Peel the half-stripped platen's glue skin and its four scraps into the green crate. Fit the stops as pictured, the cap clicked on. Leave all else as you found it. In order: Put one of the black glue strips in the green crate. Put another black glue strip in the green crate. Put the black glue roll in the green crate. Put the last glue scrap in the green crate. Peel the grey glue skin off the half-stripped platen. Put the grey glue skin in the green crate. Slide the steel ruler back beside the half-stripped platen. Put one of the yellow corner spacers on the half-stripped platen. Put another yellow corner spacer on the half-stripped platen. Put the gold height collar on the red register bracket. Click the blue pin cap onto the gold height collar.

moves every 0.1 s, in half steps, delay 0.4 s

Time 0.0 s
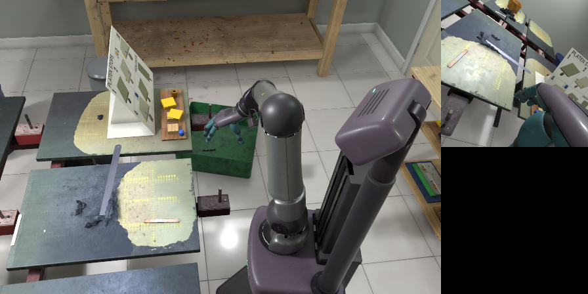C546 R509751495500600500400500508096t515488623i521606624m504606625r487607622l472604602e538654421

hold
Rm500498500
Ri498500500m500481499r500489501l500498501
Ri496500500m500456485r500458494l502476507
Ri495500500m502445462r502437467l506446496
Rm502460456r503450448l507439468
Ri498500500l505462455
Rl501489465
Rm500499494l500500486
Rm500500495r500501495l501500495
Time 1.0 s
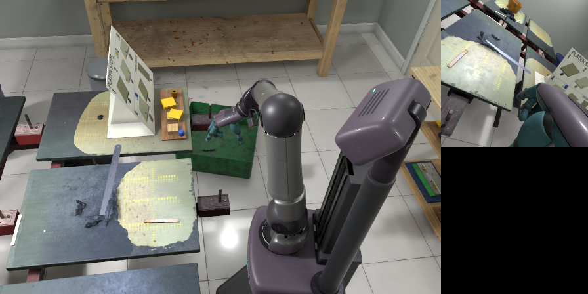C546 R509751495500600500400500508076t515488623i517605624m505552599r488550602l476562605e538654421

Rl501501497 B500497499
Rr500500498l501500498 B501488496
R501500502r500500499l500501499 B502476493
B503463490
B503453487
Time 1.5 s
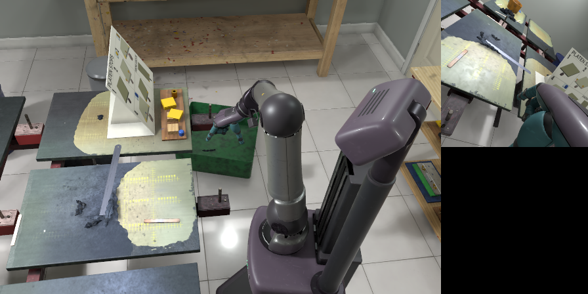C546 R509750495500600500400500508072t515488623i515605624m506543575r490540568l479538562e538654421

B504445484
B504439482
B504435480
B504433480
B504433480
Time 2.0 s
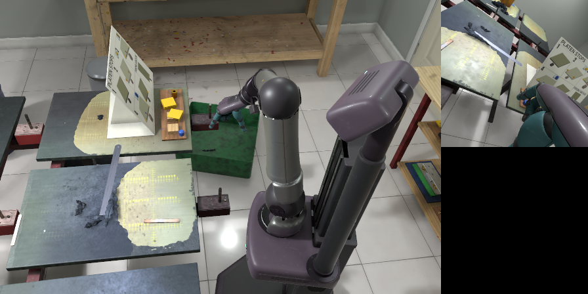C546 R512750514500600500401500512072t515488623i515605624m506544574r490540566l479539560e538654436

B504436482
B504442483
B503450485
B503460488
B502470491
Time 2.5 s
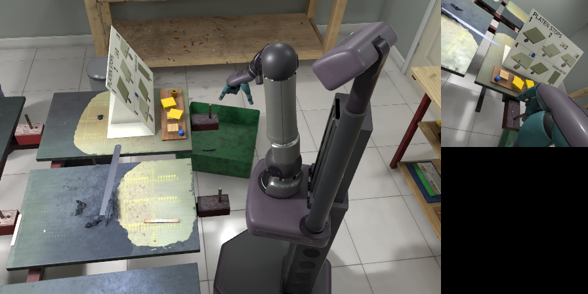C546 R521751552500600500402500519072t515488623i515606624m506544574r490540566l479539560e541654472

B501482494
B502492497
B507493498
B517485495
B528473492
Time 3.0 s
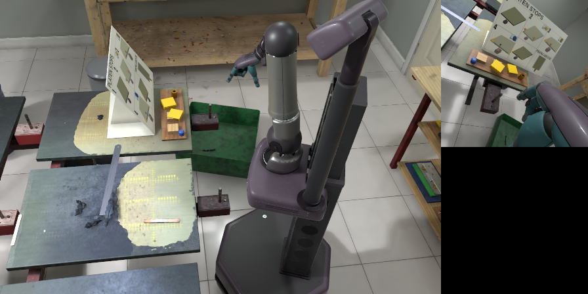C546 R528751577500600500403500523072t515488623i515606624m506544574r490540566l479539560e545654498

B536464489
B541458487
B543456486
B543457487
B539462488
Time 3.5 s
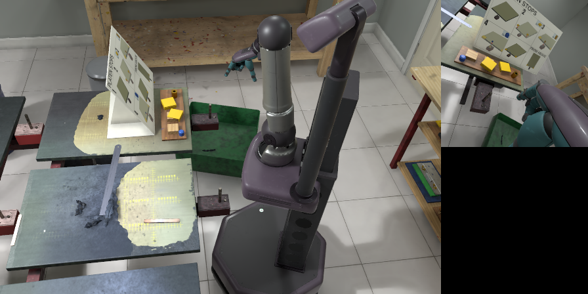C546 R524750587500600500403500525072t515488623i515605624m506544574r490540566l479539560e541654507

B532468490
B523477493
B512487496
hold
hold
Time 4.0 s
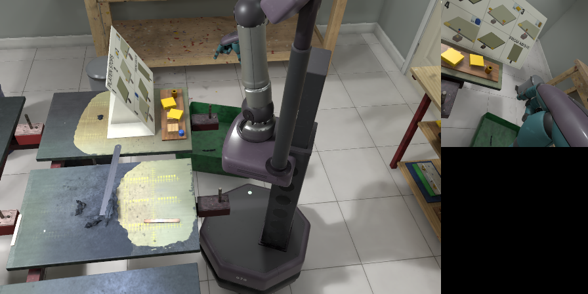C546 R513751617500600500404500530072t515488623i515606624m506544574r490540566l479539560e526654536

hold
hold
hold
hold
hold
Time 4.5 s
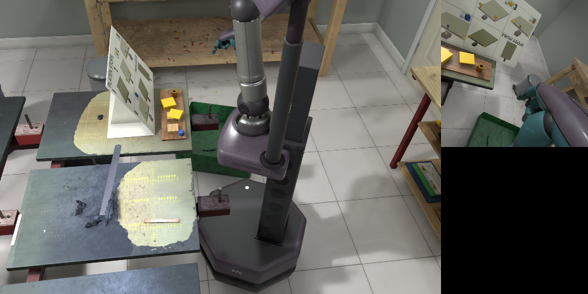C546 R511750622500600500405500531072t515488623i515606624m506544574r490540566l479539560e522654544

R487508488500494500500t500505501i500495501
R472518476500488500500t500512501i500489501
R450532456500480500500t500513501i500486501
R433542435500472500500t500511498i500487493
R415550413500462500500t500510492i500487486
R401554394501452502500t500513484i500488483
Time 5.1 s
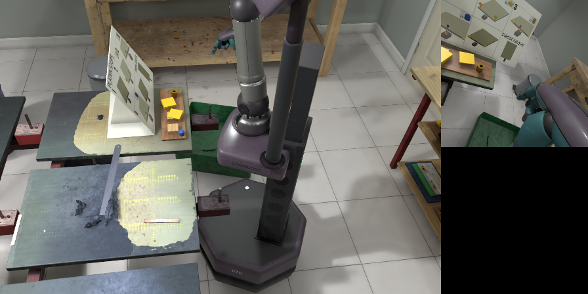C546 R511751622500600500405500530070t515489623i515604624m506544574r490540566l479539560e522654544

R391554376501442502500t501510485i500496492
R390550363499438503500t500505492i500498496
R395542356499434503500t499501499i500499500
R401534355499434503500t500505500i501494498m500500498r500500498l500500498
R410524355499432503500t500502499i500499500m501500500r500500499l500500499
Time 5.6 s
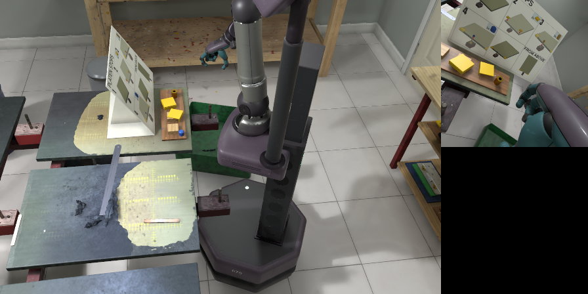C546 R497759609500600500400500509036t516510617i516580612m506544574r490540566l479539560e523654541

R416516354499432503500t501507497i501494497m500500498r500500498l500500498
R422510351498432501500t500499499i500502500m500500501r500500501l500500501
R424504352498432501500t500498499i500503500
R427500349498432501500t500496500
R428498346498432501500
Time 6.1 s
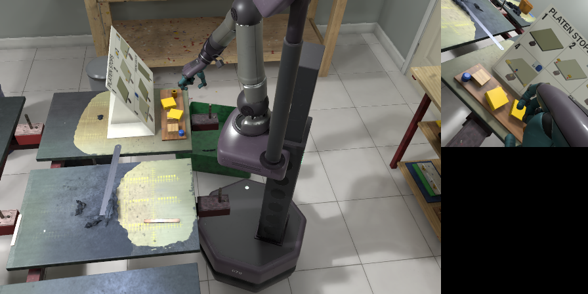C546 R475768581499600500407499464026t516518608i516575608m506544573r490540565l479539559e524654538

R429496339498434501500
R426494333498434501500
R424492330498436501500
R422492326498440501500
R421494327498444501500
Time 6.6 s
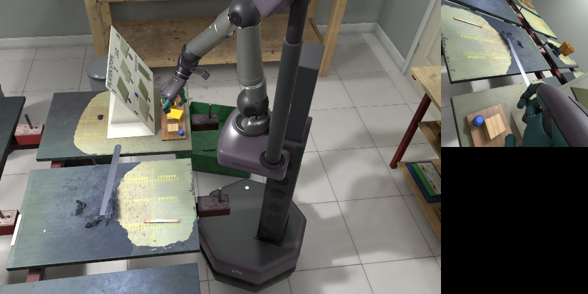C546 R459769550500600499434499425029t516517607i516577608m506544574r490540566l479539560e521654535

R419498328498450501500
R417500329498454501500
R413502329500458500500
R411506330501464502500
R408508334501468502500
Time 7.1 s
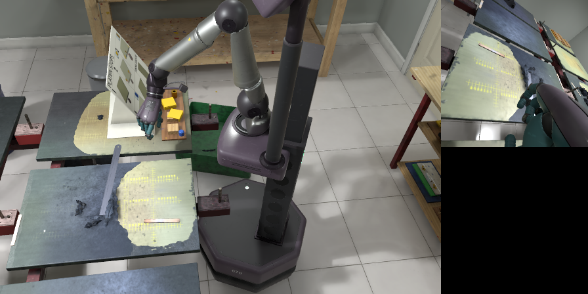C546 R444768516500600499472499404029t516516607i516578608m506544574r490540566l479539560e510656531

R407512336499472503500
R406516339498474501500
R406522343498478501500
R408528351499482503500
R420534370499486503500
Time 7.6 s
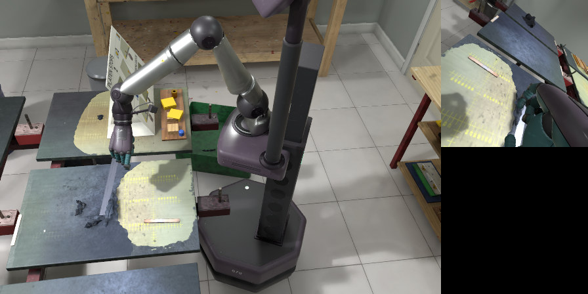C546 R426769481501600500502500400029t516516607i516578608m506544574r490540566l479539560e491665520

R433540395499488503500
R454544427
R471544456498496501500
R486532480
hold
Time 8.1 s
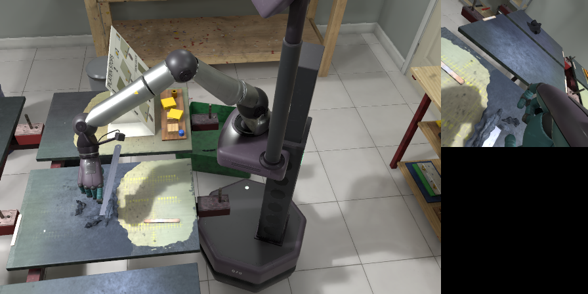C546 R407774450501600500518500402029t516516607i516578608m506544574r490540566l479539560e473685504

hold
hold
hold
hold
hold
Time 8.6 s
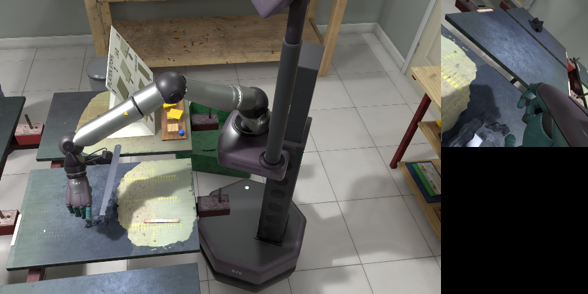C546 R401782440500600500521500402029t516516607i516578608m506544574r490540566l479539560e467697498

hold
R503496501
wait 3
R503512505
R502530508
R501552511e483524506
R501564511
R501564511
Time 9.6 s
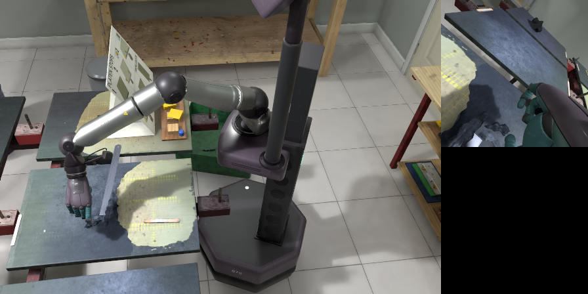C546 R401782440500600500521500402029t516516607i516578608m506544574r490540566l479539560e467697498

R501556511
R501544506
R502538504
R503528501
R503522501
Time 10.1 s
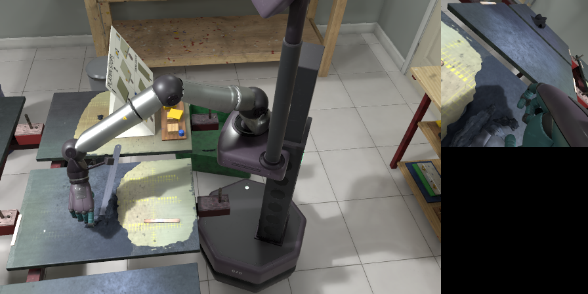C546 R400791441500600500521500402029t516516607i516578608m506544574r490540566l479539560e464701499

R503512501
hold
hold
R503502501
R503496501i499500500
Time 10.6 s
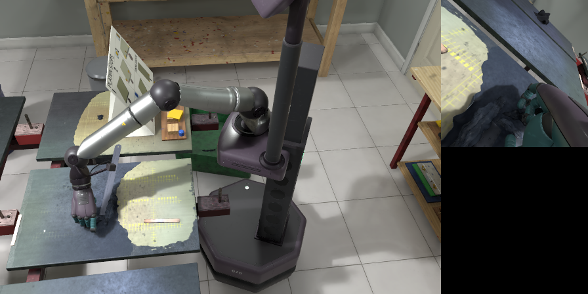C546 R400799442500600500521500402029t516516607i516578607m506544574r490540566l479539560e462705499

Rt499499500
hold
hold
Rt500499500
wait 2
Rt501505499i501495500
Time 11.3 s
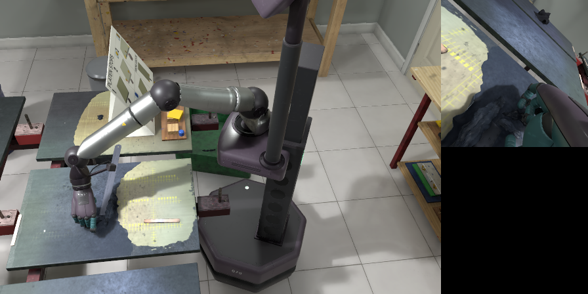C546 R400799442500600500521500402030t516516607i516578607m506544574r490540566l479539560e462705498

hold
Ri501495500
Rt500504500i500495500
Ri500495500
Ri500495500
Rt501502500i501495500
Rt501503500i501495500
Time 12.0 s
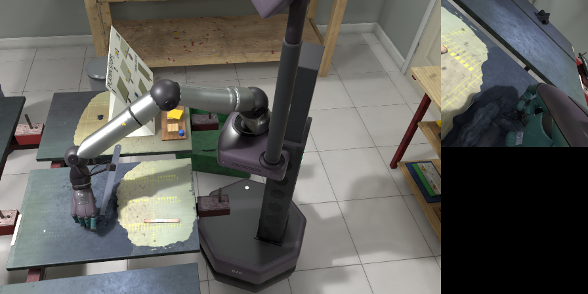C546 R400799442500600500521500402022t516520606i517572607m506544574r490540566l479539560e462705498

Rt501504500i501495500
Rt500504500i500495500
Rt500504500i500495500
Rt500504500i500495500
Rt501504500i501495500
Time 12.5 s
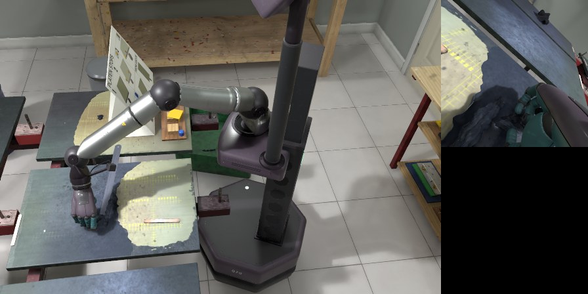C546 R400799442500600500521500402014t517525606i518564608m506544574r490540566l479539560e462705498

Rt501505500i501494500
Ri501494499
Rt500502498i500497498
Rt501508496i501493496m500500498r500500498l500500498
Rt501506497i501494497m500500499r500500499l500500499
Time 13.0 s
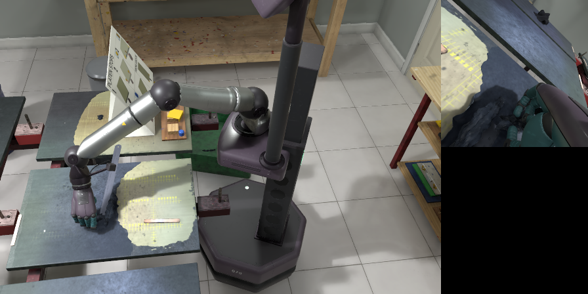C546 R400798442500600500521500402007t517529607i518559609m506543574r490540566l479539560e462705498

Rt501511496i502490495m500500497r500500497l500501498
Rt502514493i503486492m500500497r500500497l501501497
Rt500501501i500500501m500500502r500500502l501500501
Rt501506498i501497499m500500502r500500501l500500501
Rt501513494i501492496m500501499r500501498l500500499
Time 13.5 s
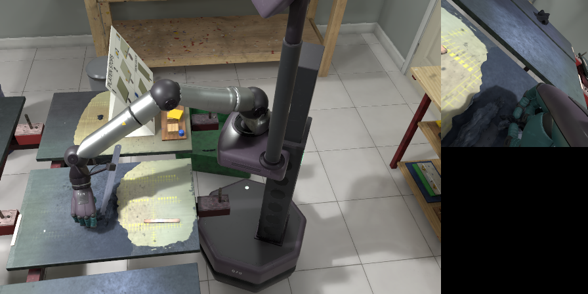C546 R400798442500600500521500402001t518533605i519555607m506543572r490540565l478539558e462705498

Rt501515492i502487493m500500497r500500497
Rm500500497r500500497
Rt502514492m500500497r500500497l501501498
Ri501489494m500500497l501501498
Rm500500497r500500497l500501498
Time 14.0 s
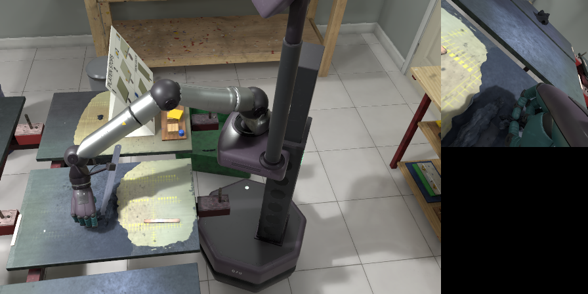C546 R400798442500600500521500402000t517536605i521552605m506544571r490541563l479540557e462705498

Rt503514492m500500497l500500498
Rm500500497r499501498l500500498
Rt503515492r499501498l500501498
Rm500501498
R504502503i502489494r500501499l500501499
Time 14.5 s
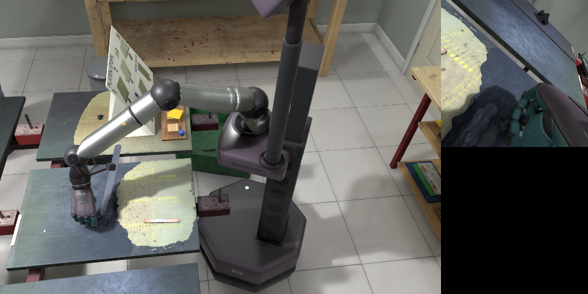C546 R400798442500600500521500402000t517537605i520550605m506544566r491541559l479541554e462705498

R504494503m500501499
R504482503r500502499
R502468504
R501456502t503516491i503488493
R501450502
R503452501
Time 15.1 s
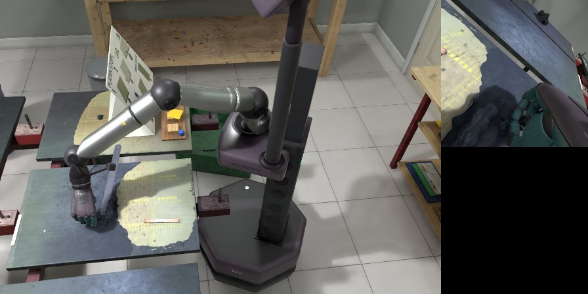C546 R400798442500600500521500402000t517537606i520550605m506545563r490542556l478542551e462705498

R503466501i503487492
Rt503516490
hold
Rt503517490i503487491
hold
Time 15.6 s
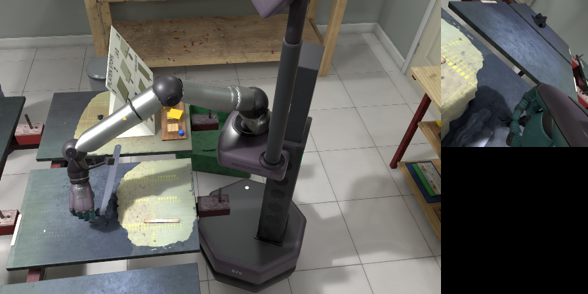C546 R400790442500600500521500402000t517538606i519550606m506545563r490543556l478542551e464701499

hold
R508480507500502500500
R514462515500504500500
R530444536500506500500e530436527
R545436562498510501500
R563436596497516499500
R576440623497522499500
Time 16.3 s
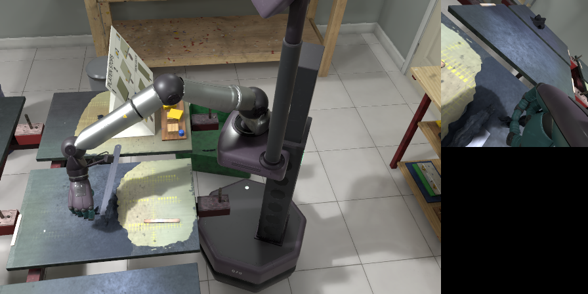C546 R400788442500600500521500402000t517538607i519550607m506545563r490543556l478542551e465699499

R586448647496530500500
R590456658493534499500
R590464667493538499500
R589472670491542500500
R586476672491548500500
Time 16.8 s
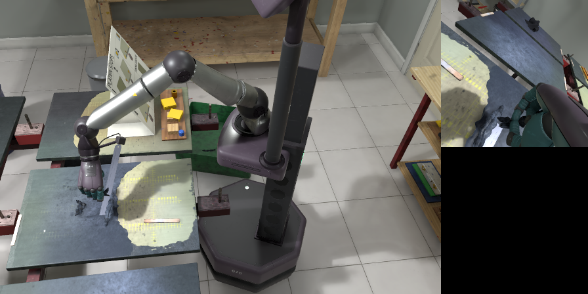C546 R409776455500600498513499401000t517538607i519550607m506545563r490543556l478542551e475681508

R586478672491552500500
R582480674489556501500
R581482672490558503500
R580486670490562503500
R578488665491564505500
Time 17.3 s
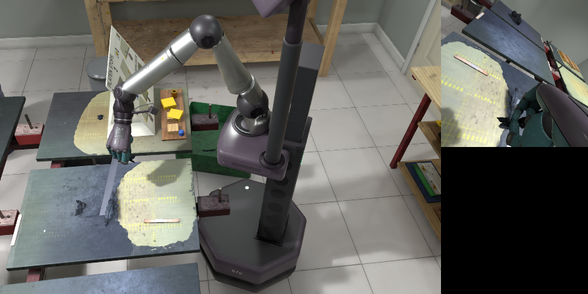C546 R427769489498600493485493401000t517538607i519550607m506545563r490543556l478542551e495663524

R574488658493566504500i503486491
R568490650494568505500
R565490644496568505500
R562492639497568504500t503517489
R560494635497566504500
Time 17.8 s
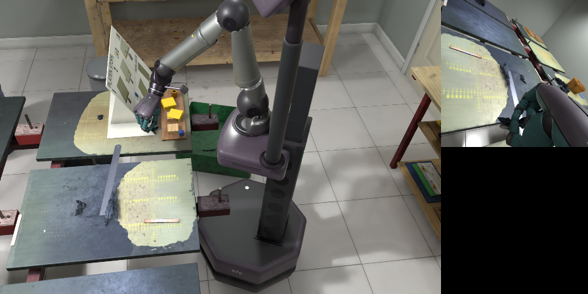C546 R442765523492599487447485417000t517538607i519550607m506545563r490543556l478542551e515655534

R559496634499566503500
R558496632499568503500
R558498632501568502500
R558500632501568502500
R559504634501568502500
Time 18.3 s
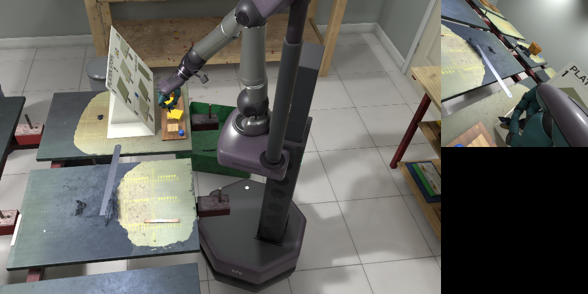C546 R455764552482598490415480451000t518538607i520550607m506545563r490543556l478542551e528653535

R559506636500568500500
R560510640502568499500
R562514643501568497500
R566522646501568497500
R570532651500568496500
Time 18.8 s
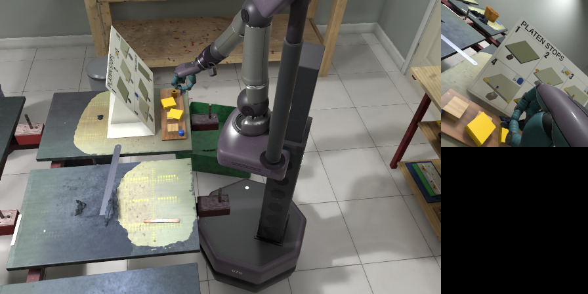C546 R466763579477597499403477495000t518538607i520550607m506545563r490543556l478542551e531653535

R575546655499568494500
R576566652498564492500
R576584648496562493500
R575606637496556493500
R573622625495552494500
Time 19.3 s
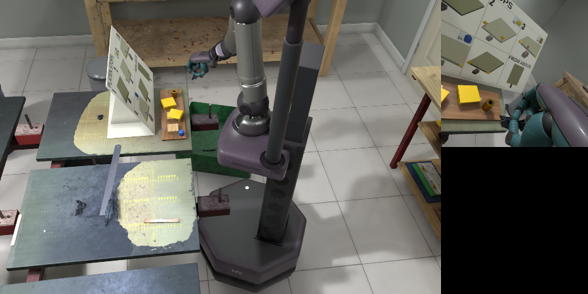C546 R479767609480598508411478541000t518538607i520550607m506545563r490543556l478542551e521654542

R567638609495548494500
R562650594495544494500
R558662583492540493500
R555668573492538493500t501517489e450652618
R552672566493536495500e463660607
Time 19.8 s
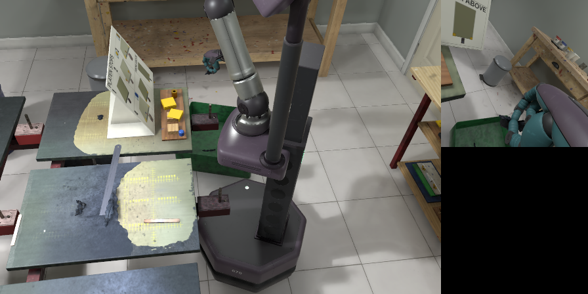C546 R495784638489599511435485575000t519538607i520550607m506545563r490543556l478542551e500667566

R548676559493534495500e473662592
R543678554494530496500i503486490e488666582
R543680552492528497500e504670574
R539680550495528498500
R538680548495526498500
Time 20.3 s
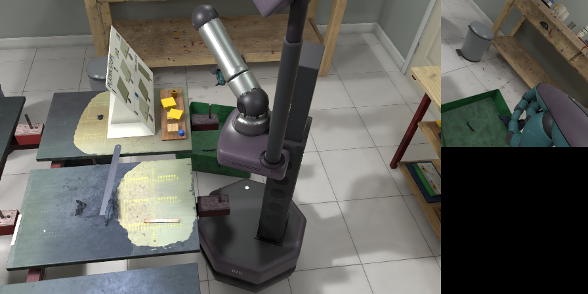C546 R507816656497600507459492591000t519538607i520549607m506545563r490543556l478542551e489694592

R534678544496524500500t501517489
R533672542497522499500
R527654536498518501500t501518489e540652516
R521632528500514500500e536630504
R512602519500510500500e528604497
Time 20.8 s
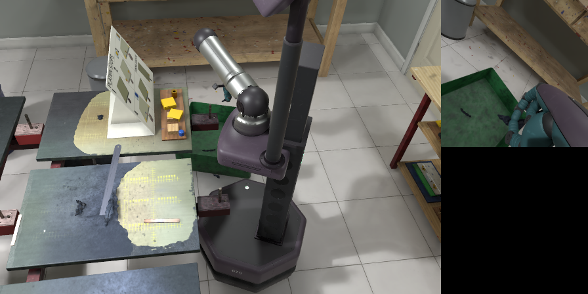C546 R517852667500600502478498598000t519538607i520549607m506545563r490543556l478542551e491727607

R506576512t501518488
R501546506503504501500i503486490
hold
hold
hold
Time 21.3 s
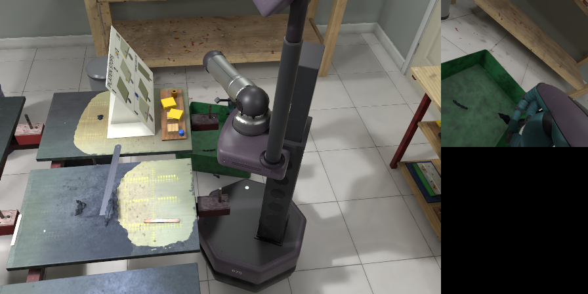C546 R523882674500600499491501600000t519539608i520549607m506545563r490543556l478542551e499755612

R500500500
hold
hold
hold
hold
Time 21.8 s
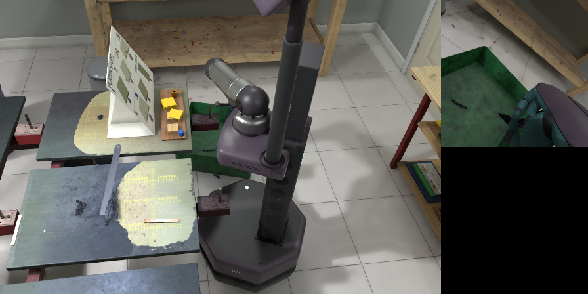C546 R523888675500600500492500600000t519539608i520549607m506545563r490543556l478542551e501761611

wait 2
R499500498
R499506498e501506502
R499518498e501518502
R502532499e501532502
R502544499e501546502
R502556499e502558499
R499564498e504564498
R501564497e504566498
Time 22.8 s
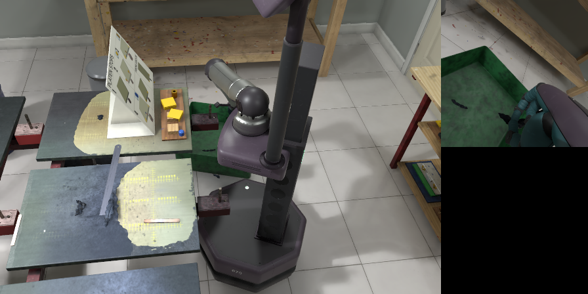C546 R523889675500600500492500600000t519539608i520549607m506545563r490543556l478542551e501762611

R500560500e502562499
R500556500500500500500e500558500
R500554500e500558500
R502552499e500554500
R502552499e500554500
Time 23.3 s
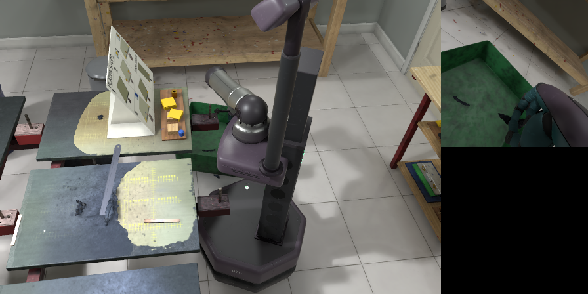C546 R523900675500600500492500600000t519539608i520549607m506545563r490543556l478542551e502774611

R502554499e500556500
R499552498e498556501
R499554498e498556501
R500556500e500558500
R500556500e500558500
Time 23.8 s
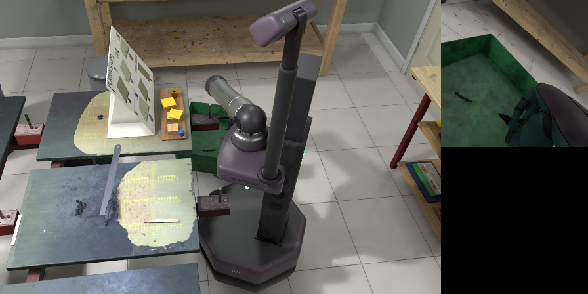C546 R523912675500600500492500600000t519539608i520549607m506545563r490543556l478542551e502785611

R500556500e500560500
R502556499e500558500
R502556499e500558500
R499500498
hold
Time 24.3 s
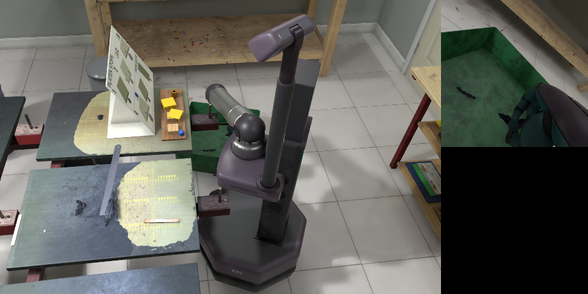C546 R523924675500600500492500600000t519539608i520549607m506545563r490543556l478542551e502797611

hold
hold
hold
hold
hold
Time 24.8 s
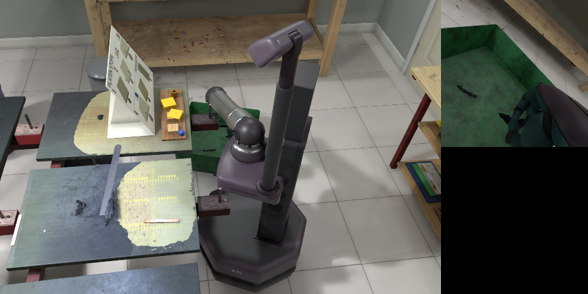C546 R523927675500600500492500600000t519539608i520549607m506545563r490543556l478542551e502800611

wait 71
B499499500
B492494500
B480486500
B469478500
B465476500
B471479500
B484489500
hold
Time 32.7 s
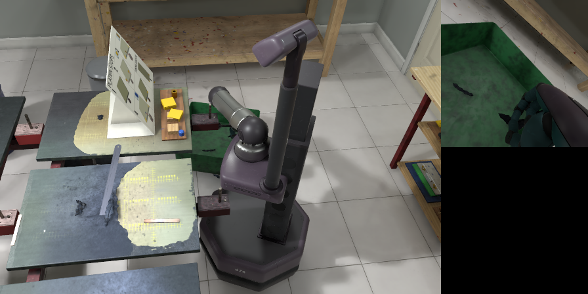C546 R529927677500600500492500600000t519539608i520549607m506545563r490543556l478542551e506800612

hold
hold
hold
hold
hold
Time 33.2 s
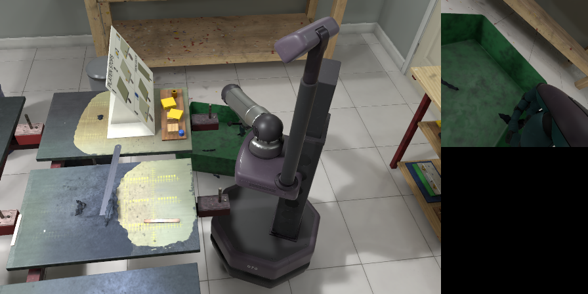C546 R540927681500600500492500600000t519539608i520549607m506545563r490543556l478542551e519800616

R500500500
R500510500e500512500
R500526500e500528500
R501546497e500548500
R501560497e502562499
R502564499e504566498
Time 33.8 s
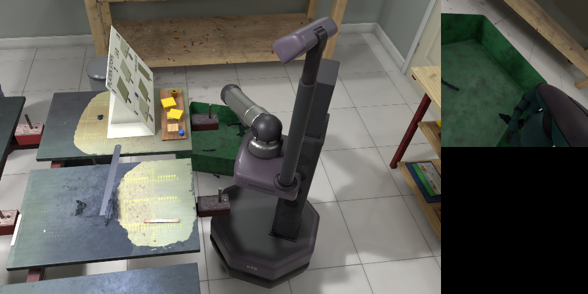C546 R540927681500600500492500600000t519539608i520549607m506545563r490543556l478542551e519800616

R500560500e502562499
R500556500e502560499
R500550500e500552500
R500542500e496544502
R500526500e495530503
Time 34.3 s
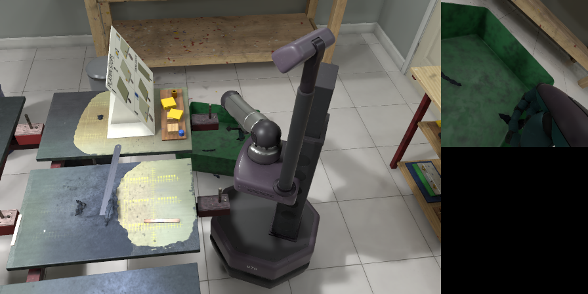C546 R540937681500600500492500600000t519539608i520549607m506545563r490543556l478542551e519809616

hold
hold
hold
hold
Rt501517488i503487490
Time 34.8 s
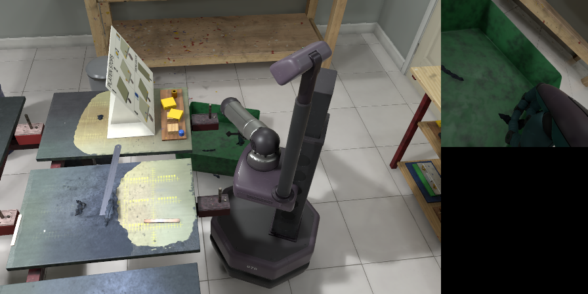C546 R540946681500600500492500600000t519539608i520549607m506545563r490543556l478542551e519820616

Rt500509494i501496495m500499503r500498502l501499502
Rt499496498i499511500m500499507r500498504l501497504
Rt499487500i498517501m500498508r500498509l501498507
Rt498485501i497519502m500500508
Rt499488501i498513501l500500503
Rt499497499i499504500m500501503r500500502l500500502
Ri500499500
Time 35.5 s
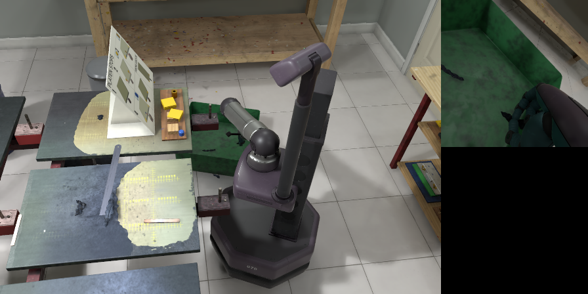C546 R540947681500600500492500600000t519538606i519554606m506544567r490541559l479540554e519820616

hold
hold
hold
hold
hold
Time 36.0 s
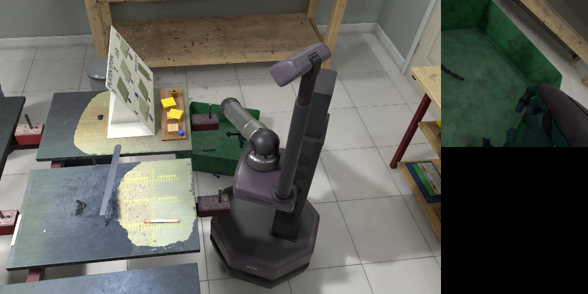C546 R540947681500600500492500600016t517525607i517569608m506544574r490541566l479539559e519820616

R499500498
hold
hold
R499498498
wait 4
R493498499502502504500
R483500497503506510500
R466502495505510518500e503498501
R449502492507516526500e506496504
R433498492511522535500e506494504
R423494490515530542500e506494504
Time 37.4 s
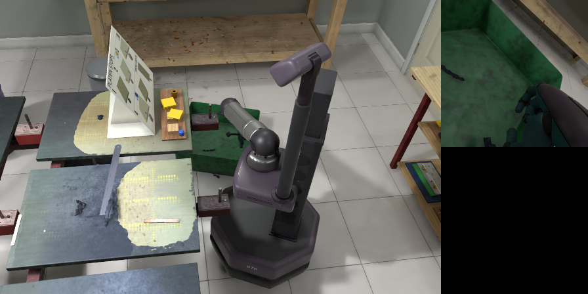C546 R539947680499600501493499600015t517525606i517568608m506544574r490541566l479539559e519820616

R418488493519538546500e506494504
R418482493522548547500e507492505
R425476494522556547500e507490505
R436472490523562545500e510492506
R451470483520568539500e510492506
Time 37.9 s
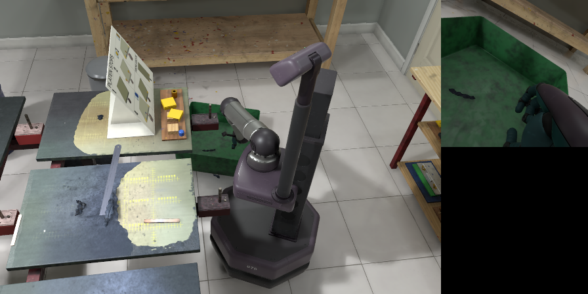C546 R527947679479597509508493599015t517525606i517568608m506544574r490541566l479539559e519820616

R466472473517574534500e510494506
R479478459509578527500e510494506
R489484443503580519500e509494504
R495488428493578513500e507494505
R497492414486574507500e507494505
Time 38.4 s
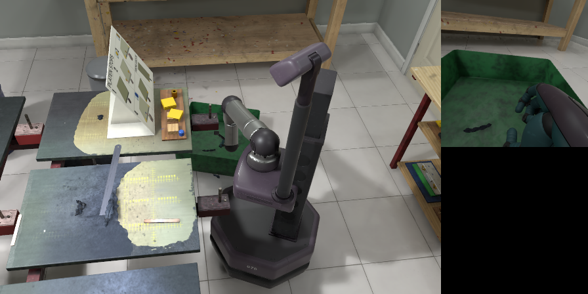C546 R512941678459584536550487586015t517525606i517568608m506544574r490541566l479539559e521818617

R494494404481566503500e509494504
R491496399476558501500
R488496403475550499500
R486496411474542498500
R486494424477532498500
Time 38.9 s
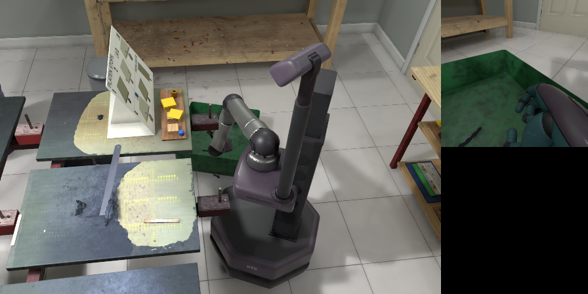C546 R511938666476580554588495547015t517525606i517568608m506544574r490541566l479539559e522816619

R489494443481522498500
R493496465488514499500
R495498482
hold
hold
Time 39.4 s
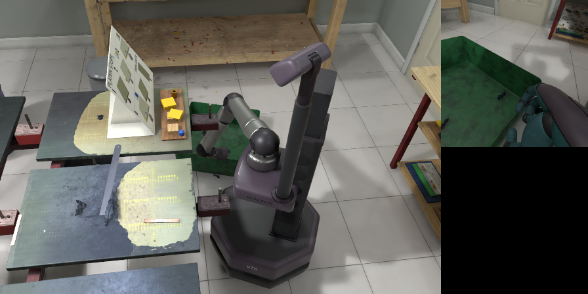C546 R509938648493589545599500517015t517525606i517568608m506544574r490541566l479539559e523815619

hold
R500500500
R500506500e505510502
R500518500e505522502
R502534499e505538502
R502550499e502550499
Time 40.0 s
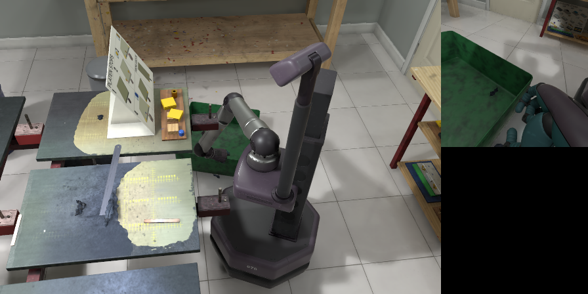C546 R508938644495591542599500513015t517525606i517568608m506544574r490541566l479539559e523814619

R502562499e498562496
R500562500e498562496
R500554500e499556498
R500546500e500548500
R500544500e500546500
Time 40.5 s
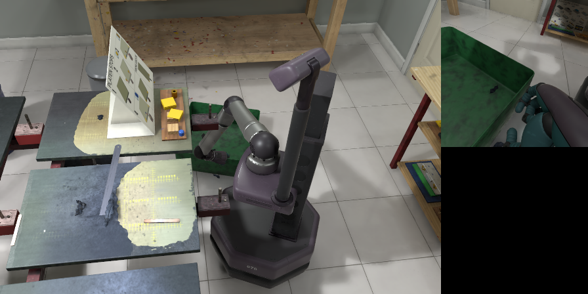C546 R508944644495591542599500513015t517525606i517568608m506544574r490541566l479539559e524820619

R500544500e500546500
R500546500e500546500
R500548500e500550500
R500548500e500548500
R500546500e500548500
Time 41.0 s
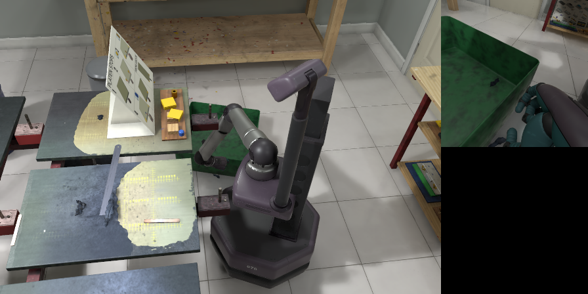C546 R508955644495591542599500513015t517525606i517568608m506544574r490541566l479539559e523831619

R500546500e500548500
R500546500e500548500
R500546500e500548500
R500546500e500546500
R500544500e500546500
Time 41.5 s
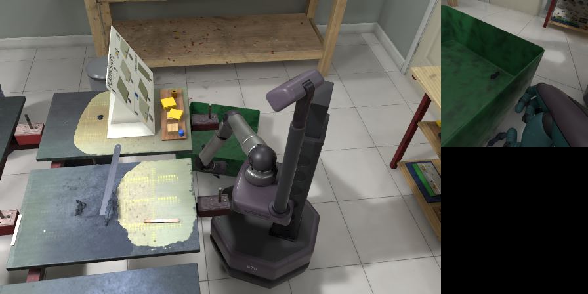C546 R508965644495591542599500513015t517525606i517568608m506544574r490541566l479539559e523841619

R500542500e500544500
R500538500e501538502
R500528500e502530504
hold
hold
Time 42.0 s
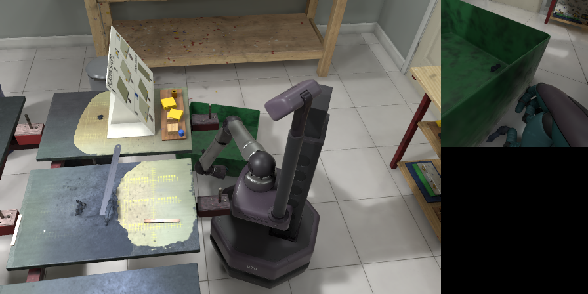C546 R508974644495591542599500513015t517525606i517568608m506544574r490541566l479539559e523851619

hold
hold
R501514506
R501526515
R500536518
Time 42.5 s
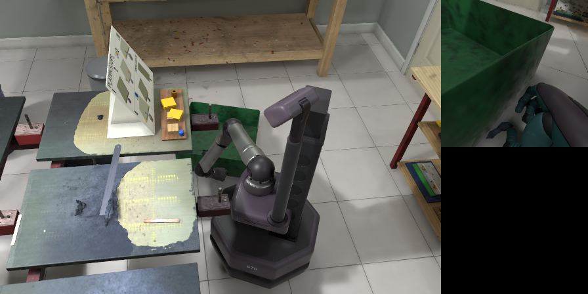C546 R508979644495591542599500513015t517525606i517568608m506544574r490541566l479539559e524856619

R500538518
R499536512
R501532506
R500526500
R500518500
R500512500
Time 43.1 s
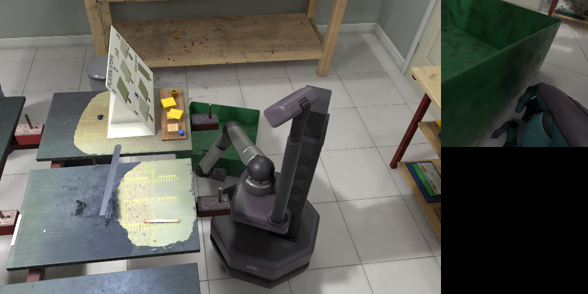C546 R508984647495591542599500512015t517525606i517568608m506544574r490541566l479539559e523861618

hold
hold
hold
R500504500
R500506500t501500501
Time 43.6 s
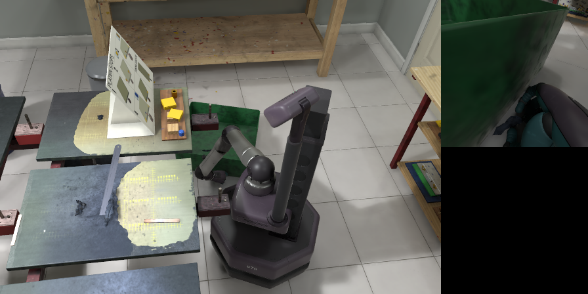C546 R508989647495591542599500513015t517526606i517568608m506544574r490541566l479539559e522865616

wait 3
Rt500504501i500495501
hold
hold
Rt500504500i500495500
Ri501495500
Rt500499500i501495500
Ri501495500
Ri500495500
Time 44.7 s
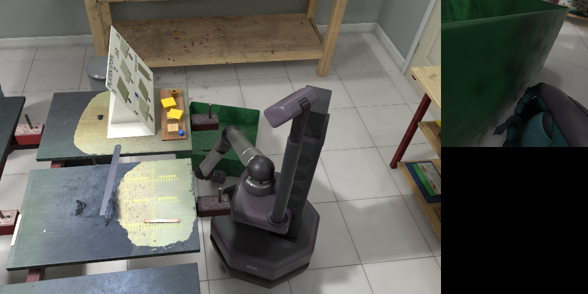C546 R508989648495591542599500513012t517527606i517565608m506544574r490541566l479539559e522866616

Ri500495500
Ri500495500
hold
Ri501495501
hold
Ri500495500
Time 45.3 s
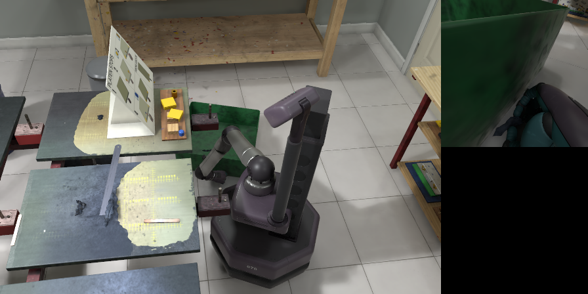C546 R508989648495591542599500513009t518527606i518559608m506544574r490541566l479539559e523866616

Ri500495500
hold
Ri501495500
Ri501495499
hold
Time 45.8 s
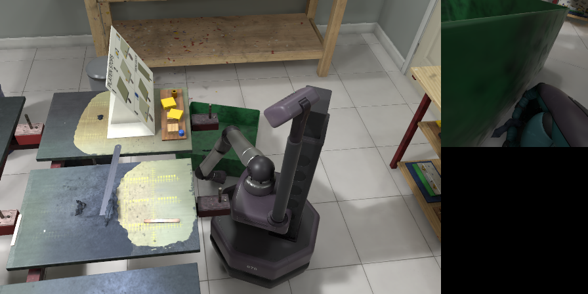C546 R508989648495591542599500513007t518527606i519554608m506544574r490541566l479539559e523866616

Rt500506499i501496497m500500499r500500499l500500499
Rt501512497i502491494m500500497r500500497l500500497
Rt501516494i503487490
Rt501515494i503487491m500500497r500500497l501500497
Rt500514493i503486491m500500497r500500497l501501498
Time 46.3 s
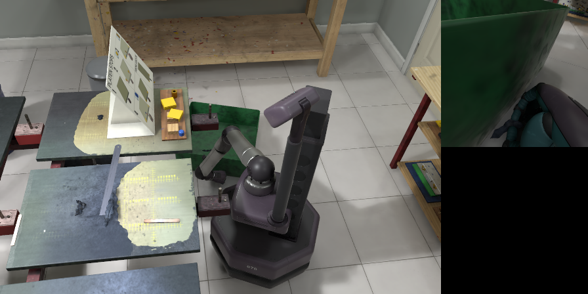C546 R508989648495591542599500513004t518528605i520550607m506544574r490541566l479539559e523866616

Rt500514493m500500497l501501498
Rm500500497r500500497l500500498
Rt500515492i503486490m500500497l500500498
Rm500500497r500501497l500500498
Rm500500497l500501498
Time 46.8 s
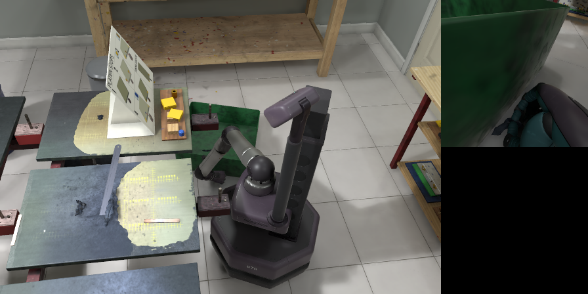C546 R508989647494591542599500513000t519534606i520548606m507544569r490541561l479540555e522866616

Rm500500497r500501498
R504502500m500501498l500501499
R504496498r499501499l500501499
R503486496m500501499
R501474493r500501499
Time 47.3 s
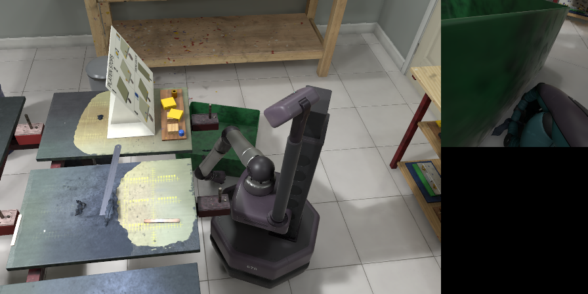C546 R508989647494591542599500513000t519535606i520548606m507544565r490541558l479541552e522866616

R500462491t501513492i503488491r500501499
R499456489t500509495i502491494
R499456489t500507496i502493495
R498468492
hold
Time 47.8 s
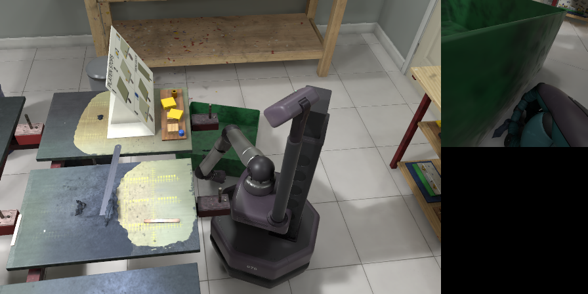C546 R508987647495591542599500513000t518535607i520548607m507545563r490542556l478542551e523864617

R499492498
hold
hold
hold
R500496500
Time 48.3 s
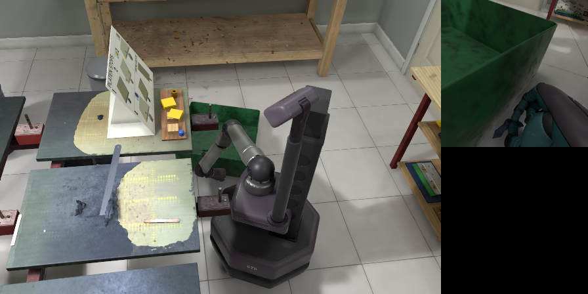C546 R508980645495591542599500513000t518534607i520549607m507545563r490543556l478542551e523857619

R500490500e503492501
R500478500e503482501
R500466500e503468501
R500454500e503456501
R500442500e501444502
R500438500e501440502
R500438500e501440502
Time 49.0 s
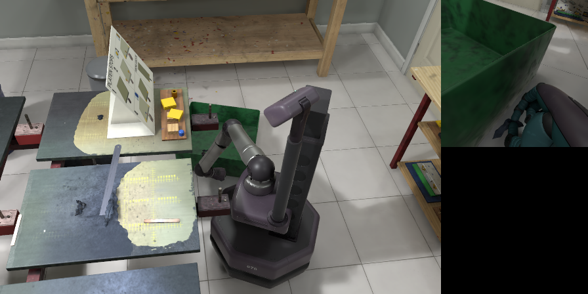C546 R508979645495591542599500513000t518534607i520548607m507545563r490543556l478542551e523856619

R502444499e500446500
R500444500e500444500
R500446500e500448500
R500448500e500450500
R500450500e500450500
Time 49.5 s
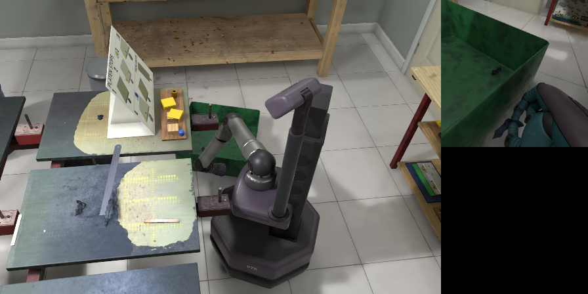C546 R508968645495591542599500513000t518534607i520548607m507545563r490543556l478542551e524845619

R500450500e500450500
R500450500e500450500
R500448500e500450500
R500448500e500450500
R500450500e500452500
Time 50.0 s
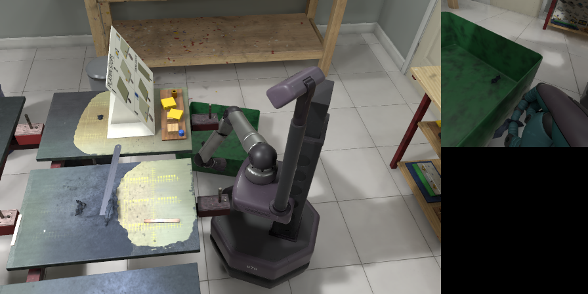C546 R508957645495591542599500513000t518534607i520548607m507545563r490543556l478542551e524835619

R500454500e500456500
R500456500e500456500
R500458500e500460500
R502458499e500458500
R502458499e500458500
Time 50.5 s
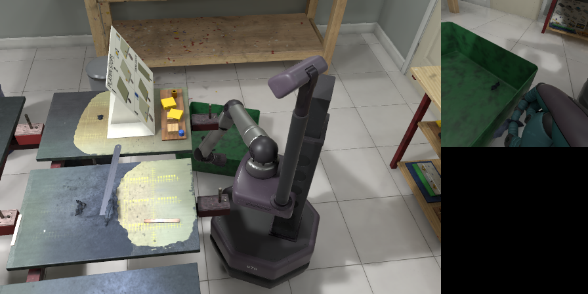C546 R508947645495591542599500513000t518534607i520548607m507545563r490543556l478542551e524824619

R502458499e500458500
R500458500e500460500
R500458500e500462500
R500460500e499460498
R500456500e499458498
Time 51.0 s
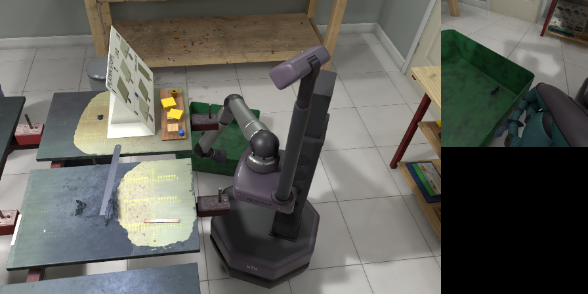C546 R508939645495591542599500513000t518534607i520548607m507545563r490543556l478542551e524816619

R499456498e499458498
R500460500e499462498
R500472500e498474496
hold
R501494497
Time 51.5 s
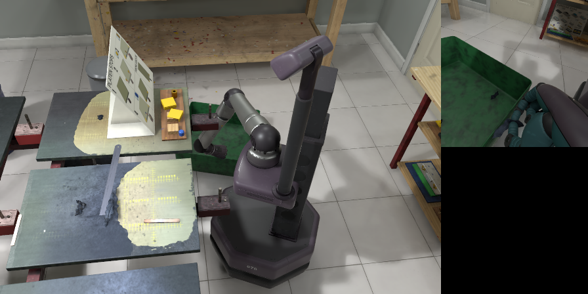C546 R508930645495591542599500513000t518534607i520548607m507545563r490543556l478542551e523808619

hold
hold
hold
hold
R501498506500498500500
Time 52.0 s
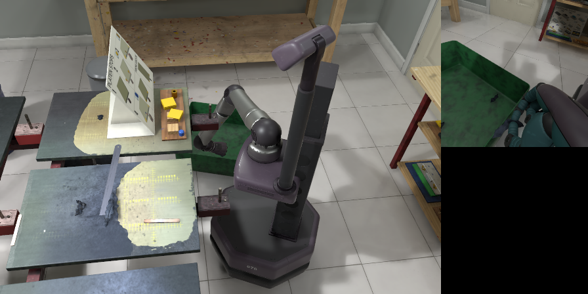C546 R508925645495591542599500513000t518534607i520548607m507545563r490543556l478542551e523803619

R500500518497492499500
R503504537496484500500
R503508555493474499500e522500507
R505510572490464498500e530500510
R508512586487452496500e532498510
R512512597484440495500e531494511
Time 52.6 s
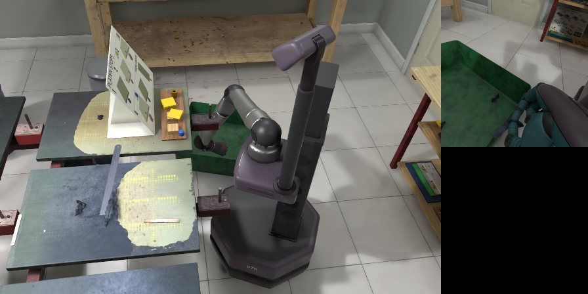C546 R508926647494591541599500515000t518534607i520548607m507545563r490543556l478542551e523802619

R515514605482428491500t501509495i502491494
R521516602480416488500t501510494i502490493e527490509
R529518588482408482500t501512493i503488492e512490505
R539522572483402480500t501513492i503487490e496490500
R548526550487404480500t502515491i503486489e492496497
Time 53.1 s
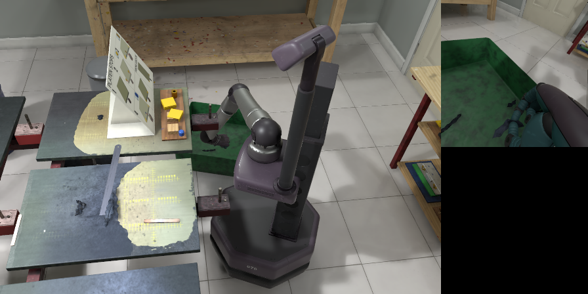C546 R509928662485594530590500544000t518534607i520548607m507545563r490543556l478542551e528802621

R553526529490416480500e496504497
R554524513492430484500e512510501
R553522502494444485500e529510503
R550520497496454488500e541514506
R546518494499460489500
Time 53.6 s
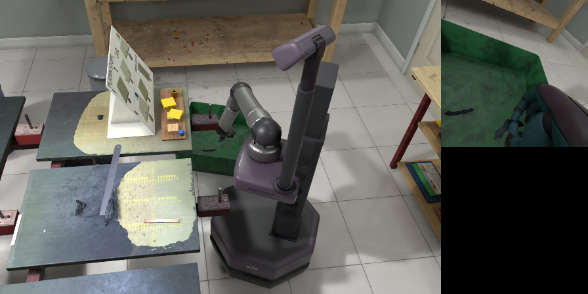C546 R515933678486599508545499589000t517535606i520548607m507545563r490543556l478542551e531801621

R546516494500464491500
R544514493500468491500
R541514492501472493500e551512503
R537512492501476493500e544512502
R530510493500480496500t502512493i502489491e538508501
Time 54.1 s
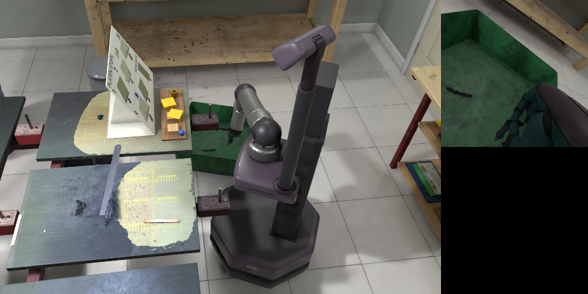C546 R526938678494600500509500600000t517535606i520547607m507545563r490543556l478542551e536803622

R524506494501486497500t502507496i502493495e534506501
R516502496t501506497i501493496e525504501
R508500498500496500500t502506497
R504498498500498500500
hold
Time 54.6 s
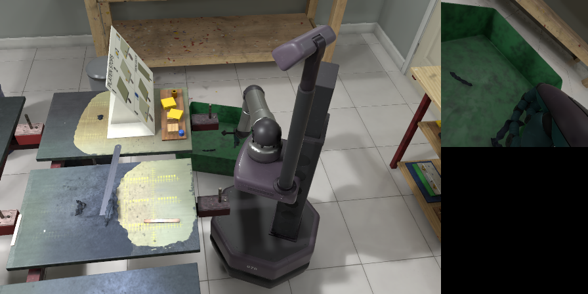C546 R534941676499600500491500600000t517535606i520548607m507545563r490543556l478542551e546806623

Ri501493495
R500498500
hold
Rt502506497i501495496m500500501
Rt501499500i499505499m500499505r500500503l501499503
Rt501492500i498517501m500498506r500498508l501497505
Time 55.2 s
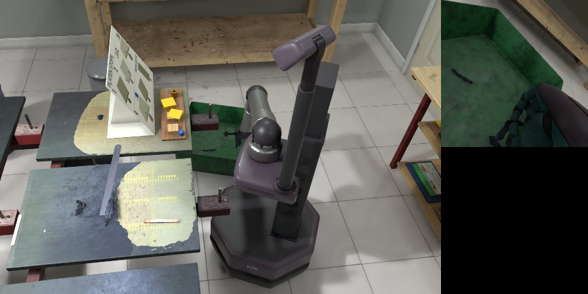C546 R535941676500600500488500599000t516535607i520548607m507545563r490543556l478542551e549806623

Rt500489501i497519501m500499506r500498506l501498507
Rt500490500i498518501r500499503
Rt500494500i499509500m499500506r500500502l500500504
Rr500500502l500500502
Rm500500503r500500502
Rr500500502
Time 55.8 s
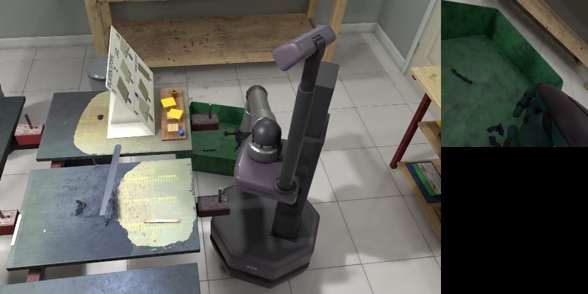C546 R535941676500600500488500599010t517528607i518562608m507543569r490541562l479539556e549806623

hold
Rr500499501
hold
hold
R499480498
R498458496
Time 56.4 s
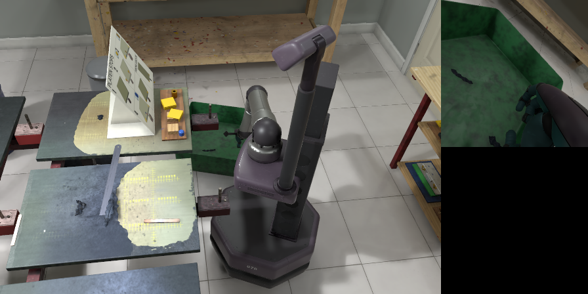C546 R535941676500600500488500599020t517522607i517571608m506544574r490540566l479539560e549806623

R496428493
R492404488499500498500
R486374482497500499500
R478352475
R472336467493498499500
R463328463493496499500
R457326459490494498500
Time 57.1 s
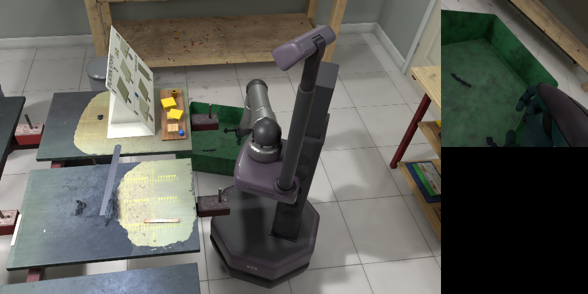C546 R535932675500600500488500599020t517522607i517571608m506544574r490540566l479539560e548796625

R451324458488494499500
R446326456486494498500
R443328455486492498500
R440330452485492497500
R439330450483490497500
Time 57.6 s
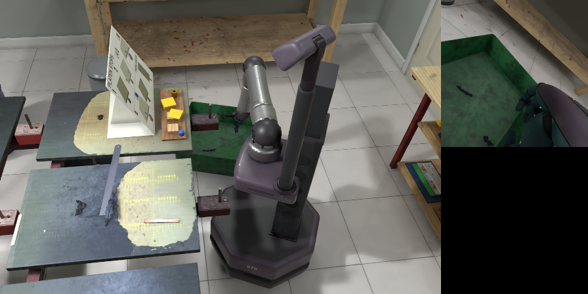C546 R529900669500600497487503599020t517522607i517571608m506544574r490540566l479539560e542763623

R437330447482490496500
R435332443482490496500
R433336440482488496500
R431338436482488496500
R430340433482486496500
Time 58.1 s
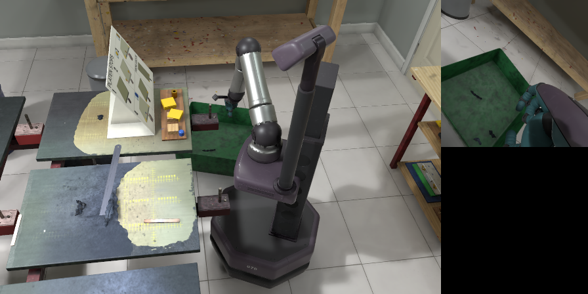C546 R517866660502599488482512598020t517522607i517571608m506544574r490540566l479539560e532731605

R430340428482486496500
R429344422482486496500
R429346417484484495500
R429350413486482494500
R426354408486480494500
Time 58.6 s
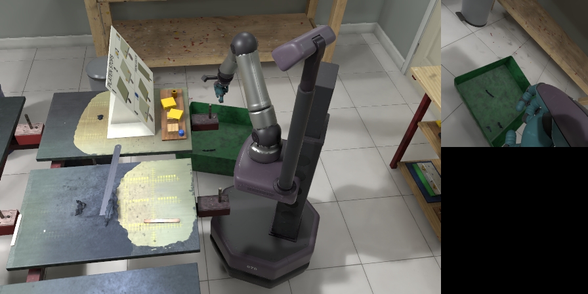C546 R504833648506597477475524594020t517522607i517571608m506544574r490540566l479539560e527710578

R427360401488478495500
R426364394488478495500
R425368388491474496500
R426372383494472496500
R426380374495470498500
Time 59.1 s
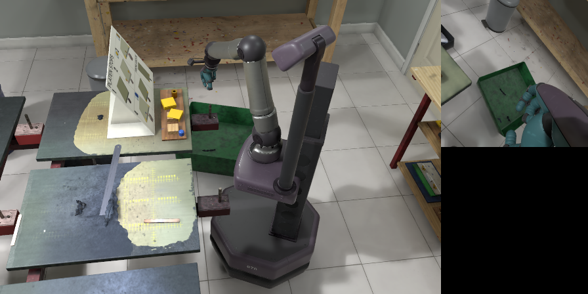C546 R490802631513594468465534587020t517522607i517571608m506544574r490540566l479539560e533701557

R428386368497470499500
R427394362497468499500
R429402357500466500500
R430412349502462504500
R431420344505460504500
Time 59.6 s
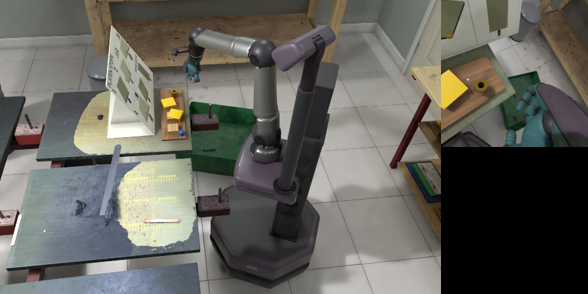C546 R475776608521592467452539578020t517522607i517571608m506544574r490540566l479539560e542697545

R433428339505460506500
R436436335506460508500
R438446332505460511500
R439456329506460512500
R440466326506460515500
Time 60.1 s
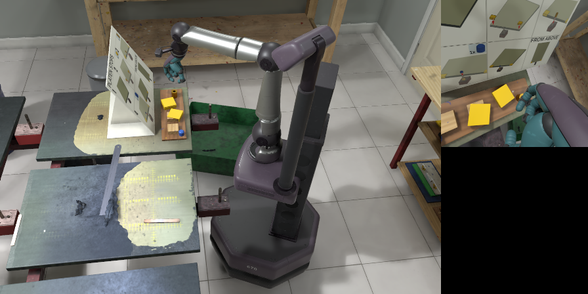C546 R460757579528593474434538564020t517522607i517571608m506544574r490540566l479539560e547697540

R442476325506462515500
R446486323506464517500
R447494322505466518500
R447502322505468518500
R450512323503468519500
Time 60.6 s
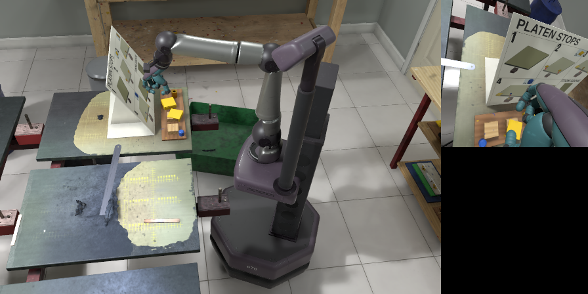C546 R447746545527595487416530545020t517522607i517571608m506544574r490540566l479539560e546697539

R451522325503470519500
R451532325503472519500
R450542328502476517500
R452552331499478516500
R452562336498482514500
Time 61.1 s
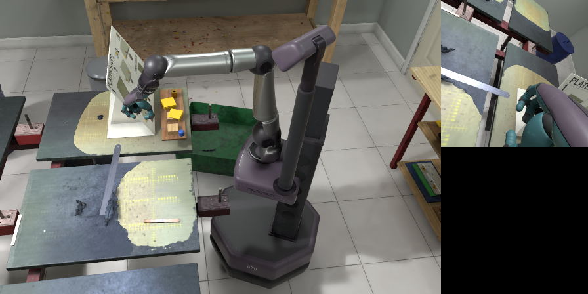C546 R435745509518598497405518524020t517522607i517571608m506544574r490540566l479539560e536698537

R451572343498484514500
R450584355499486512500
R450594371500488509500
R454596398499492507500
R462592425
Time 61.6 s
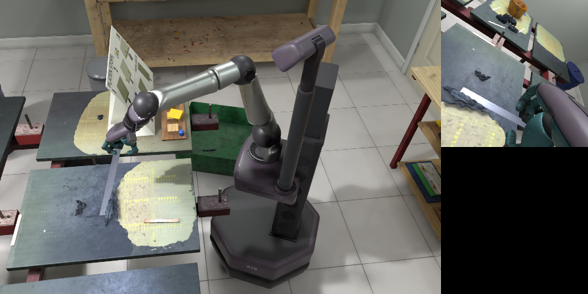C546 R424754475507600500400507507020t517522607i517571608m506544574r490540566l479539560e520703528

R474578457
R483562480499500503500
R492540493
hold
hold
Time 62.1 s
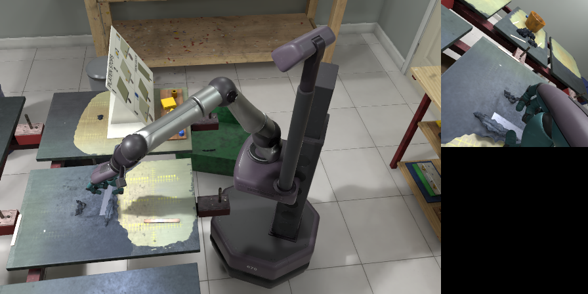C546 R414773449501600501400501499020t517522607i517571608m506544574r490540566l479539560e505714513

hold
hold
hold
hold
hold
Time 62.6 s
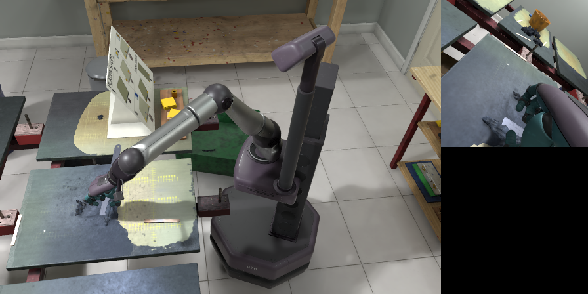C546 R411781446500600500400500499020t517522607i517571608m506544574r490540566l479539560e502717511

R504496503
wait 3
R501514502500498500500
R500530500500496500500
R498552501500494500500
R499564498500494500500
R500564500500494500500
R500558500
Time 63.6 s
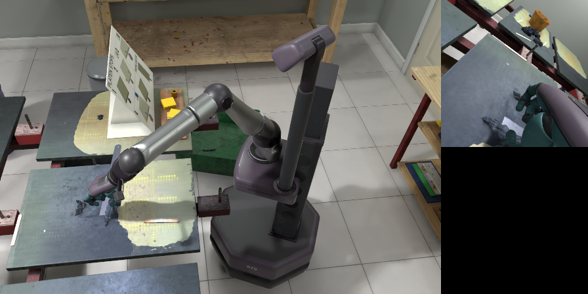C546 R411782446500600500400500499020t517522607i517571608m506544574r490540566l479539560e502717511

R500546500498496501500
R501538502
R503528501
R503522501
hold
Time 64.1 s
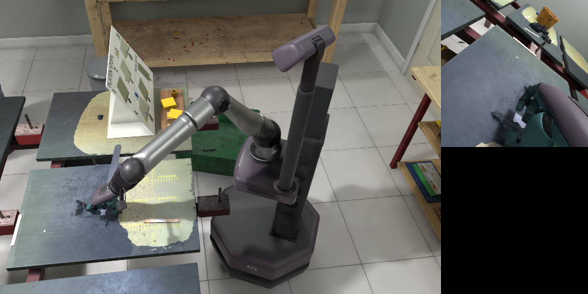C546 R411794446500600501400500495020t517522607i517571608m506544574r490540566l479539560e500719510

hold
R503504501
hold
hold
R503500501
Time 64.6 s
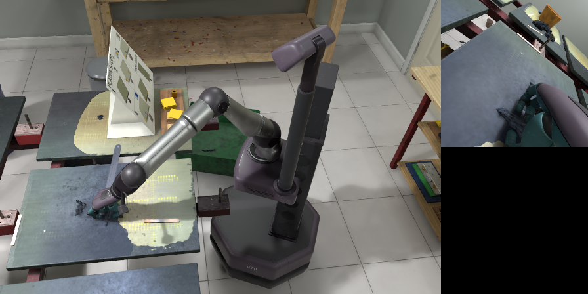C546 R411799446500600500400500494020t517522607i517571607m506544574r490540566l479539560e499720509

R503496501
hold
Rt499501500
Rt499501499
Ri500501500
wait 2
Rt501504500i500495500
Rt501504501
Ri500495500
Rt501502500i501495500
Ri501495500
Rt500497500i501495500
Ri500495500
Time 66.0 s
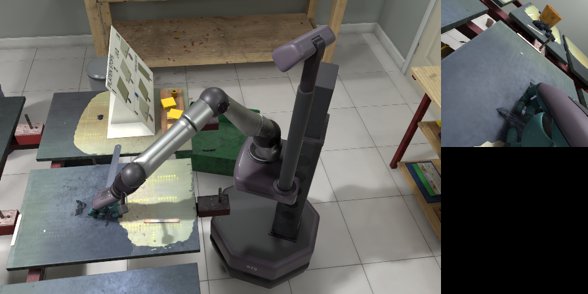C546 R411799446500600500400500494015t517526606i517568608m506544574r490540566l479539560e500720509

Ri500495500
Ri501495500
Ri501495500
Ri501495500
Ri500495500
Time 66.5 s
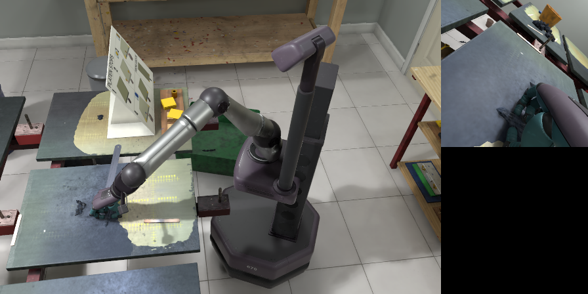C546 R411799446500600500400500494012t517525606i518561608m506544574r490540566l479539560e500720509

Ri500495499
Ri501494499
Ri501495498
Rt500501500i500498499
Rt501506498i501495496m500500499r500500499l500500499
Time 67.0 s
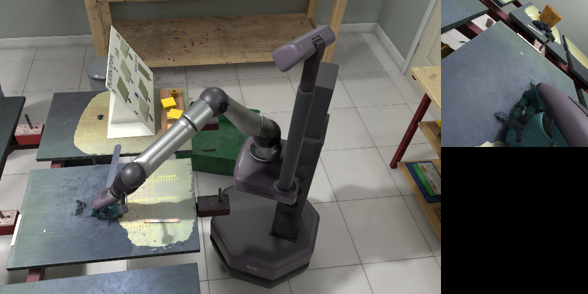C546 R411799446500600500400500494010t517524607i519555609m506543574r490540566l479539560e500720509

Rt501510497i502492495m500500497r500500497l500500497
Rt501512496i502489493l501500497
Rt501511496i503489493m500500497r500500497
Rt501510495i503488492m500500497r500500497l501501498
Rt501510494i503487492m500500497l500500498
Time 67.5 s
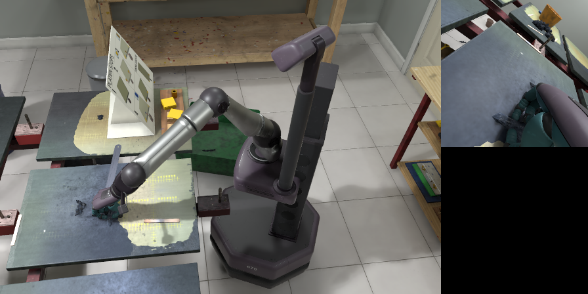C546 R411799446500600500400500494007t517525607i519552608m507543574r490540566l479539559e500720509

Rm500500497r500500497l500500498
Ri503487492m500500497r500500497l500500498
Rt501510494m500500497l500501498
Rm500500497r500501498l500501498
Rm500500497r500501498l500501498
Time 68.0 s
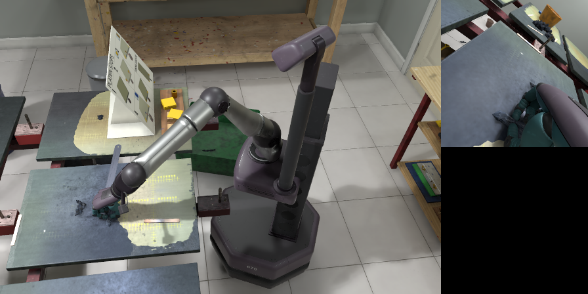C546 R411799446500600500400500494000t518532607i519551607m507544569r490540561l479540555e500720509

Rt501510493m500501498
R501500502r500501499l500501499
R501490502
R501476502r499502499
R501460502
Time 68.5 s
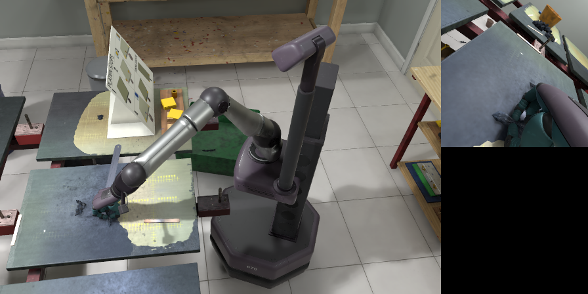C546 R411798446500600500400500494000t517533608i519550608m507544564r490540558l478541552e500720509

R501446502t501510493
R503442501
R503444501
R503458501
hold
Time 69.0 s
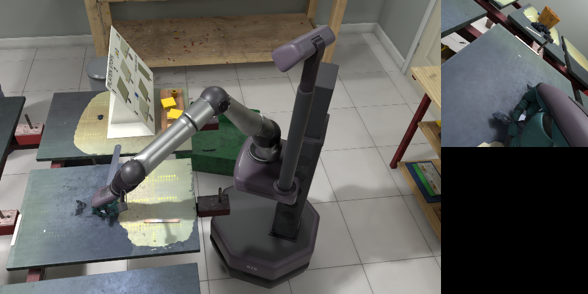C546 R411795446500600500400500494000t517533608i519550607m507545563r490542556l478542551e500720510

Rt501511493
hold
hold
hold
R505482509
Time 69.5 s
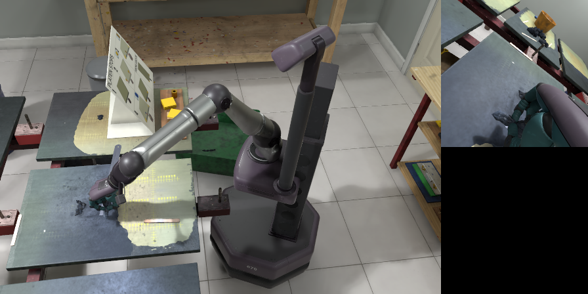C546 R411786446500600500400500494000t517533608i519549607m507545563r490542556l478542551e502718511

R510464520e507486519
R519438537500502500500e521472532
R527422558502504499500e534462544
R537406582501508497500
R548398603500510496500
R556394622500512491500
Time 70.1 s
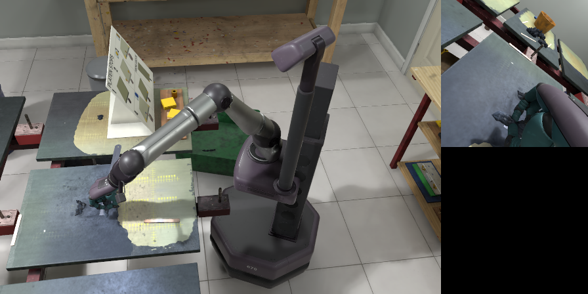C546 R411784447500600500400500494000t517533608i520549607m507545563r490542556l478542551e502717512

R561396633499512489500
R564402643500514487500
R563410650500516487500
R564418656501518484500
R564426660501522484500
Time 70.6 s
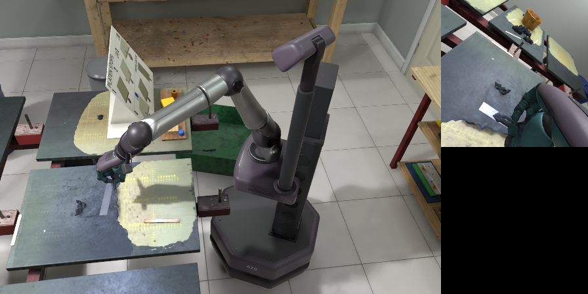C546 R418766464502600500400502499000t517533608i520549607m507545563r490542556l478542551e513707524

R561434664498524483500
R562442668497528481500
R557454673497530481500
R556462676497532481500
R554472679495536482500
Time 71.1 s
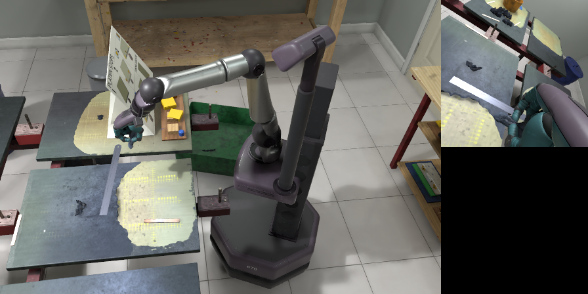C546 R431749494511599499401511511000t517533608i520549607m507545563r490542556l478542551e531699535

R553480682494538483500
R551490683494542483500
R549498684493542486500
R546506683494544488500
R546514683495544489500
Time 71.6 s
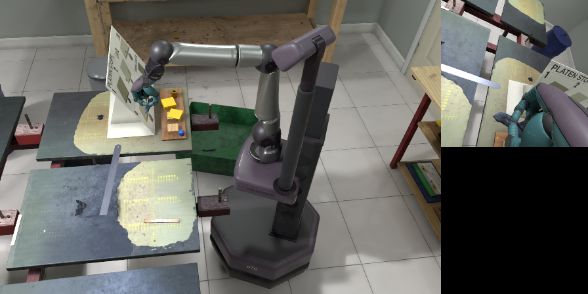C546 R443739528522597493408523531000t517533608i520549607m507545563r490542556l478542551e544697539

R546524683495542489500
R546532681494542492500
R547540680495540494500
R548546678495538496500
R548554673498536496500
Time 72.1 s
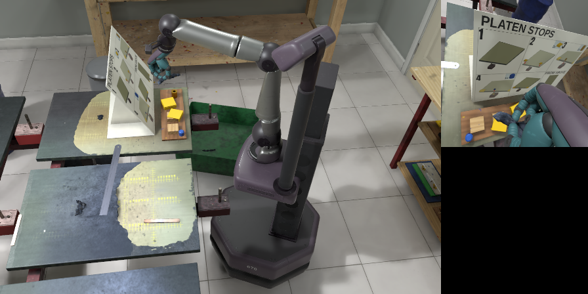C546 R452739564528594480424534555000t517533608i520549607m507545563r490542556l478542551e545697540

R551562669499534498500
R553572664502532499500
R554580659503530501500
R556590653504526503500
R555598647505524502500
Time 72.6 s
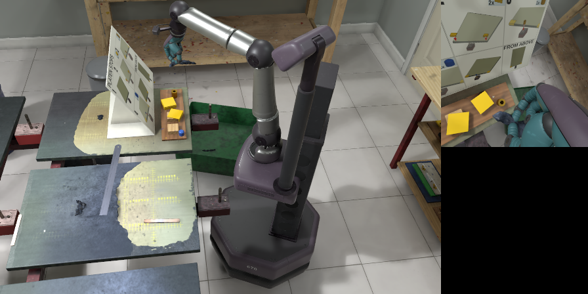C546 R461747601525592468443540572000t518533608i520549607m507545563r490542556l478542551e537698547

R558606639508522503500
R560614631509520504500
R562622621512518505500
R563630614512516505500
R562638603513514504500
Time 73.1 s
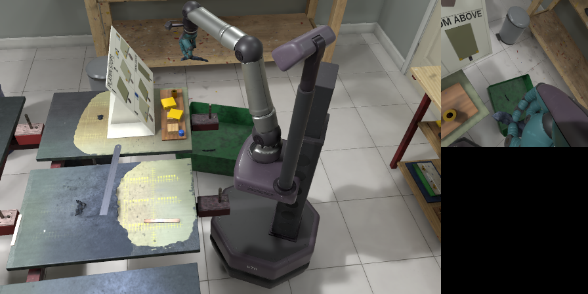C546 R471764633518592465459540582000t518533608i520548607m507545563r490542556l478542551e529702559

R562644594513512504500
R562650583515512503500
R562654574516510505500
R562660565518510504500
R562662556518508504500
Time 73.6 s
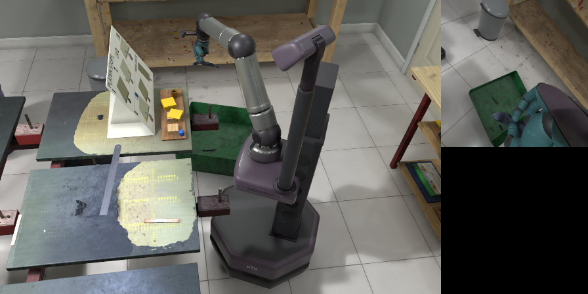C546 R483789658511594469469533589000t518533608i520548607m507545563r490542556l478542551e524709573

R562666547518508504500
R560668539518506504500
R558670531516506505500
R557672525516506505500
R557674518515506503500
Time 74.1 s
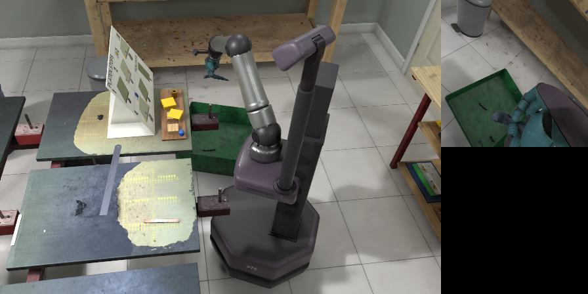C546 R495821674507597477475523594000t518533608i520548607m507545563r490542556l478542551e522718588

R554676513515504503500
R553676507513504503500
R550676501513504503500
R548676498513504503500
R546676492511504503500
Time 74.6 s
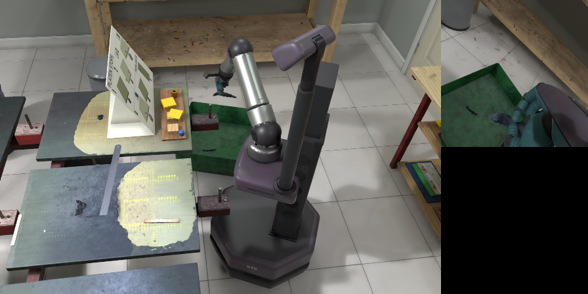C546 R508856682503599487479513597000t518533608i520548607m507545563r490542556l478542551e526734605

R544678489511504503500
R542676485
R538674483508502503500
R534666483
R526648485505502502500
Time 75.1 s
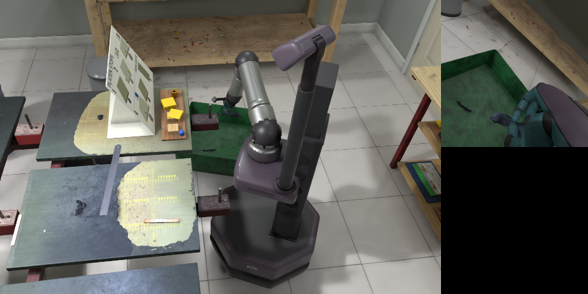C546 R518892684502600495481505598000t518533608i520548607m507545563r490542556l478542551e535760621

R519626488
R511598490
R507572492
R504542495
hold
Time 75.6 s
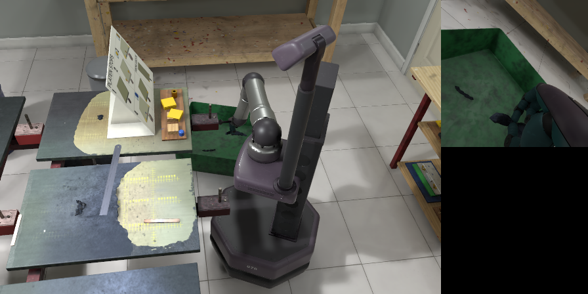C546 R527927681501600499483501599000t518533608i520548607m507545563r490542556l478542551e544792625

hold
hold
hold
hold
hold
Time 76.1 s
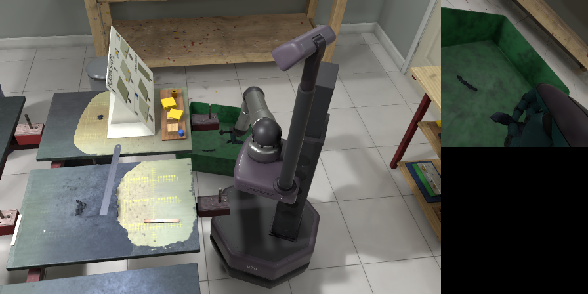C546 R528941680500600500483500599000t518534608i520548607m507545563r490542556l478542551e546808622

R497498499
hold
hold
R499498498
hold
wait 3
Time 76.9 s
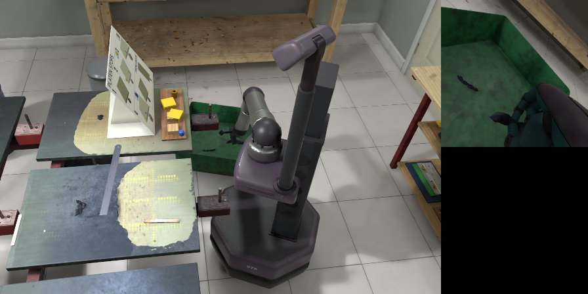C546 R528941680500600500483500599000t518534607i520548607m507545563r490542556l478542551e546808622

Rt501510495i502491496
Rt501502505i499503509m499497509
Rt501486515i497526519m498506538r500499502l501499501
Rt501464515i500546517m497538558r500499504l500500503
Rt499461510i505548507m499561549r500498507l500499504
Rt498473502i505528499m501549523r500499505l501498506
Rt497487498i505512497m502524503l501498505
Rt498494498i502505498m502512499r500500502
Rr500500502
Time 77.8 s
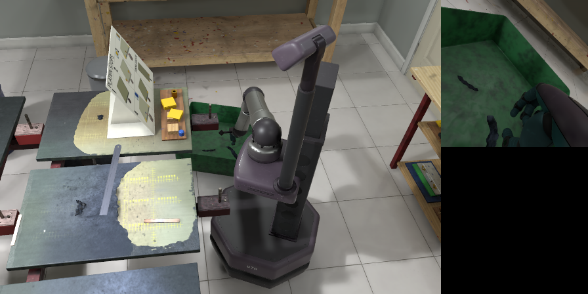C546 R528941679500600500483500599028t519518622i517574626m505550603r490541558l478541552e545808622

Ri500501500r500500502l500500501
Ri500501500r500500502
hold
hold
hold
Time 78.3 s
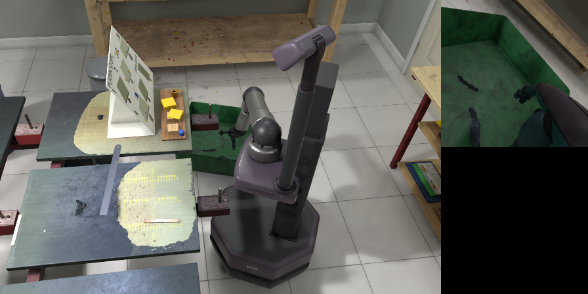C546 R528941679500600500483500599096t516489623i524605624m506605625r490540564l479539559e545808622

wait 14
R501480497t499504501i500497501m500497500
R502458495t499517501i500484501m500488500
R503428492i500485501m500488500
R503402487500502500500t500513500i500489500m500488500
R502374479497502499500t500513500i500489500m500488500
R501350468t500515500i500489500m500488500
R498334461496500500500t500515500i500489500m500488500
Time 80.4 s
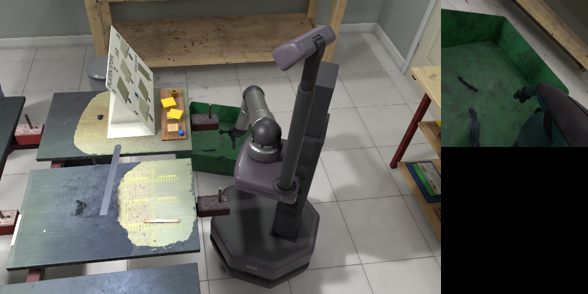C546 R528939679500600500483500599092t515494624i523600626m507602625r490540566l478539560e546805623

R493326456493500499500t500511500i500489500m500488500
R485322454491498500500t500508500i500488500m500488500
R479320450490496498500t500501500i500494500m500489500
R469322448490494498500t500502500i500495500m500495500
R462324448487494497500m500500499
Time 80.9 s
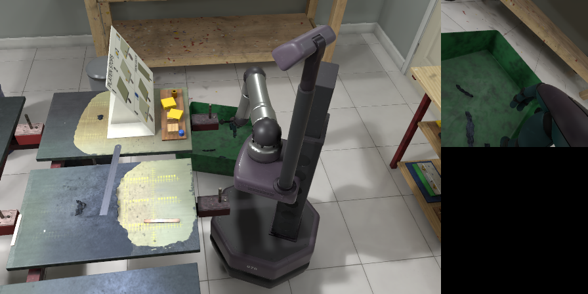C546 R528914675501600499484501599047t515518624i523579626m507582625r490540566l478539560e545778625

R453326448487492497500t501508499i500494499m500498499r500500499l501500499
R449326448487490497500t500503499i500498499r501500500l501500500
R441328447487488497500t501508498i500496499m500494499r500500498l500500498
R434332446486486498500t500497501i500503501m500500501r500500501l500500501
R428336443485484497500i500503501l500500501
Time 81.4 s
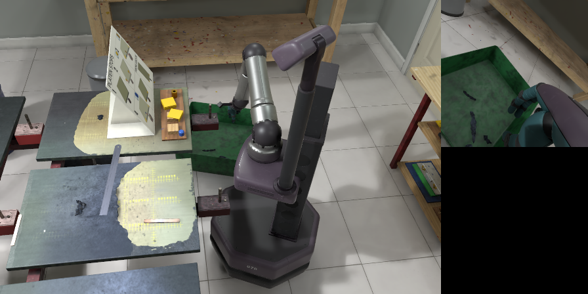C546 R524878665502600494482506598028t515525624i523568626m507569625r490540566l478539560e540742614

R423338441485482497500r500500501
R419340438487482496500
R416342437487480496500
R413344432487480496500
R412348428487478496500
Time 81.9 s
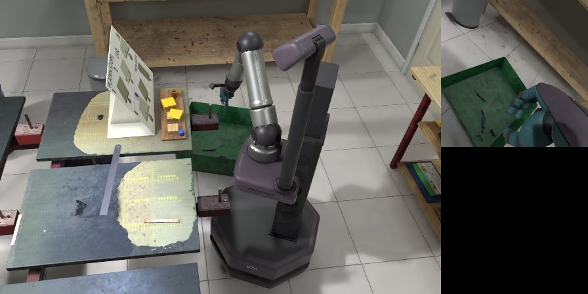C546 R512844654504599486474515596023t515528624i523566626m507567625r490540566l479539560e532715589

R411350422488476495500
R411354418490476494500
R411356413491474496500
R411360409494474496500
R411364402495472498500
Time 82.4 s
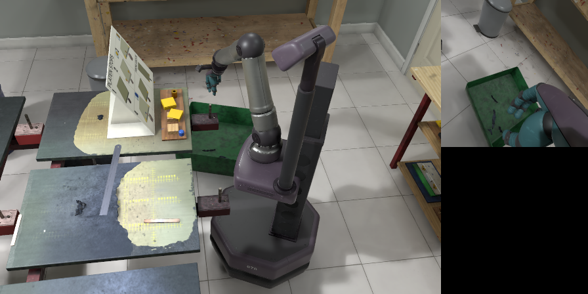C546 R495813641509597478462524590026t515526625i523567626m507567625r490540566l479539560e532703564

R412368394496470497500
R416372388497468499500
R417376383497468499500
R421382376500468500500
R425386372501466502500
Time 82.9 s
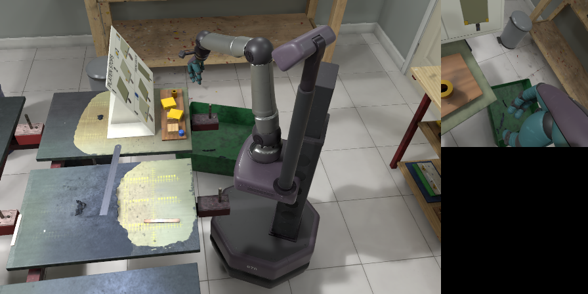C546 R478785623516596476448529580026t515526625i523567626m507567625r490540566l479539560e538698550

R429392366503464505500
R431398360504464507500
R433406352504464507500
R436410349505462509500
R438418343505460509500
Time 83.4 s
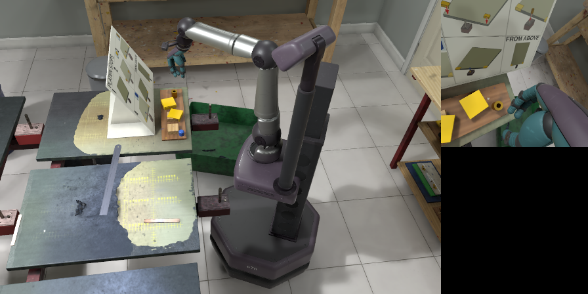C546 R461760600522595480432530567026t515526625i523567626m507567625r490540566l479539560e543697544

R440426340504460512500
R442440334504460512500
R443450331505460513500
R443464327503462514500
R443480327503462514500
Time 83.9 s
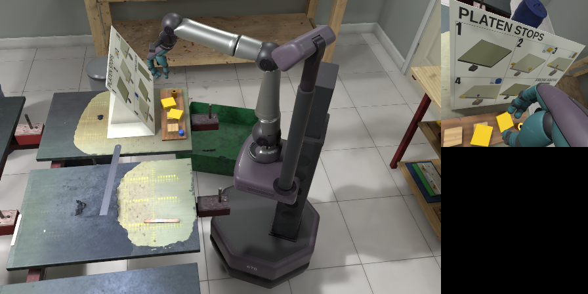C546 R447740570521597489415524547026t515526625i523567626m507567625r490540566l479539560e545697541

R443500327501464515500
R442520330501466515500
R438546339501470515500
R434572349500474513500
R433600370499478512500
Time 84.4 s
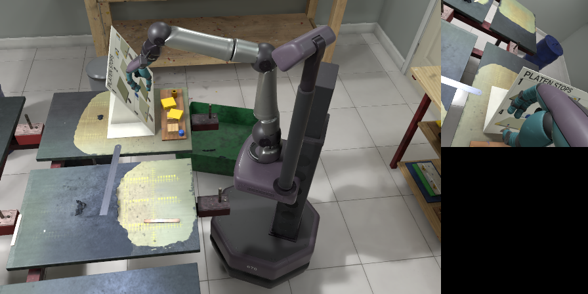C546 R434731536514599497404515522026t515526625i523567626m507567625r490540566l479539560e540697540

R431622392498484510500
R434638419498490510500
R438644444
R448636468499500507500
R456620484
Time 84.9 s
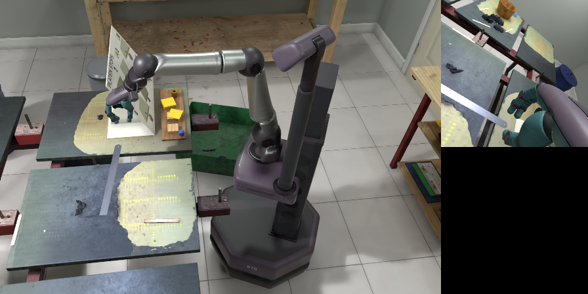C546 R420741504506600501400506502026t515526625i523567626m507567625r490540566l479539560e527700537

R470594498
R482570500499502503500
R492542502
hold
hold
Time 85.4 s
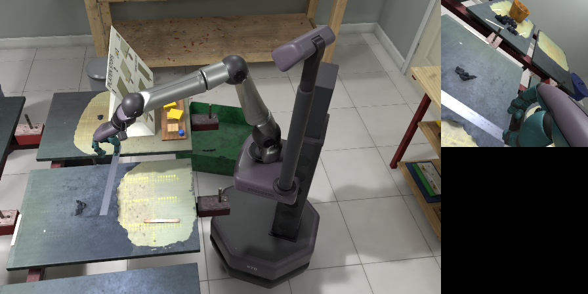C546 R408768491501600501400501498026t515526625i523567626m507567625r490540566l479539560e515705532

hold
R502498504
hold
hold
hold
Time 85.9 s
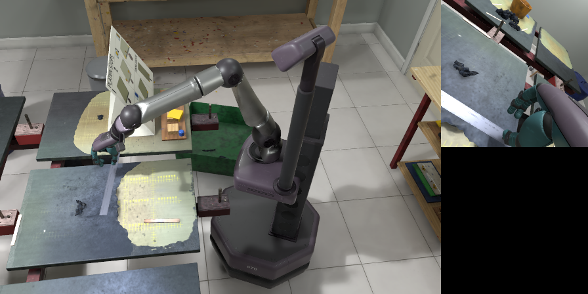C546 R405778491500600500400500498026t515526625i523567626m507567625r490540566l479539560e511707531

R504498503
hold
hold
R504498503
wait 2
R504512494t500498500i500502500m500502500
R503526485
R505546475
R504556469
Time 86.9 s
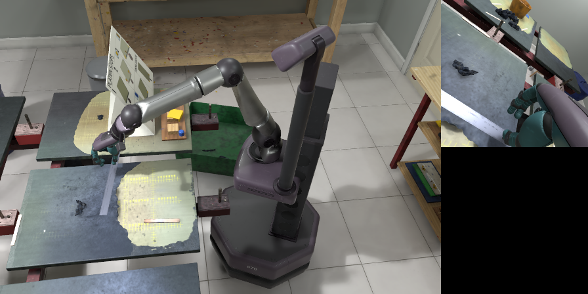C546 R405778492500600501400500498026t515526625i523567626m507567625r490540566l479539560e512707531

R505556470
R503550476
R503540485
R503530492
R504524498
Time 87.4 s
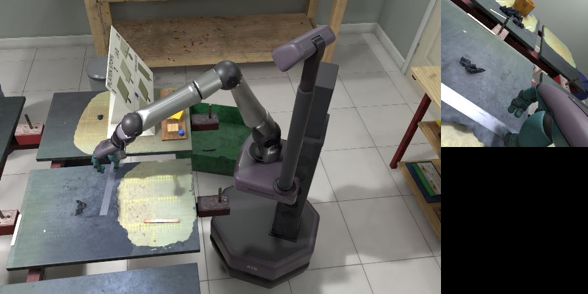C546 R406785488500600501400500498029t515525625i524569626m507569625r490540566l479539560e510708529

R504522498
hold
hold
hold
R513502503
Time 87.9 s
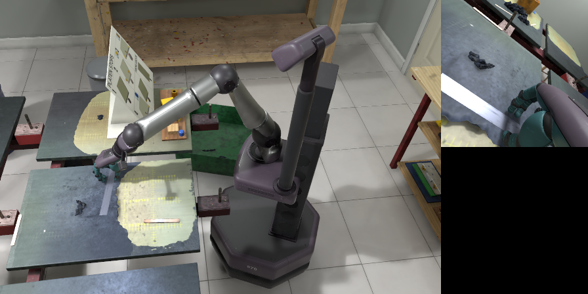C546 R406793485500600501400500498029t515525625i524569626m507569625r490540566l479539560e507710526

R526502502
R537502501
R546502501i500497499
R550502501499502498500i500493499
R552504500i500496499m500495499
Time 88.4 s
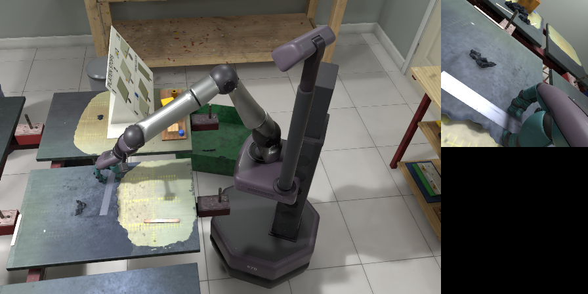C546 R406794485500600500400500499030t515525625i524571626m507569625r490540566l479539560e507710526

R550502501m499494499
R549502500m500497499
R546502501502502499500
R541504501i500501500m500492498
R530504501m499490498
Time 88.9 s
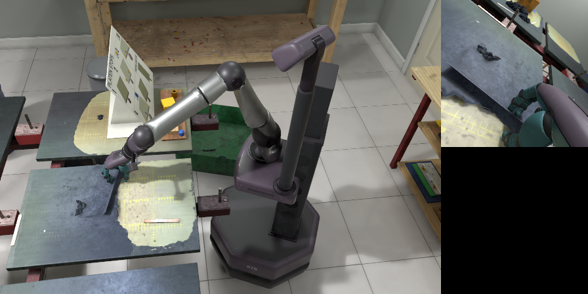C546 R414794485499600500400499499032t515525625i524570625m507572626r490540566l479539560e513706526

Rt500499500m499495499
hold
Rt500496500
hold
Rt500495500
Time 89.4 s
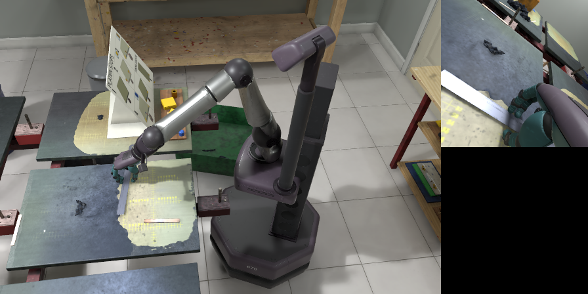C546 R422794485499600501400499500026t515527624i524569625m506568625r490540566l479539560e519704527

R509500504t499495501m501500500
R519500511
R530500519500502500500
R540502525500504500500m500499500
R544502525
R548502518500504500500t500499501m499497500
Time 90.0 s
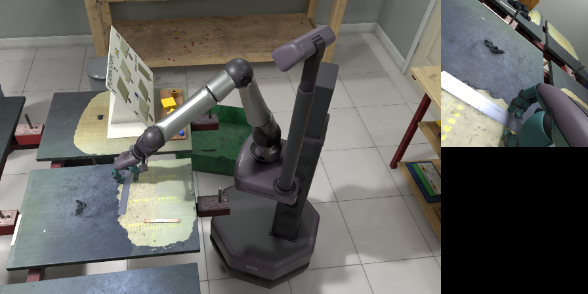C546 R422794485500600501400500500029t515524624i524569625m506568625r490540566l479539560e520704527

R551502512500504500500
R552502505500506500500
R551502503t499496500
R546502501500504500500t499495500
R535502502m500499499
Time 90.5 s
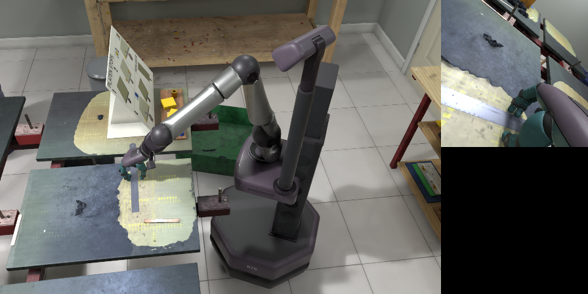C546 R429794489500600500400500502030t515524624i524569625m507569625r490540566l479539560e526701529

R521502502t500496500
hold
hold
Rt501499500
Rt501505500i500498500m500497499r500500499l500500499
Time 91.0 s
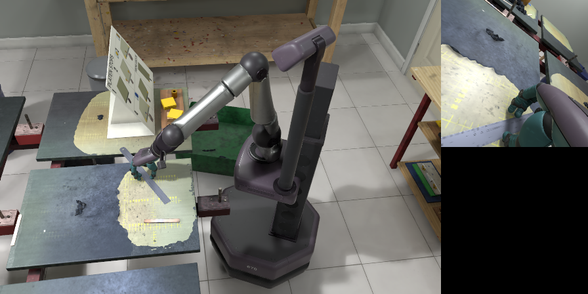C546 R438794489500600500400500505031t514524624i524569625m506569626r490540566l479539560e533699530

R503498501t502510498i499496499m500495498r500500497l500500497
R501486502500498500500t502514497i499495499m500493498l501500497
R496474506500494500500t502511498i499497499m500494498r500500497
R490472516500482500500t501504499i500500501m500496499r500500497l501501498
R483480529500472500500t500498501m500501500l500500498
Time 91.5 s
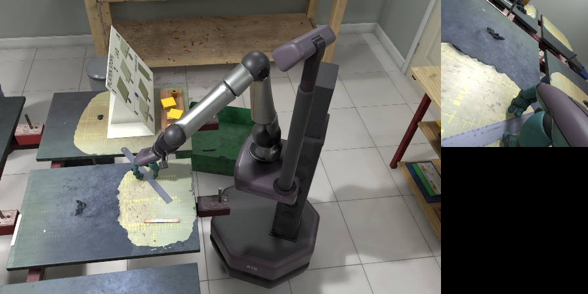C546 R439794489500600500400500505030t514524624i524568625m506570625r490540566l479539559e533699530

R474490541500458500500t499490502i501504501m500505501r500500502l500500502
R466496549500448500500m500505501r500499503l500499503
R463496555500442500500m500503501r500500502
R462496558498440501500r500500502l500500502
R465496554499444503500
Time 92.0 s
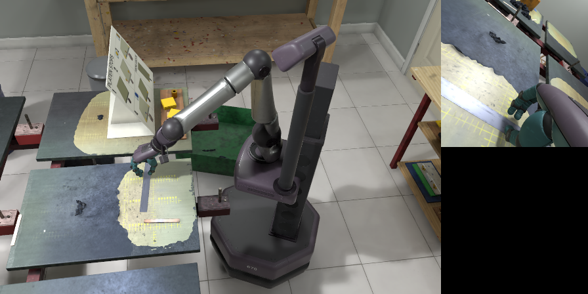C546 R438791492500600501400500495018t516532623i523566625m507565624r490540561l479540555e534698532

R466496549499448503500e459516568
R474496538499458503500
R480498531498466501500
R489506522498478501500
R494512514500486500500
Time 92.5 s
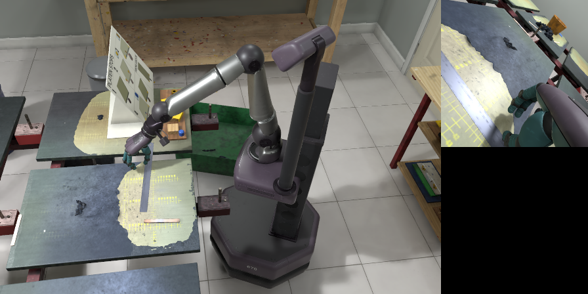C546 R430791502501600501410501457029t515525624i524569625m507569625r490540565l479539559e529700541

R497518508
R500520504500496500500
R501516502
hold
hold
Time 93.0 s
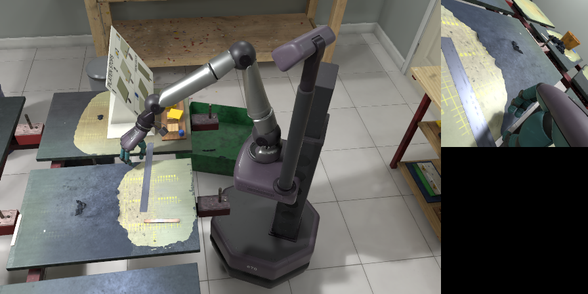C546 R426792507500600500420500440029t515525624i524569625m507569625r490540565l479539559e523702551

hold
R508500503500502500500
R513500503500504500500i500501500
R519500502500508500500
R521500502500508500500
R523500502500508500500i500497500
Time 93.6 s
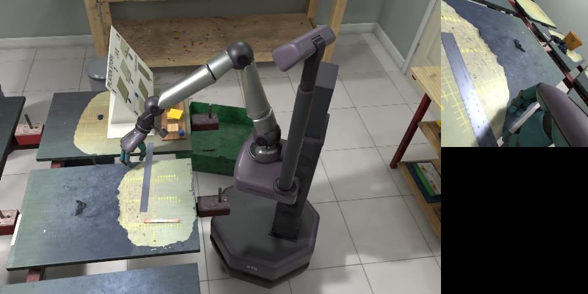C546 R426794508500600500420500440029t515525624i524569625m507569625r490540565l479539559e521703552

R523502502500508500500
R523502502500508500500i500495499
R523502502502508499500i500493499
R523500502502508499500i500493499
R523500502500508500500t501502500i500499500m500498500
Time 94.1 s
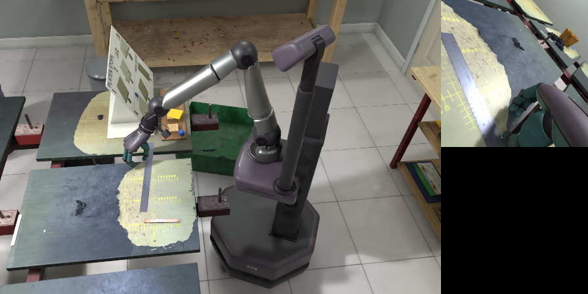C546 R429794508499600500417499444032t515524624i524573626m507569625r490540565l479539559e524702550

R523502502499508498500t500499500m500497499
R523502502499508498500i500502500m500496499
R523502502499508498500m500495499
R523502502499508498500m500494499
R525502501501508497500m500492499
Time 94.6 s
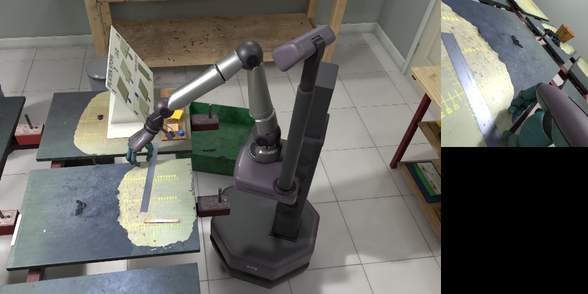C546 R433794508499600500414499449029t515526624i524568625m506573626r490540565l479539559e529700548

R525502501501508497500m500491498
R523502502502508499500m500491498
R521502502500508500500m500491498
Rm500501500
Rt501499501m500504501
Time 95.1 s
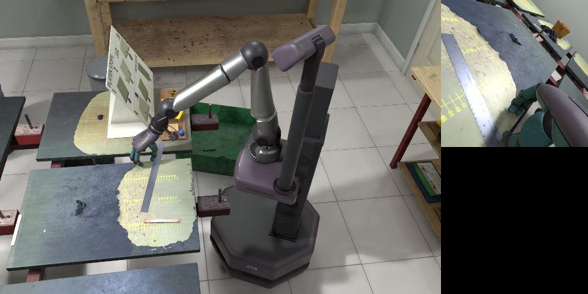C546 R436794508499600500411499454032t515524624i524569625m506574626r490540565l479539559e533699546

hold
hold
R496484497
R486466491500502500500t501497501
R465448471500508500500
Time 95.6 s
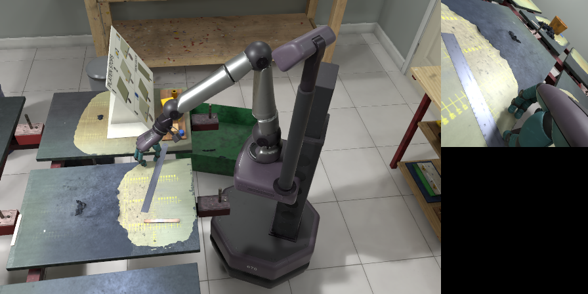C546 R439794509499600500409500458028t514526624i524569625m506568625r490540565l479539559e536698544

R447438449500514500500t500500499
R436438432500520500500t500501499
R434440428500520500500
R443448437501518502500
R458460452501514502500
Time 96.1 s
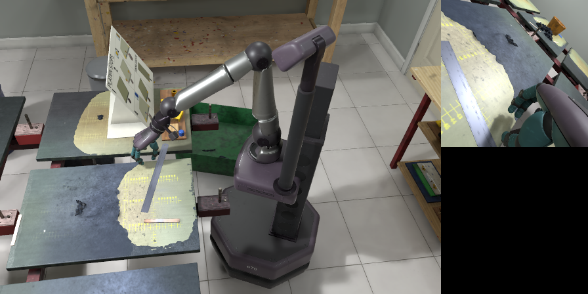C546 R436789506500600500409500459031t515523625i524569625m506569625r490540565l479539559e536698543

R475476473
R489486488
R498494496498502501500
hold
hold
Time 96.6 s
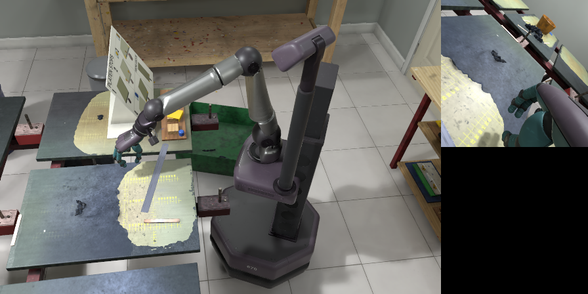C546 R424779493500600501404500471030t515524624i524569625m506569625r490540565l479539559e527700539

hold
Rt500499501i500502501
Rt500491502i499511503m500493496
Rt500479502i497524502m499478478
Rt500473500i495526499m500477462
Rt500474497i495521497m500486461
Rt500483496i495514496m501497475
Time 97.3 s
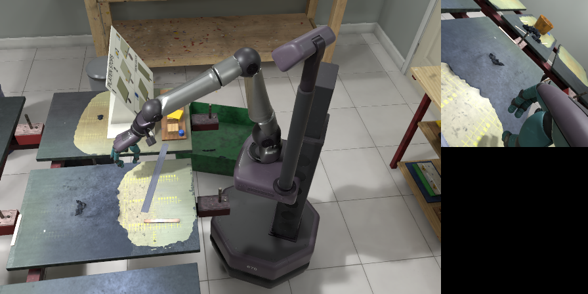C546 R423778492500600500404500472030t515524624i524570625m506569625r490540565l479539559e526700538

Rm501499490
Rt500496499m500499494
Ri499503499m500499496
hold
hold
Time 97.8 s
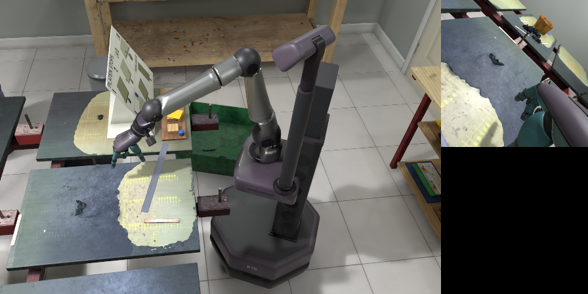C546 R423778492500600500404500472067t515491624i518603625m506544580r490540565l479539559e526700538

R489498488t500506501i500494501
R475496473t500512502i500489502
R453496452500502500500t500514501i500487501
R435494434500504500500t500512497i500488494
R415496413500510500500t500510491i500489489
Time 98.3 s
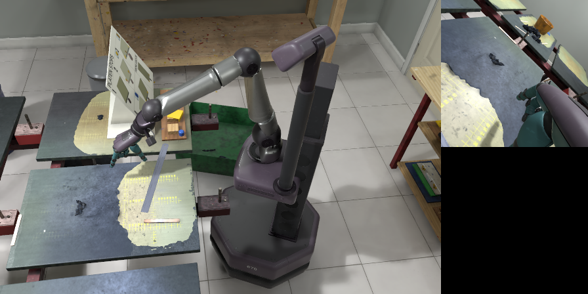C546 R423778492500600500404500472072t515487623i515605624m506543574r490540565l479539559e526700538

R400496396500514500500t500513483i500488483
R392502385501518502500i500497492
R390504386501518502500i500497493
R402508395501516502500t500501499i500499500
R416510410499512503500t501505500i501494498m500500498r500501499l500500499
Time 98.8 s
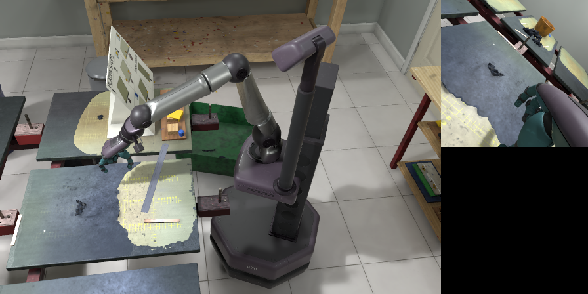C546 R413778482500600500403500474043t515506621i516585620m506543574r490540565l479539559e515705533

R437512434499508503500t500502500i500498500m500501500r500501500l501500500
R456514453t501506498i501495498m500500498r500501498l500500498
R476510474t500498499i500502499m500500501r500500501l500500501
hold
hold
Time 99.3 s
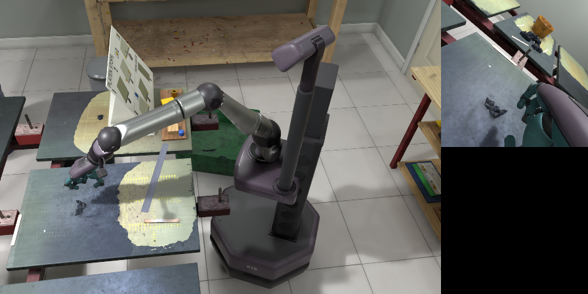C546 R392779460501600501401501485029t516516608i516577609m506543574r490540565l479539559e493723515

hold
hold
R502516499
R502534499
R500556500
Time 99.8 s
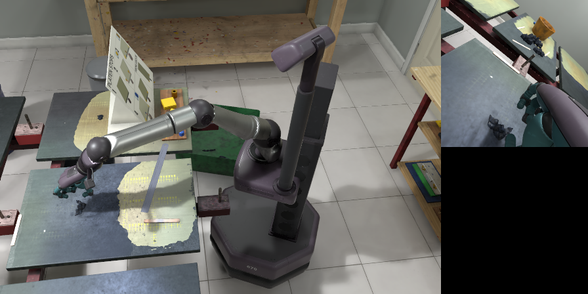C546 R386781454500600500401500487029t516517607i516577608m506544574r490540566l479539560e488733508

R500566500
R500564500
R500556500
R503544501
R503538501
R503524501
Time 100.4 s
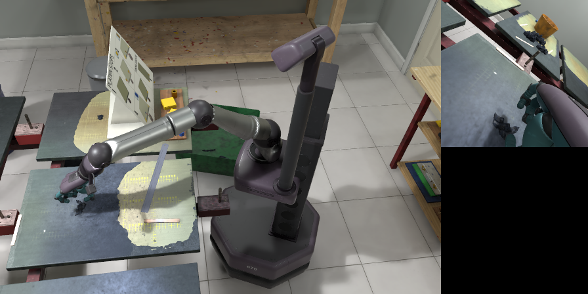C546 R386788454500600500401500487029t516517607i516577608m506544574r490540566l479539560e487733508

R503512501
hold
hold
Rt501506500i501495500
hold
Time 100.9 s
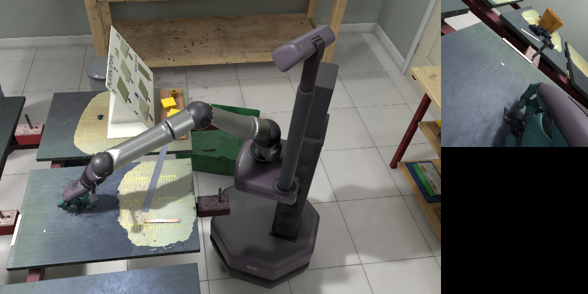C546 R385798454500600500401500487029t516517607i516577608m506544574r490540566l479539560e487734508

R503500501i501495500
Ri500495500
Ri500495500
Rt500501499i500495500
Rt500496500i501495500
Rt500499500i500499500
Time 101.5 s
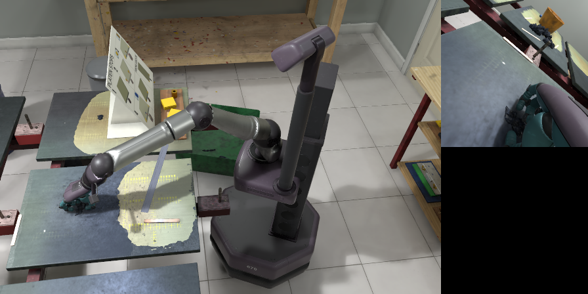C546 R385799454500600500401500487021t517522607i517573608m506544574r490540566l479539560e487734508

R503500501t500506498i501494497m500500499r500500499l500500499
Rt500505500i500499500m500500501r499500500l501500500
Rt500504500m500500501
Rt501502501m500500501r500500501
Rt501503500
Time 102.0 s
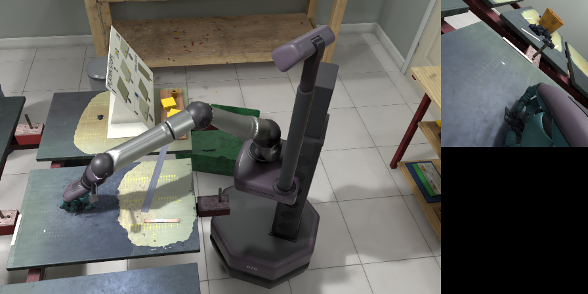C546 R385799454500600500401500487021t517521607i517569608m506544574r490540566l479539560e487734508

Rt501503500i500502500
Rt500504500
hold
hold
Rt500503499
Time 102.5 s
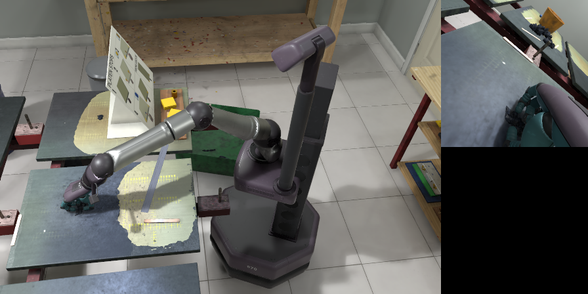C546 R385799453500600500401500487012t518528607i517567607m506543574r490540566l479539560e487734508

hold
Rt500502500
Rt500501499i500496499m500500499r500500499l500500499
Rt500506497i501491497m500500497r500500497l500500498
Rt501512494i502486494l500500497
Rt501512494i502488495m500500497r500500497
Rt502510495i502490496m500500497r500500497l501500497
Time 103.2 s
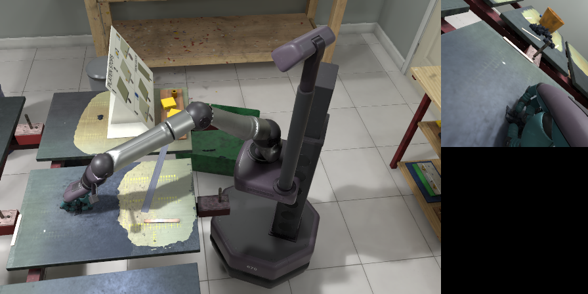C546 R385799453500600500401500487009t518532606i517568607m506543575r490540566l479539560e487735508

Rt502509496m500500497r500500497
Rt501508497i501492498m500500497r500500497l501501498
Rt501509496i501492497m500500497r500500497l500500498
Rt501509496i501491497m500500497l500500498
Rt502510496i502490496m500500497r500501497l500500498
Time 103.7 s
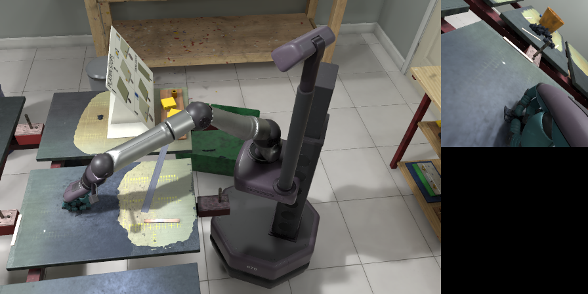C546 R385799454500600500401500487000t518540603i519558604m506543570r490540562l479539556e487735508

Rt502510495i502489495l500501498
Rt502511495m500501498
Rt502511494i502488494r499501499l500501499
Rm500501499l500501499
Rm500501499r499502499
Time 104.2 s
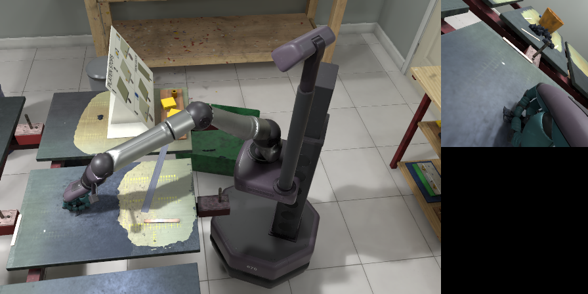C546 R385799454500600500401500487000t518542603i519556605m506543565r491540558l479540553e487734508

Rt502512494
R503500501
R503490501
R503478501i503488493
R503464501i503487493
R503454501t503512492
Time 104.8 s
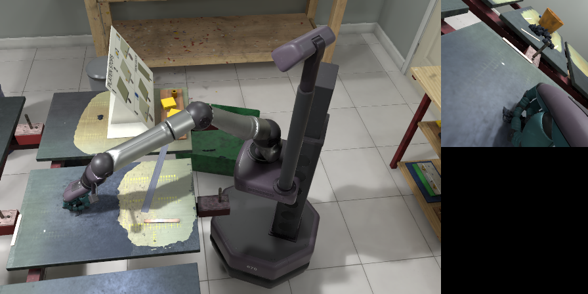C546 R385798454500600500401500487000t517543604i519556606m506545563r490543556l478541551e487734508

R503450501i503487492
R503456501t503513492i503487492
R503468501
hold
hold
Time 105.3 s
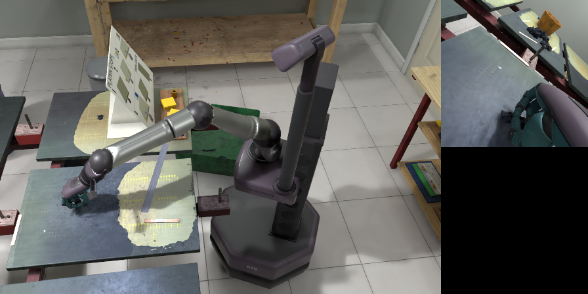C546 R385793453500600500401500487000t517543605i519555607m506545562r490543556l478541551e487734508

hold
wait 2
R504510503
R504522503
R502532504
R502534504
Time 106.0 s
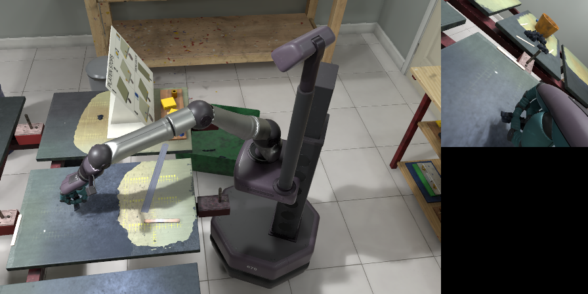C546 R385788453500600500401500487000t518543605i519555607m506545562r490543556l478541551e487733508

R502534504
R504532503
R503522501
hold
hold
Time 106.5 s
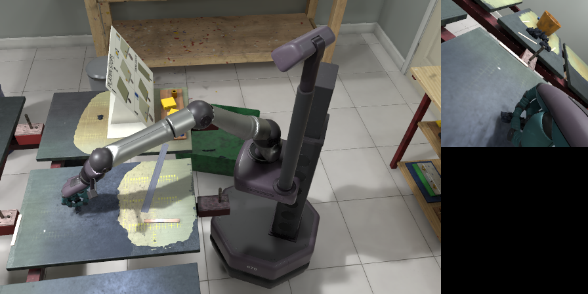C546 R385794454500600500401500487000t518543605i519555607m506545562r490543556l478541551e487733508

hold
hold
Rt502513492
Rt501504497i501495495m500500502r500499502l500499501
Rt499488502i499510500m500498506r500498506l501499505
Rt498476502i497520500m500499508l501497506
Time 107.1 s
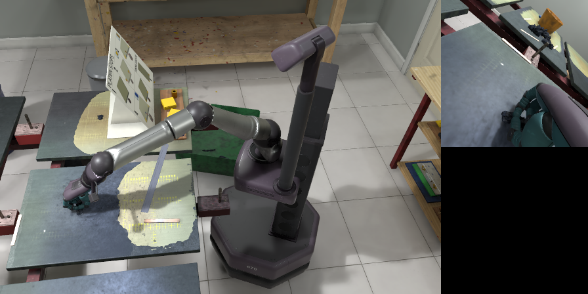C546 R386797454500600500401500487000t517543605i519555607m506545562r490543556l478541551e487734508

Rt498475503i497522501r500499507l501499506
Rt499484501m500500506
Rt499493500i499505500r500499503l500500503
Rt500498499r500500502
Rm500500501l500500501
Rt501500499
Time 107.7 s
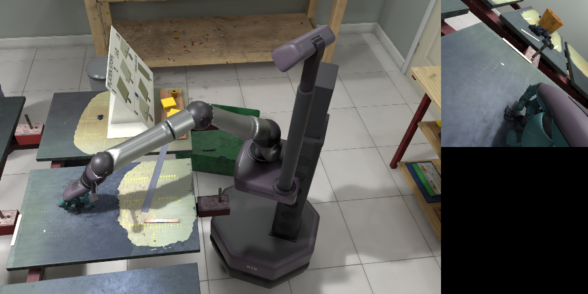C546 R386798454500600500401500487025t515520608i516575608m506544571r490541564l479539558e487734508

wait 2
R499502503
R497506504
R496510505
R495510503
hold
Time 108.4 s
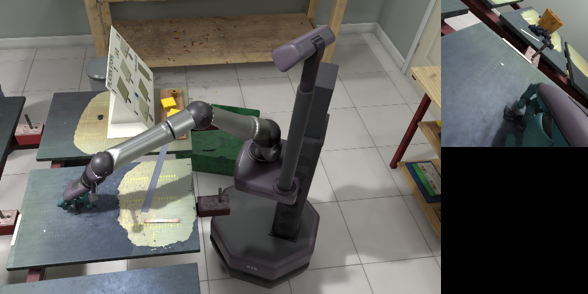C546 R385797454500600500401500487029t516517607i516578608m506543574r490540566l479539560e487734508

hold
hold
Ri501495500
hold
Ri501495500
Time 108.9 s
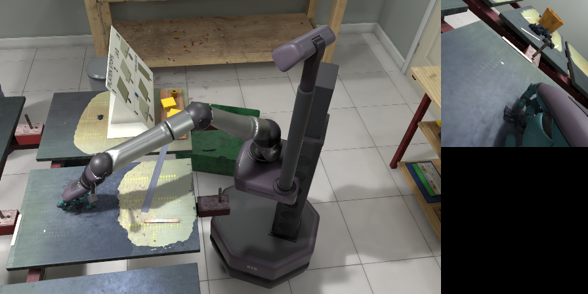C546 R385799454500600500401500487029t516516607i516577608m506543574r490540566l479539560e486735508

Ri500495500
Ri500495500
Ri501495500
Ri501495500
Ri501495500
Ri500495500
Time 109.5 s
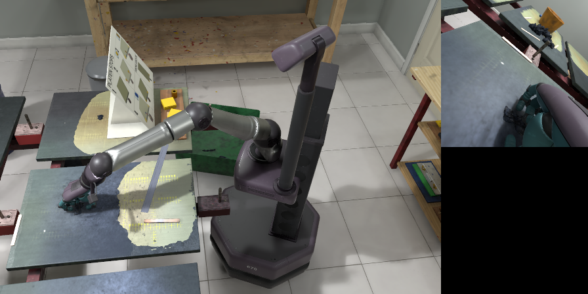C546 R384799454500600500401500487026t516516607i517571608m506543574r490540566l479539560e486735508

Ri500495500
Ri500495500
Ri501495500
Ri501495500
Ri501495500
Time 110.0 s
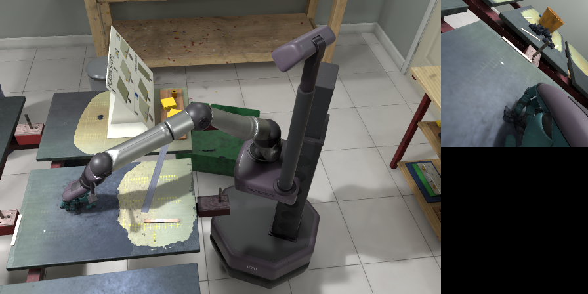C546 R384799454500600500401500487022t516516607i518563608m506543574r490540566l479539560e486735508

Ri500495500
Ri501495500
Rt500503500i500497499
Rt500510498i501492495m500500498r500500498l500500498
Rt501516496i502487491m500500497r500500497l501500497
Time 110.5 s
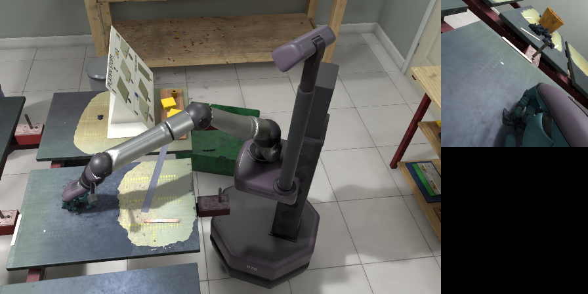C546 R384799454500600500401500487019t516516607i519557608m506543574r490540566l479539560e486735508

Rt500501500i500500501m500500501r500499500l501500500
Rt501504499i501496500m500500501r501500500l501500500
Rt501510497i501491496m500500498r500501498l500501498
Rt502515495i502486491r500500497l500500497
Rt502515495i502487491m500500497r500500497l500500497
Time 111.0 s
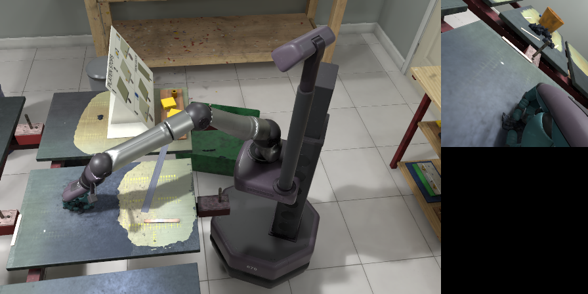C546 R384799454500600500401500487006t516525605i520549604m506543572r490540564l479539558e486735508

Rt502514495m500500497r500500497l501501498
Rt502513494m500500497l501501498
Rt502513493m500500497r500500497l500501498
Rt502513492i503486489m500500497r500501497l500500498
Rm500500497l500500498
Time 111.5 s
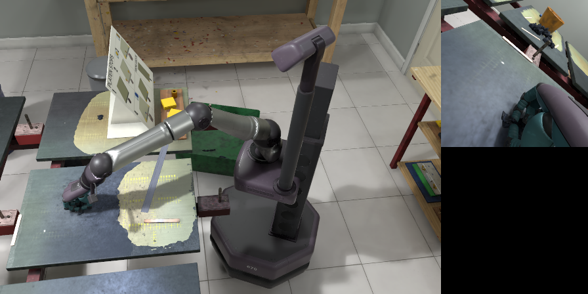C546 R384799454500600500401500487000t517532605i520547606m506543570r490540562l479539556e486735508

Rm500500497r499501498l500501498
Rm500501498r499501498
R501496502
R501486502m500501499r500501499
R501472502
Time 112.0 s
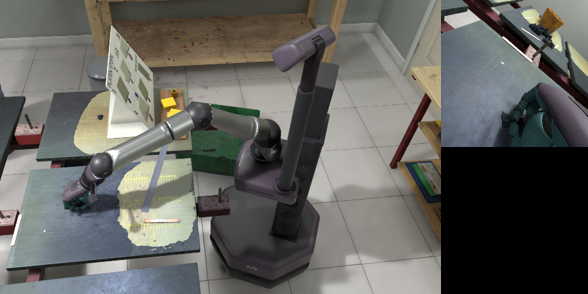C546 R384799454500600500401500487000t517534606i520548607m507543565r490541558l479540552e486735508

R501458502t502513492
R503450501r500501500
R503450501
R503458501
hold
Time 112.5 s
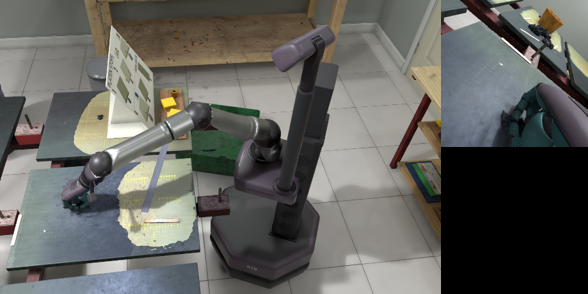C546 R384797454500600500401500487000t517534606i520548607m507545563r490542556l478541551e486735508

hold
hold
hold
hold
hold
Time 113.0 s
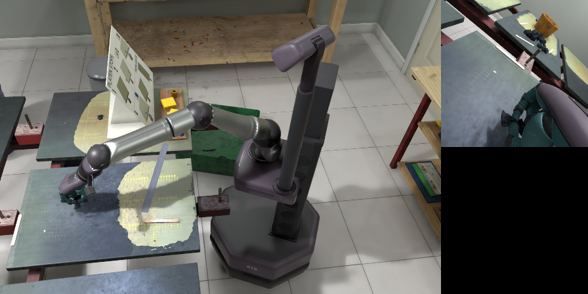C546 R384789454500600500401500487000t517534606i520548607m507545563r490543556l478541551e487734508

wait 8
R510480506
R518462513
R533436526
R548418541499502498500e538438539
R564400559e555420555
R576388578501504497500e571410565
R588382592502506495500
R592382606502508495500
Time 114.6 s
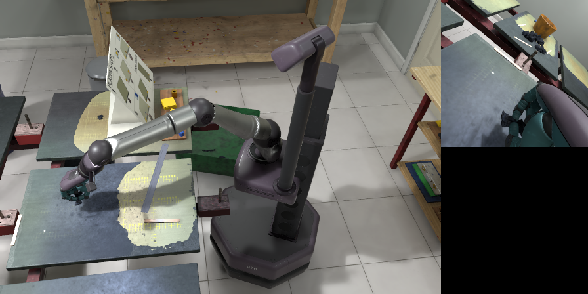C546 R386785456500600500401500487000t517534606i520548607m507545563r490543556l478541551e489731510

R591386617501510493500
R591390624501510493500
R588396632502514490500
R584402639501516488500
R580410648501520488500
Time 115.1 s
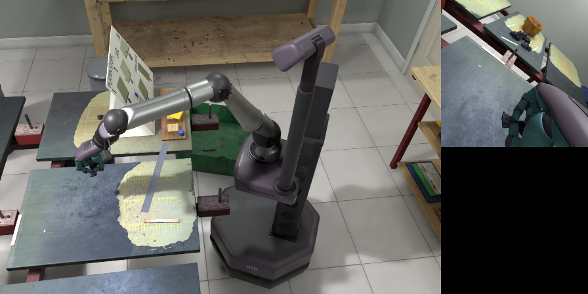C546 R401763471502600500401502490000t517534606i520548607m507545563r490543556l478541551e504713522

R577418654501522488500
R575426659501524488500
R570434664500528487500
R567446670498532487500
R566456673498534487500
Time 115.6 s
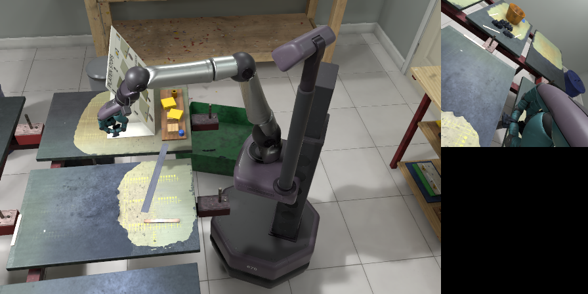C546 R418742498507600500400507500000t517534606i520548607m507545563r490543556l478541551e523701534

R564470678499536489500
R564480678497538490500
R564496678497542490500
R564508678497542490500
R563522677498542492500
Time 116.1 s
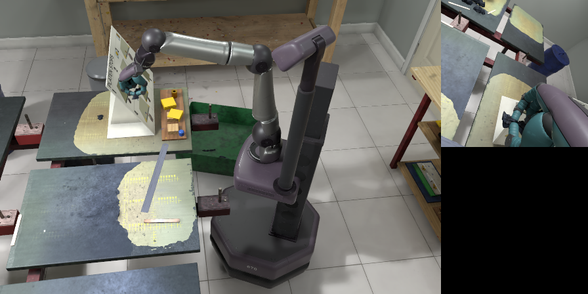C546 R432730530515599497403515520000t517534606i520548607m507545563r490543556l478541551e537698539

R565536676496542493500
R569552669497542495500
R570564664497542495500
R571576657498540496500
R573586651498538496500
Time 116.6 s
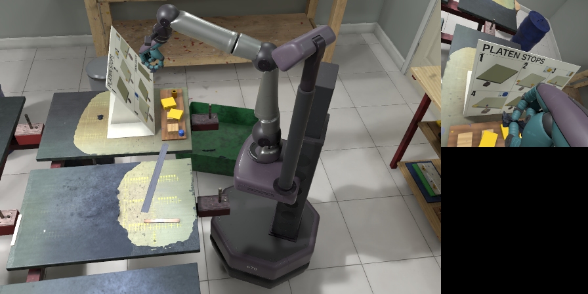C546 R445729566519598490414522545000t517534606i520548607m507545563r490543556l478541551e543697541

R576598643499534498500
R578606635502532499500
R580614625503530501500
R581620618503530501500
R580628612503528501500
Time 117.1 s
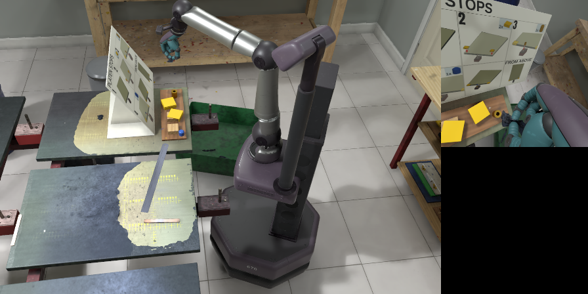C546 R458742599519596482431526567000t518534606i520548607m507545563r490543556l478541551e542697543

R581632605505526502500
R580640599506524504500
R580642591506524504500
R580646585508522503500
R577650580508520503500
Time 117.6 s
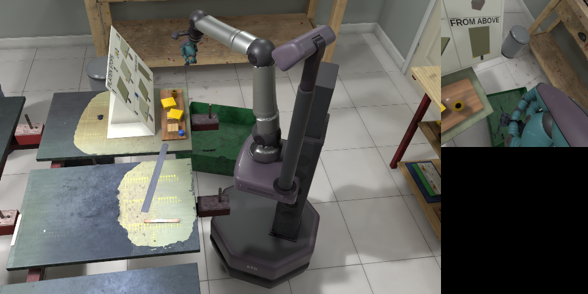C546 R474766625514596478447526581000t518534606i520548607m507545563r490543556l478541551e539698548

R574654574511518503500
R574656570511518503500
R572658566511516503500
R570660563511516503500
R569664559511514503500
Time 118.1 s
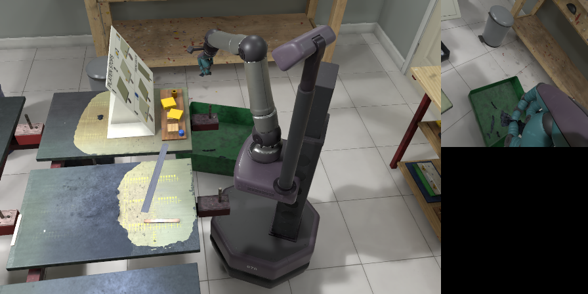C546 R489795644509597480460522589000t518534606i520548607m507545563r490543556l478541551e532701559

R564666555511514503500
R562668551511512503500
R559668549513512503500
R555670546513510504500
R551672543513510503500
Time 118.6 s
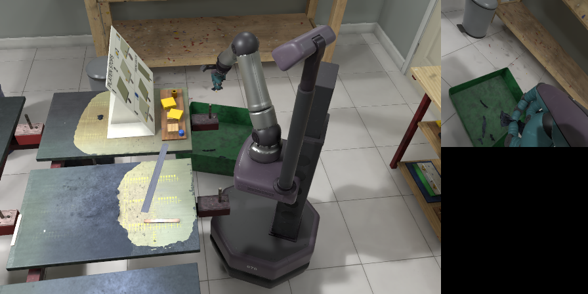C546 R504827658505599485470516594000t518534606i520548607m507545563r490543556l478541551e527711579

R549674542511510503500
R545676540511508503500
R541678537509506504500
R538678535509506504500
R534680532508506503500
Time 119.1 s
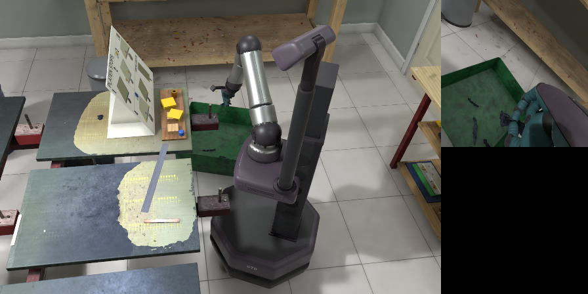C546 R516862669503600492478509597000t518534606i520548607m507545563r490543556l478541551e535731606

R531680529508506503500
R524676526507504501500
R520670521
R515652517
R511630512
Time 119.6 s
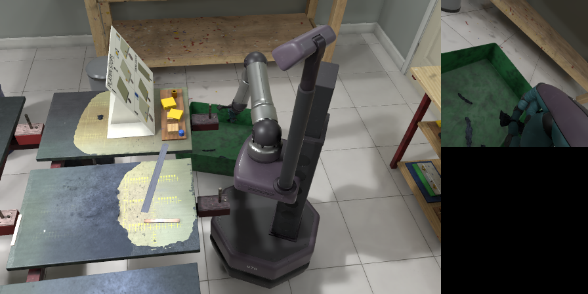C546 R525898677501600496483504598000t518534606i520548607m507545563r490543556l478541551e544763623

R505600509
R501574506
R499544503503500501500
hold
hold
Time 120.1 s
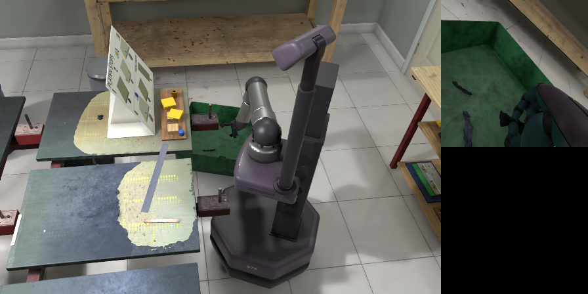C546 R530932681501600499484501599000t518534606i520548607m507545563r490543556l478541551e548798625

hold
hold
hold
hold
R499498498
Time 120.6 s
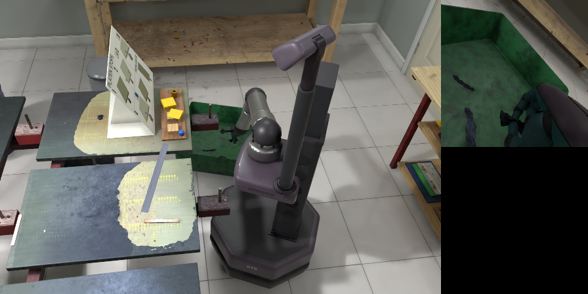C546 R530942682501600500484501599000t518534606i520548607m507545563r490543556l478541551e548809622

hold
R499498498
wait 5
Rt500507495i501494494m500500502r500499501l500500501
Rt499495500i498513500m500497504r500498504l500499503
Rt497487500i496527501m500499507r500499506l501498507
Rt498483502m500500506r500499505l500498505
Ri497519500m500500506r500500502
Rt499493500i499507499m500500505r500500502l500500502
Rr500500502
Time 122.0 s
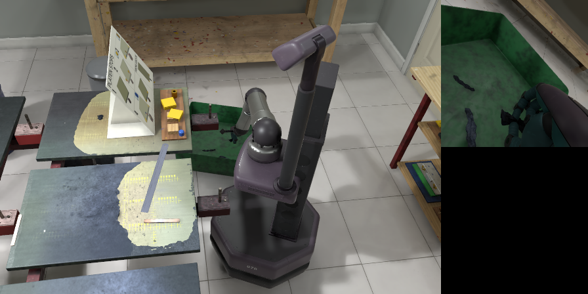C546 R530942682501600500484500599001t517532606i519555606m507543566r490541559l478541553e548809622

Rt501499499l501500502
Rt501500500r500500502
hold
Rr500499501
Rr500499501
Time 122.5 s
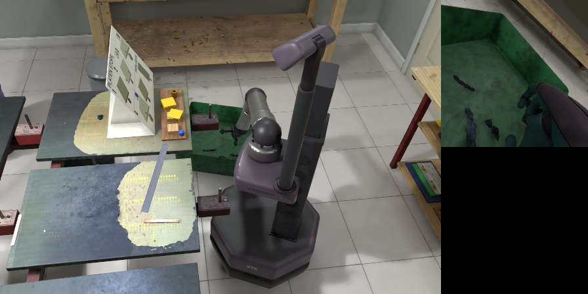C546 R530942682501600500485500599029t515516607i516578607m507543574r490541564l478539558e548809622

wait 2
R498480496
R497460495
R494428492
R490404485
R483376475498498501500
R477354464497498499500
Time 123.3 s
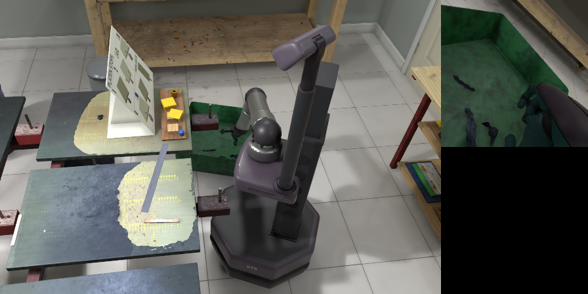C546 R530941682500600500485500599029t516517607i516578607m507543574r490540566l479539559e548809622

R466338456495496498500e478328496
R459330451493494499500e469322480
R454328449490492498500e464324465
R449328449490492498500
R446328451487492497500
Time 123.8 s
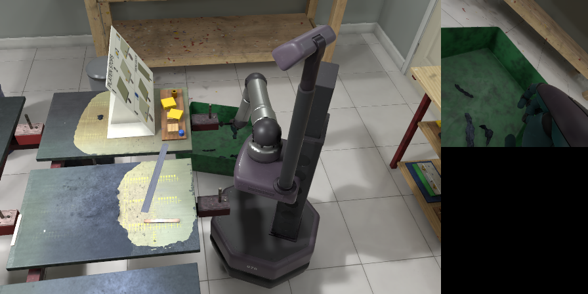C546 R527922678500600500484500599029t516517607i516578607m507543574r490540566l479539559e546787626

R443328450487490497500
R443328450487490497500
R440328450486490498500
R438330449485490497500
R436330450485488497500
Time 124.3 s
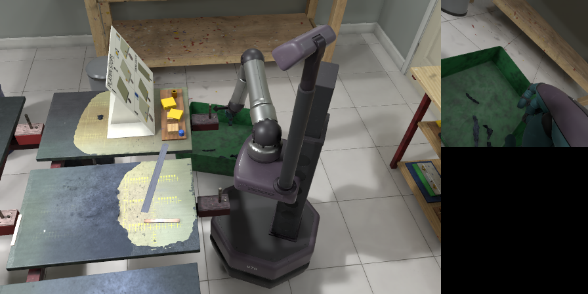C546 R518887668502600495480505598029t516517607i516578607m507543574r490540566l479539559e538751618

R434330446484488495500
R435332443484488495500
R433332440484488495500
R431334436484486495500
R431336432487486496500
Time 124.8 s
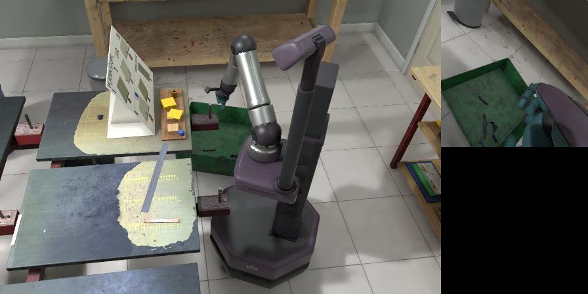C546 R506853658504599486473515595029t516517607i516578607m507543574r490540566l479539559e527723596

R431340427487484496500
R433344422488484495500
R432346416488482495500
R433350409488480495500
R432354402490478494500
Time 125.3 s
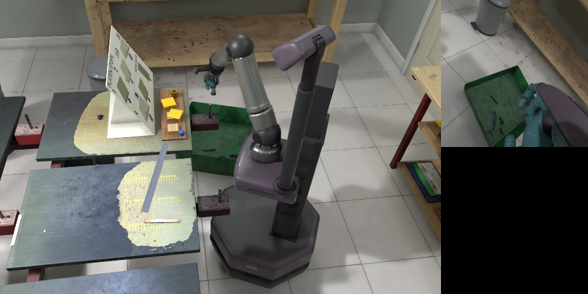C546 R493820646509597477465525591029t516517607i516578607m507543574r490540566l479539559e523707569

R430358394493476495500
R429364388494476496500
R431372378496474497500
R432380371497472499500
R433388364500468500500
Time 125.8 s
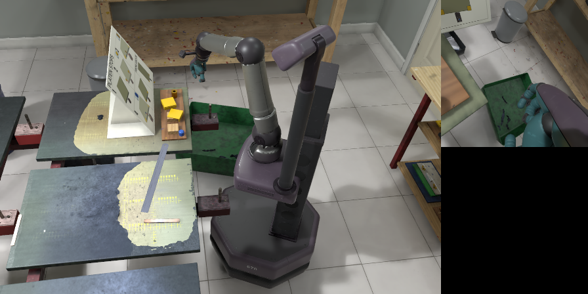C546 R479789629515595472455532584029t516517607i516578607m507543574r490540566l479539559e531700552

R433396357500466500500
R437408350501464502500
R438418343502462504500
R439430338503460505500
R441438332504460507500
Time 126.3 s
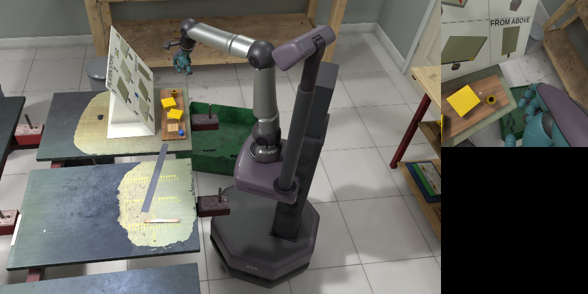C546 R465764604522594473441534573029t516517607i516578607m507543574r490540566l479539559e540697543

R444450329505458509500
R446460325505458511500
R448472324505458513500
R450482323505460513500
R452492322504460516500
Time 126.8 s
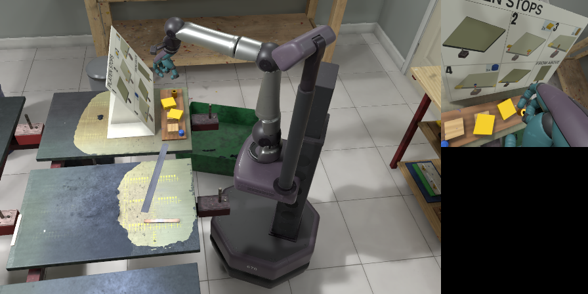C546 R452748573526595482423531556029t516517607i516578607m507543574r490540566l479539559e545696540

R454502322504462516500
R455512321504464516500
R456520322502466517500
R456530322501468515500
R458538326499468516500
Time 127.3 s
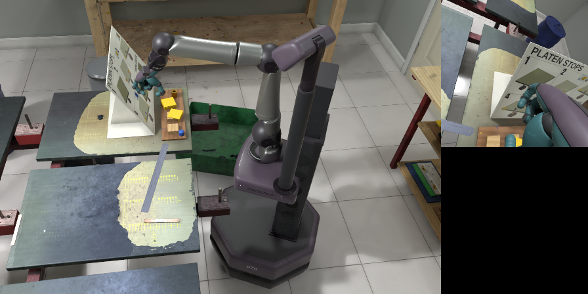C546 R441742537521597493408522532029t516517607i516578607m507543574r490540566l479539559e544697538

R459550328499472516500
R459558332499474516500
R459568337498476514500
R459578341499478512500
R458588353498482510500
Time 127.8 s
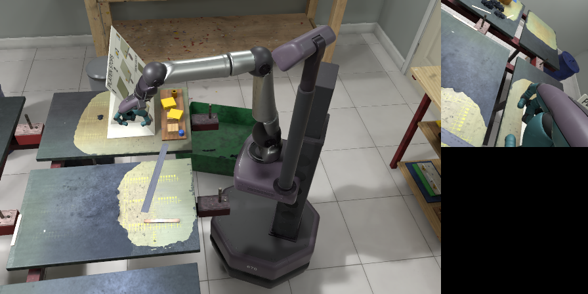C546 R431747501512599500401512509029t516517607i516578607m507543574r490540566l479539559e535698535

R461596367497486508500
R464596395498490505500
R471592421498492505500
R478578448
R487562471
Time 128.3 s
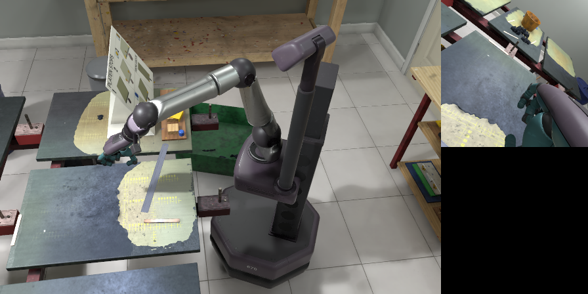C546 R422761468503600501400503492029t516517607i516578607m507543574r490540566l479539559e520704525

R494538488
hold
hold
hold
hold
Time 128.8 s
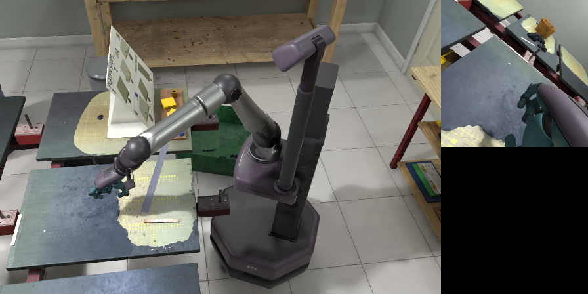C546 R416779451500600500401500487029t516517607i516578607m507543574r490540566l479539559e509711515

hold
hold
R504498503
hold
hold
R504496503
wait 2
R503498501
R504508498
R504524494
R505544488
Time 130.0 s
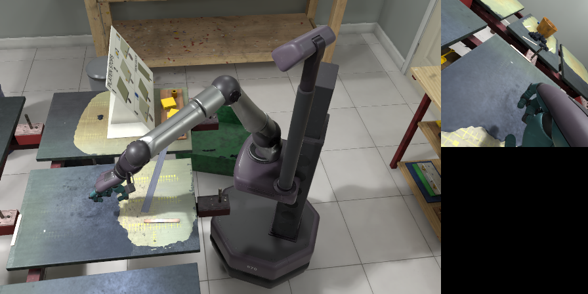C546 R416781451500600500401500487029t516517607i516578607m507543574r490540566l479539559e509711514

R506562486
R506568486
R505560488
R504550494
R503542496
R502532499
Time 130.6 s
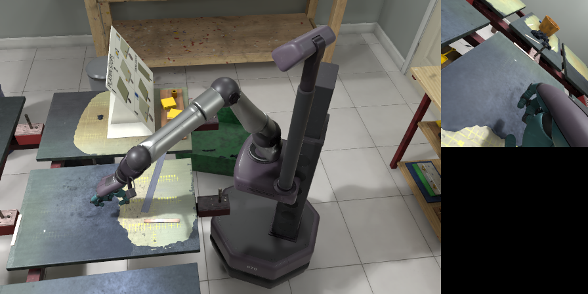C546 R416787449500600500401500487029t516517607i516578607m507543574r490540566l479539559e508713512

hold
hold
hold
hold
Rt501506500i501495501
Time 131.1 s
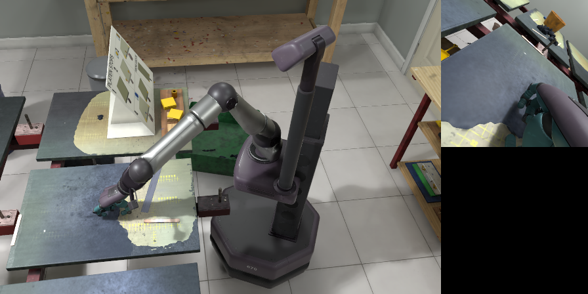C546 R416798448500600500401500487029t516517607i516578607m507543574r490540566l479539559e506715509

hold
Ri501495500
Ri500495500
Ri500495500
Rt500499500i501495500
Rt500496500i501494500
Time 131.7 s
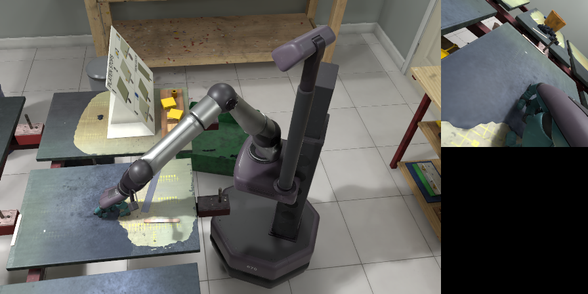C546 R416799448500600500401500487023t517521607i517575608m507543574r490540566l479539559e506715509

Rt500501499i501497499
Rt500508497i501491496m500500498r500500498l500500499
Rt500505500i500499499m499500500r499500500l500500501
Rt500503501r500500501
Rm500500501r500500501l500500501
Rt501502500
Rt501503500
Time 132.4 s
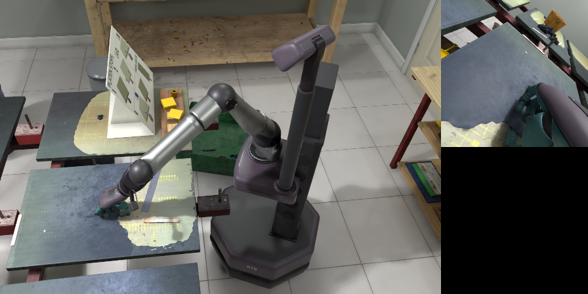C546 R416799448500600500401500487017t517524606i517568607m507543574r490540566l479539559e506715509

Rt501504500
hold
hold
hold
hold
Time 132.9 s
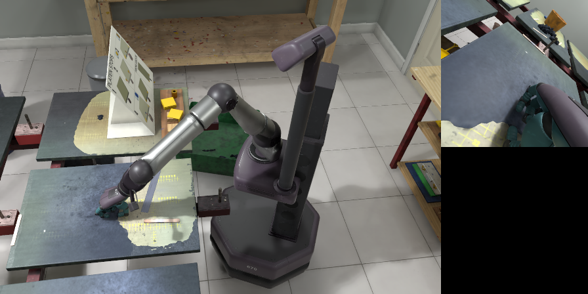C546 R416799447500600500401500487013t517528607i517570607m506543574r490540566l478539560e506715509

hold
Rt500503497i501494498m500500499r500500499l501500499
Rt501510494i502488495m500500497r500500497l501500497
Rt502517491i503482492
Rm500500497r500500497l501500497
Rt499494505i499501505m500500503r500500502l500500502
Rt499492506i499502507
Rt499494505i499501506
Rt499500502i500497502
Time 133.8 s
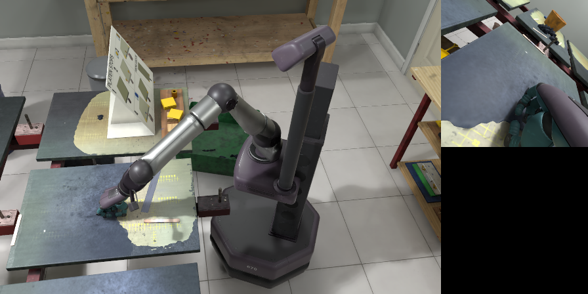C546 R416799448500600500401500487000t518539601i519558603m506543572r490540564l479539558e506715509

Rt499503501i500495500
R503498501t500503501i501494499
Rt500503501i501494499
R503500501t500503500i501495498
Rt500504500i500499499
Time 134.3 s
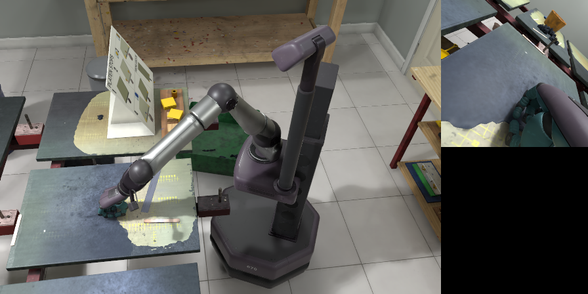C546 R416799447500600500401500487000t518538605i519556608m506543574r490540566l479539559e506715509

Rt500505500
Rt500505497i501493496m500500499r500500499l500500499
Rt502512491i503486491m500500497r500500497l500500498
Rt503518486i505480485l501500497
Rm500500497r500500497
Ri504482486m500500497r500500497l501501497
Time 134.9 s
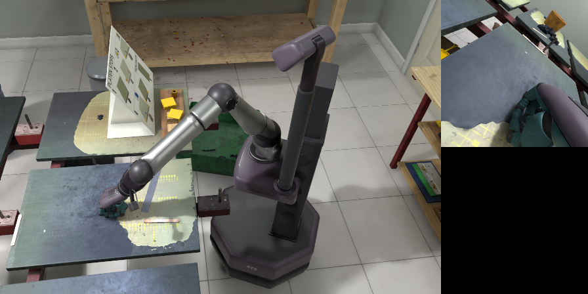C546 R416799447500600500401500487000t518541607i519554609m506543574r490540566l479539560e506715509

Rm500500497r500500497
Rm500500497r500500497l500500498
R500492500m500500497r500501497l500500498
R496484500m500500497l500500498
R488474499m500500497r500501498l500501498
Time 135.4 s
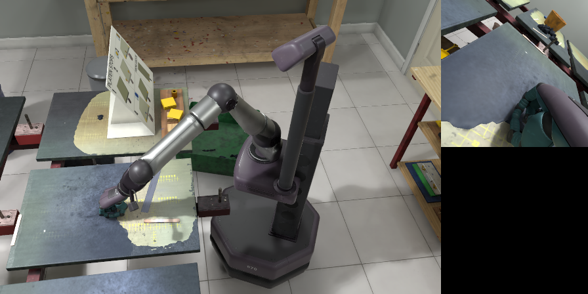C546 R416799447500600500401500487000t518541606i519552608m507543570r490540561l479540555e506715509

R484466499m500500497
R481462498m500501498r499501498l500501499
R481462498m500501498l500501499
R487470500m500501499r500501499
Rr500502499
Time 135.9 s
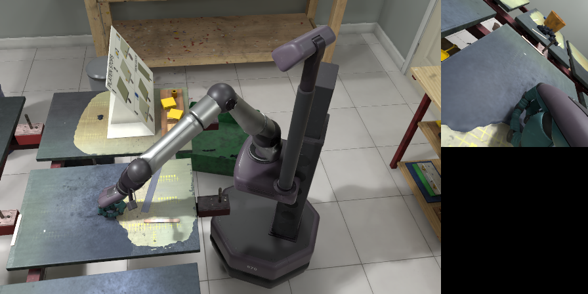C546 R415797447500600500401500487000t518541606i519552608m507543565r490541558l479540552e506716509

hold
hold
hold
R492482502498500505500
R485468501497500508500
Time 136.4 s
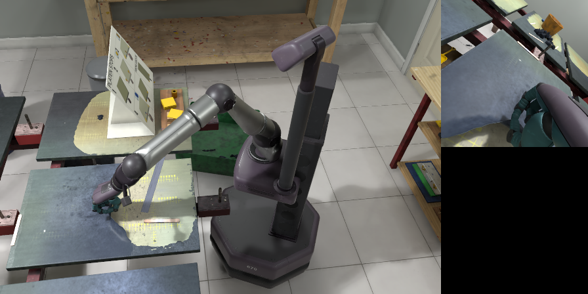C546 R412791447500600500401500487000t518541606i519552608m507545563r490543556l478542551e504716509

R474452502497500513500
R468440503497500517500
R462432504498500519500
R461428502498500521500
R460426500498500521500
R460426500496500522500
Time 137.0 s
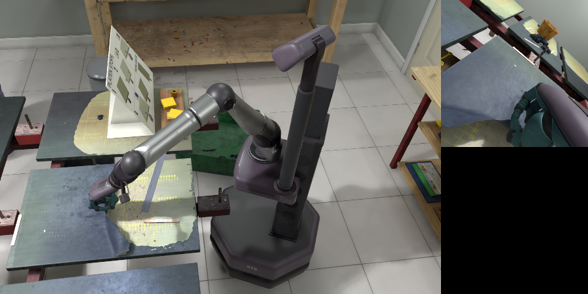C546 R409786447495600499401495487000t518541606i519552608m507545563r490543556l478542551e505716510

R462426499497500524500
R462424499497500524500i504482486
R462424499498500526500
R461424498496500527500
R462424497496500527500
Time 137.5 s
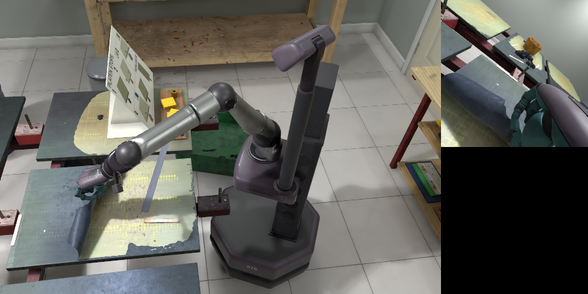C546 R400772447481598498403481487000t518541607i519552608m507545563r490543556l478542551e505715510

R463424499496500527500
R467424501497500529500
R468422503496500531500
R474422502496500531500
R477422503496500531500
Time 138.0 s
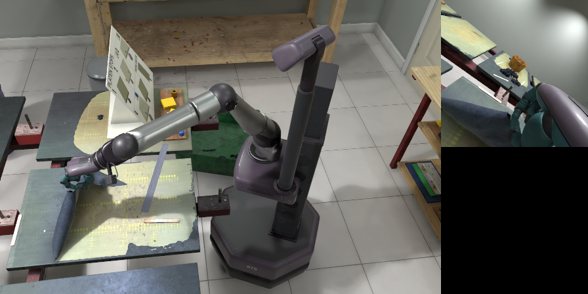C546 R391758447464593495408464488000t518541607i519552608m507545563r490543556l478542551e506715508

R479424504496500531500
R482424505496500531500
R487422505496500531500
R489420505496500531500
R494418505496500531500
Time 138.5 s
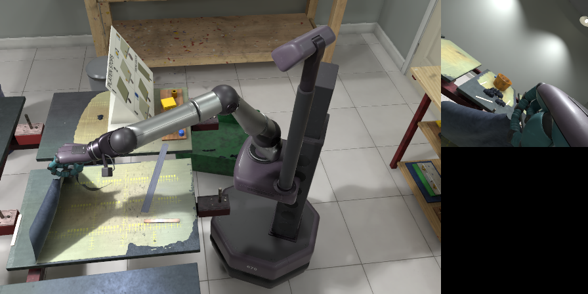C546 R383742447446584493417445489000t518541607i519552608m507545563r490543556l478542551e508715507

R496416506496500531500
R502414508497500529500
R506416508497500524500e513496495
R514416509497500520500e511492503
R521418510497500515500
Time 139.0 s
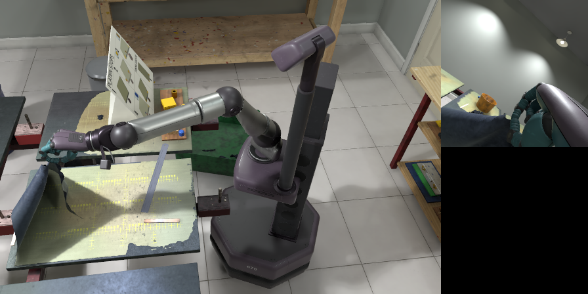C546 R379726448429570491431428491000t517541607i519552608m507545563r490543556l478542551e511715504

R530420510
R541422510501500502500
R557426511502500490500
R575432511502500481500
R591436512502500474500
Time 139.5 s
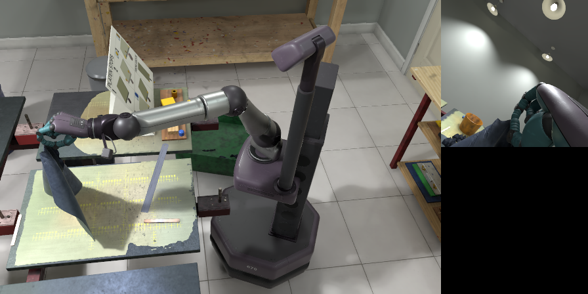C546 R381709449419558489442419493000t518541606i519552608m507545563r490543556l478542551e514713503

R603438508504500469500
R606442509505500466500
R603444508505498466500
R594450508504498469500
R582456507504498473500
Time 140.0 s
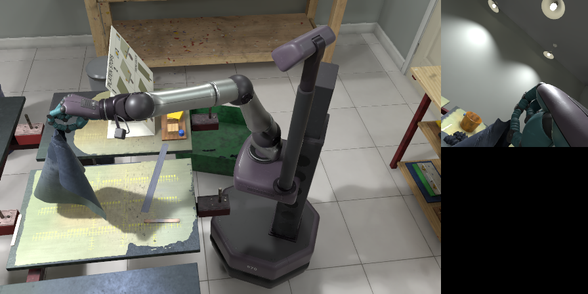C546 R394696451425565490435424492000t518542606i519552608m507545563r490543556l478542551e519708510

R566466507504500478500
R550472506503500483500
R531482504
hold
R508496503501500497500
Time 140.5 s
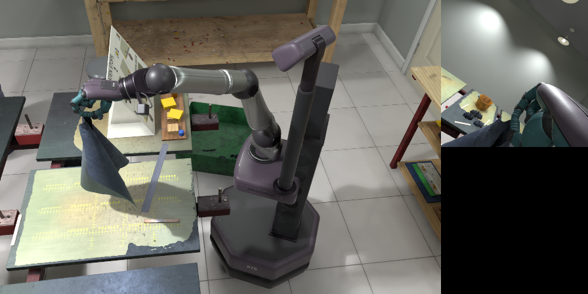C546 R413686453441580492421440490000t517542606i519552608m507545563r490543556l478542551e523705514

hold
hold
hold
hold
hold
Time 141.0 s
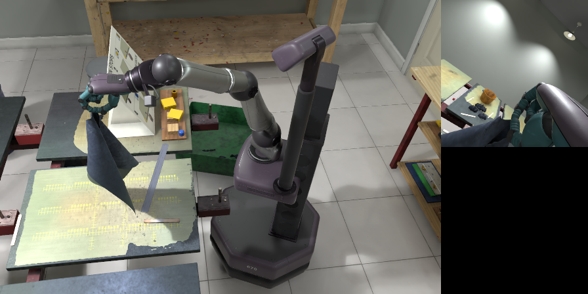C546 R418683453446584493417445489000t517542606i519552608m507545563r490543556l478542551e522705513

hold
hold
hold
hold
hold
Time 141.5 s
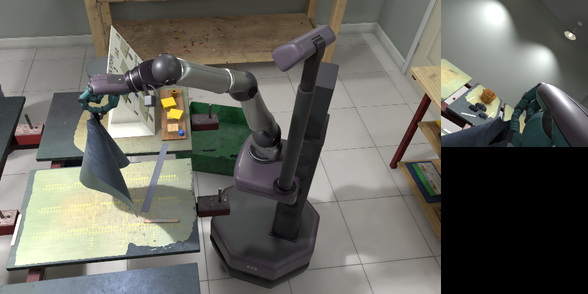C546 R418683453446584493417445489000t517542606i519552608m507545563r490543556l478542551e522706513

hold
hold
hold
hold
hold
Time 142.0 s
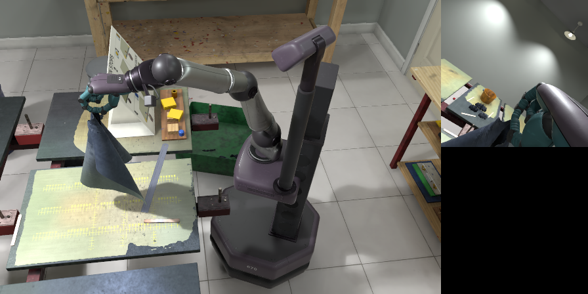C546 R418683453446584493417445489000t517542606i519552608m507545563r490543556l478542551e522706513

hold
hold
hold
B498495500
B492484500
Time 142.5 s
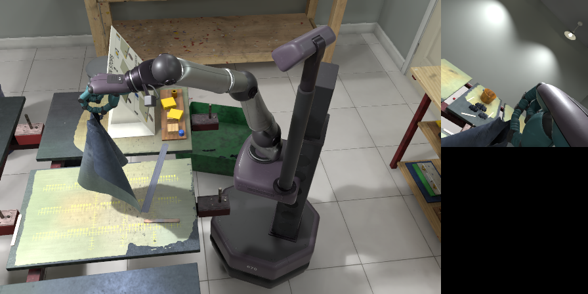C546 R418683453446584493417445489000t517542606i519552608m507545563r490543556l478542551e522706513

B485469500
B479457500
B475449500
B475448500
B477453501
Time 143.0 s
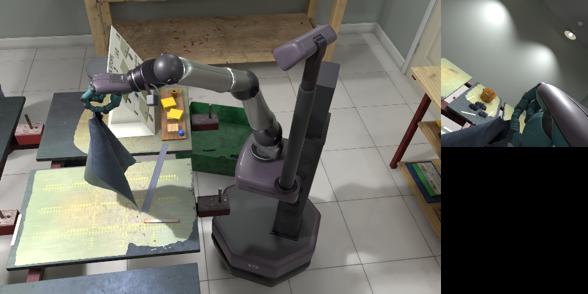C546 R421684456446584493417446489000t517542606i519552608m507545563r490543556l478542551e524705515

B482462501
B488475500
B495489500
hold
hold
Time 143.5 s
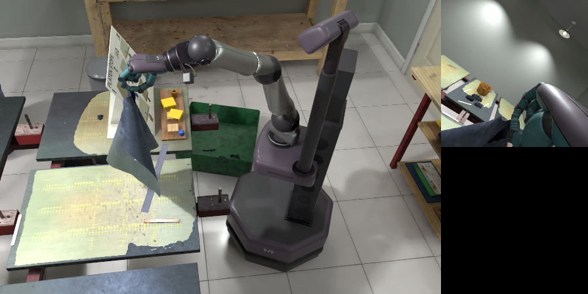C546 R441683477446584493417445489000t517542606i519552608m507545563r490543556l478542551e543705535

hold
hold
hold
hold
hold
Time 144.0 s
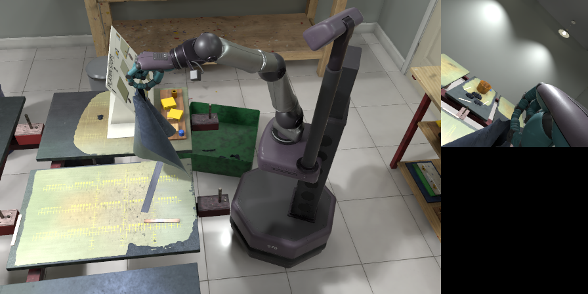C546 R444684479446584493417446489000t517542606i519552608m507545563r490543556l478542551e548706540

hold
hold
hold
hold
hold
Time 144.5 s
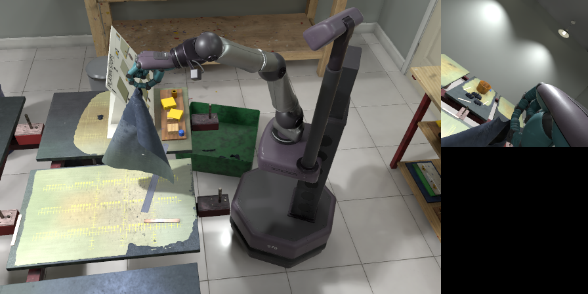C546 R444683480446584493417445489000t517542606i519552608m507545563r490543556l478542551e548706540

hold
hold
hold
hold
hold
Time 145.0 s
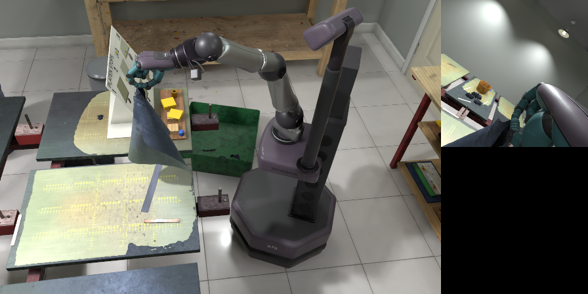C546 R444683480446584493417445489000t517542606i519552608m507545563r490543556l478542551e548706540

hold
hold
hold
hold
hold
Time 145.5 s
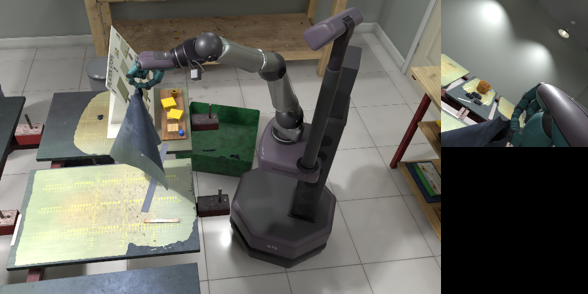C546 R444683480446584493417445489000t517542606i519552608m507545563r490543556l478542551e548706540

hold
hold
hold
hold
hold
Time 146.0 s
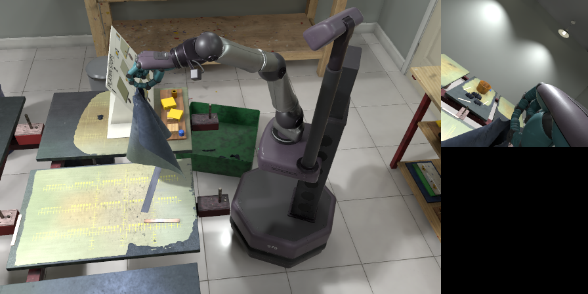C546 R444683480446584493417445489000t517542606i519552608m507545563r490543556l478542551e548706540

hold
hold
hold
hold
hold
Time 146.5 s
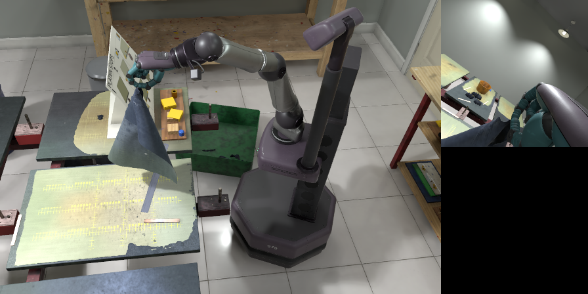C546 R444683480446584493417445489000t517542606i519552608m507545563r490543556l478542551e548706540

hold
hold
hold
hold
hold
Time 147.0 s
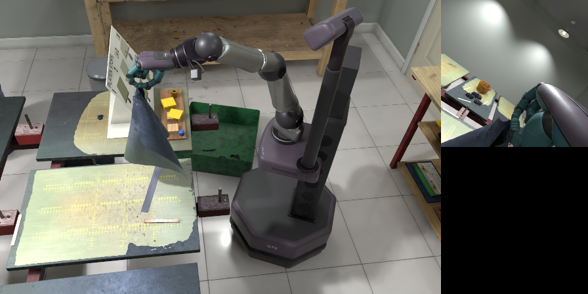C546 R444683480446584493417445489000t517542606i519552608m507545563r490543556l478542551e548706540

R513486525500502500500
R521474550500504500500
R536458587500510500500
R544450617499514498500
R550442641501518497500
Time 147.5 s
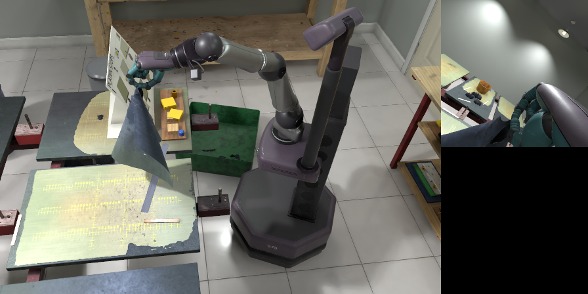C546 R444683480446584493417445489000t517542606i519552608m507545563r490543556l478542551e548706540

R552440658500520496500
R552442667500522496500
R550444672500526496500
R547448676500528496500
R545454679501532493500
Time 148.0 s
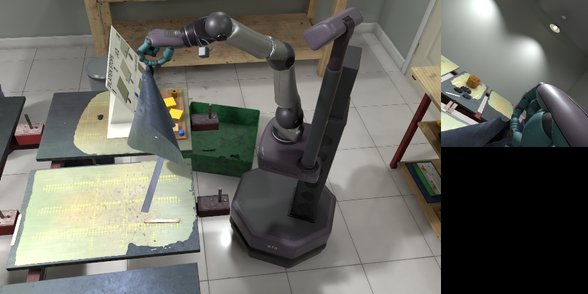C546 R451675500446584497416446496000t517542606i519552608m507545563r490543556l478542551e556701549

R543460680499534494500
R538468680499536494500
R535474682499538494500
R531482684499540494500
R528490686499540494500
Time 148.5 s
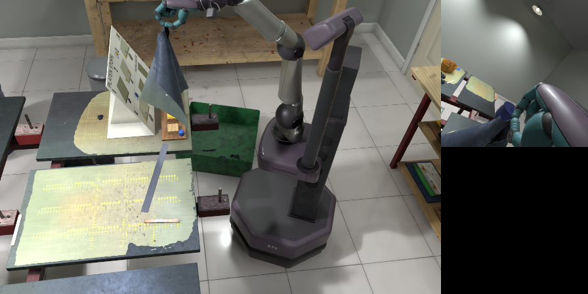C546 R460665536449586507415449512000t517542606i519552608m507545563r490543556l478542551e566697559

R526498687499542494500
R523508686497542495500
R521518685497540495500
R521532685497538495500
R520542683497538495500
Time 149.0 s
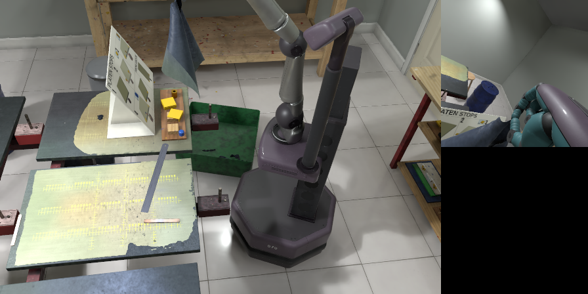C546 R467661573457588518419453535000t517542606i519552608m507545563r490543556l478542551e568697563

R520556679497536495500
R519568672498532496500
R518582666498528496500
R521594660499526498500
R522606653497524499500
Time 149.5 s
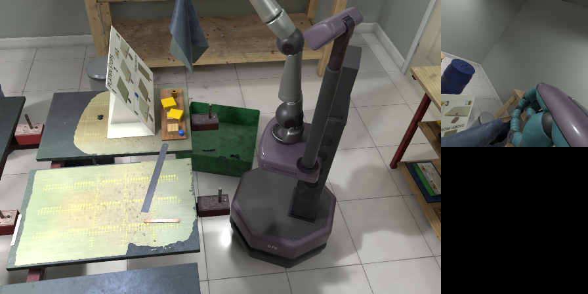C546 R470666611467590527430457557000t517542606i519552608m507545563r490543556l478542551e566697566

R525616645497522499500
R527626637499520498500
R528634629500518500500
R531640621500514500500
R531646614500512500500
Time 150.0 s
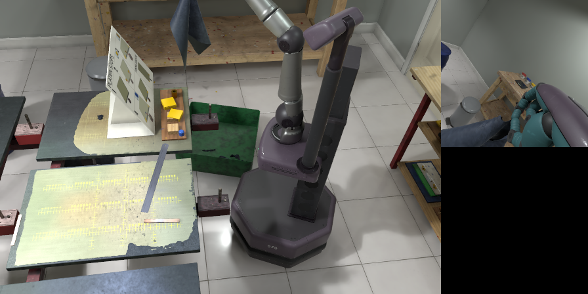C546 R474684644474592531441460570000t517542606i519552608m507545563r490543556l478542551e567697569

R535650608500512500500
R536654601501512502500
R538656595503510501500
R538658593503510501500
R540660587503508501500
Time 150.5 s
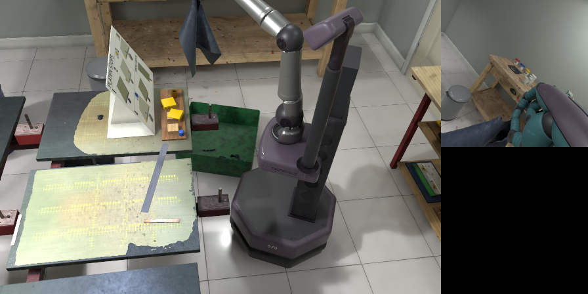C546 R480712670478592532449461577000t517542606i519552608m507545563r490543556l478542551e566697570

R540662583503508501500
R540666578503508501500
R539668577503508501500
R539670572501508502500
R540670569502506504500
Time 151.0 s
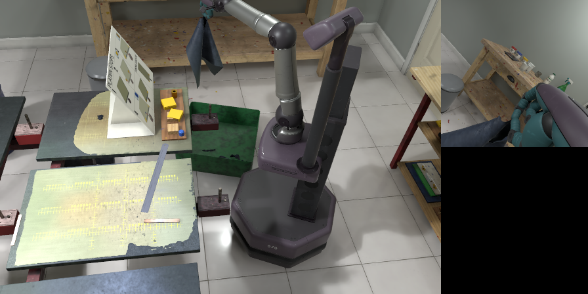C546 R487745689480592535454460579000t516542606i519552608m507545563r490543556l478542551e560699576

R540672565502506504500
R538672561
R535674554503504501500
R533676551503504501500
R529678544
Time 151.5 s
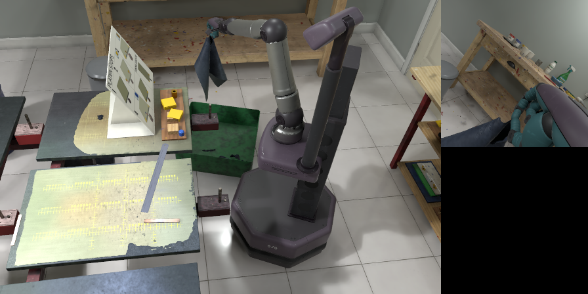C546 R494780705481591536458459581000t516542606i519552608m507545563r490543556l478542551e555704593

R527678540
R523678531
R517676525
R511666517500500500500
R506654512497500499500
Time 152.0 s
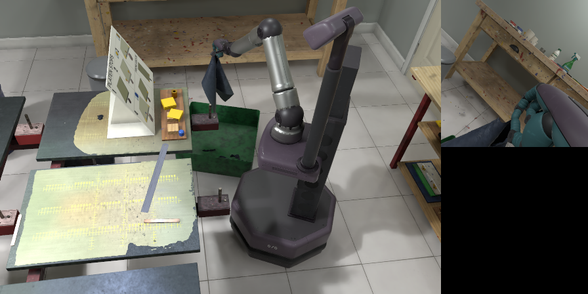C546 R501816716482591538461458582000t516542606i519552608m507545563r490543556l478542551e554717617

R503640510e487608558
R499632507495500498500e489604548
R496628506e488608542
R496628506495500498500e486608534
R498628505495500498500e485610528
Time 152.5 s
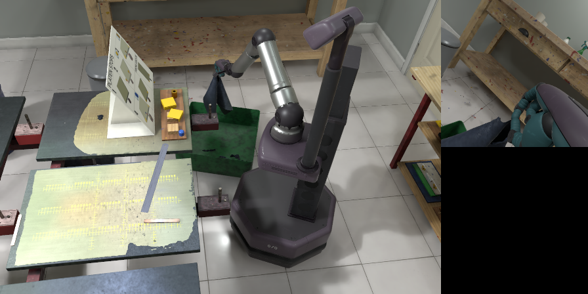C546 R503850721482591537461459582000t516542606i519552608m507545563r490543556l478542551e552740637

R497628504495500498500e489610522
R501626497494500496500e487614518
R503624489493500495500i504482486e492606511
R511618477491500496500
R516610465490502494500
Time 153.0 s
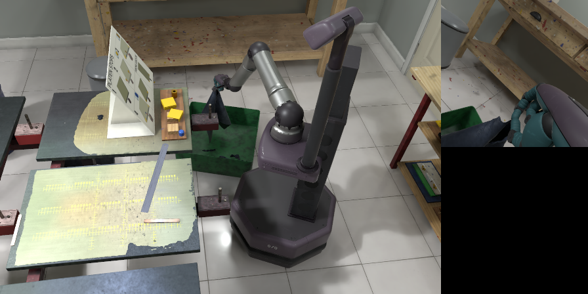C546 R503877723483593534460463584000t516542606i519552608m507545563r490543556l478542551e549762645

R523600452488502495500
R528590441486500494500
R535584433485500492500
R537578427483500493500
R537576423482500491500
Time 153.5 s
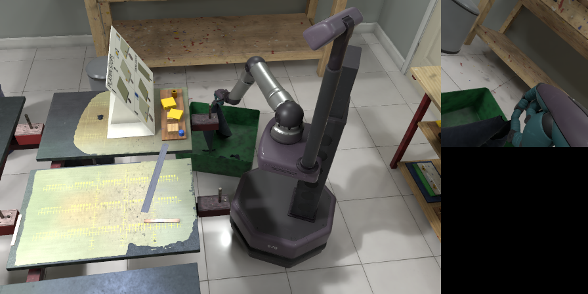C546 R504902719487595528459469586000t516542606i519551608m507545563r490543556l478542551e548783648

R537572423482500491500
R537574423482500491500
R537574423482500491500
R537574423483500493500
R535572424483500493500
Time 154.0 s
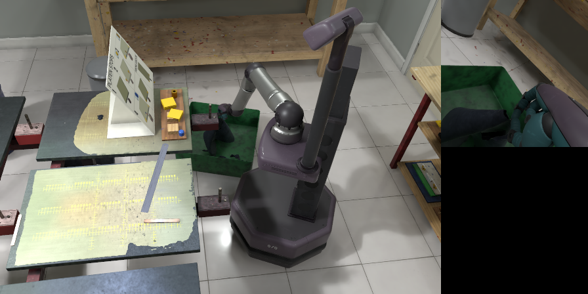C546 R511920705492598517458481589000t516542606i519551608m507545563r490543556l478542551e548791647

R532564432485500492500
R527552443487500493500
R518534461
hold
hold
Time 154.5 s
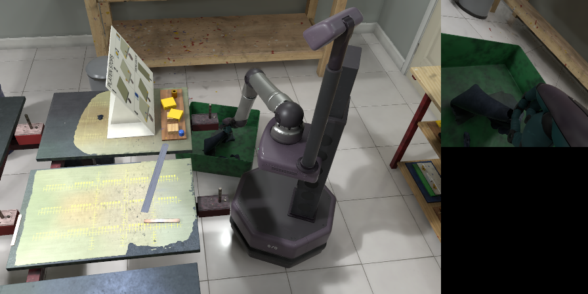C546 R519935689497600505457495590000t516542606i519551608m507545563r490543556l478542551e548799646

Rt504514491i503487490
Rr500500501
Rm500500501r500499501
Rt504513492i503488491m500501500r499500500
Rt503509494i502492494m500501498r500501498l500501498
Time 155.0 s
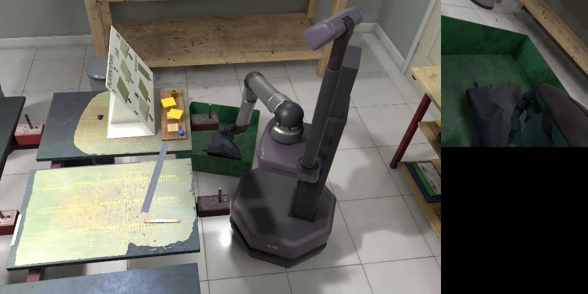C546 R522941683500600500457500590000t516542606i519550608m507545563r490543556l478542551e548803645

R499498498t502504496i502496496
Rt502500499i501500499m500501497r500501498
Rt501499499i500501499m500500501r500500501l500500501
Rm500499504r500499503l501499503
Rm500498505r500498504l501498504
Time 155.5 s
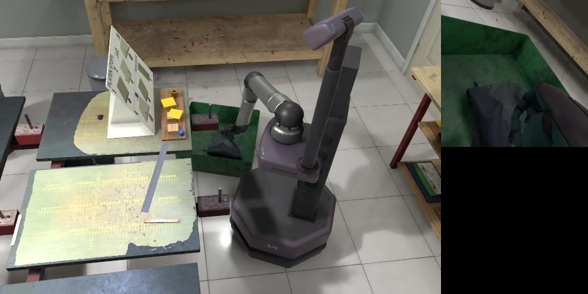C546 R522941683500600500457500590000t516542606i519551608m507546562r490544555l478542550e548803645

Rm500499504r500498503
Rm500499503r500499502l501499502
Rr500500502
Ri500499500l500500501
Rt501501500m500500501r500500501l500500501
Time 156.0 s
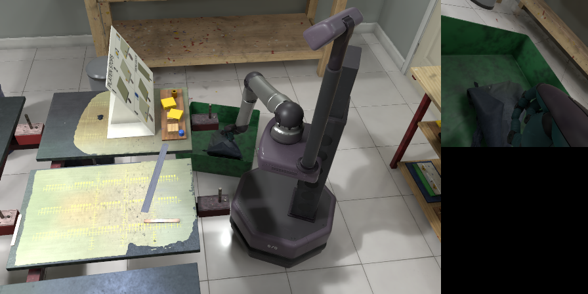C546 R522941682500600500457500590000t517541605i520553607m507544565r490542558l478541553e548803645

Ri500498500
hold
hold
hold
hold
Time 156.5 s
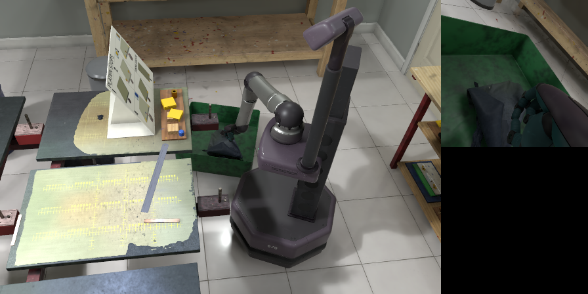C546 R522941682500600500457500590000t517540605i520552607m507544568r490542560l478540555e548803645

Rt501497505i499506507m499499505
Rt500481516i498524517m499500523r500499501
Rt497461519i502542518m498526549r500500502l500500502
Rt496457512i503543508m500551549r500500503
Rt499467502i506526499m501560530r500501503
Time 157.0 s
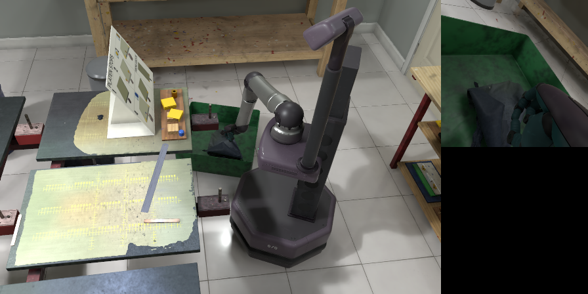C546 R522941682500600500457500590000t517540605i520552608m507544568r490542560l478540555e548803645

Ri504513496r500500502l500500502
Rt501492498i502506498m501518500r500500502
Rt500497499
Ri500501500r500499501l501500501
hold
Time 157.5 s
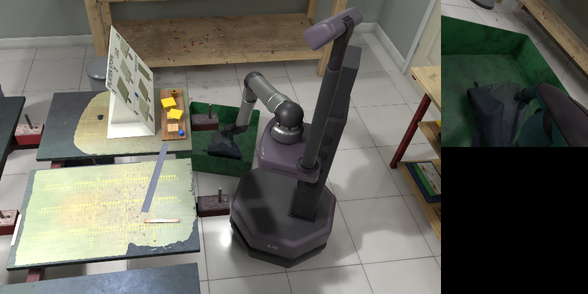C546 R522941682500600500457500590092t515492624i523602626m506596626r490542564l478540557e548803645

Rr500499501l500499501
Ri500499500l500499501
hold
hold
hold
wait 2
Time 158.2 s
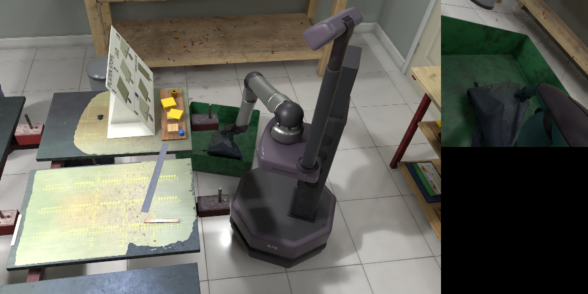C546 R522941682500600500457500590096t515488623i524605624m506606625r490540566l478539559e548803645

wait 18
R499480498t500513501i500490501m500492500
R498458496t500518501i500483501m500488500
R496428493t500516501i500485501m500488500
R495404487497502499500t500514500i500487500m500488500
R492376480t500513500i500487500m500488500
R488354472t500512500i500488500m500488500e487352496
R484338461496500497500t500510500i500488500m500488500
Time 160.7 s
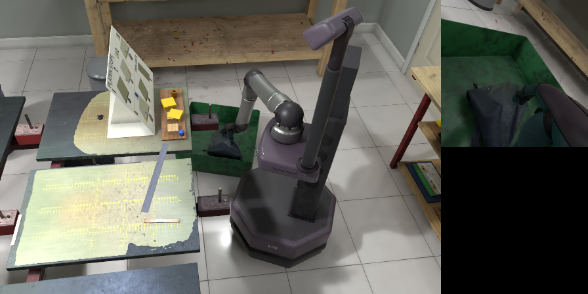C546 R522937682500600500457500590078t515502624i524592625m506597625r490540566l479539560e547801646

R481330454494498496500t500509500i500489500m500488500
R475328447492498497500t500508500i500495500m500488500
R474326444491496496500t500502500i500496500m500495500
R472326440491496496500t500502500m500495500
R468328438488496495500m500498500
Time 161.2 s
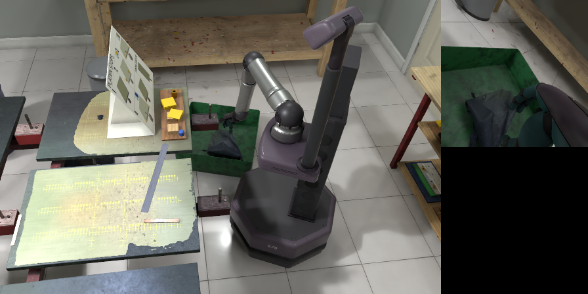C546 R519910677501600499458501591041t515519624i524573625m506578625r490540566l479539560e544775646

R465330435488496495500t501512497i499494498m500494498r500500498l500500498
R462330434488494495500t500504499i500498499m500498499r500500499l501500500
R459330433488494495500t501510498i500495499m500495499r500500498l500500498
R458332432487494493500t500498501i500502501m500500501r500500501l500500501
R455334429487492493500t499495501i500503501m500502501l500500501
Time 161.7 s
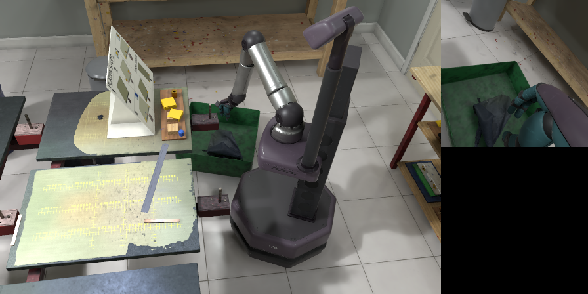C546 R514876666503600493456507589027t515525624i524567625m506568625r490540566l479539560e540740632

R450334429488492495500t499493502
R447334426488490495500
R444336425489490497500
R442340422491488496500
R441342420493488495500
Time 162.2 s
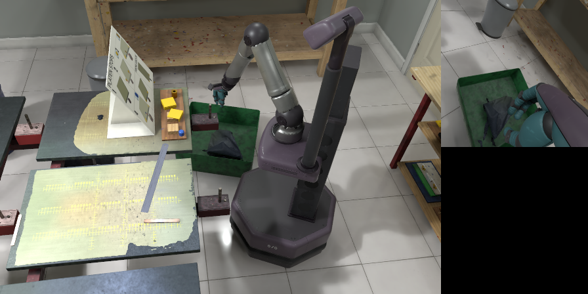C546 R506842652508599486453516587022t515529624i523566625m506566625r490540566l479539559e539713600

R437346416495486496500
R434350410495484496500
R430358403498482496500
R428364395499480498500
R426376385501478502500
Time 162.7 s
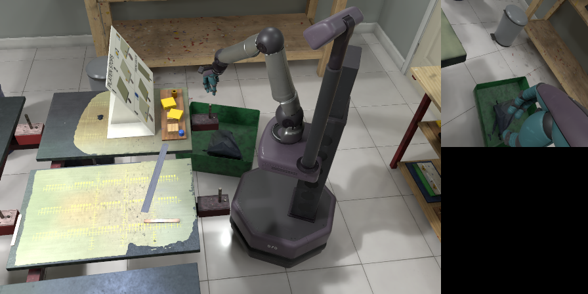C546 R495810636512598481447522582025t515526625i523567625m506567625r490540566l479539560e549701572

R423388376502474504500
R424404364505472504500
R426420351505470504500
R432440341505470506500
R437456332506468508500
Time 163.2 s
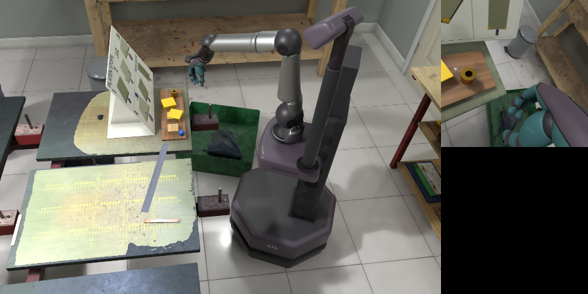C546 R480782616515597483436523574025t515526625i523567625m506567625r490540566l479539560e564697564

R445472326505468511500
R452482322505466511500
R460494321506466512500
R466502320506466512500
R472510319505468513500
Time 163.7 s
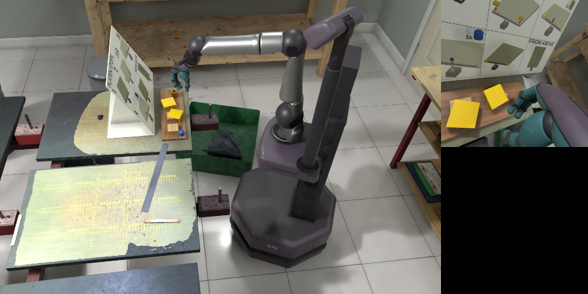C546 R465768585514599490421517559025t515526625i523567625m506567625r490540566l479539560e568696563

R479516318504468512500
R486522319504470512500
R489526321501470511500
R494530326500472509500e468518447
R497534335499474507500
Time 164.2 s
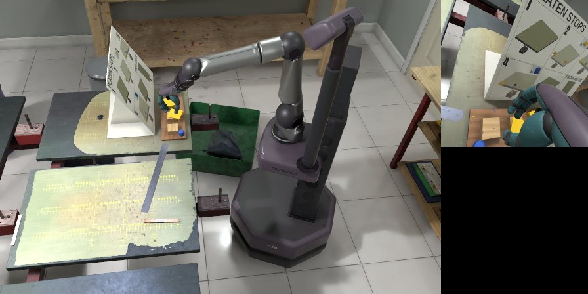C546 R457768548507600497409508540025t515526625i523567625m506567625r490540566l479539560e565697559

R500538356501476506500
R503538379500480504500
R505538412499486503500
R504536442
R504526469498496501500
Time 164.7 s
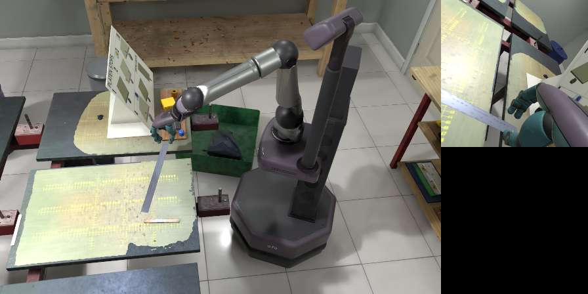C546 R454774513501600500402501521025t515526625i523567625m506567625r490540566l479539560e559700550

hold
hold
hold
hold
hold
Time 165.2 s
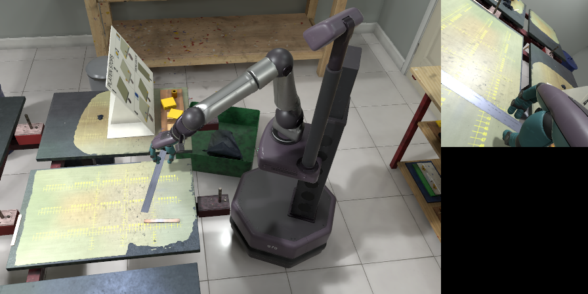C546 R455781497500600500401500513025t515526625i523567625m506567625r490540566l479539560e554703542

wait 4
R505514502
R508532498
R510548497
R511552495
R508544498
R506536499
R503528501
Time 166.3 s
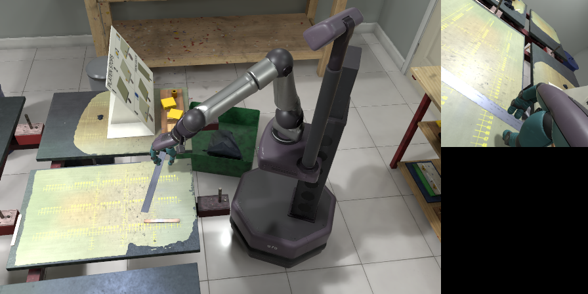C546 R455784497500600500401500513025t515526625i523567625m506567625r490540566l479539560e554703542

R503524501
R503516501
hold
hold
hold
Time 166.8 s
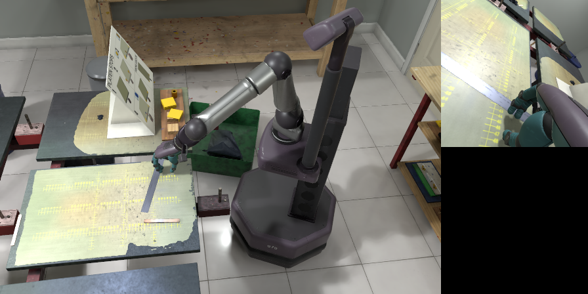C546 R456793496500600500401500513025t515526625i523567625m506567625r490540566l479539560e553704539

R491502505500496500500
R480502506500494500500
R471502508501492502500t501500500
R464502509501492502500
R462502508501490502500t501502499
R462502508500490500500t500503499
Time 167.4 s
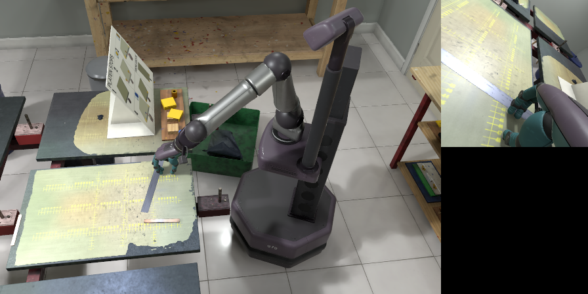C546 R456794496500600499401500512026t514526625i523567625m506567625r490540566l479539560e552705538

R462502508500490500500
R463502508500490500500t500503499
R465502507501490502500t500502500
R465502507501490502500t500505500i500499500m500498500r500500499l500500499
R465502507500490500500t500508499i500497500m500496499r500500497l501500497
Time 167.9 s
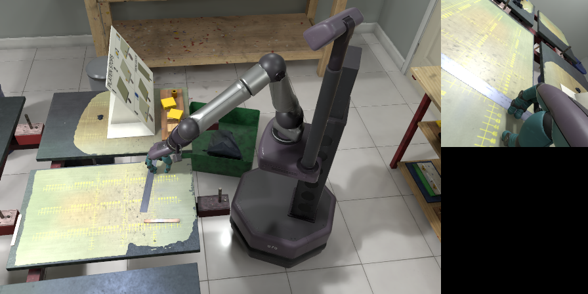C546 R449794497500600500400500506027t515525624i523566625m506567625r490540566l479539560e548706539

R464502505500490500500t499500500i500501500m500501500r499500500l501500500
R464502505500490500500i501503501r500500501l500500501
R466500504500488500500t499495501i501505501r500500502
R469502505500490500500l500500501
R472502503498492501500
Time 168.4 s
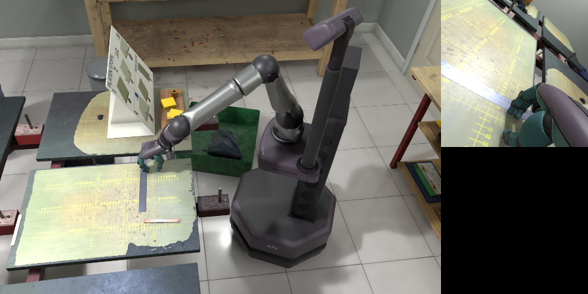C546 R442794498500600500400500499021t516529624i523565625m506565625r490540565l479539558e542708540

hold
Rt500502500i500501500
R499502503501498502500t500503500
Rt500505499i500499500
hold
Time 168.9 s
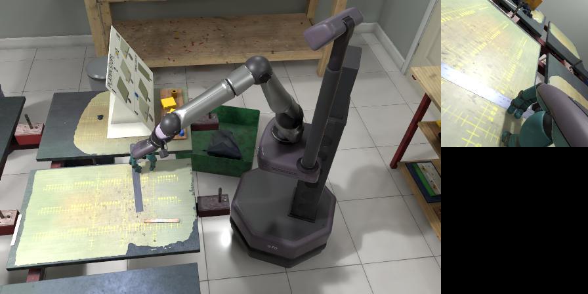C546 R435794499501600500400501492029t515523625i524567625m506567625r490540566l479539560e536711542

Rt500506499
R502494499
R503482496500498500500t500504500
R507474483500492500500
R516474460500484500500t500499500
R521484444500478500500t500498500
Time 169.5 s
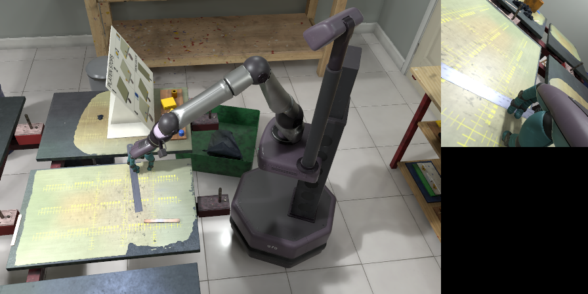C546 R434794499500600500400500491027t515525624i524567626m506567625r490540566l479539560e535711542

R524494441500478500500
R519502454500482500500
R512510471498488501500
R506516486
R503520496
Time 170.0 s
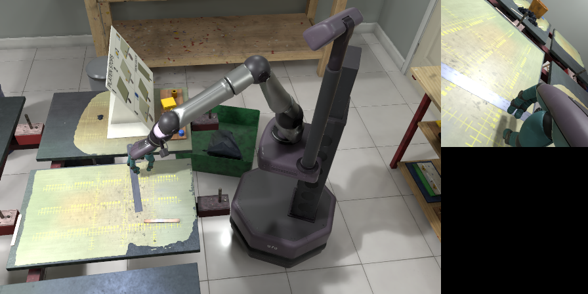C546 R436791494500600500401500484024t515528624i524567626m506567625r490540566l479539560e536711542

R502516499
R503510501
hold
hold
R492502497500502500500
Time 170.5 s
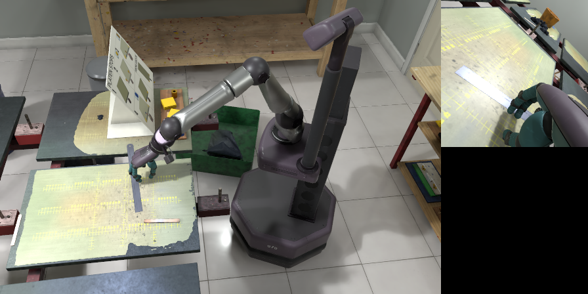C546 R438793487500600500403500475025t515527624i524567626m506567625r490540566l479539560e535712541

R482502496500506500500t500499500
R470502493500508500500
R464502491500510500500t501501500
R461502491501510502500
R461502491501510502500t501502500
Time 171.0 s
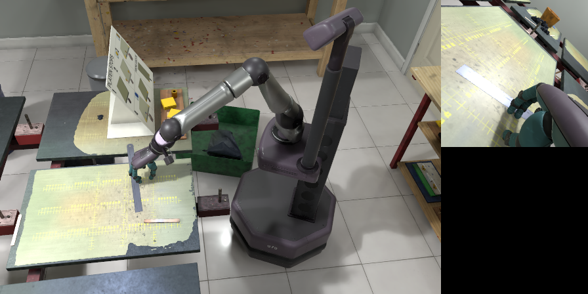C546 R437794487500600500403500476026t515526624i524567626m506567625r490540566l479539560e534712541

R463502490501510502500t501503500
R464502491500510500500
R464502491500510500500t501503500
R463502494500510500500t501504499
R463502494501510502500
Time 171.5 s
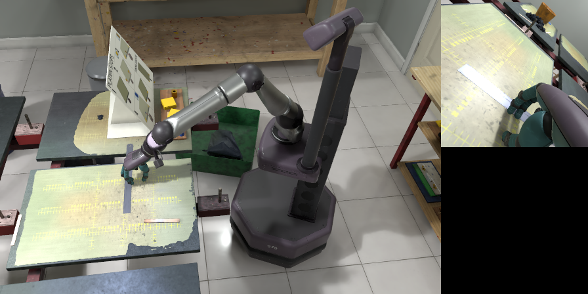C546 R430794485500600500402500482027t515524625i524567625m506567625r490540566l479539560e530716537

R463502494501512502500i500501500
R465502493501512502500
R466502495500510500500t500499500i500502500m500501501
R469502496500508500500i500503500
R472502498500508500500t499499501
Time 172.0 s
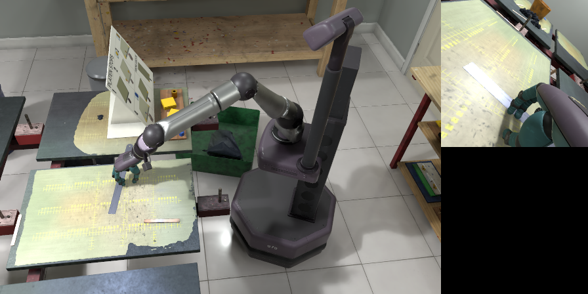C546 R422794483500600500401500489023t516528624i524566625m506567625r490540566l479539560e525722533

R482502500t499499501
Ri500502501m500502501
Ri500500501
Ri500499500
Rt500503499
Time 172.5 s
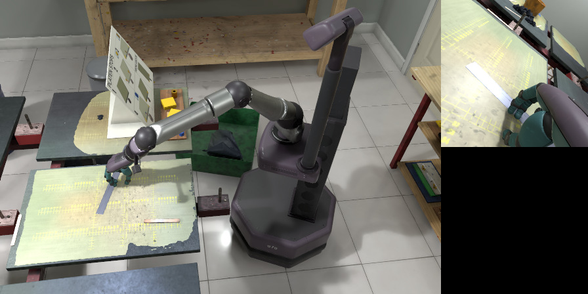C546 R416794482500600500400500495026t515526625i524568625m506567625r490540566l479539560e520729530

Rt501504499
R506494504t501492499i500511500m500513500
R517480503t501479499i500520500m500522500
R534456510t500476499m500526499
R547432521t500488500m500514499
R566418545499500503500t499498500m500501500
R587414573500498504500
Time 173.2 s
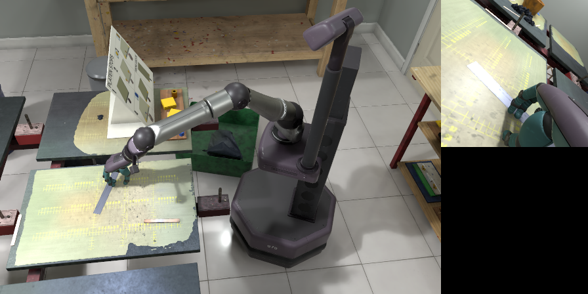C546 R415794482500600500400500496030t515525624i524570625m506569625r490540566l479539560e519730529

R604416597500498504500t500502500m500496500
R612422618499500507500m500498500
R612430631
R607438643500504504500
R596448653501506502500
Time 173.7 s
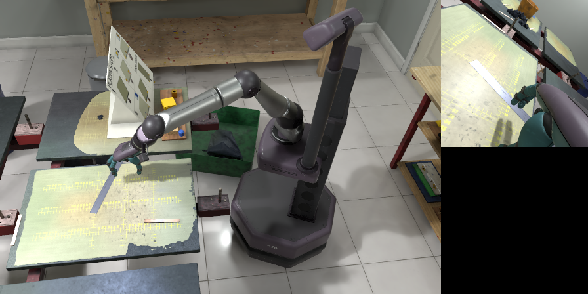C546 R424783488499600500400499496068t515505624i524587625m506590625r490540566l479539560e529718535

R584460664502510499500
R566476673500516496500
R547494680499520494500
R531512679499524494500
R520526674501526493500
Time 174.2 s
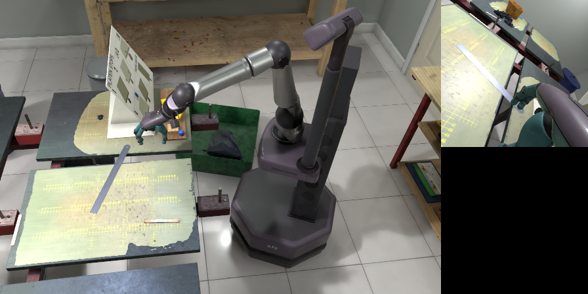C546 R446768514494600500400494497066t515506624i524587625m506588625r490540566l479539560e555700553

R517536660501526493500
R517538639500524496500
R519540607501520497500
R516542571
R511536539500508500500
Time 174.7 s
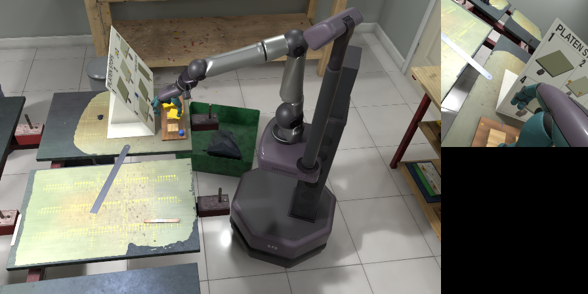C546 R455768549497600500401498511066t515506624i524587625m506588625r490540566l479539560e570697563

R506524520
R505510509500502500500
hold
hold
hold
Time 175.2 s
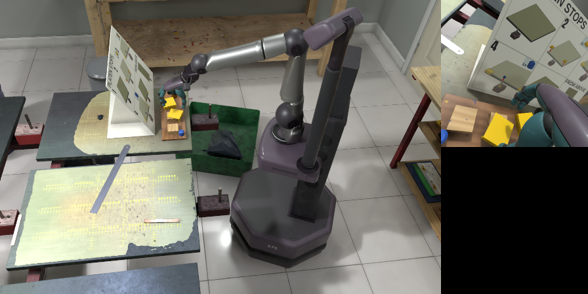C546 R458776570500600500403500523066t515506624i524587625m506588625r490540566l479539560e570697564

R496516502t500495500i500505500m500505500
R493532504500498500500t500492500i500508500m500508500
R492546506
R494548505
R497544504
R499540503
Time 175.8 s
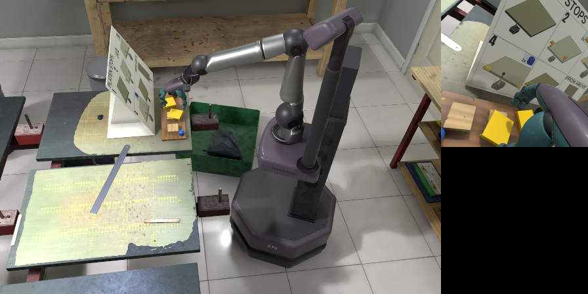C546 R458778571500600500403500524068t515505624i524588625m506589625r490540566l479539560e569697564

R501526502
R503514501
hold
hold
hold
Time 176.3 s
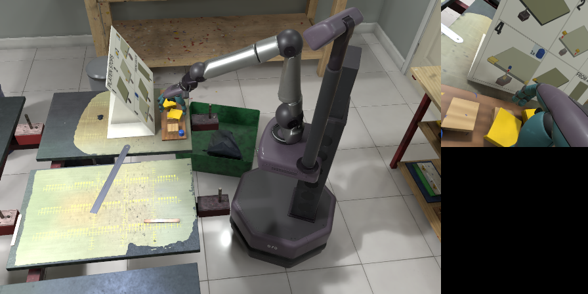C546 R457787572500600500403500523082t515498624i524595625m506595625r490540566l479539560e564697563

Rt500506500i500495500m500495500
hold
Rt500506500i500495500m500495500
Rt500506500i500494500m500495500
Rt500506500m500495500
Rt500505500i500495500m500495500
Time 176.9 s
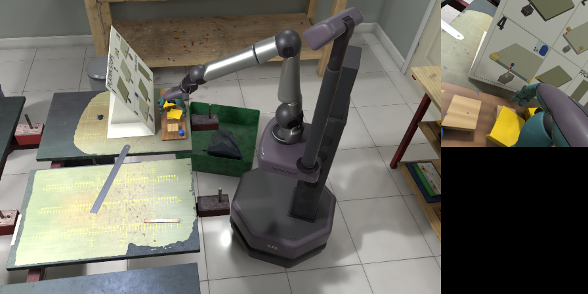C546 R457789572500600500403500523080t515499624i524594625m506594625r490540566l479539560e563698563

Rt500505500i500495500m500495500
Rt500505500i500495500m500495500
Ri500495500m500495500
Rt500504500i500495500m501500500
Rt500499500i500495500m500501500
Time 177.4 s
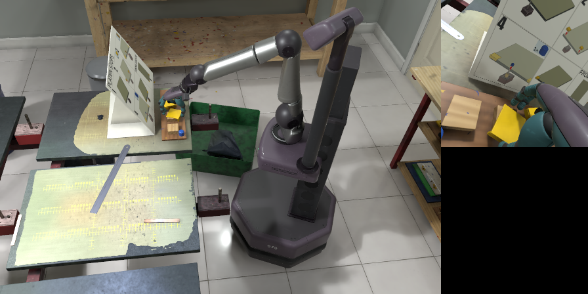C546 R457789572500600500403500523061t515509624i524585625m506586625r490540566l479539560e563698563

Rt500502500i500499500m500498500
Rt501507500i500498500m500495500r500500498l500500498
Rt501513499i499497500m500493499r500500497l501500497
Ri499495500r500500497
Rt501512499i499493500m500493499r500500497l501501497
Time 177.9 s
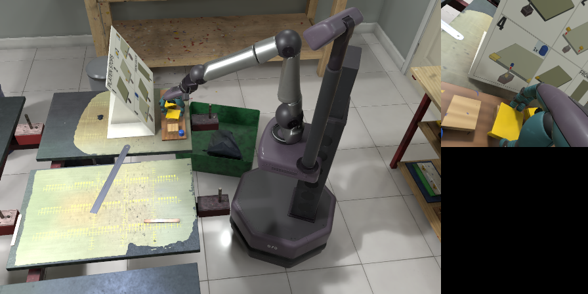C546 R457789572500600500403500523053t515512624i524579625m506583625r490540566l479539560e563698563

Ri500493499r500500497
Rr500500497l500500498
Rr500500497l500500498
hold
Rr500501497l500501498
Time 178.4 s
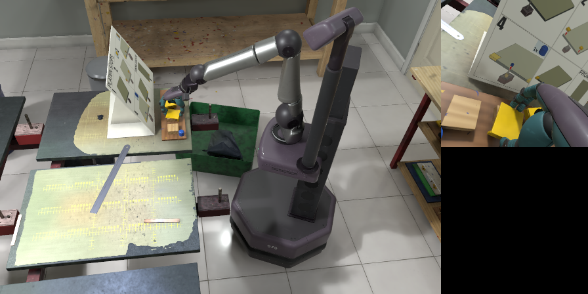C546 R457789572500600500403500523051t515514624i524579626m506581625r490540563l479539556e563698563

R503490501
R503474501
R500456491500498500500r499501499l500501499
R496440475500496500500
R499438445498490496500
R502448407498484492500r500501499l500501499
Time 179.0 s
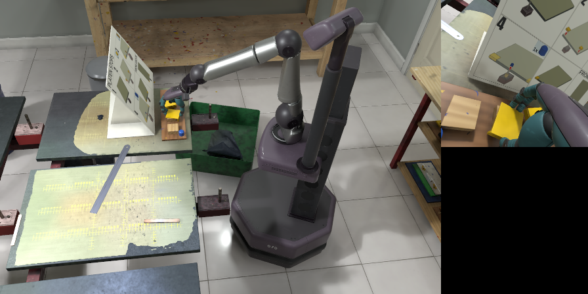C546 R457788572500600500403500523050t515514624i524579625m506581625r491541557l479540552e563698563

R514462374498478487500
R525472352498476487500
R538480341499474489500
R549490340499474498500
R556504346500474504500
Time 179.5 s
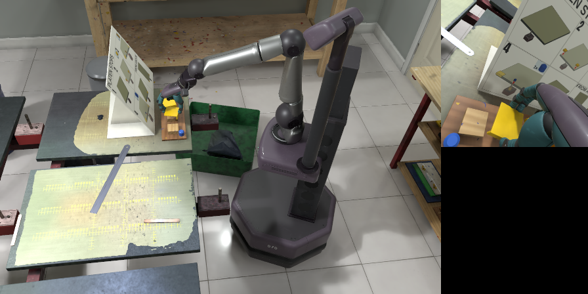C546 R456778562503600499402503517050t515514625i524578625m506580625r490542556l478542551e567697563

R564518357498474510500
R563528378499476512500
R560536402498480510500
R549540430499486507500
R536542457497490504500
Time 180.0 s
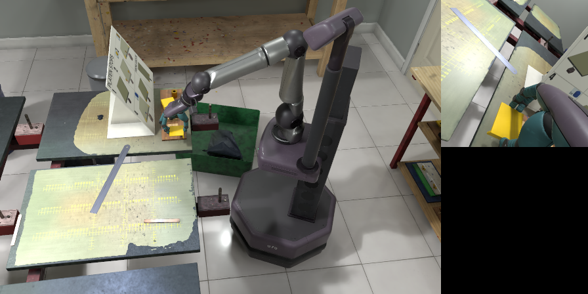C546 R465776530506600501400506500050t515514625i524578625m506580625r490542556l478542551e569697562

R522536477
hold
hold
hold
hold
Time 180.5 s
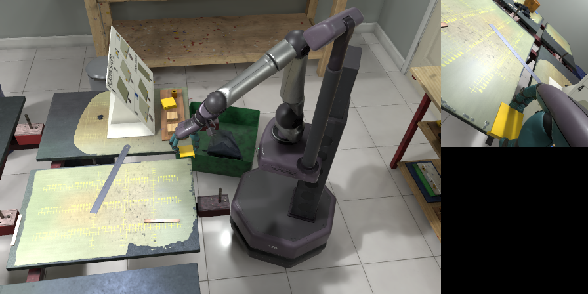C546 R474784513500600500401500488050t515514625i524578625m506580625r490542556l478542551e571697562

R498508501500506500500
R498518501501512502500
R497528499500514500500
R497532499500514500500
R498534501500510500500
R500532500
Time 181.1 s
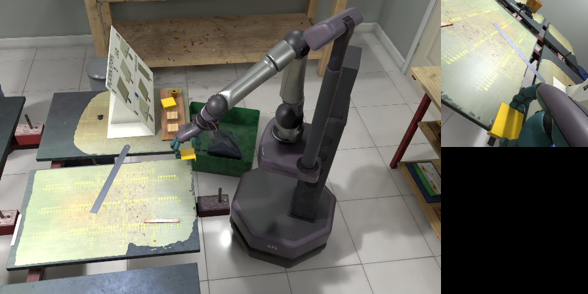C546 R475786512500600500401500488050t515514625i524578625m506580625r490542556l478542551e571697561

R499526498
R498516496
R495508494
R494502492
R493500490
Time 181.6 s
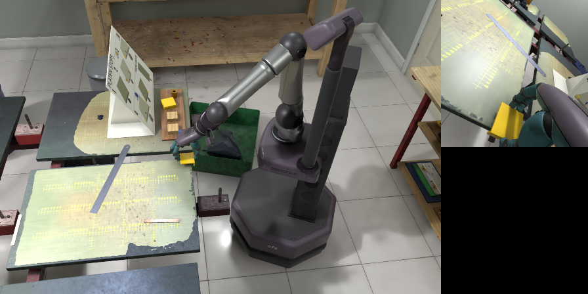C546 R474792512500600500400500496050t515514625i524578625m506580625r490542556l478542551e567697558

R494500492
R495500494
hold
hold
R501500497
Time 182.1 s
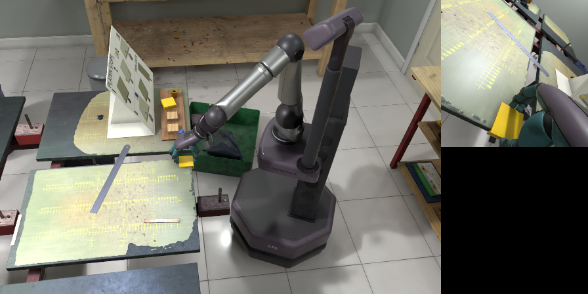C546 R473794511500600500400500496050t515514625i524578625m506580625r490542556l478542551e565698557

Ri499496500m500497500r500501500
hold
Rt501507500i500498500m500498500
Rt501500500i501500500m500499500r500499500
Rt500498500i501502500m500502500
Rt500496500i500504500m500504500
Rt501493500i500510500m500509500r500499502l500499501
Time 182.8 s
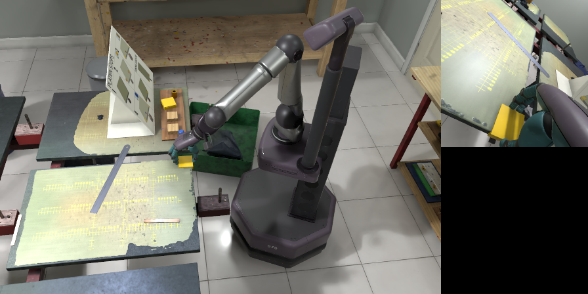C546 R473794510500600500400500496050t514513625i523577625m506579625r490543556l478542551e564698556

Rt501495500i500511500m501509500l501497503
Rt501498500i500510500m501508500r500499506l501498506
Ri500506499m501505500l500500504
R501490502i500499500m500504500l500500503
R501474502i500497500r500500502l500500502
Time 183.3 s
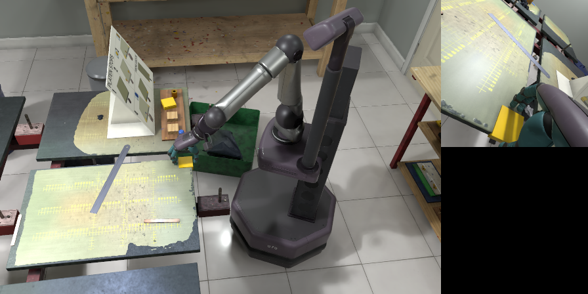C546 R473794510500600500400500496063t514506625i524584626m506585625r490541557l478542551e564698556

R497452511500506500500m500500501r500500502
R489432526500514500500i500498500m500497500r500500502l500500502
R475426553500524500500m500496500r500500502
R462432584499538498500r500500502
R456444612499550498500
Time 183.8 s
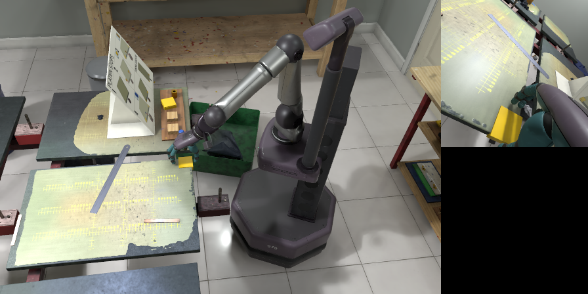C546 R472793510500600500400500496069t515506625i524589625m506591625r490541563l478540557e564698556

R454454629498558496500l501499501
R457460636499562498500
R460466637499562498500
R465472637502564499500
R466478636502564499500
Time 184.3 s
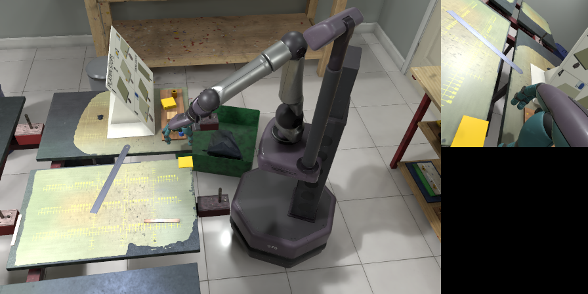C546 R466780524501600500402501519066t515506625i524587625m506587625r490541566l478540559e568697560

R469484637503564501500
R471488641503562501500
R472494642504562503500e453510483
R472498642504560503500
R474506634504554503500
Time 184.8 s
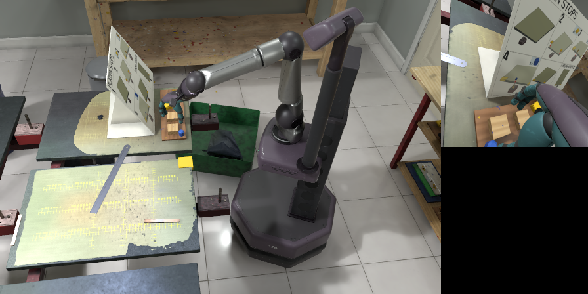C546 R458774551502600499420502560066t515506625i524587625m506587625r490541566l479539560e565698560

R477512622501546502500
R483520599501534502500
R489530566500524500500
R494528537
R497518517
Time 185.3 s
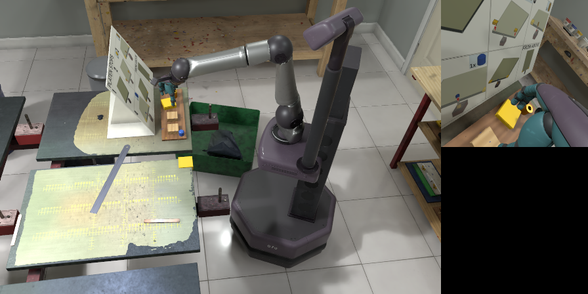C546 R452773579500600500451500587066t515506625i524587625m506587625r490541566l479539560e555700557

R501508506501502502500
hold
hold
hold
R504516503
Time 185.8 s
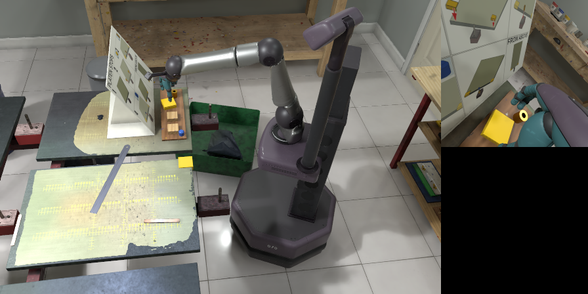C546 R449778590500600500463500593066t515506625i524587625m506587625r490541566l479539560e547702557

R505534504
R505546504
R502548504
R502544504
R503540501
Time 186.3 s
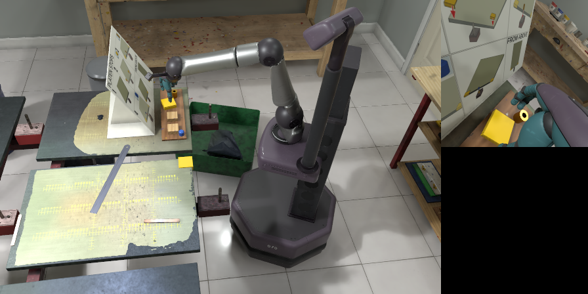C546 R449780591500600500463500593066t515506625i524587625m506587625r490541566l479539560e547702557

R503526501
hold
hold
hold
hold
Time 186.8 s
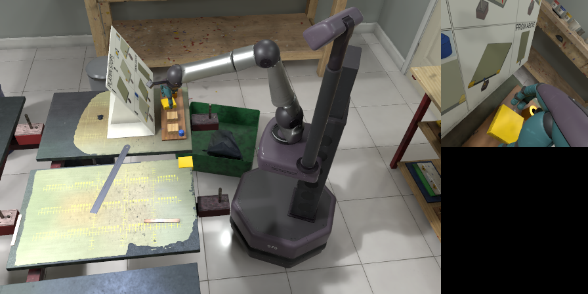C546 R450789591500600500463500593066t515506625i524587625m506587625r490541566l479539560e544703556

Rt500503500i500495500m500495500
hold
Rt500503500i500495500m500495500
Rt500503500i500495500m500495500
Rt500503500i500495500m500495500
Rt500503500i500495500m500495500
Rt500504500i500495500m500495500
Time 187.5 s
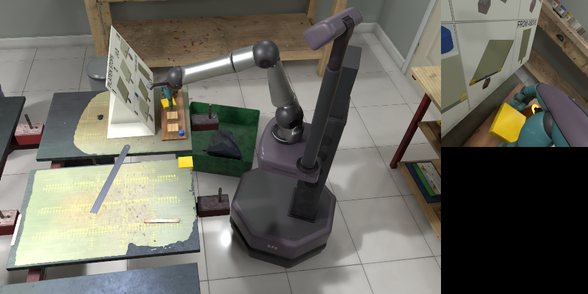C546 R450790591500600500463500593061t515508625i524583625m506584625r490541566l479539560e544704555

Rt500499500i500499500m500499500
Rt500504500i500499500m500499500l500500499
Rt500509499i500497499m500497499r500500497l500500498
Rt500513499i499496500m500496499l501500497
Ri499495500m500495499r500500497
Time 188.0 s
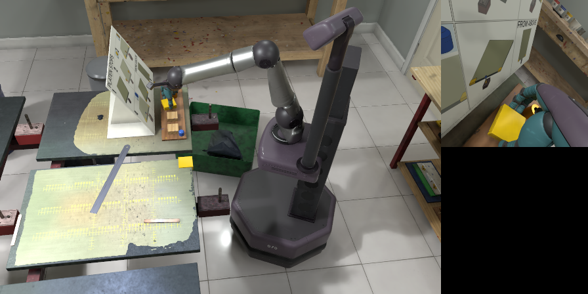C546 R450790591500600500463500593052t515510625i524577625m506577625r490541566l479539560e544704555

Rt501512499i499493500m500493499r500500497l501501497
Ri500492499
Rr500500497l500500498
Rr500500497l500500498
hold
Rt501513499i499494499r499501497l500501498
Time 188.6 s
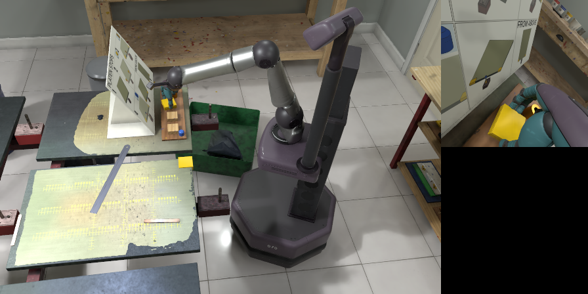C546 R450790591500600500463500593050t515512625i523577626m507577626r490540562l479540556e544704555

R503496501
R503480501
R504462498500498500500r500501499l500501499
R507444478500494500500
R513436451500488500500
R523440409500480500500r500501499
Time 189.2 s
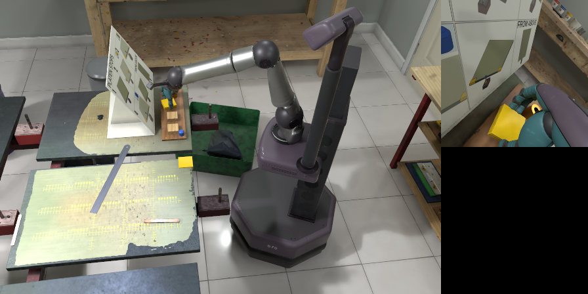C546 R450790591500600500463500593050t515511625i524576626m507576626r490541557l479541552e544704555

R531448376500470500500
R537460348500464500500
R540470336500460500500
R540478329499456498500
R541484326499454498500
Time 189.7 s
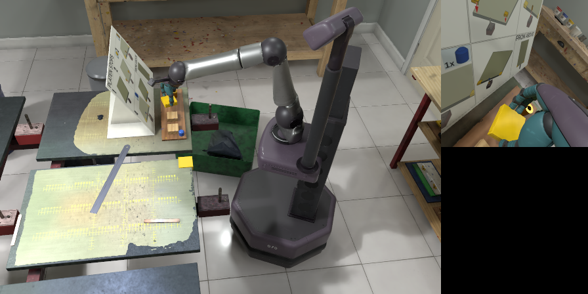C546 R452779582500600500456500590050t515511625i524576626m507576626r490542556l478541551e550701556

R541486326499454498500
R541490326500454500500
R541492326500454500500
R540496324498454501500
R540498324497454499500
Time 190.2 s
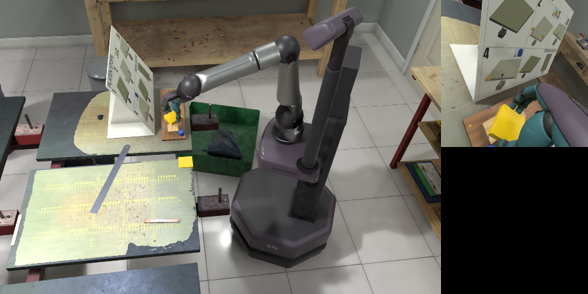C546 R459774548500600500432500573050t515511625i524576626m507576626r490542556l478541551e561698556

R539498325497454499500
R539500325500456500500
R539502325498458501500
R540506324498460501500
R540508324498462501500
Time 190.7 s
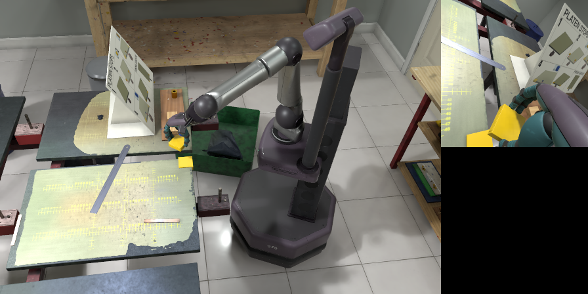C546 R467773512500600500412500548050t515511625i524576626m507576626r490542556l478541551e562699553

R540510324498462501500
R540512327500464500500
R540514327500466500500
R540518329499470498500
R540522333497472499500
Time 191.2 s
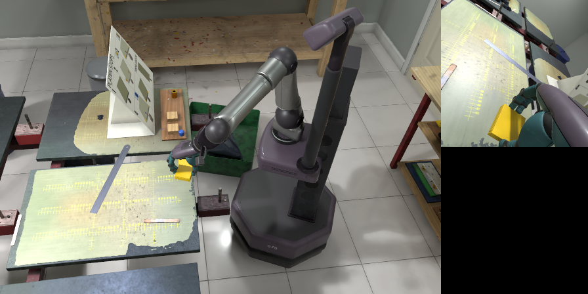C546 R475774476500600501402500521050t515511625i524576626m507576626r490542556l478541551e557702542

R538526341497474499500
R534530364498478501500
R528534387498482501500
R521536418498488501500
R515534445498492501500
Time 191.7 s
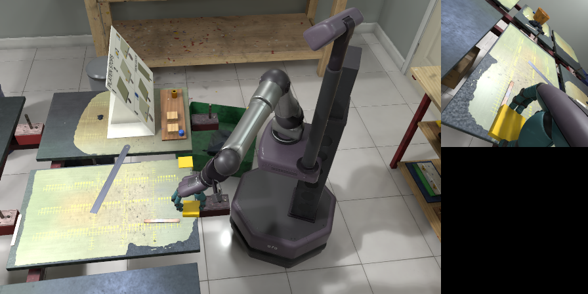C546 R482778441500600501400500498050t515511625i524576626m507576626r490542556l478541551e550711525

R508522471
hold
R501502497
hold
hold
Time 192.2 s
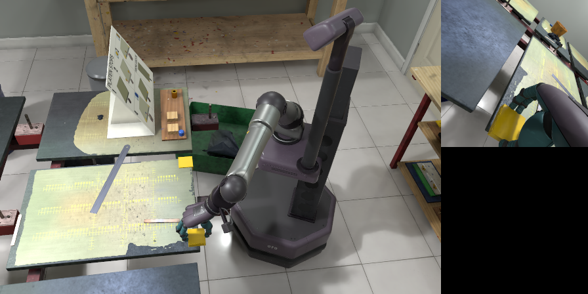C546 R487785421500600501401500488050t515511625i524576626m507576626r490542556l478541551e548723510

hold
R496514505
R490528507
R488538508
R492536506
R496530505
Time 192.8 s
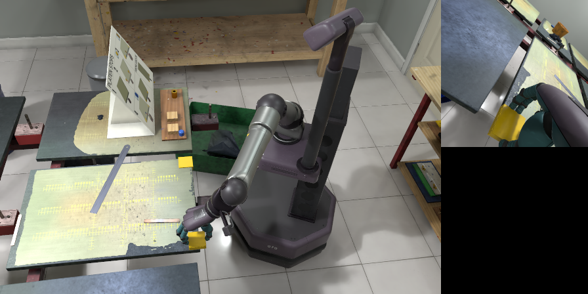C546 R487786420500600500401500487050t515511625i524576626m507576626r490542556l478541551e548725508

R496524505
R495516507
R491508509m499493498
R489502510
R489498510
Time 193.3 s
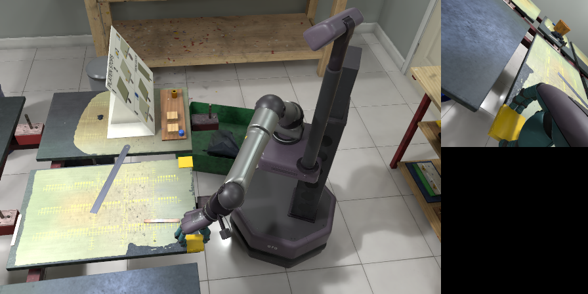C546 R485792421500600500401500487050t515511625i524576626m507576626r490542556l478541551e547725508

R493498508
hold
hold
Rt500510499i500496499m500495499
Rt500503500i500499500m500498500
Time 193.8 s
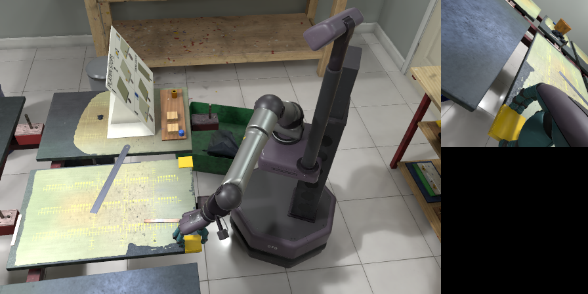C546 R484794422500600500401500487050t515511625i524576625m506576625r490542556l478541551e546726509

Rt500499500i500501500m500501500
Rt500497500i500503500m500503500
Rt500496500i500505500m500506500
Rt499493500i500510500m500511500r500500503l500499501
Rt499496500m500508500r500499504l500498505
Rt499500500r500498507l500499504
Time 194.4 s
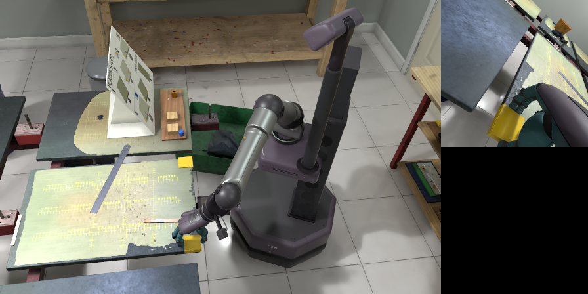C546 R483794422500600500401500487053t516509625i524577625m506577625r490542556l478541551e546725509

R503496501r500500504l500499503
R501480502t500502500r500500503l500500502
R500462509r500500502
R495446534500504500500l501500502
R490442568500508500500t500501500r500500502
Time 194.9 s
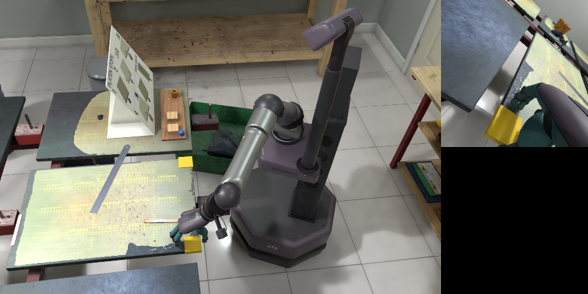C546 R483794423500600500401500488067t515504625i524587625m506587625r490541562l478540555e545725509

R484446609500514500500r500500502l501500502
R478454642500518500500r500499501
R473462667500522500500r500499501
R472468678500526500500
R472472683500528500500
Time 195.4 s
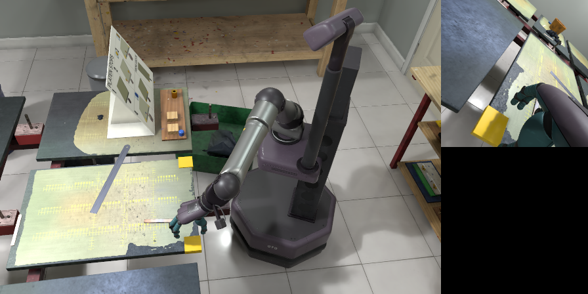C546 R482786429500600500400500490066t515506625i524587625m506587625r490541565l479539558e546722513

R471476685502530499500
R471478685502532499500
R470480688502534499500
R472480687500536500500
R472482687500536500500
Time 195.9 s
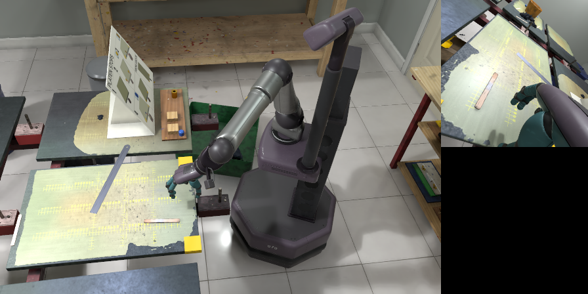C546 R476779462500600499400500507066t515506625i524587625m506587625r490540566l479540559e552707533

R471482685500538500500
R471484685502540499500
R472486687502542499500
R474486686502544499500
R474488686500544500500
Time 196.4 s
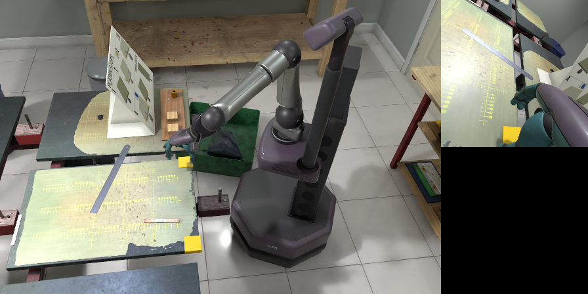C546 R470776500500600499405500530066t515506625i524587625m506587625r490540566l479540559e561699549

R474488686500546500500
R475490688500546500500
R477492687502546499500
R478496689503544501500
R477500687503544501500
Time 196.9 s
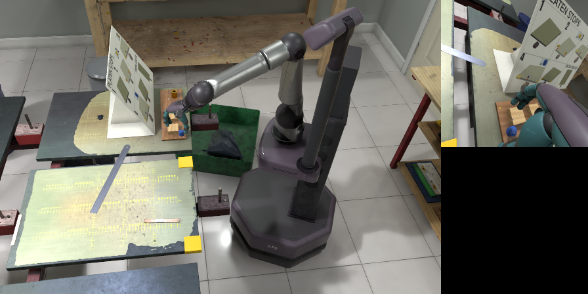C546 R464773538500600499418501557066t515506625i524587625m506587625r490540566l479540559e566697558

R479502684501542502500
R482506675501540502500
R485510656501534502500
R489518632502528499500
R492526594502520499500
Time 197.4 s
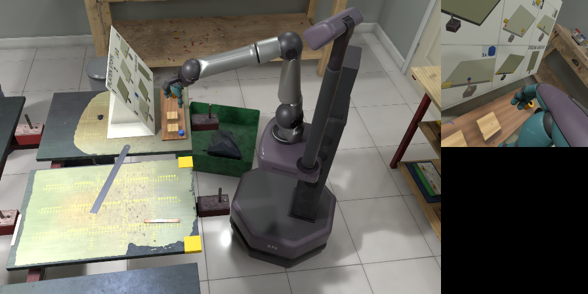C546 R458772576500600500440500580066t515506625i524587625m506587625r490540566l479540559e564698560

R494532559
R499526530501506502500
hold
hold
hold
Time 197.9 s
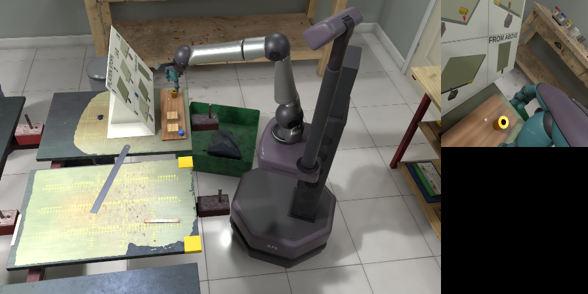C546 R455776603501600500458500591066t515506625i524587625m506587625r490540566l479540559e553700561

hold
R503514501t500505500i500494500m500494500
R502528499t500511500i500488500m500488500
R502540499t500511500
R500542500t500503500i500499500m500499500
R503542501t500507499i499497500m500497499r500500498l500500499
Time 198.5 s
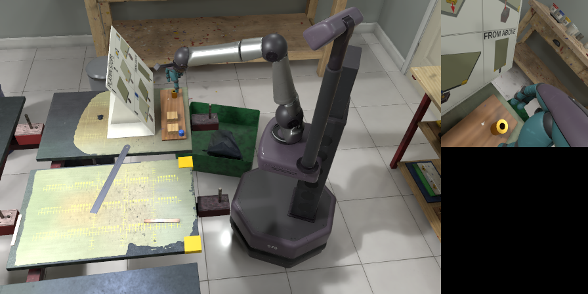C546 R455778606500600500460500591066t515506625i524587625m506587625r490540566l479540559e551701561

R503538501t500499500i500499500m500499500r499500500l500499500
R503526501t500503499i500496499m500496499r500500499
Rt499500500i500499500m500500501r500500501
Rt500501500
Rm500501500
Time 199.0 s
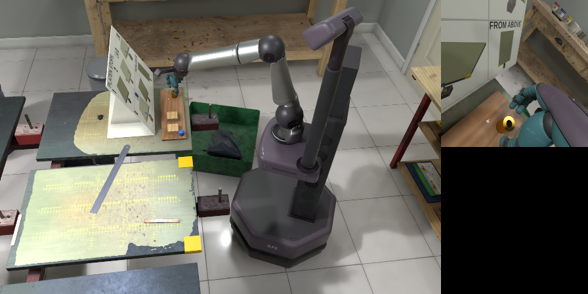C546 R455786606500600500460500591046t515517625i524578625m506578625r490540566l479540559e548701560

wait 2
Rt500505500i500495500m500495500
hold
Rt500505500i500495500
Rt500504500i500495500m500495500
Rt500504500i500495500m500495500
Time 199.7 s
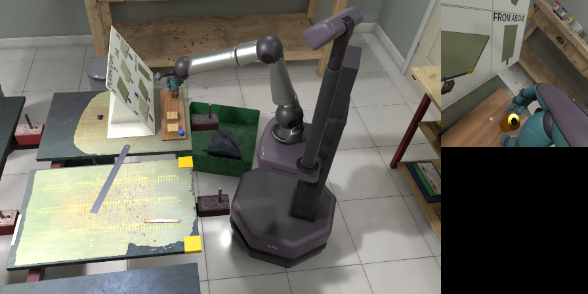C546 R455789606500600500460500591041t515519624i523575625m506575625r490540566l479539559e547702560

Rt500504500i500495500m500495500
Rt500504500i500494500m500495500
Rt500504500i500495500m500495500
Rt500502500i500499500m500495500
Ri500498499m500499499
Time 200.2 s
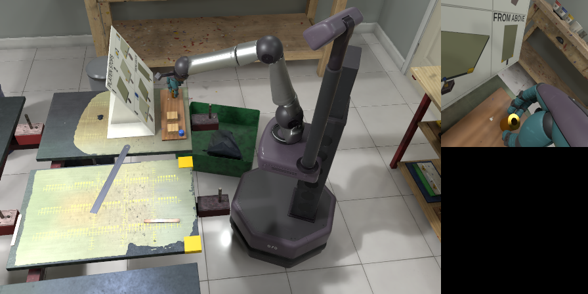C546 R455789606500600500460500591025t515526624i524566626m506567625r490540566l479539559e547702560

Rt500507498i499496499m500498499r500500499l500501499
Rt500509497i499495498m500498498r500500497l501500497
Rm500497499l501500497
Rt501509498i499494499m500496499r500500497l501500497
Rr500500497l500500498
Rr500500497l500500498
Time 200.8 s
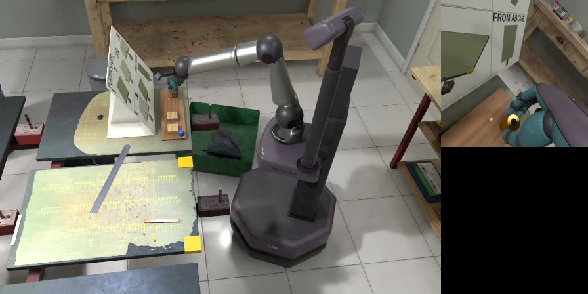C546 R455789606500600500460500591020t515528625i524563626m506563625r490540566l479539559e547702560

Rr500500497l500501498
hold
R503496501
R503480501r500501498l500501498
R502460499
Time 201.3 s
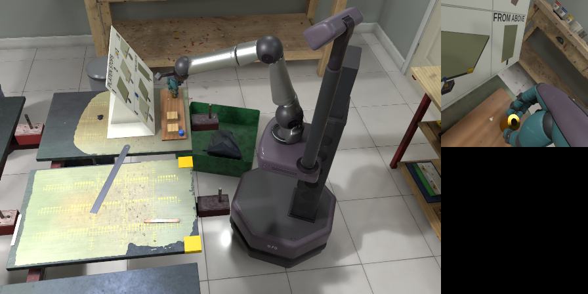C546 R455789606500600500460500591019t515529624i524562626m506563625r490540561l479539555e547702560

R502436486500496500500
R503420462500492500500r499501499l500501499
R508424419497482499500t502510498
R514438378497470499500t502511498i499493498m500495498r500501499
R520456346496462497500t502512497r500501499
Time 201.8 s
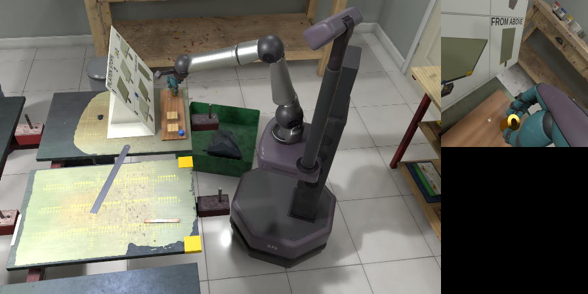C546 R455786605500600500460500591019t515529624i524562626m506563625r490540558l479541552e548702560

R523468331496456497500t501512497
R526478323496454497500r500502499
R527484320495452496500
R529488319495450496500
R531490320495448496500
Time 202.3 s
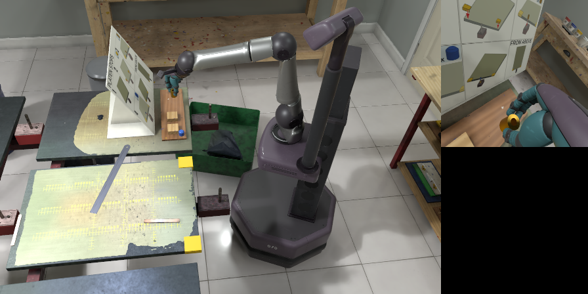C546 R457773585501600499445501583018t516529625i524562626m507563625r490542556l478542551e559698560

R539494321496448497500
R546498322497448499500
R554500324497448499500
R563500329500448500500
R574498332499450503500
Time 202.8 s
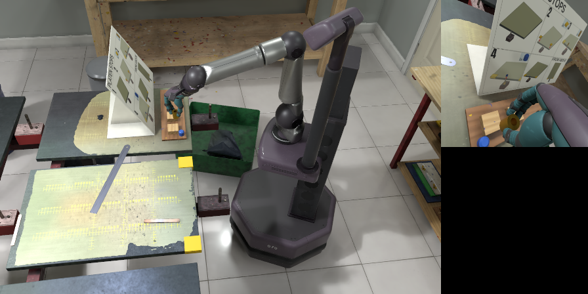C546 R462770548504600498420504559018t516529625i524562626m507563625r490543556l478542551e567697560

R584498336500450504500
R594496342500450504500
R604496348500450504500
R609494357500450504500
R608494368498454505500
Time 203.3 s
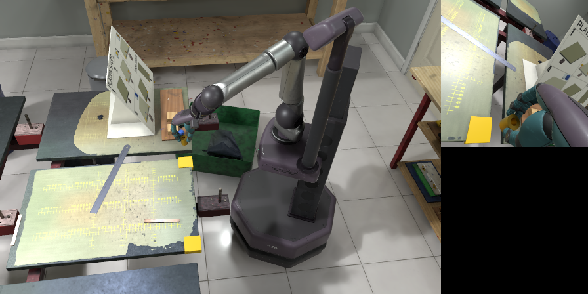C546 R474770512504600499404504527018t516529625i524562626m507563625r490543556l478542551e569697559

R602496387497460504500
R589500407499466503500
R571504432498474501500
R551506451500480500500
R531506473
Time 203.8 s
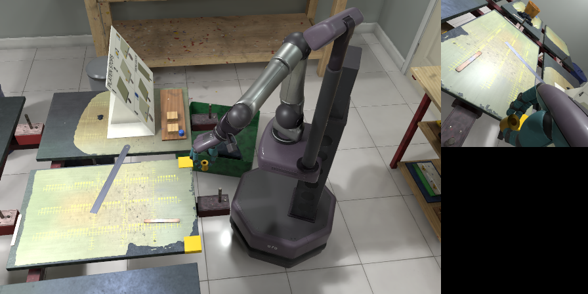C546 R494770483501600501400501493018t516529625i524562626m507563625r490543556l478542551e571697558

hold
hold
hold
hold
R501514502496500500500
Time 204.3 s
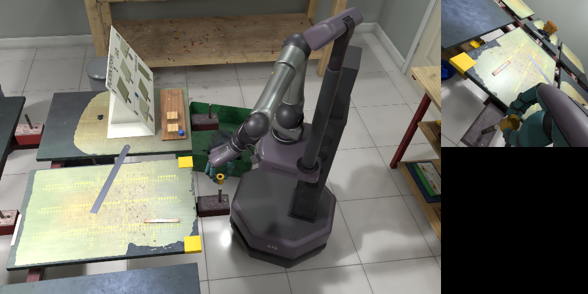C546 R506771470500600501403500477018t516529625i524562626m507563625r490543556l478542551e570697557

R500530500
R500536500496500500500
R500532500
R501524502
R501520502498500501500
R501518502
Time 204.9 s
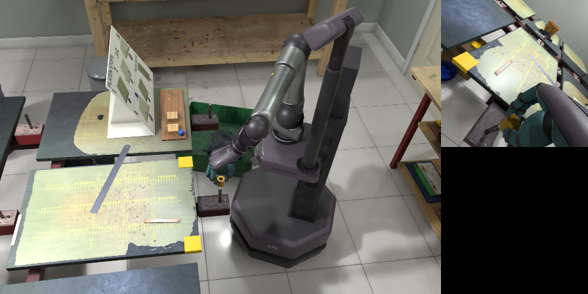C546 R506774470500600499403500477018t516529625i524562626m507563625r490543556l478542551e570697557

R501516502
hold
hold
hold
hold
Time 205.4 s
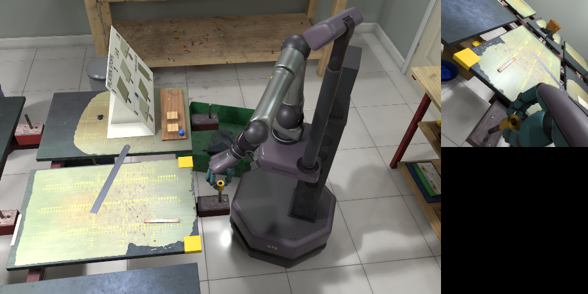C546 R506779470500600498403499477018t516529625i524562626m507563625r490543556l478542551e569697555

R501514502
R501532502
R501554502
R501566502e490506471
R503568501
R503560501
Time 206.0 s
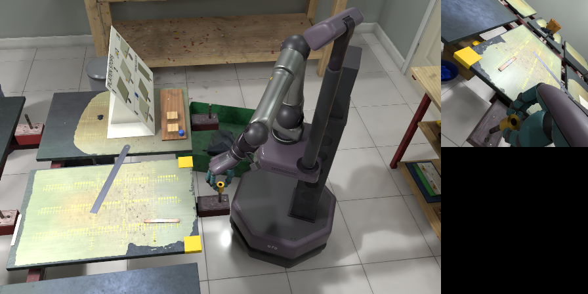C546 R506781470500600498403499477018t516529625i524562626m507563625r490543556l478542551e569697555

R501548502
R501536502
R501520502
R501510502
hold
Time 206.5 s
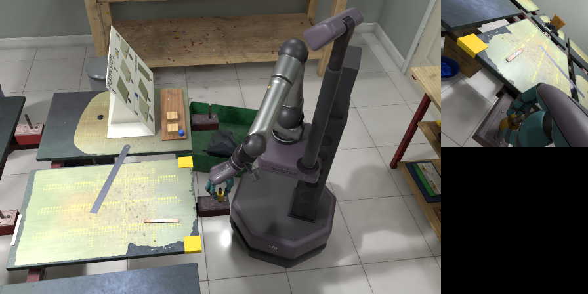C546 R506794470500600498403499477018t516529625i524562626m507563625r490543556l478542551e567698550

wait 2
Rt500506499i500496499m500498499
Rt500501500i500499500m500499500
Rt500498500i500502500m500502500
Rt500496500i499505500m500504500
Rt500490499i500513499m500511499r500499502l500499501
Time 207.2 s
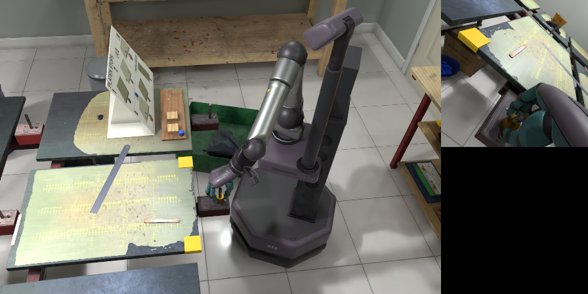C546 R506798470500600498403499477018t516529625i524562626m507563625r490543556l478542551e566699548

Ri500511499r500496504l500499503
Rt500496500i500506499m500506500r500499505l500499503
Rr500499503l501498506
R501490502i500499500r500501504l500499503
R501472502t500501500l500500503
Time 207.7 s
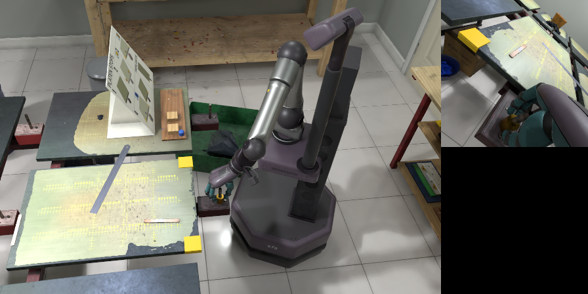C546 R506798470500600498403499477029t515524625i524568626m507568625r490543556l478542551e566699548

R501446502r500500503l500500502
R501420502
R485404510500496500500r500500502
R461398525501490497500r500500502l501500501
R428412553503482492500r500499501
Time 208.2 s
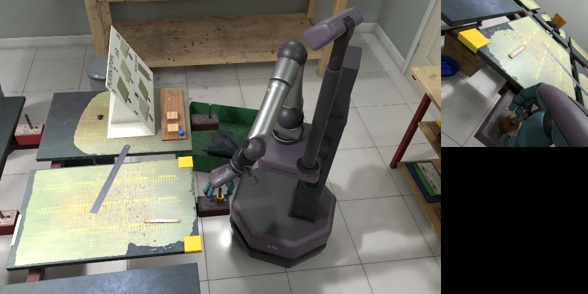C546 R506796470500600498403499477039t515520625i524574625m507574625r490541563l478540557e566699548

R401438582504474487500r500499501
R387462609507464483500
R387476630508454485500
R396482643508448489500
R409486652504442495500
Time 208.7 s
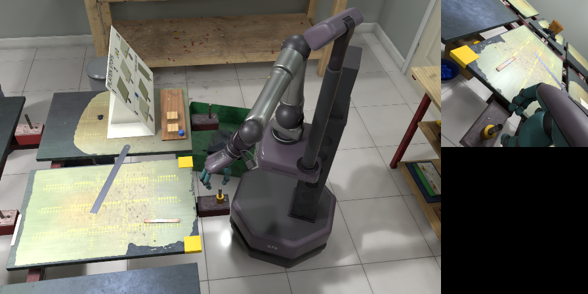C546 R501779473501600498404501473039t515520625i524574625m507574625r490541566l479539559e570697556

R425490660501442502500
R437494667495442507500
R449498668490448512500
R460502664487454514500
R469506651488464513500
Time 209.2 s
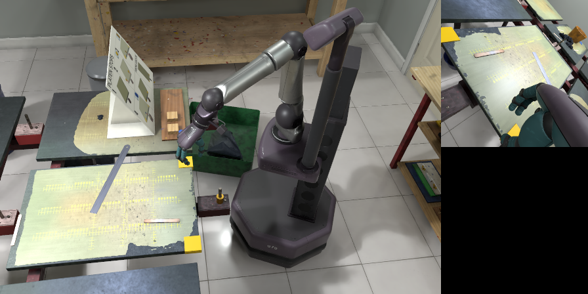C546 R480774498511599506417512446039t515520625i524574625m507574625r490540566l479539559e567697560

R480510632491474509500
R488518603495484507500
R494526571497488504500
R498528539
R500520518
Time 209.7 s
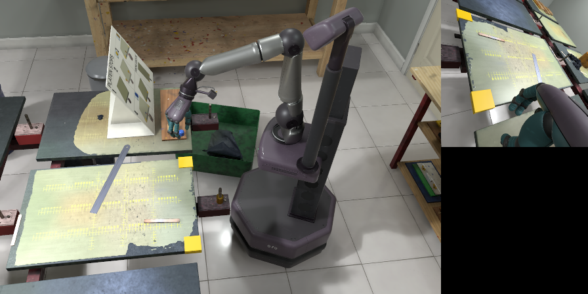C546 R469773531503600502440504420039t515520625i524574625m507574625r490540566l479539559e565697565

hold
hold
hold
R504518503
R505536504
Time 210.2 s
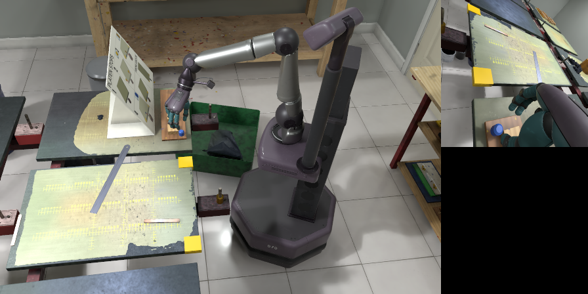C546 R467778545500600500447500415039t515520624i524574625m507574625r490540566l479539559e561698567

R506550504
R506552504
R504548503
R503544501
R503530501
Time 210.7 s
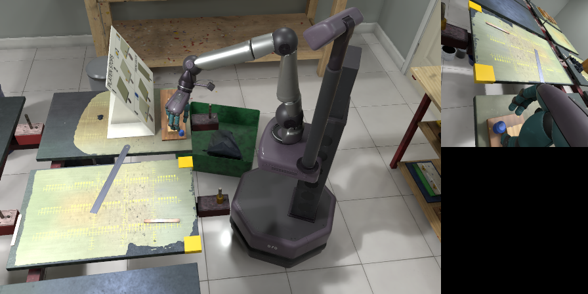C546 R467782546500600500447500415039t515520624i524574625m507574625r490540566l479539559e560698567

hold
hold
hold
hold
Rt500505500i500495500m500495500
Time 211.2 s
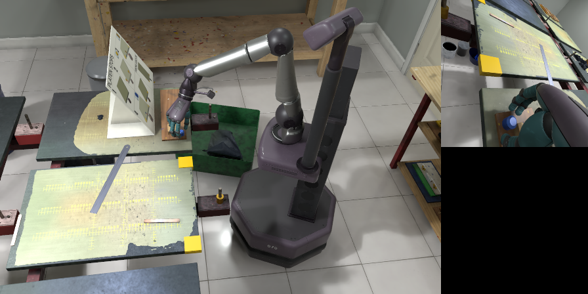C546 R467791546500600500447500415039t515520624i524574625m507574625r490540566l479539559e557699568

hold
Rt500505500i500495500m500495500
Rt500504500i500495500m500495500
Rt499504500i500495500m500495500
Rt499504500i500495500m500495500
Rt500505500i500495500m500495500
Rt500505500i500495500m500495500
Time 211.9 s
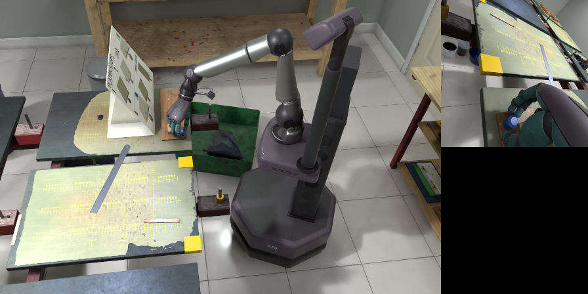C546 R467791546500600500447500415029t516525624i524569625m507569625r490540566l479539559e557699568

Rt500502500i500495500m500495500
Rt500503499i500499499m500498499
Rt501511497i499497499m499496498r500500498l500500499
Rt502518495i499495498m499494497r500500497l500500497
Rt502519494i498493498m499492497
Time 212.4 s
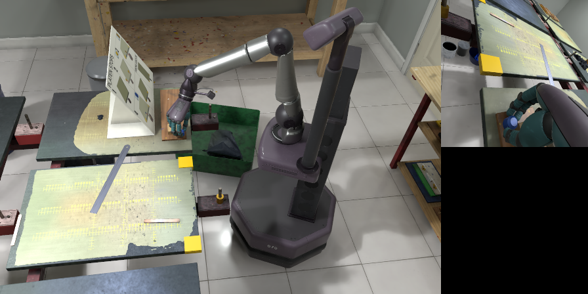C546 R467791546500600500447500415017t515530625i524562626m507562626r490540566l479539559e557699568

Ri498491497m500491496r500500497l501500497
Rm500490496r500500497
Rt501516495l501501498
Rr500500497l500500498
hold
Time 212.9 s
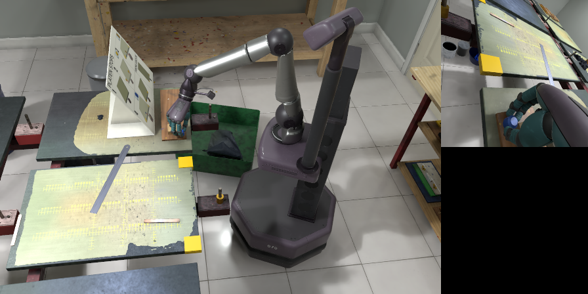C546 R467791546500600500447500415014t515532624i524561625m506561626r491540564l479539557e557699568

R501496502r499500497l500500498
R501480502
R502460499
R508436485500496500500t500517494i499491497r500501499l500501499
R516424465500490500500
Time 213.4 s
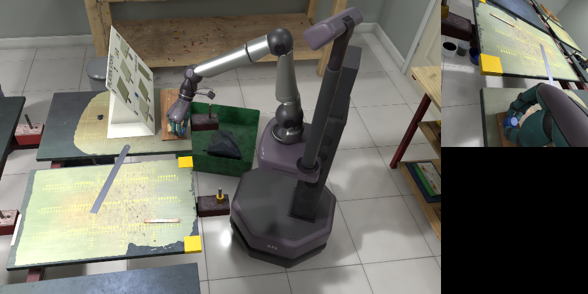C546 R467791546500600500447500415014t515532624i523561625m506561625r491540559l479540554e557699568

R532426427500480500500
R547440390502470499500r500501499l500501499
R561454361502460499500
R572464346502456499500
R578472341502454499500r500502499
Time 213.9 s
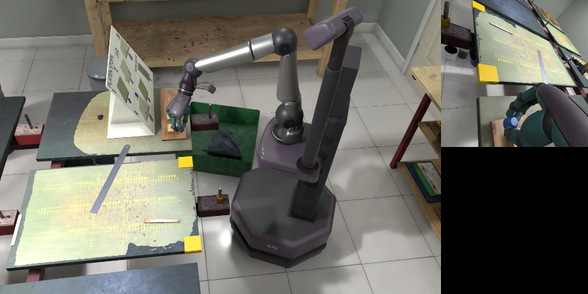C546 R468781543500600500449500414014t515532624i524560625m506561625r490541557l478541552e560698567

R583476341500454500500
R585480342498452501500
R589484344497454499500
R590490351497456499500
R587494359497458499500
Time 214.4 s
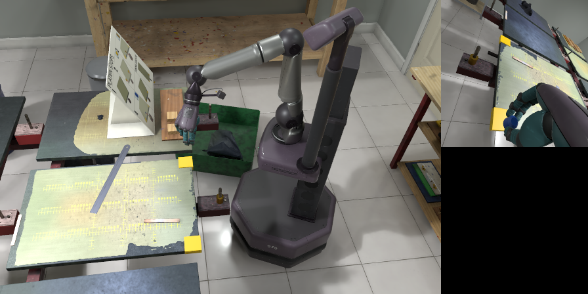C546 R481773514500600502475502403013t515532624i524560625m506561625r490542556l478542551e566697565

R578500375497464499500e473506469
R568506396497470499500e473508469
R551514424497478499500
R535520450497486499500
R518516473
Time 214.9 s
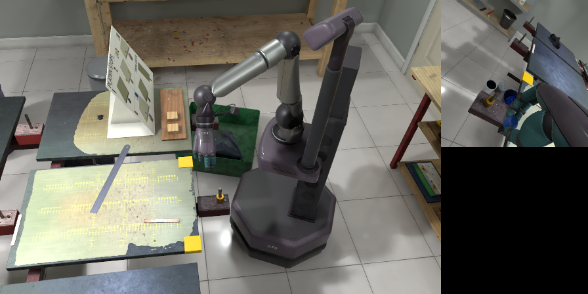C546 R498771483500600501507501400013t515532624i524560625m506561625r490543556l478542551e562698562

hold
hold
R503500501
hold
hold
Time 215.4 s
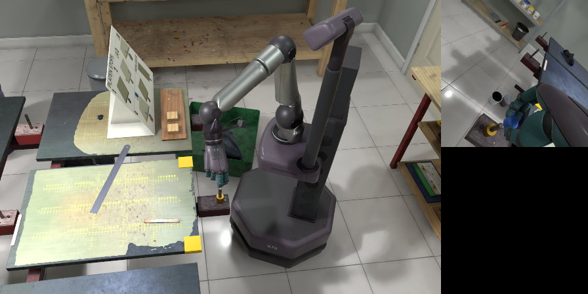C546 R506774470501600500519500402013t515532624i524560625m506561625r490543556l478542551e558699557

R503514501499500503500
R503528501500500504500
R503534501
R503530501502500504500
R501522502
R501520502t502517495
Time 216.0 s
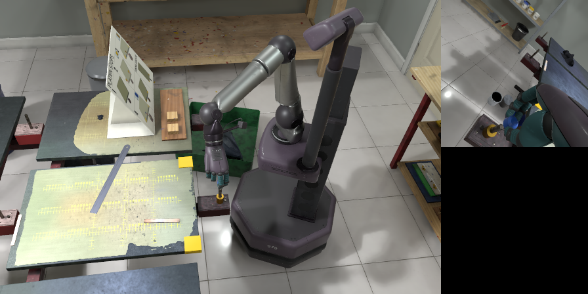C546 R507775470500600500519500402013t515532624i524560625m506561625r490543556l478542551e557699557

R501518502
R501516502
R501510502
hold
hold
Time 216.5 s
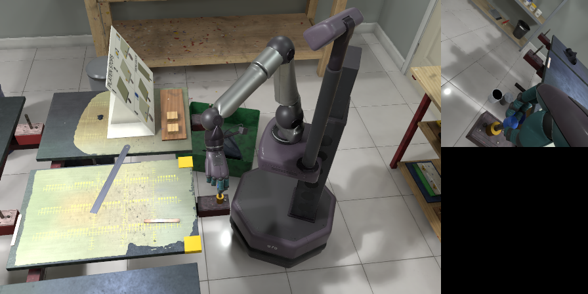C546 R507781470498600501520501402014t515532624i524560625m506561625r490543556l478542551e556700556

hold
R503504501t502520493i498490497m499489495
R503508501t502522492m499488494
R503510501i498489496
R503510501t502523492
R501512502
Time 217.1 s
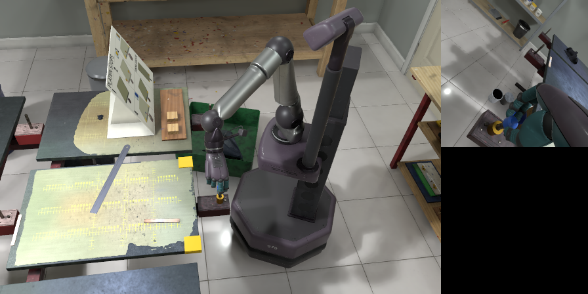C546 R507783470498600501519501402014t515532624i524560625m506561625r490543556l478542551e556700556

R501514502
hold
hold
hold
R501502502
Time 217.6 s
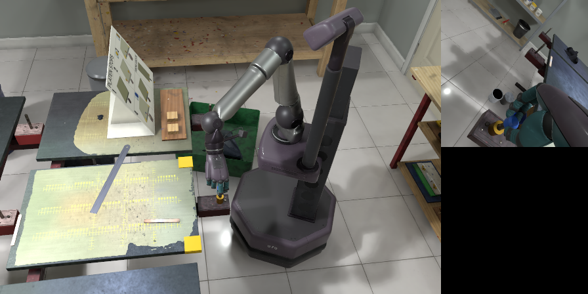C546 R507784470498600500519501402012t515532624i524559625m506560624r490543556l478542551e555700556

R501494502
R501492502
hold
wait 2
Rt502518494i498493497m500492496
Rt500506498i499497499m500497499
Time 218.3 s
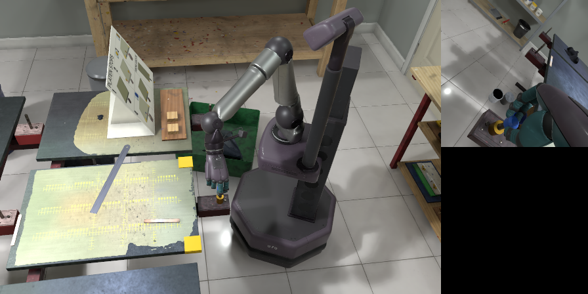C546 R507784470498600501520501402012t515532624i524559625m506560625r490543556l478542551e555700556

Rt500499500i500501500m500501500
Rt500497500i500503500m500503500
Rt500495500i500504500m500505500
Rt500484500i501516500m500517500r500498504l500498504
Rt500487500i500515500m500514500r500499504l500499503
Rm500509500r500498507l501498506
Rt500498500
Rr500500503l500500503
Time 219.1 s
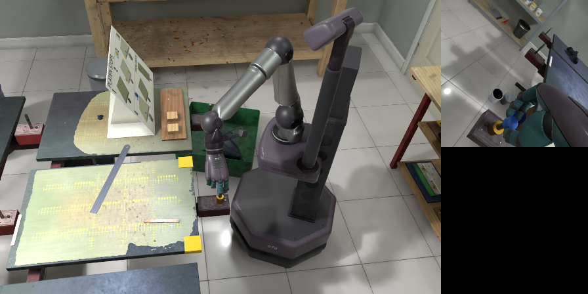C546 R507784470498600501519501402020t515528625i524563625m506564625r490543556l478542551e555700556

R503496501r500500502l500500502
R503480501r500500502l500500502
R501458502
R496428502r500500502
R489404501
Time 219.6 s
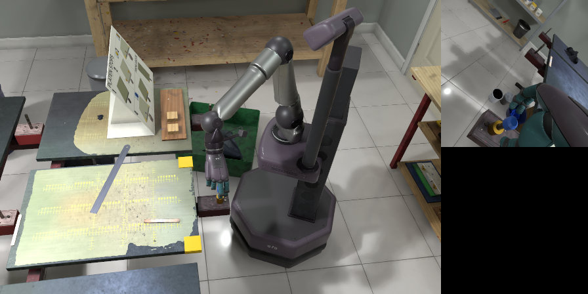C546 R507784470498600501519501402047t515516625i524577625m506578625r490541563l479539557e555700556

R479392499
R472392498
R471408497
R477430498
R486458498
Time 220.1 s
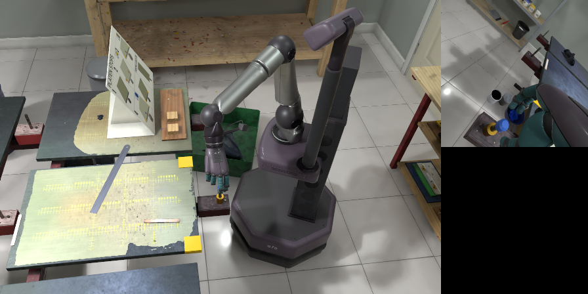C546 R506774470498600501520501402047t515516625i524577625m506578625r490541566l478539559e557699557

R494478501
hold
hold
hold
hold
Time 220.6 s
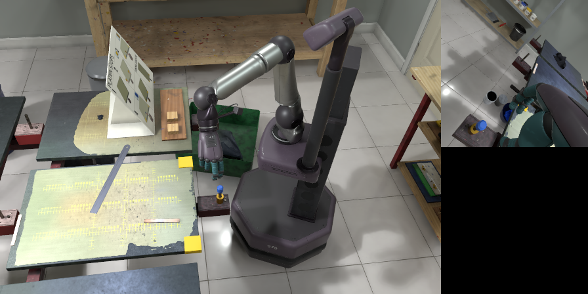C546 R501757469498600501519501402047t515516625i524577625m506578625r490541566l478539559e556700556

hold
hold
hold
hold
hold
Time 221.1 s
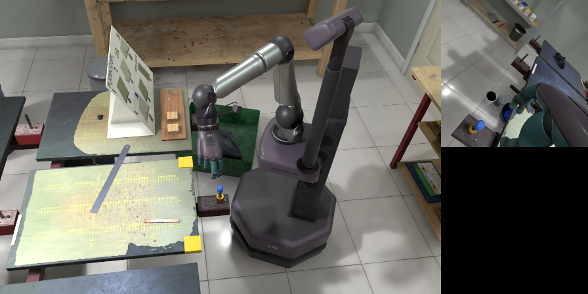C546 R500756469498600501519501402047t515516625i524577625m506578625r490541566l478539559e556700556

hold
hold
hold
hold
hold
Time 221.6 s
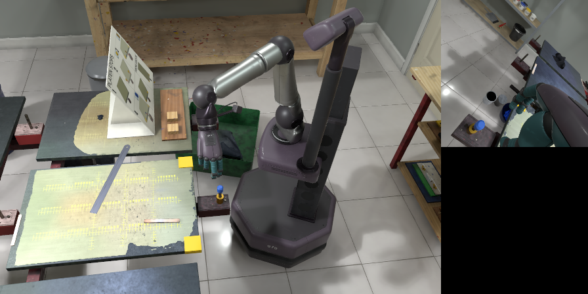C546 R500756469498600501519501402047t515516625i524577625m506578625r490541566l478539559e556700556

done
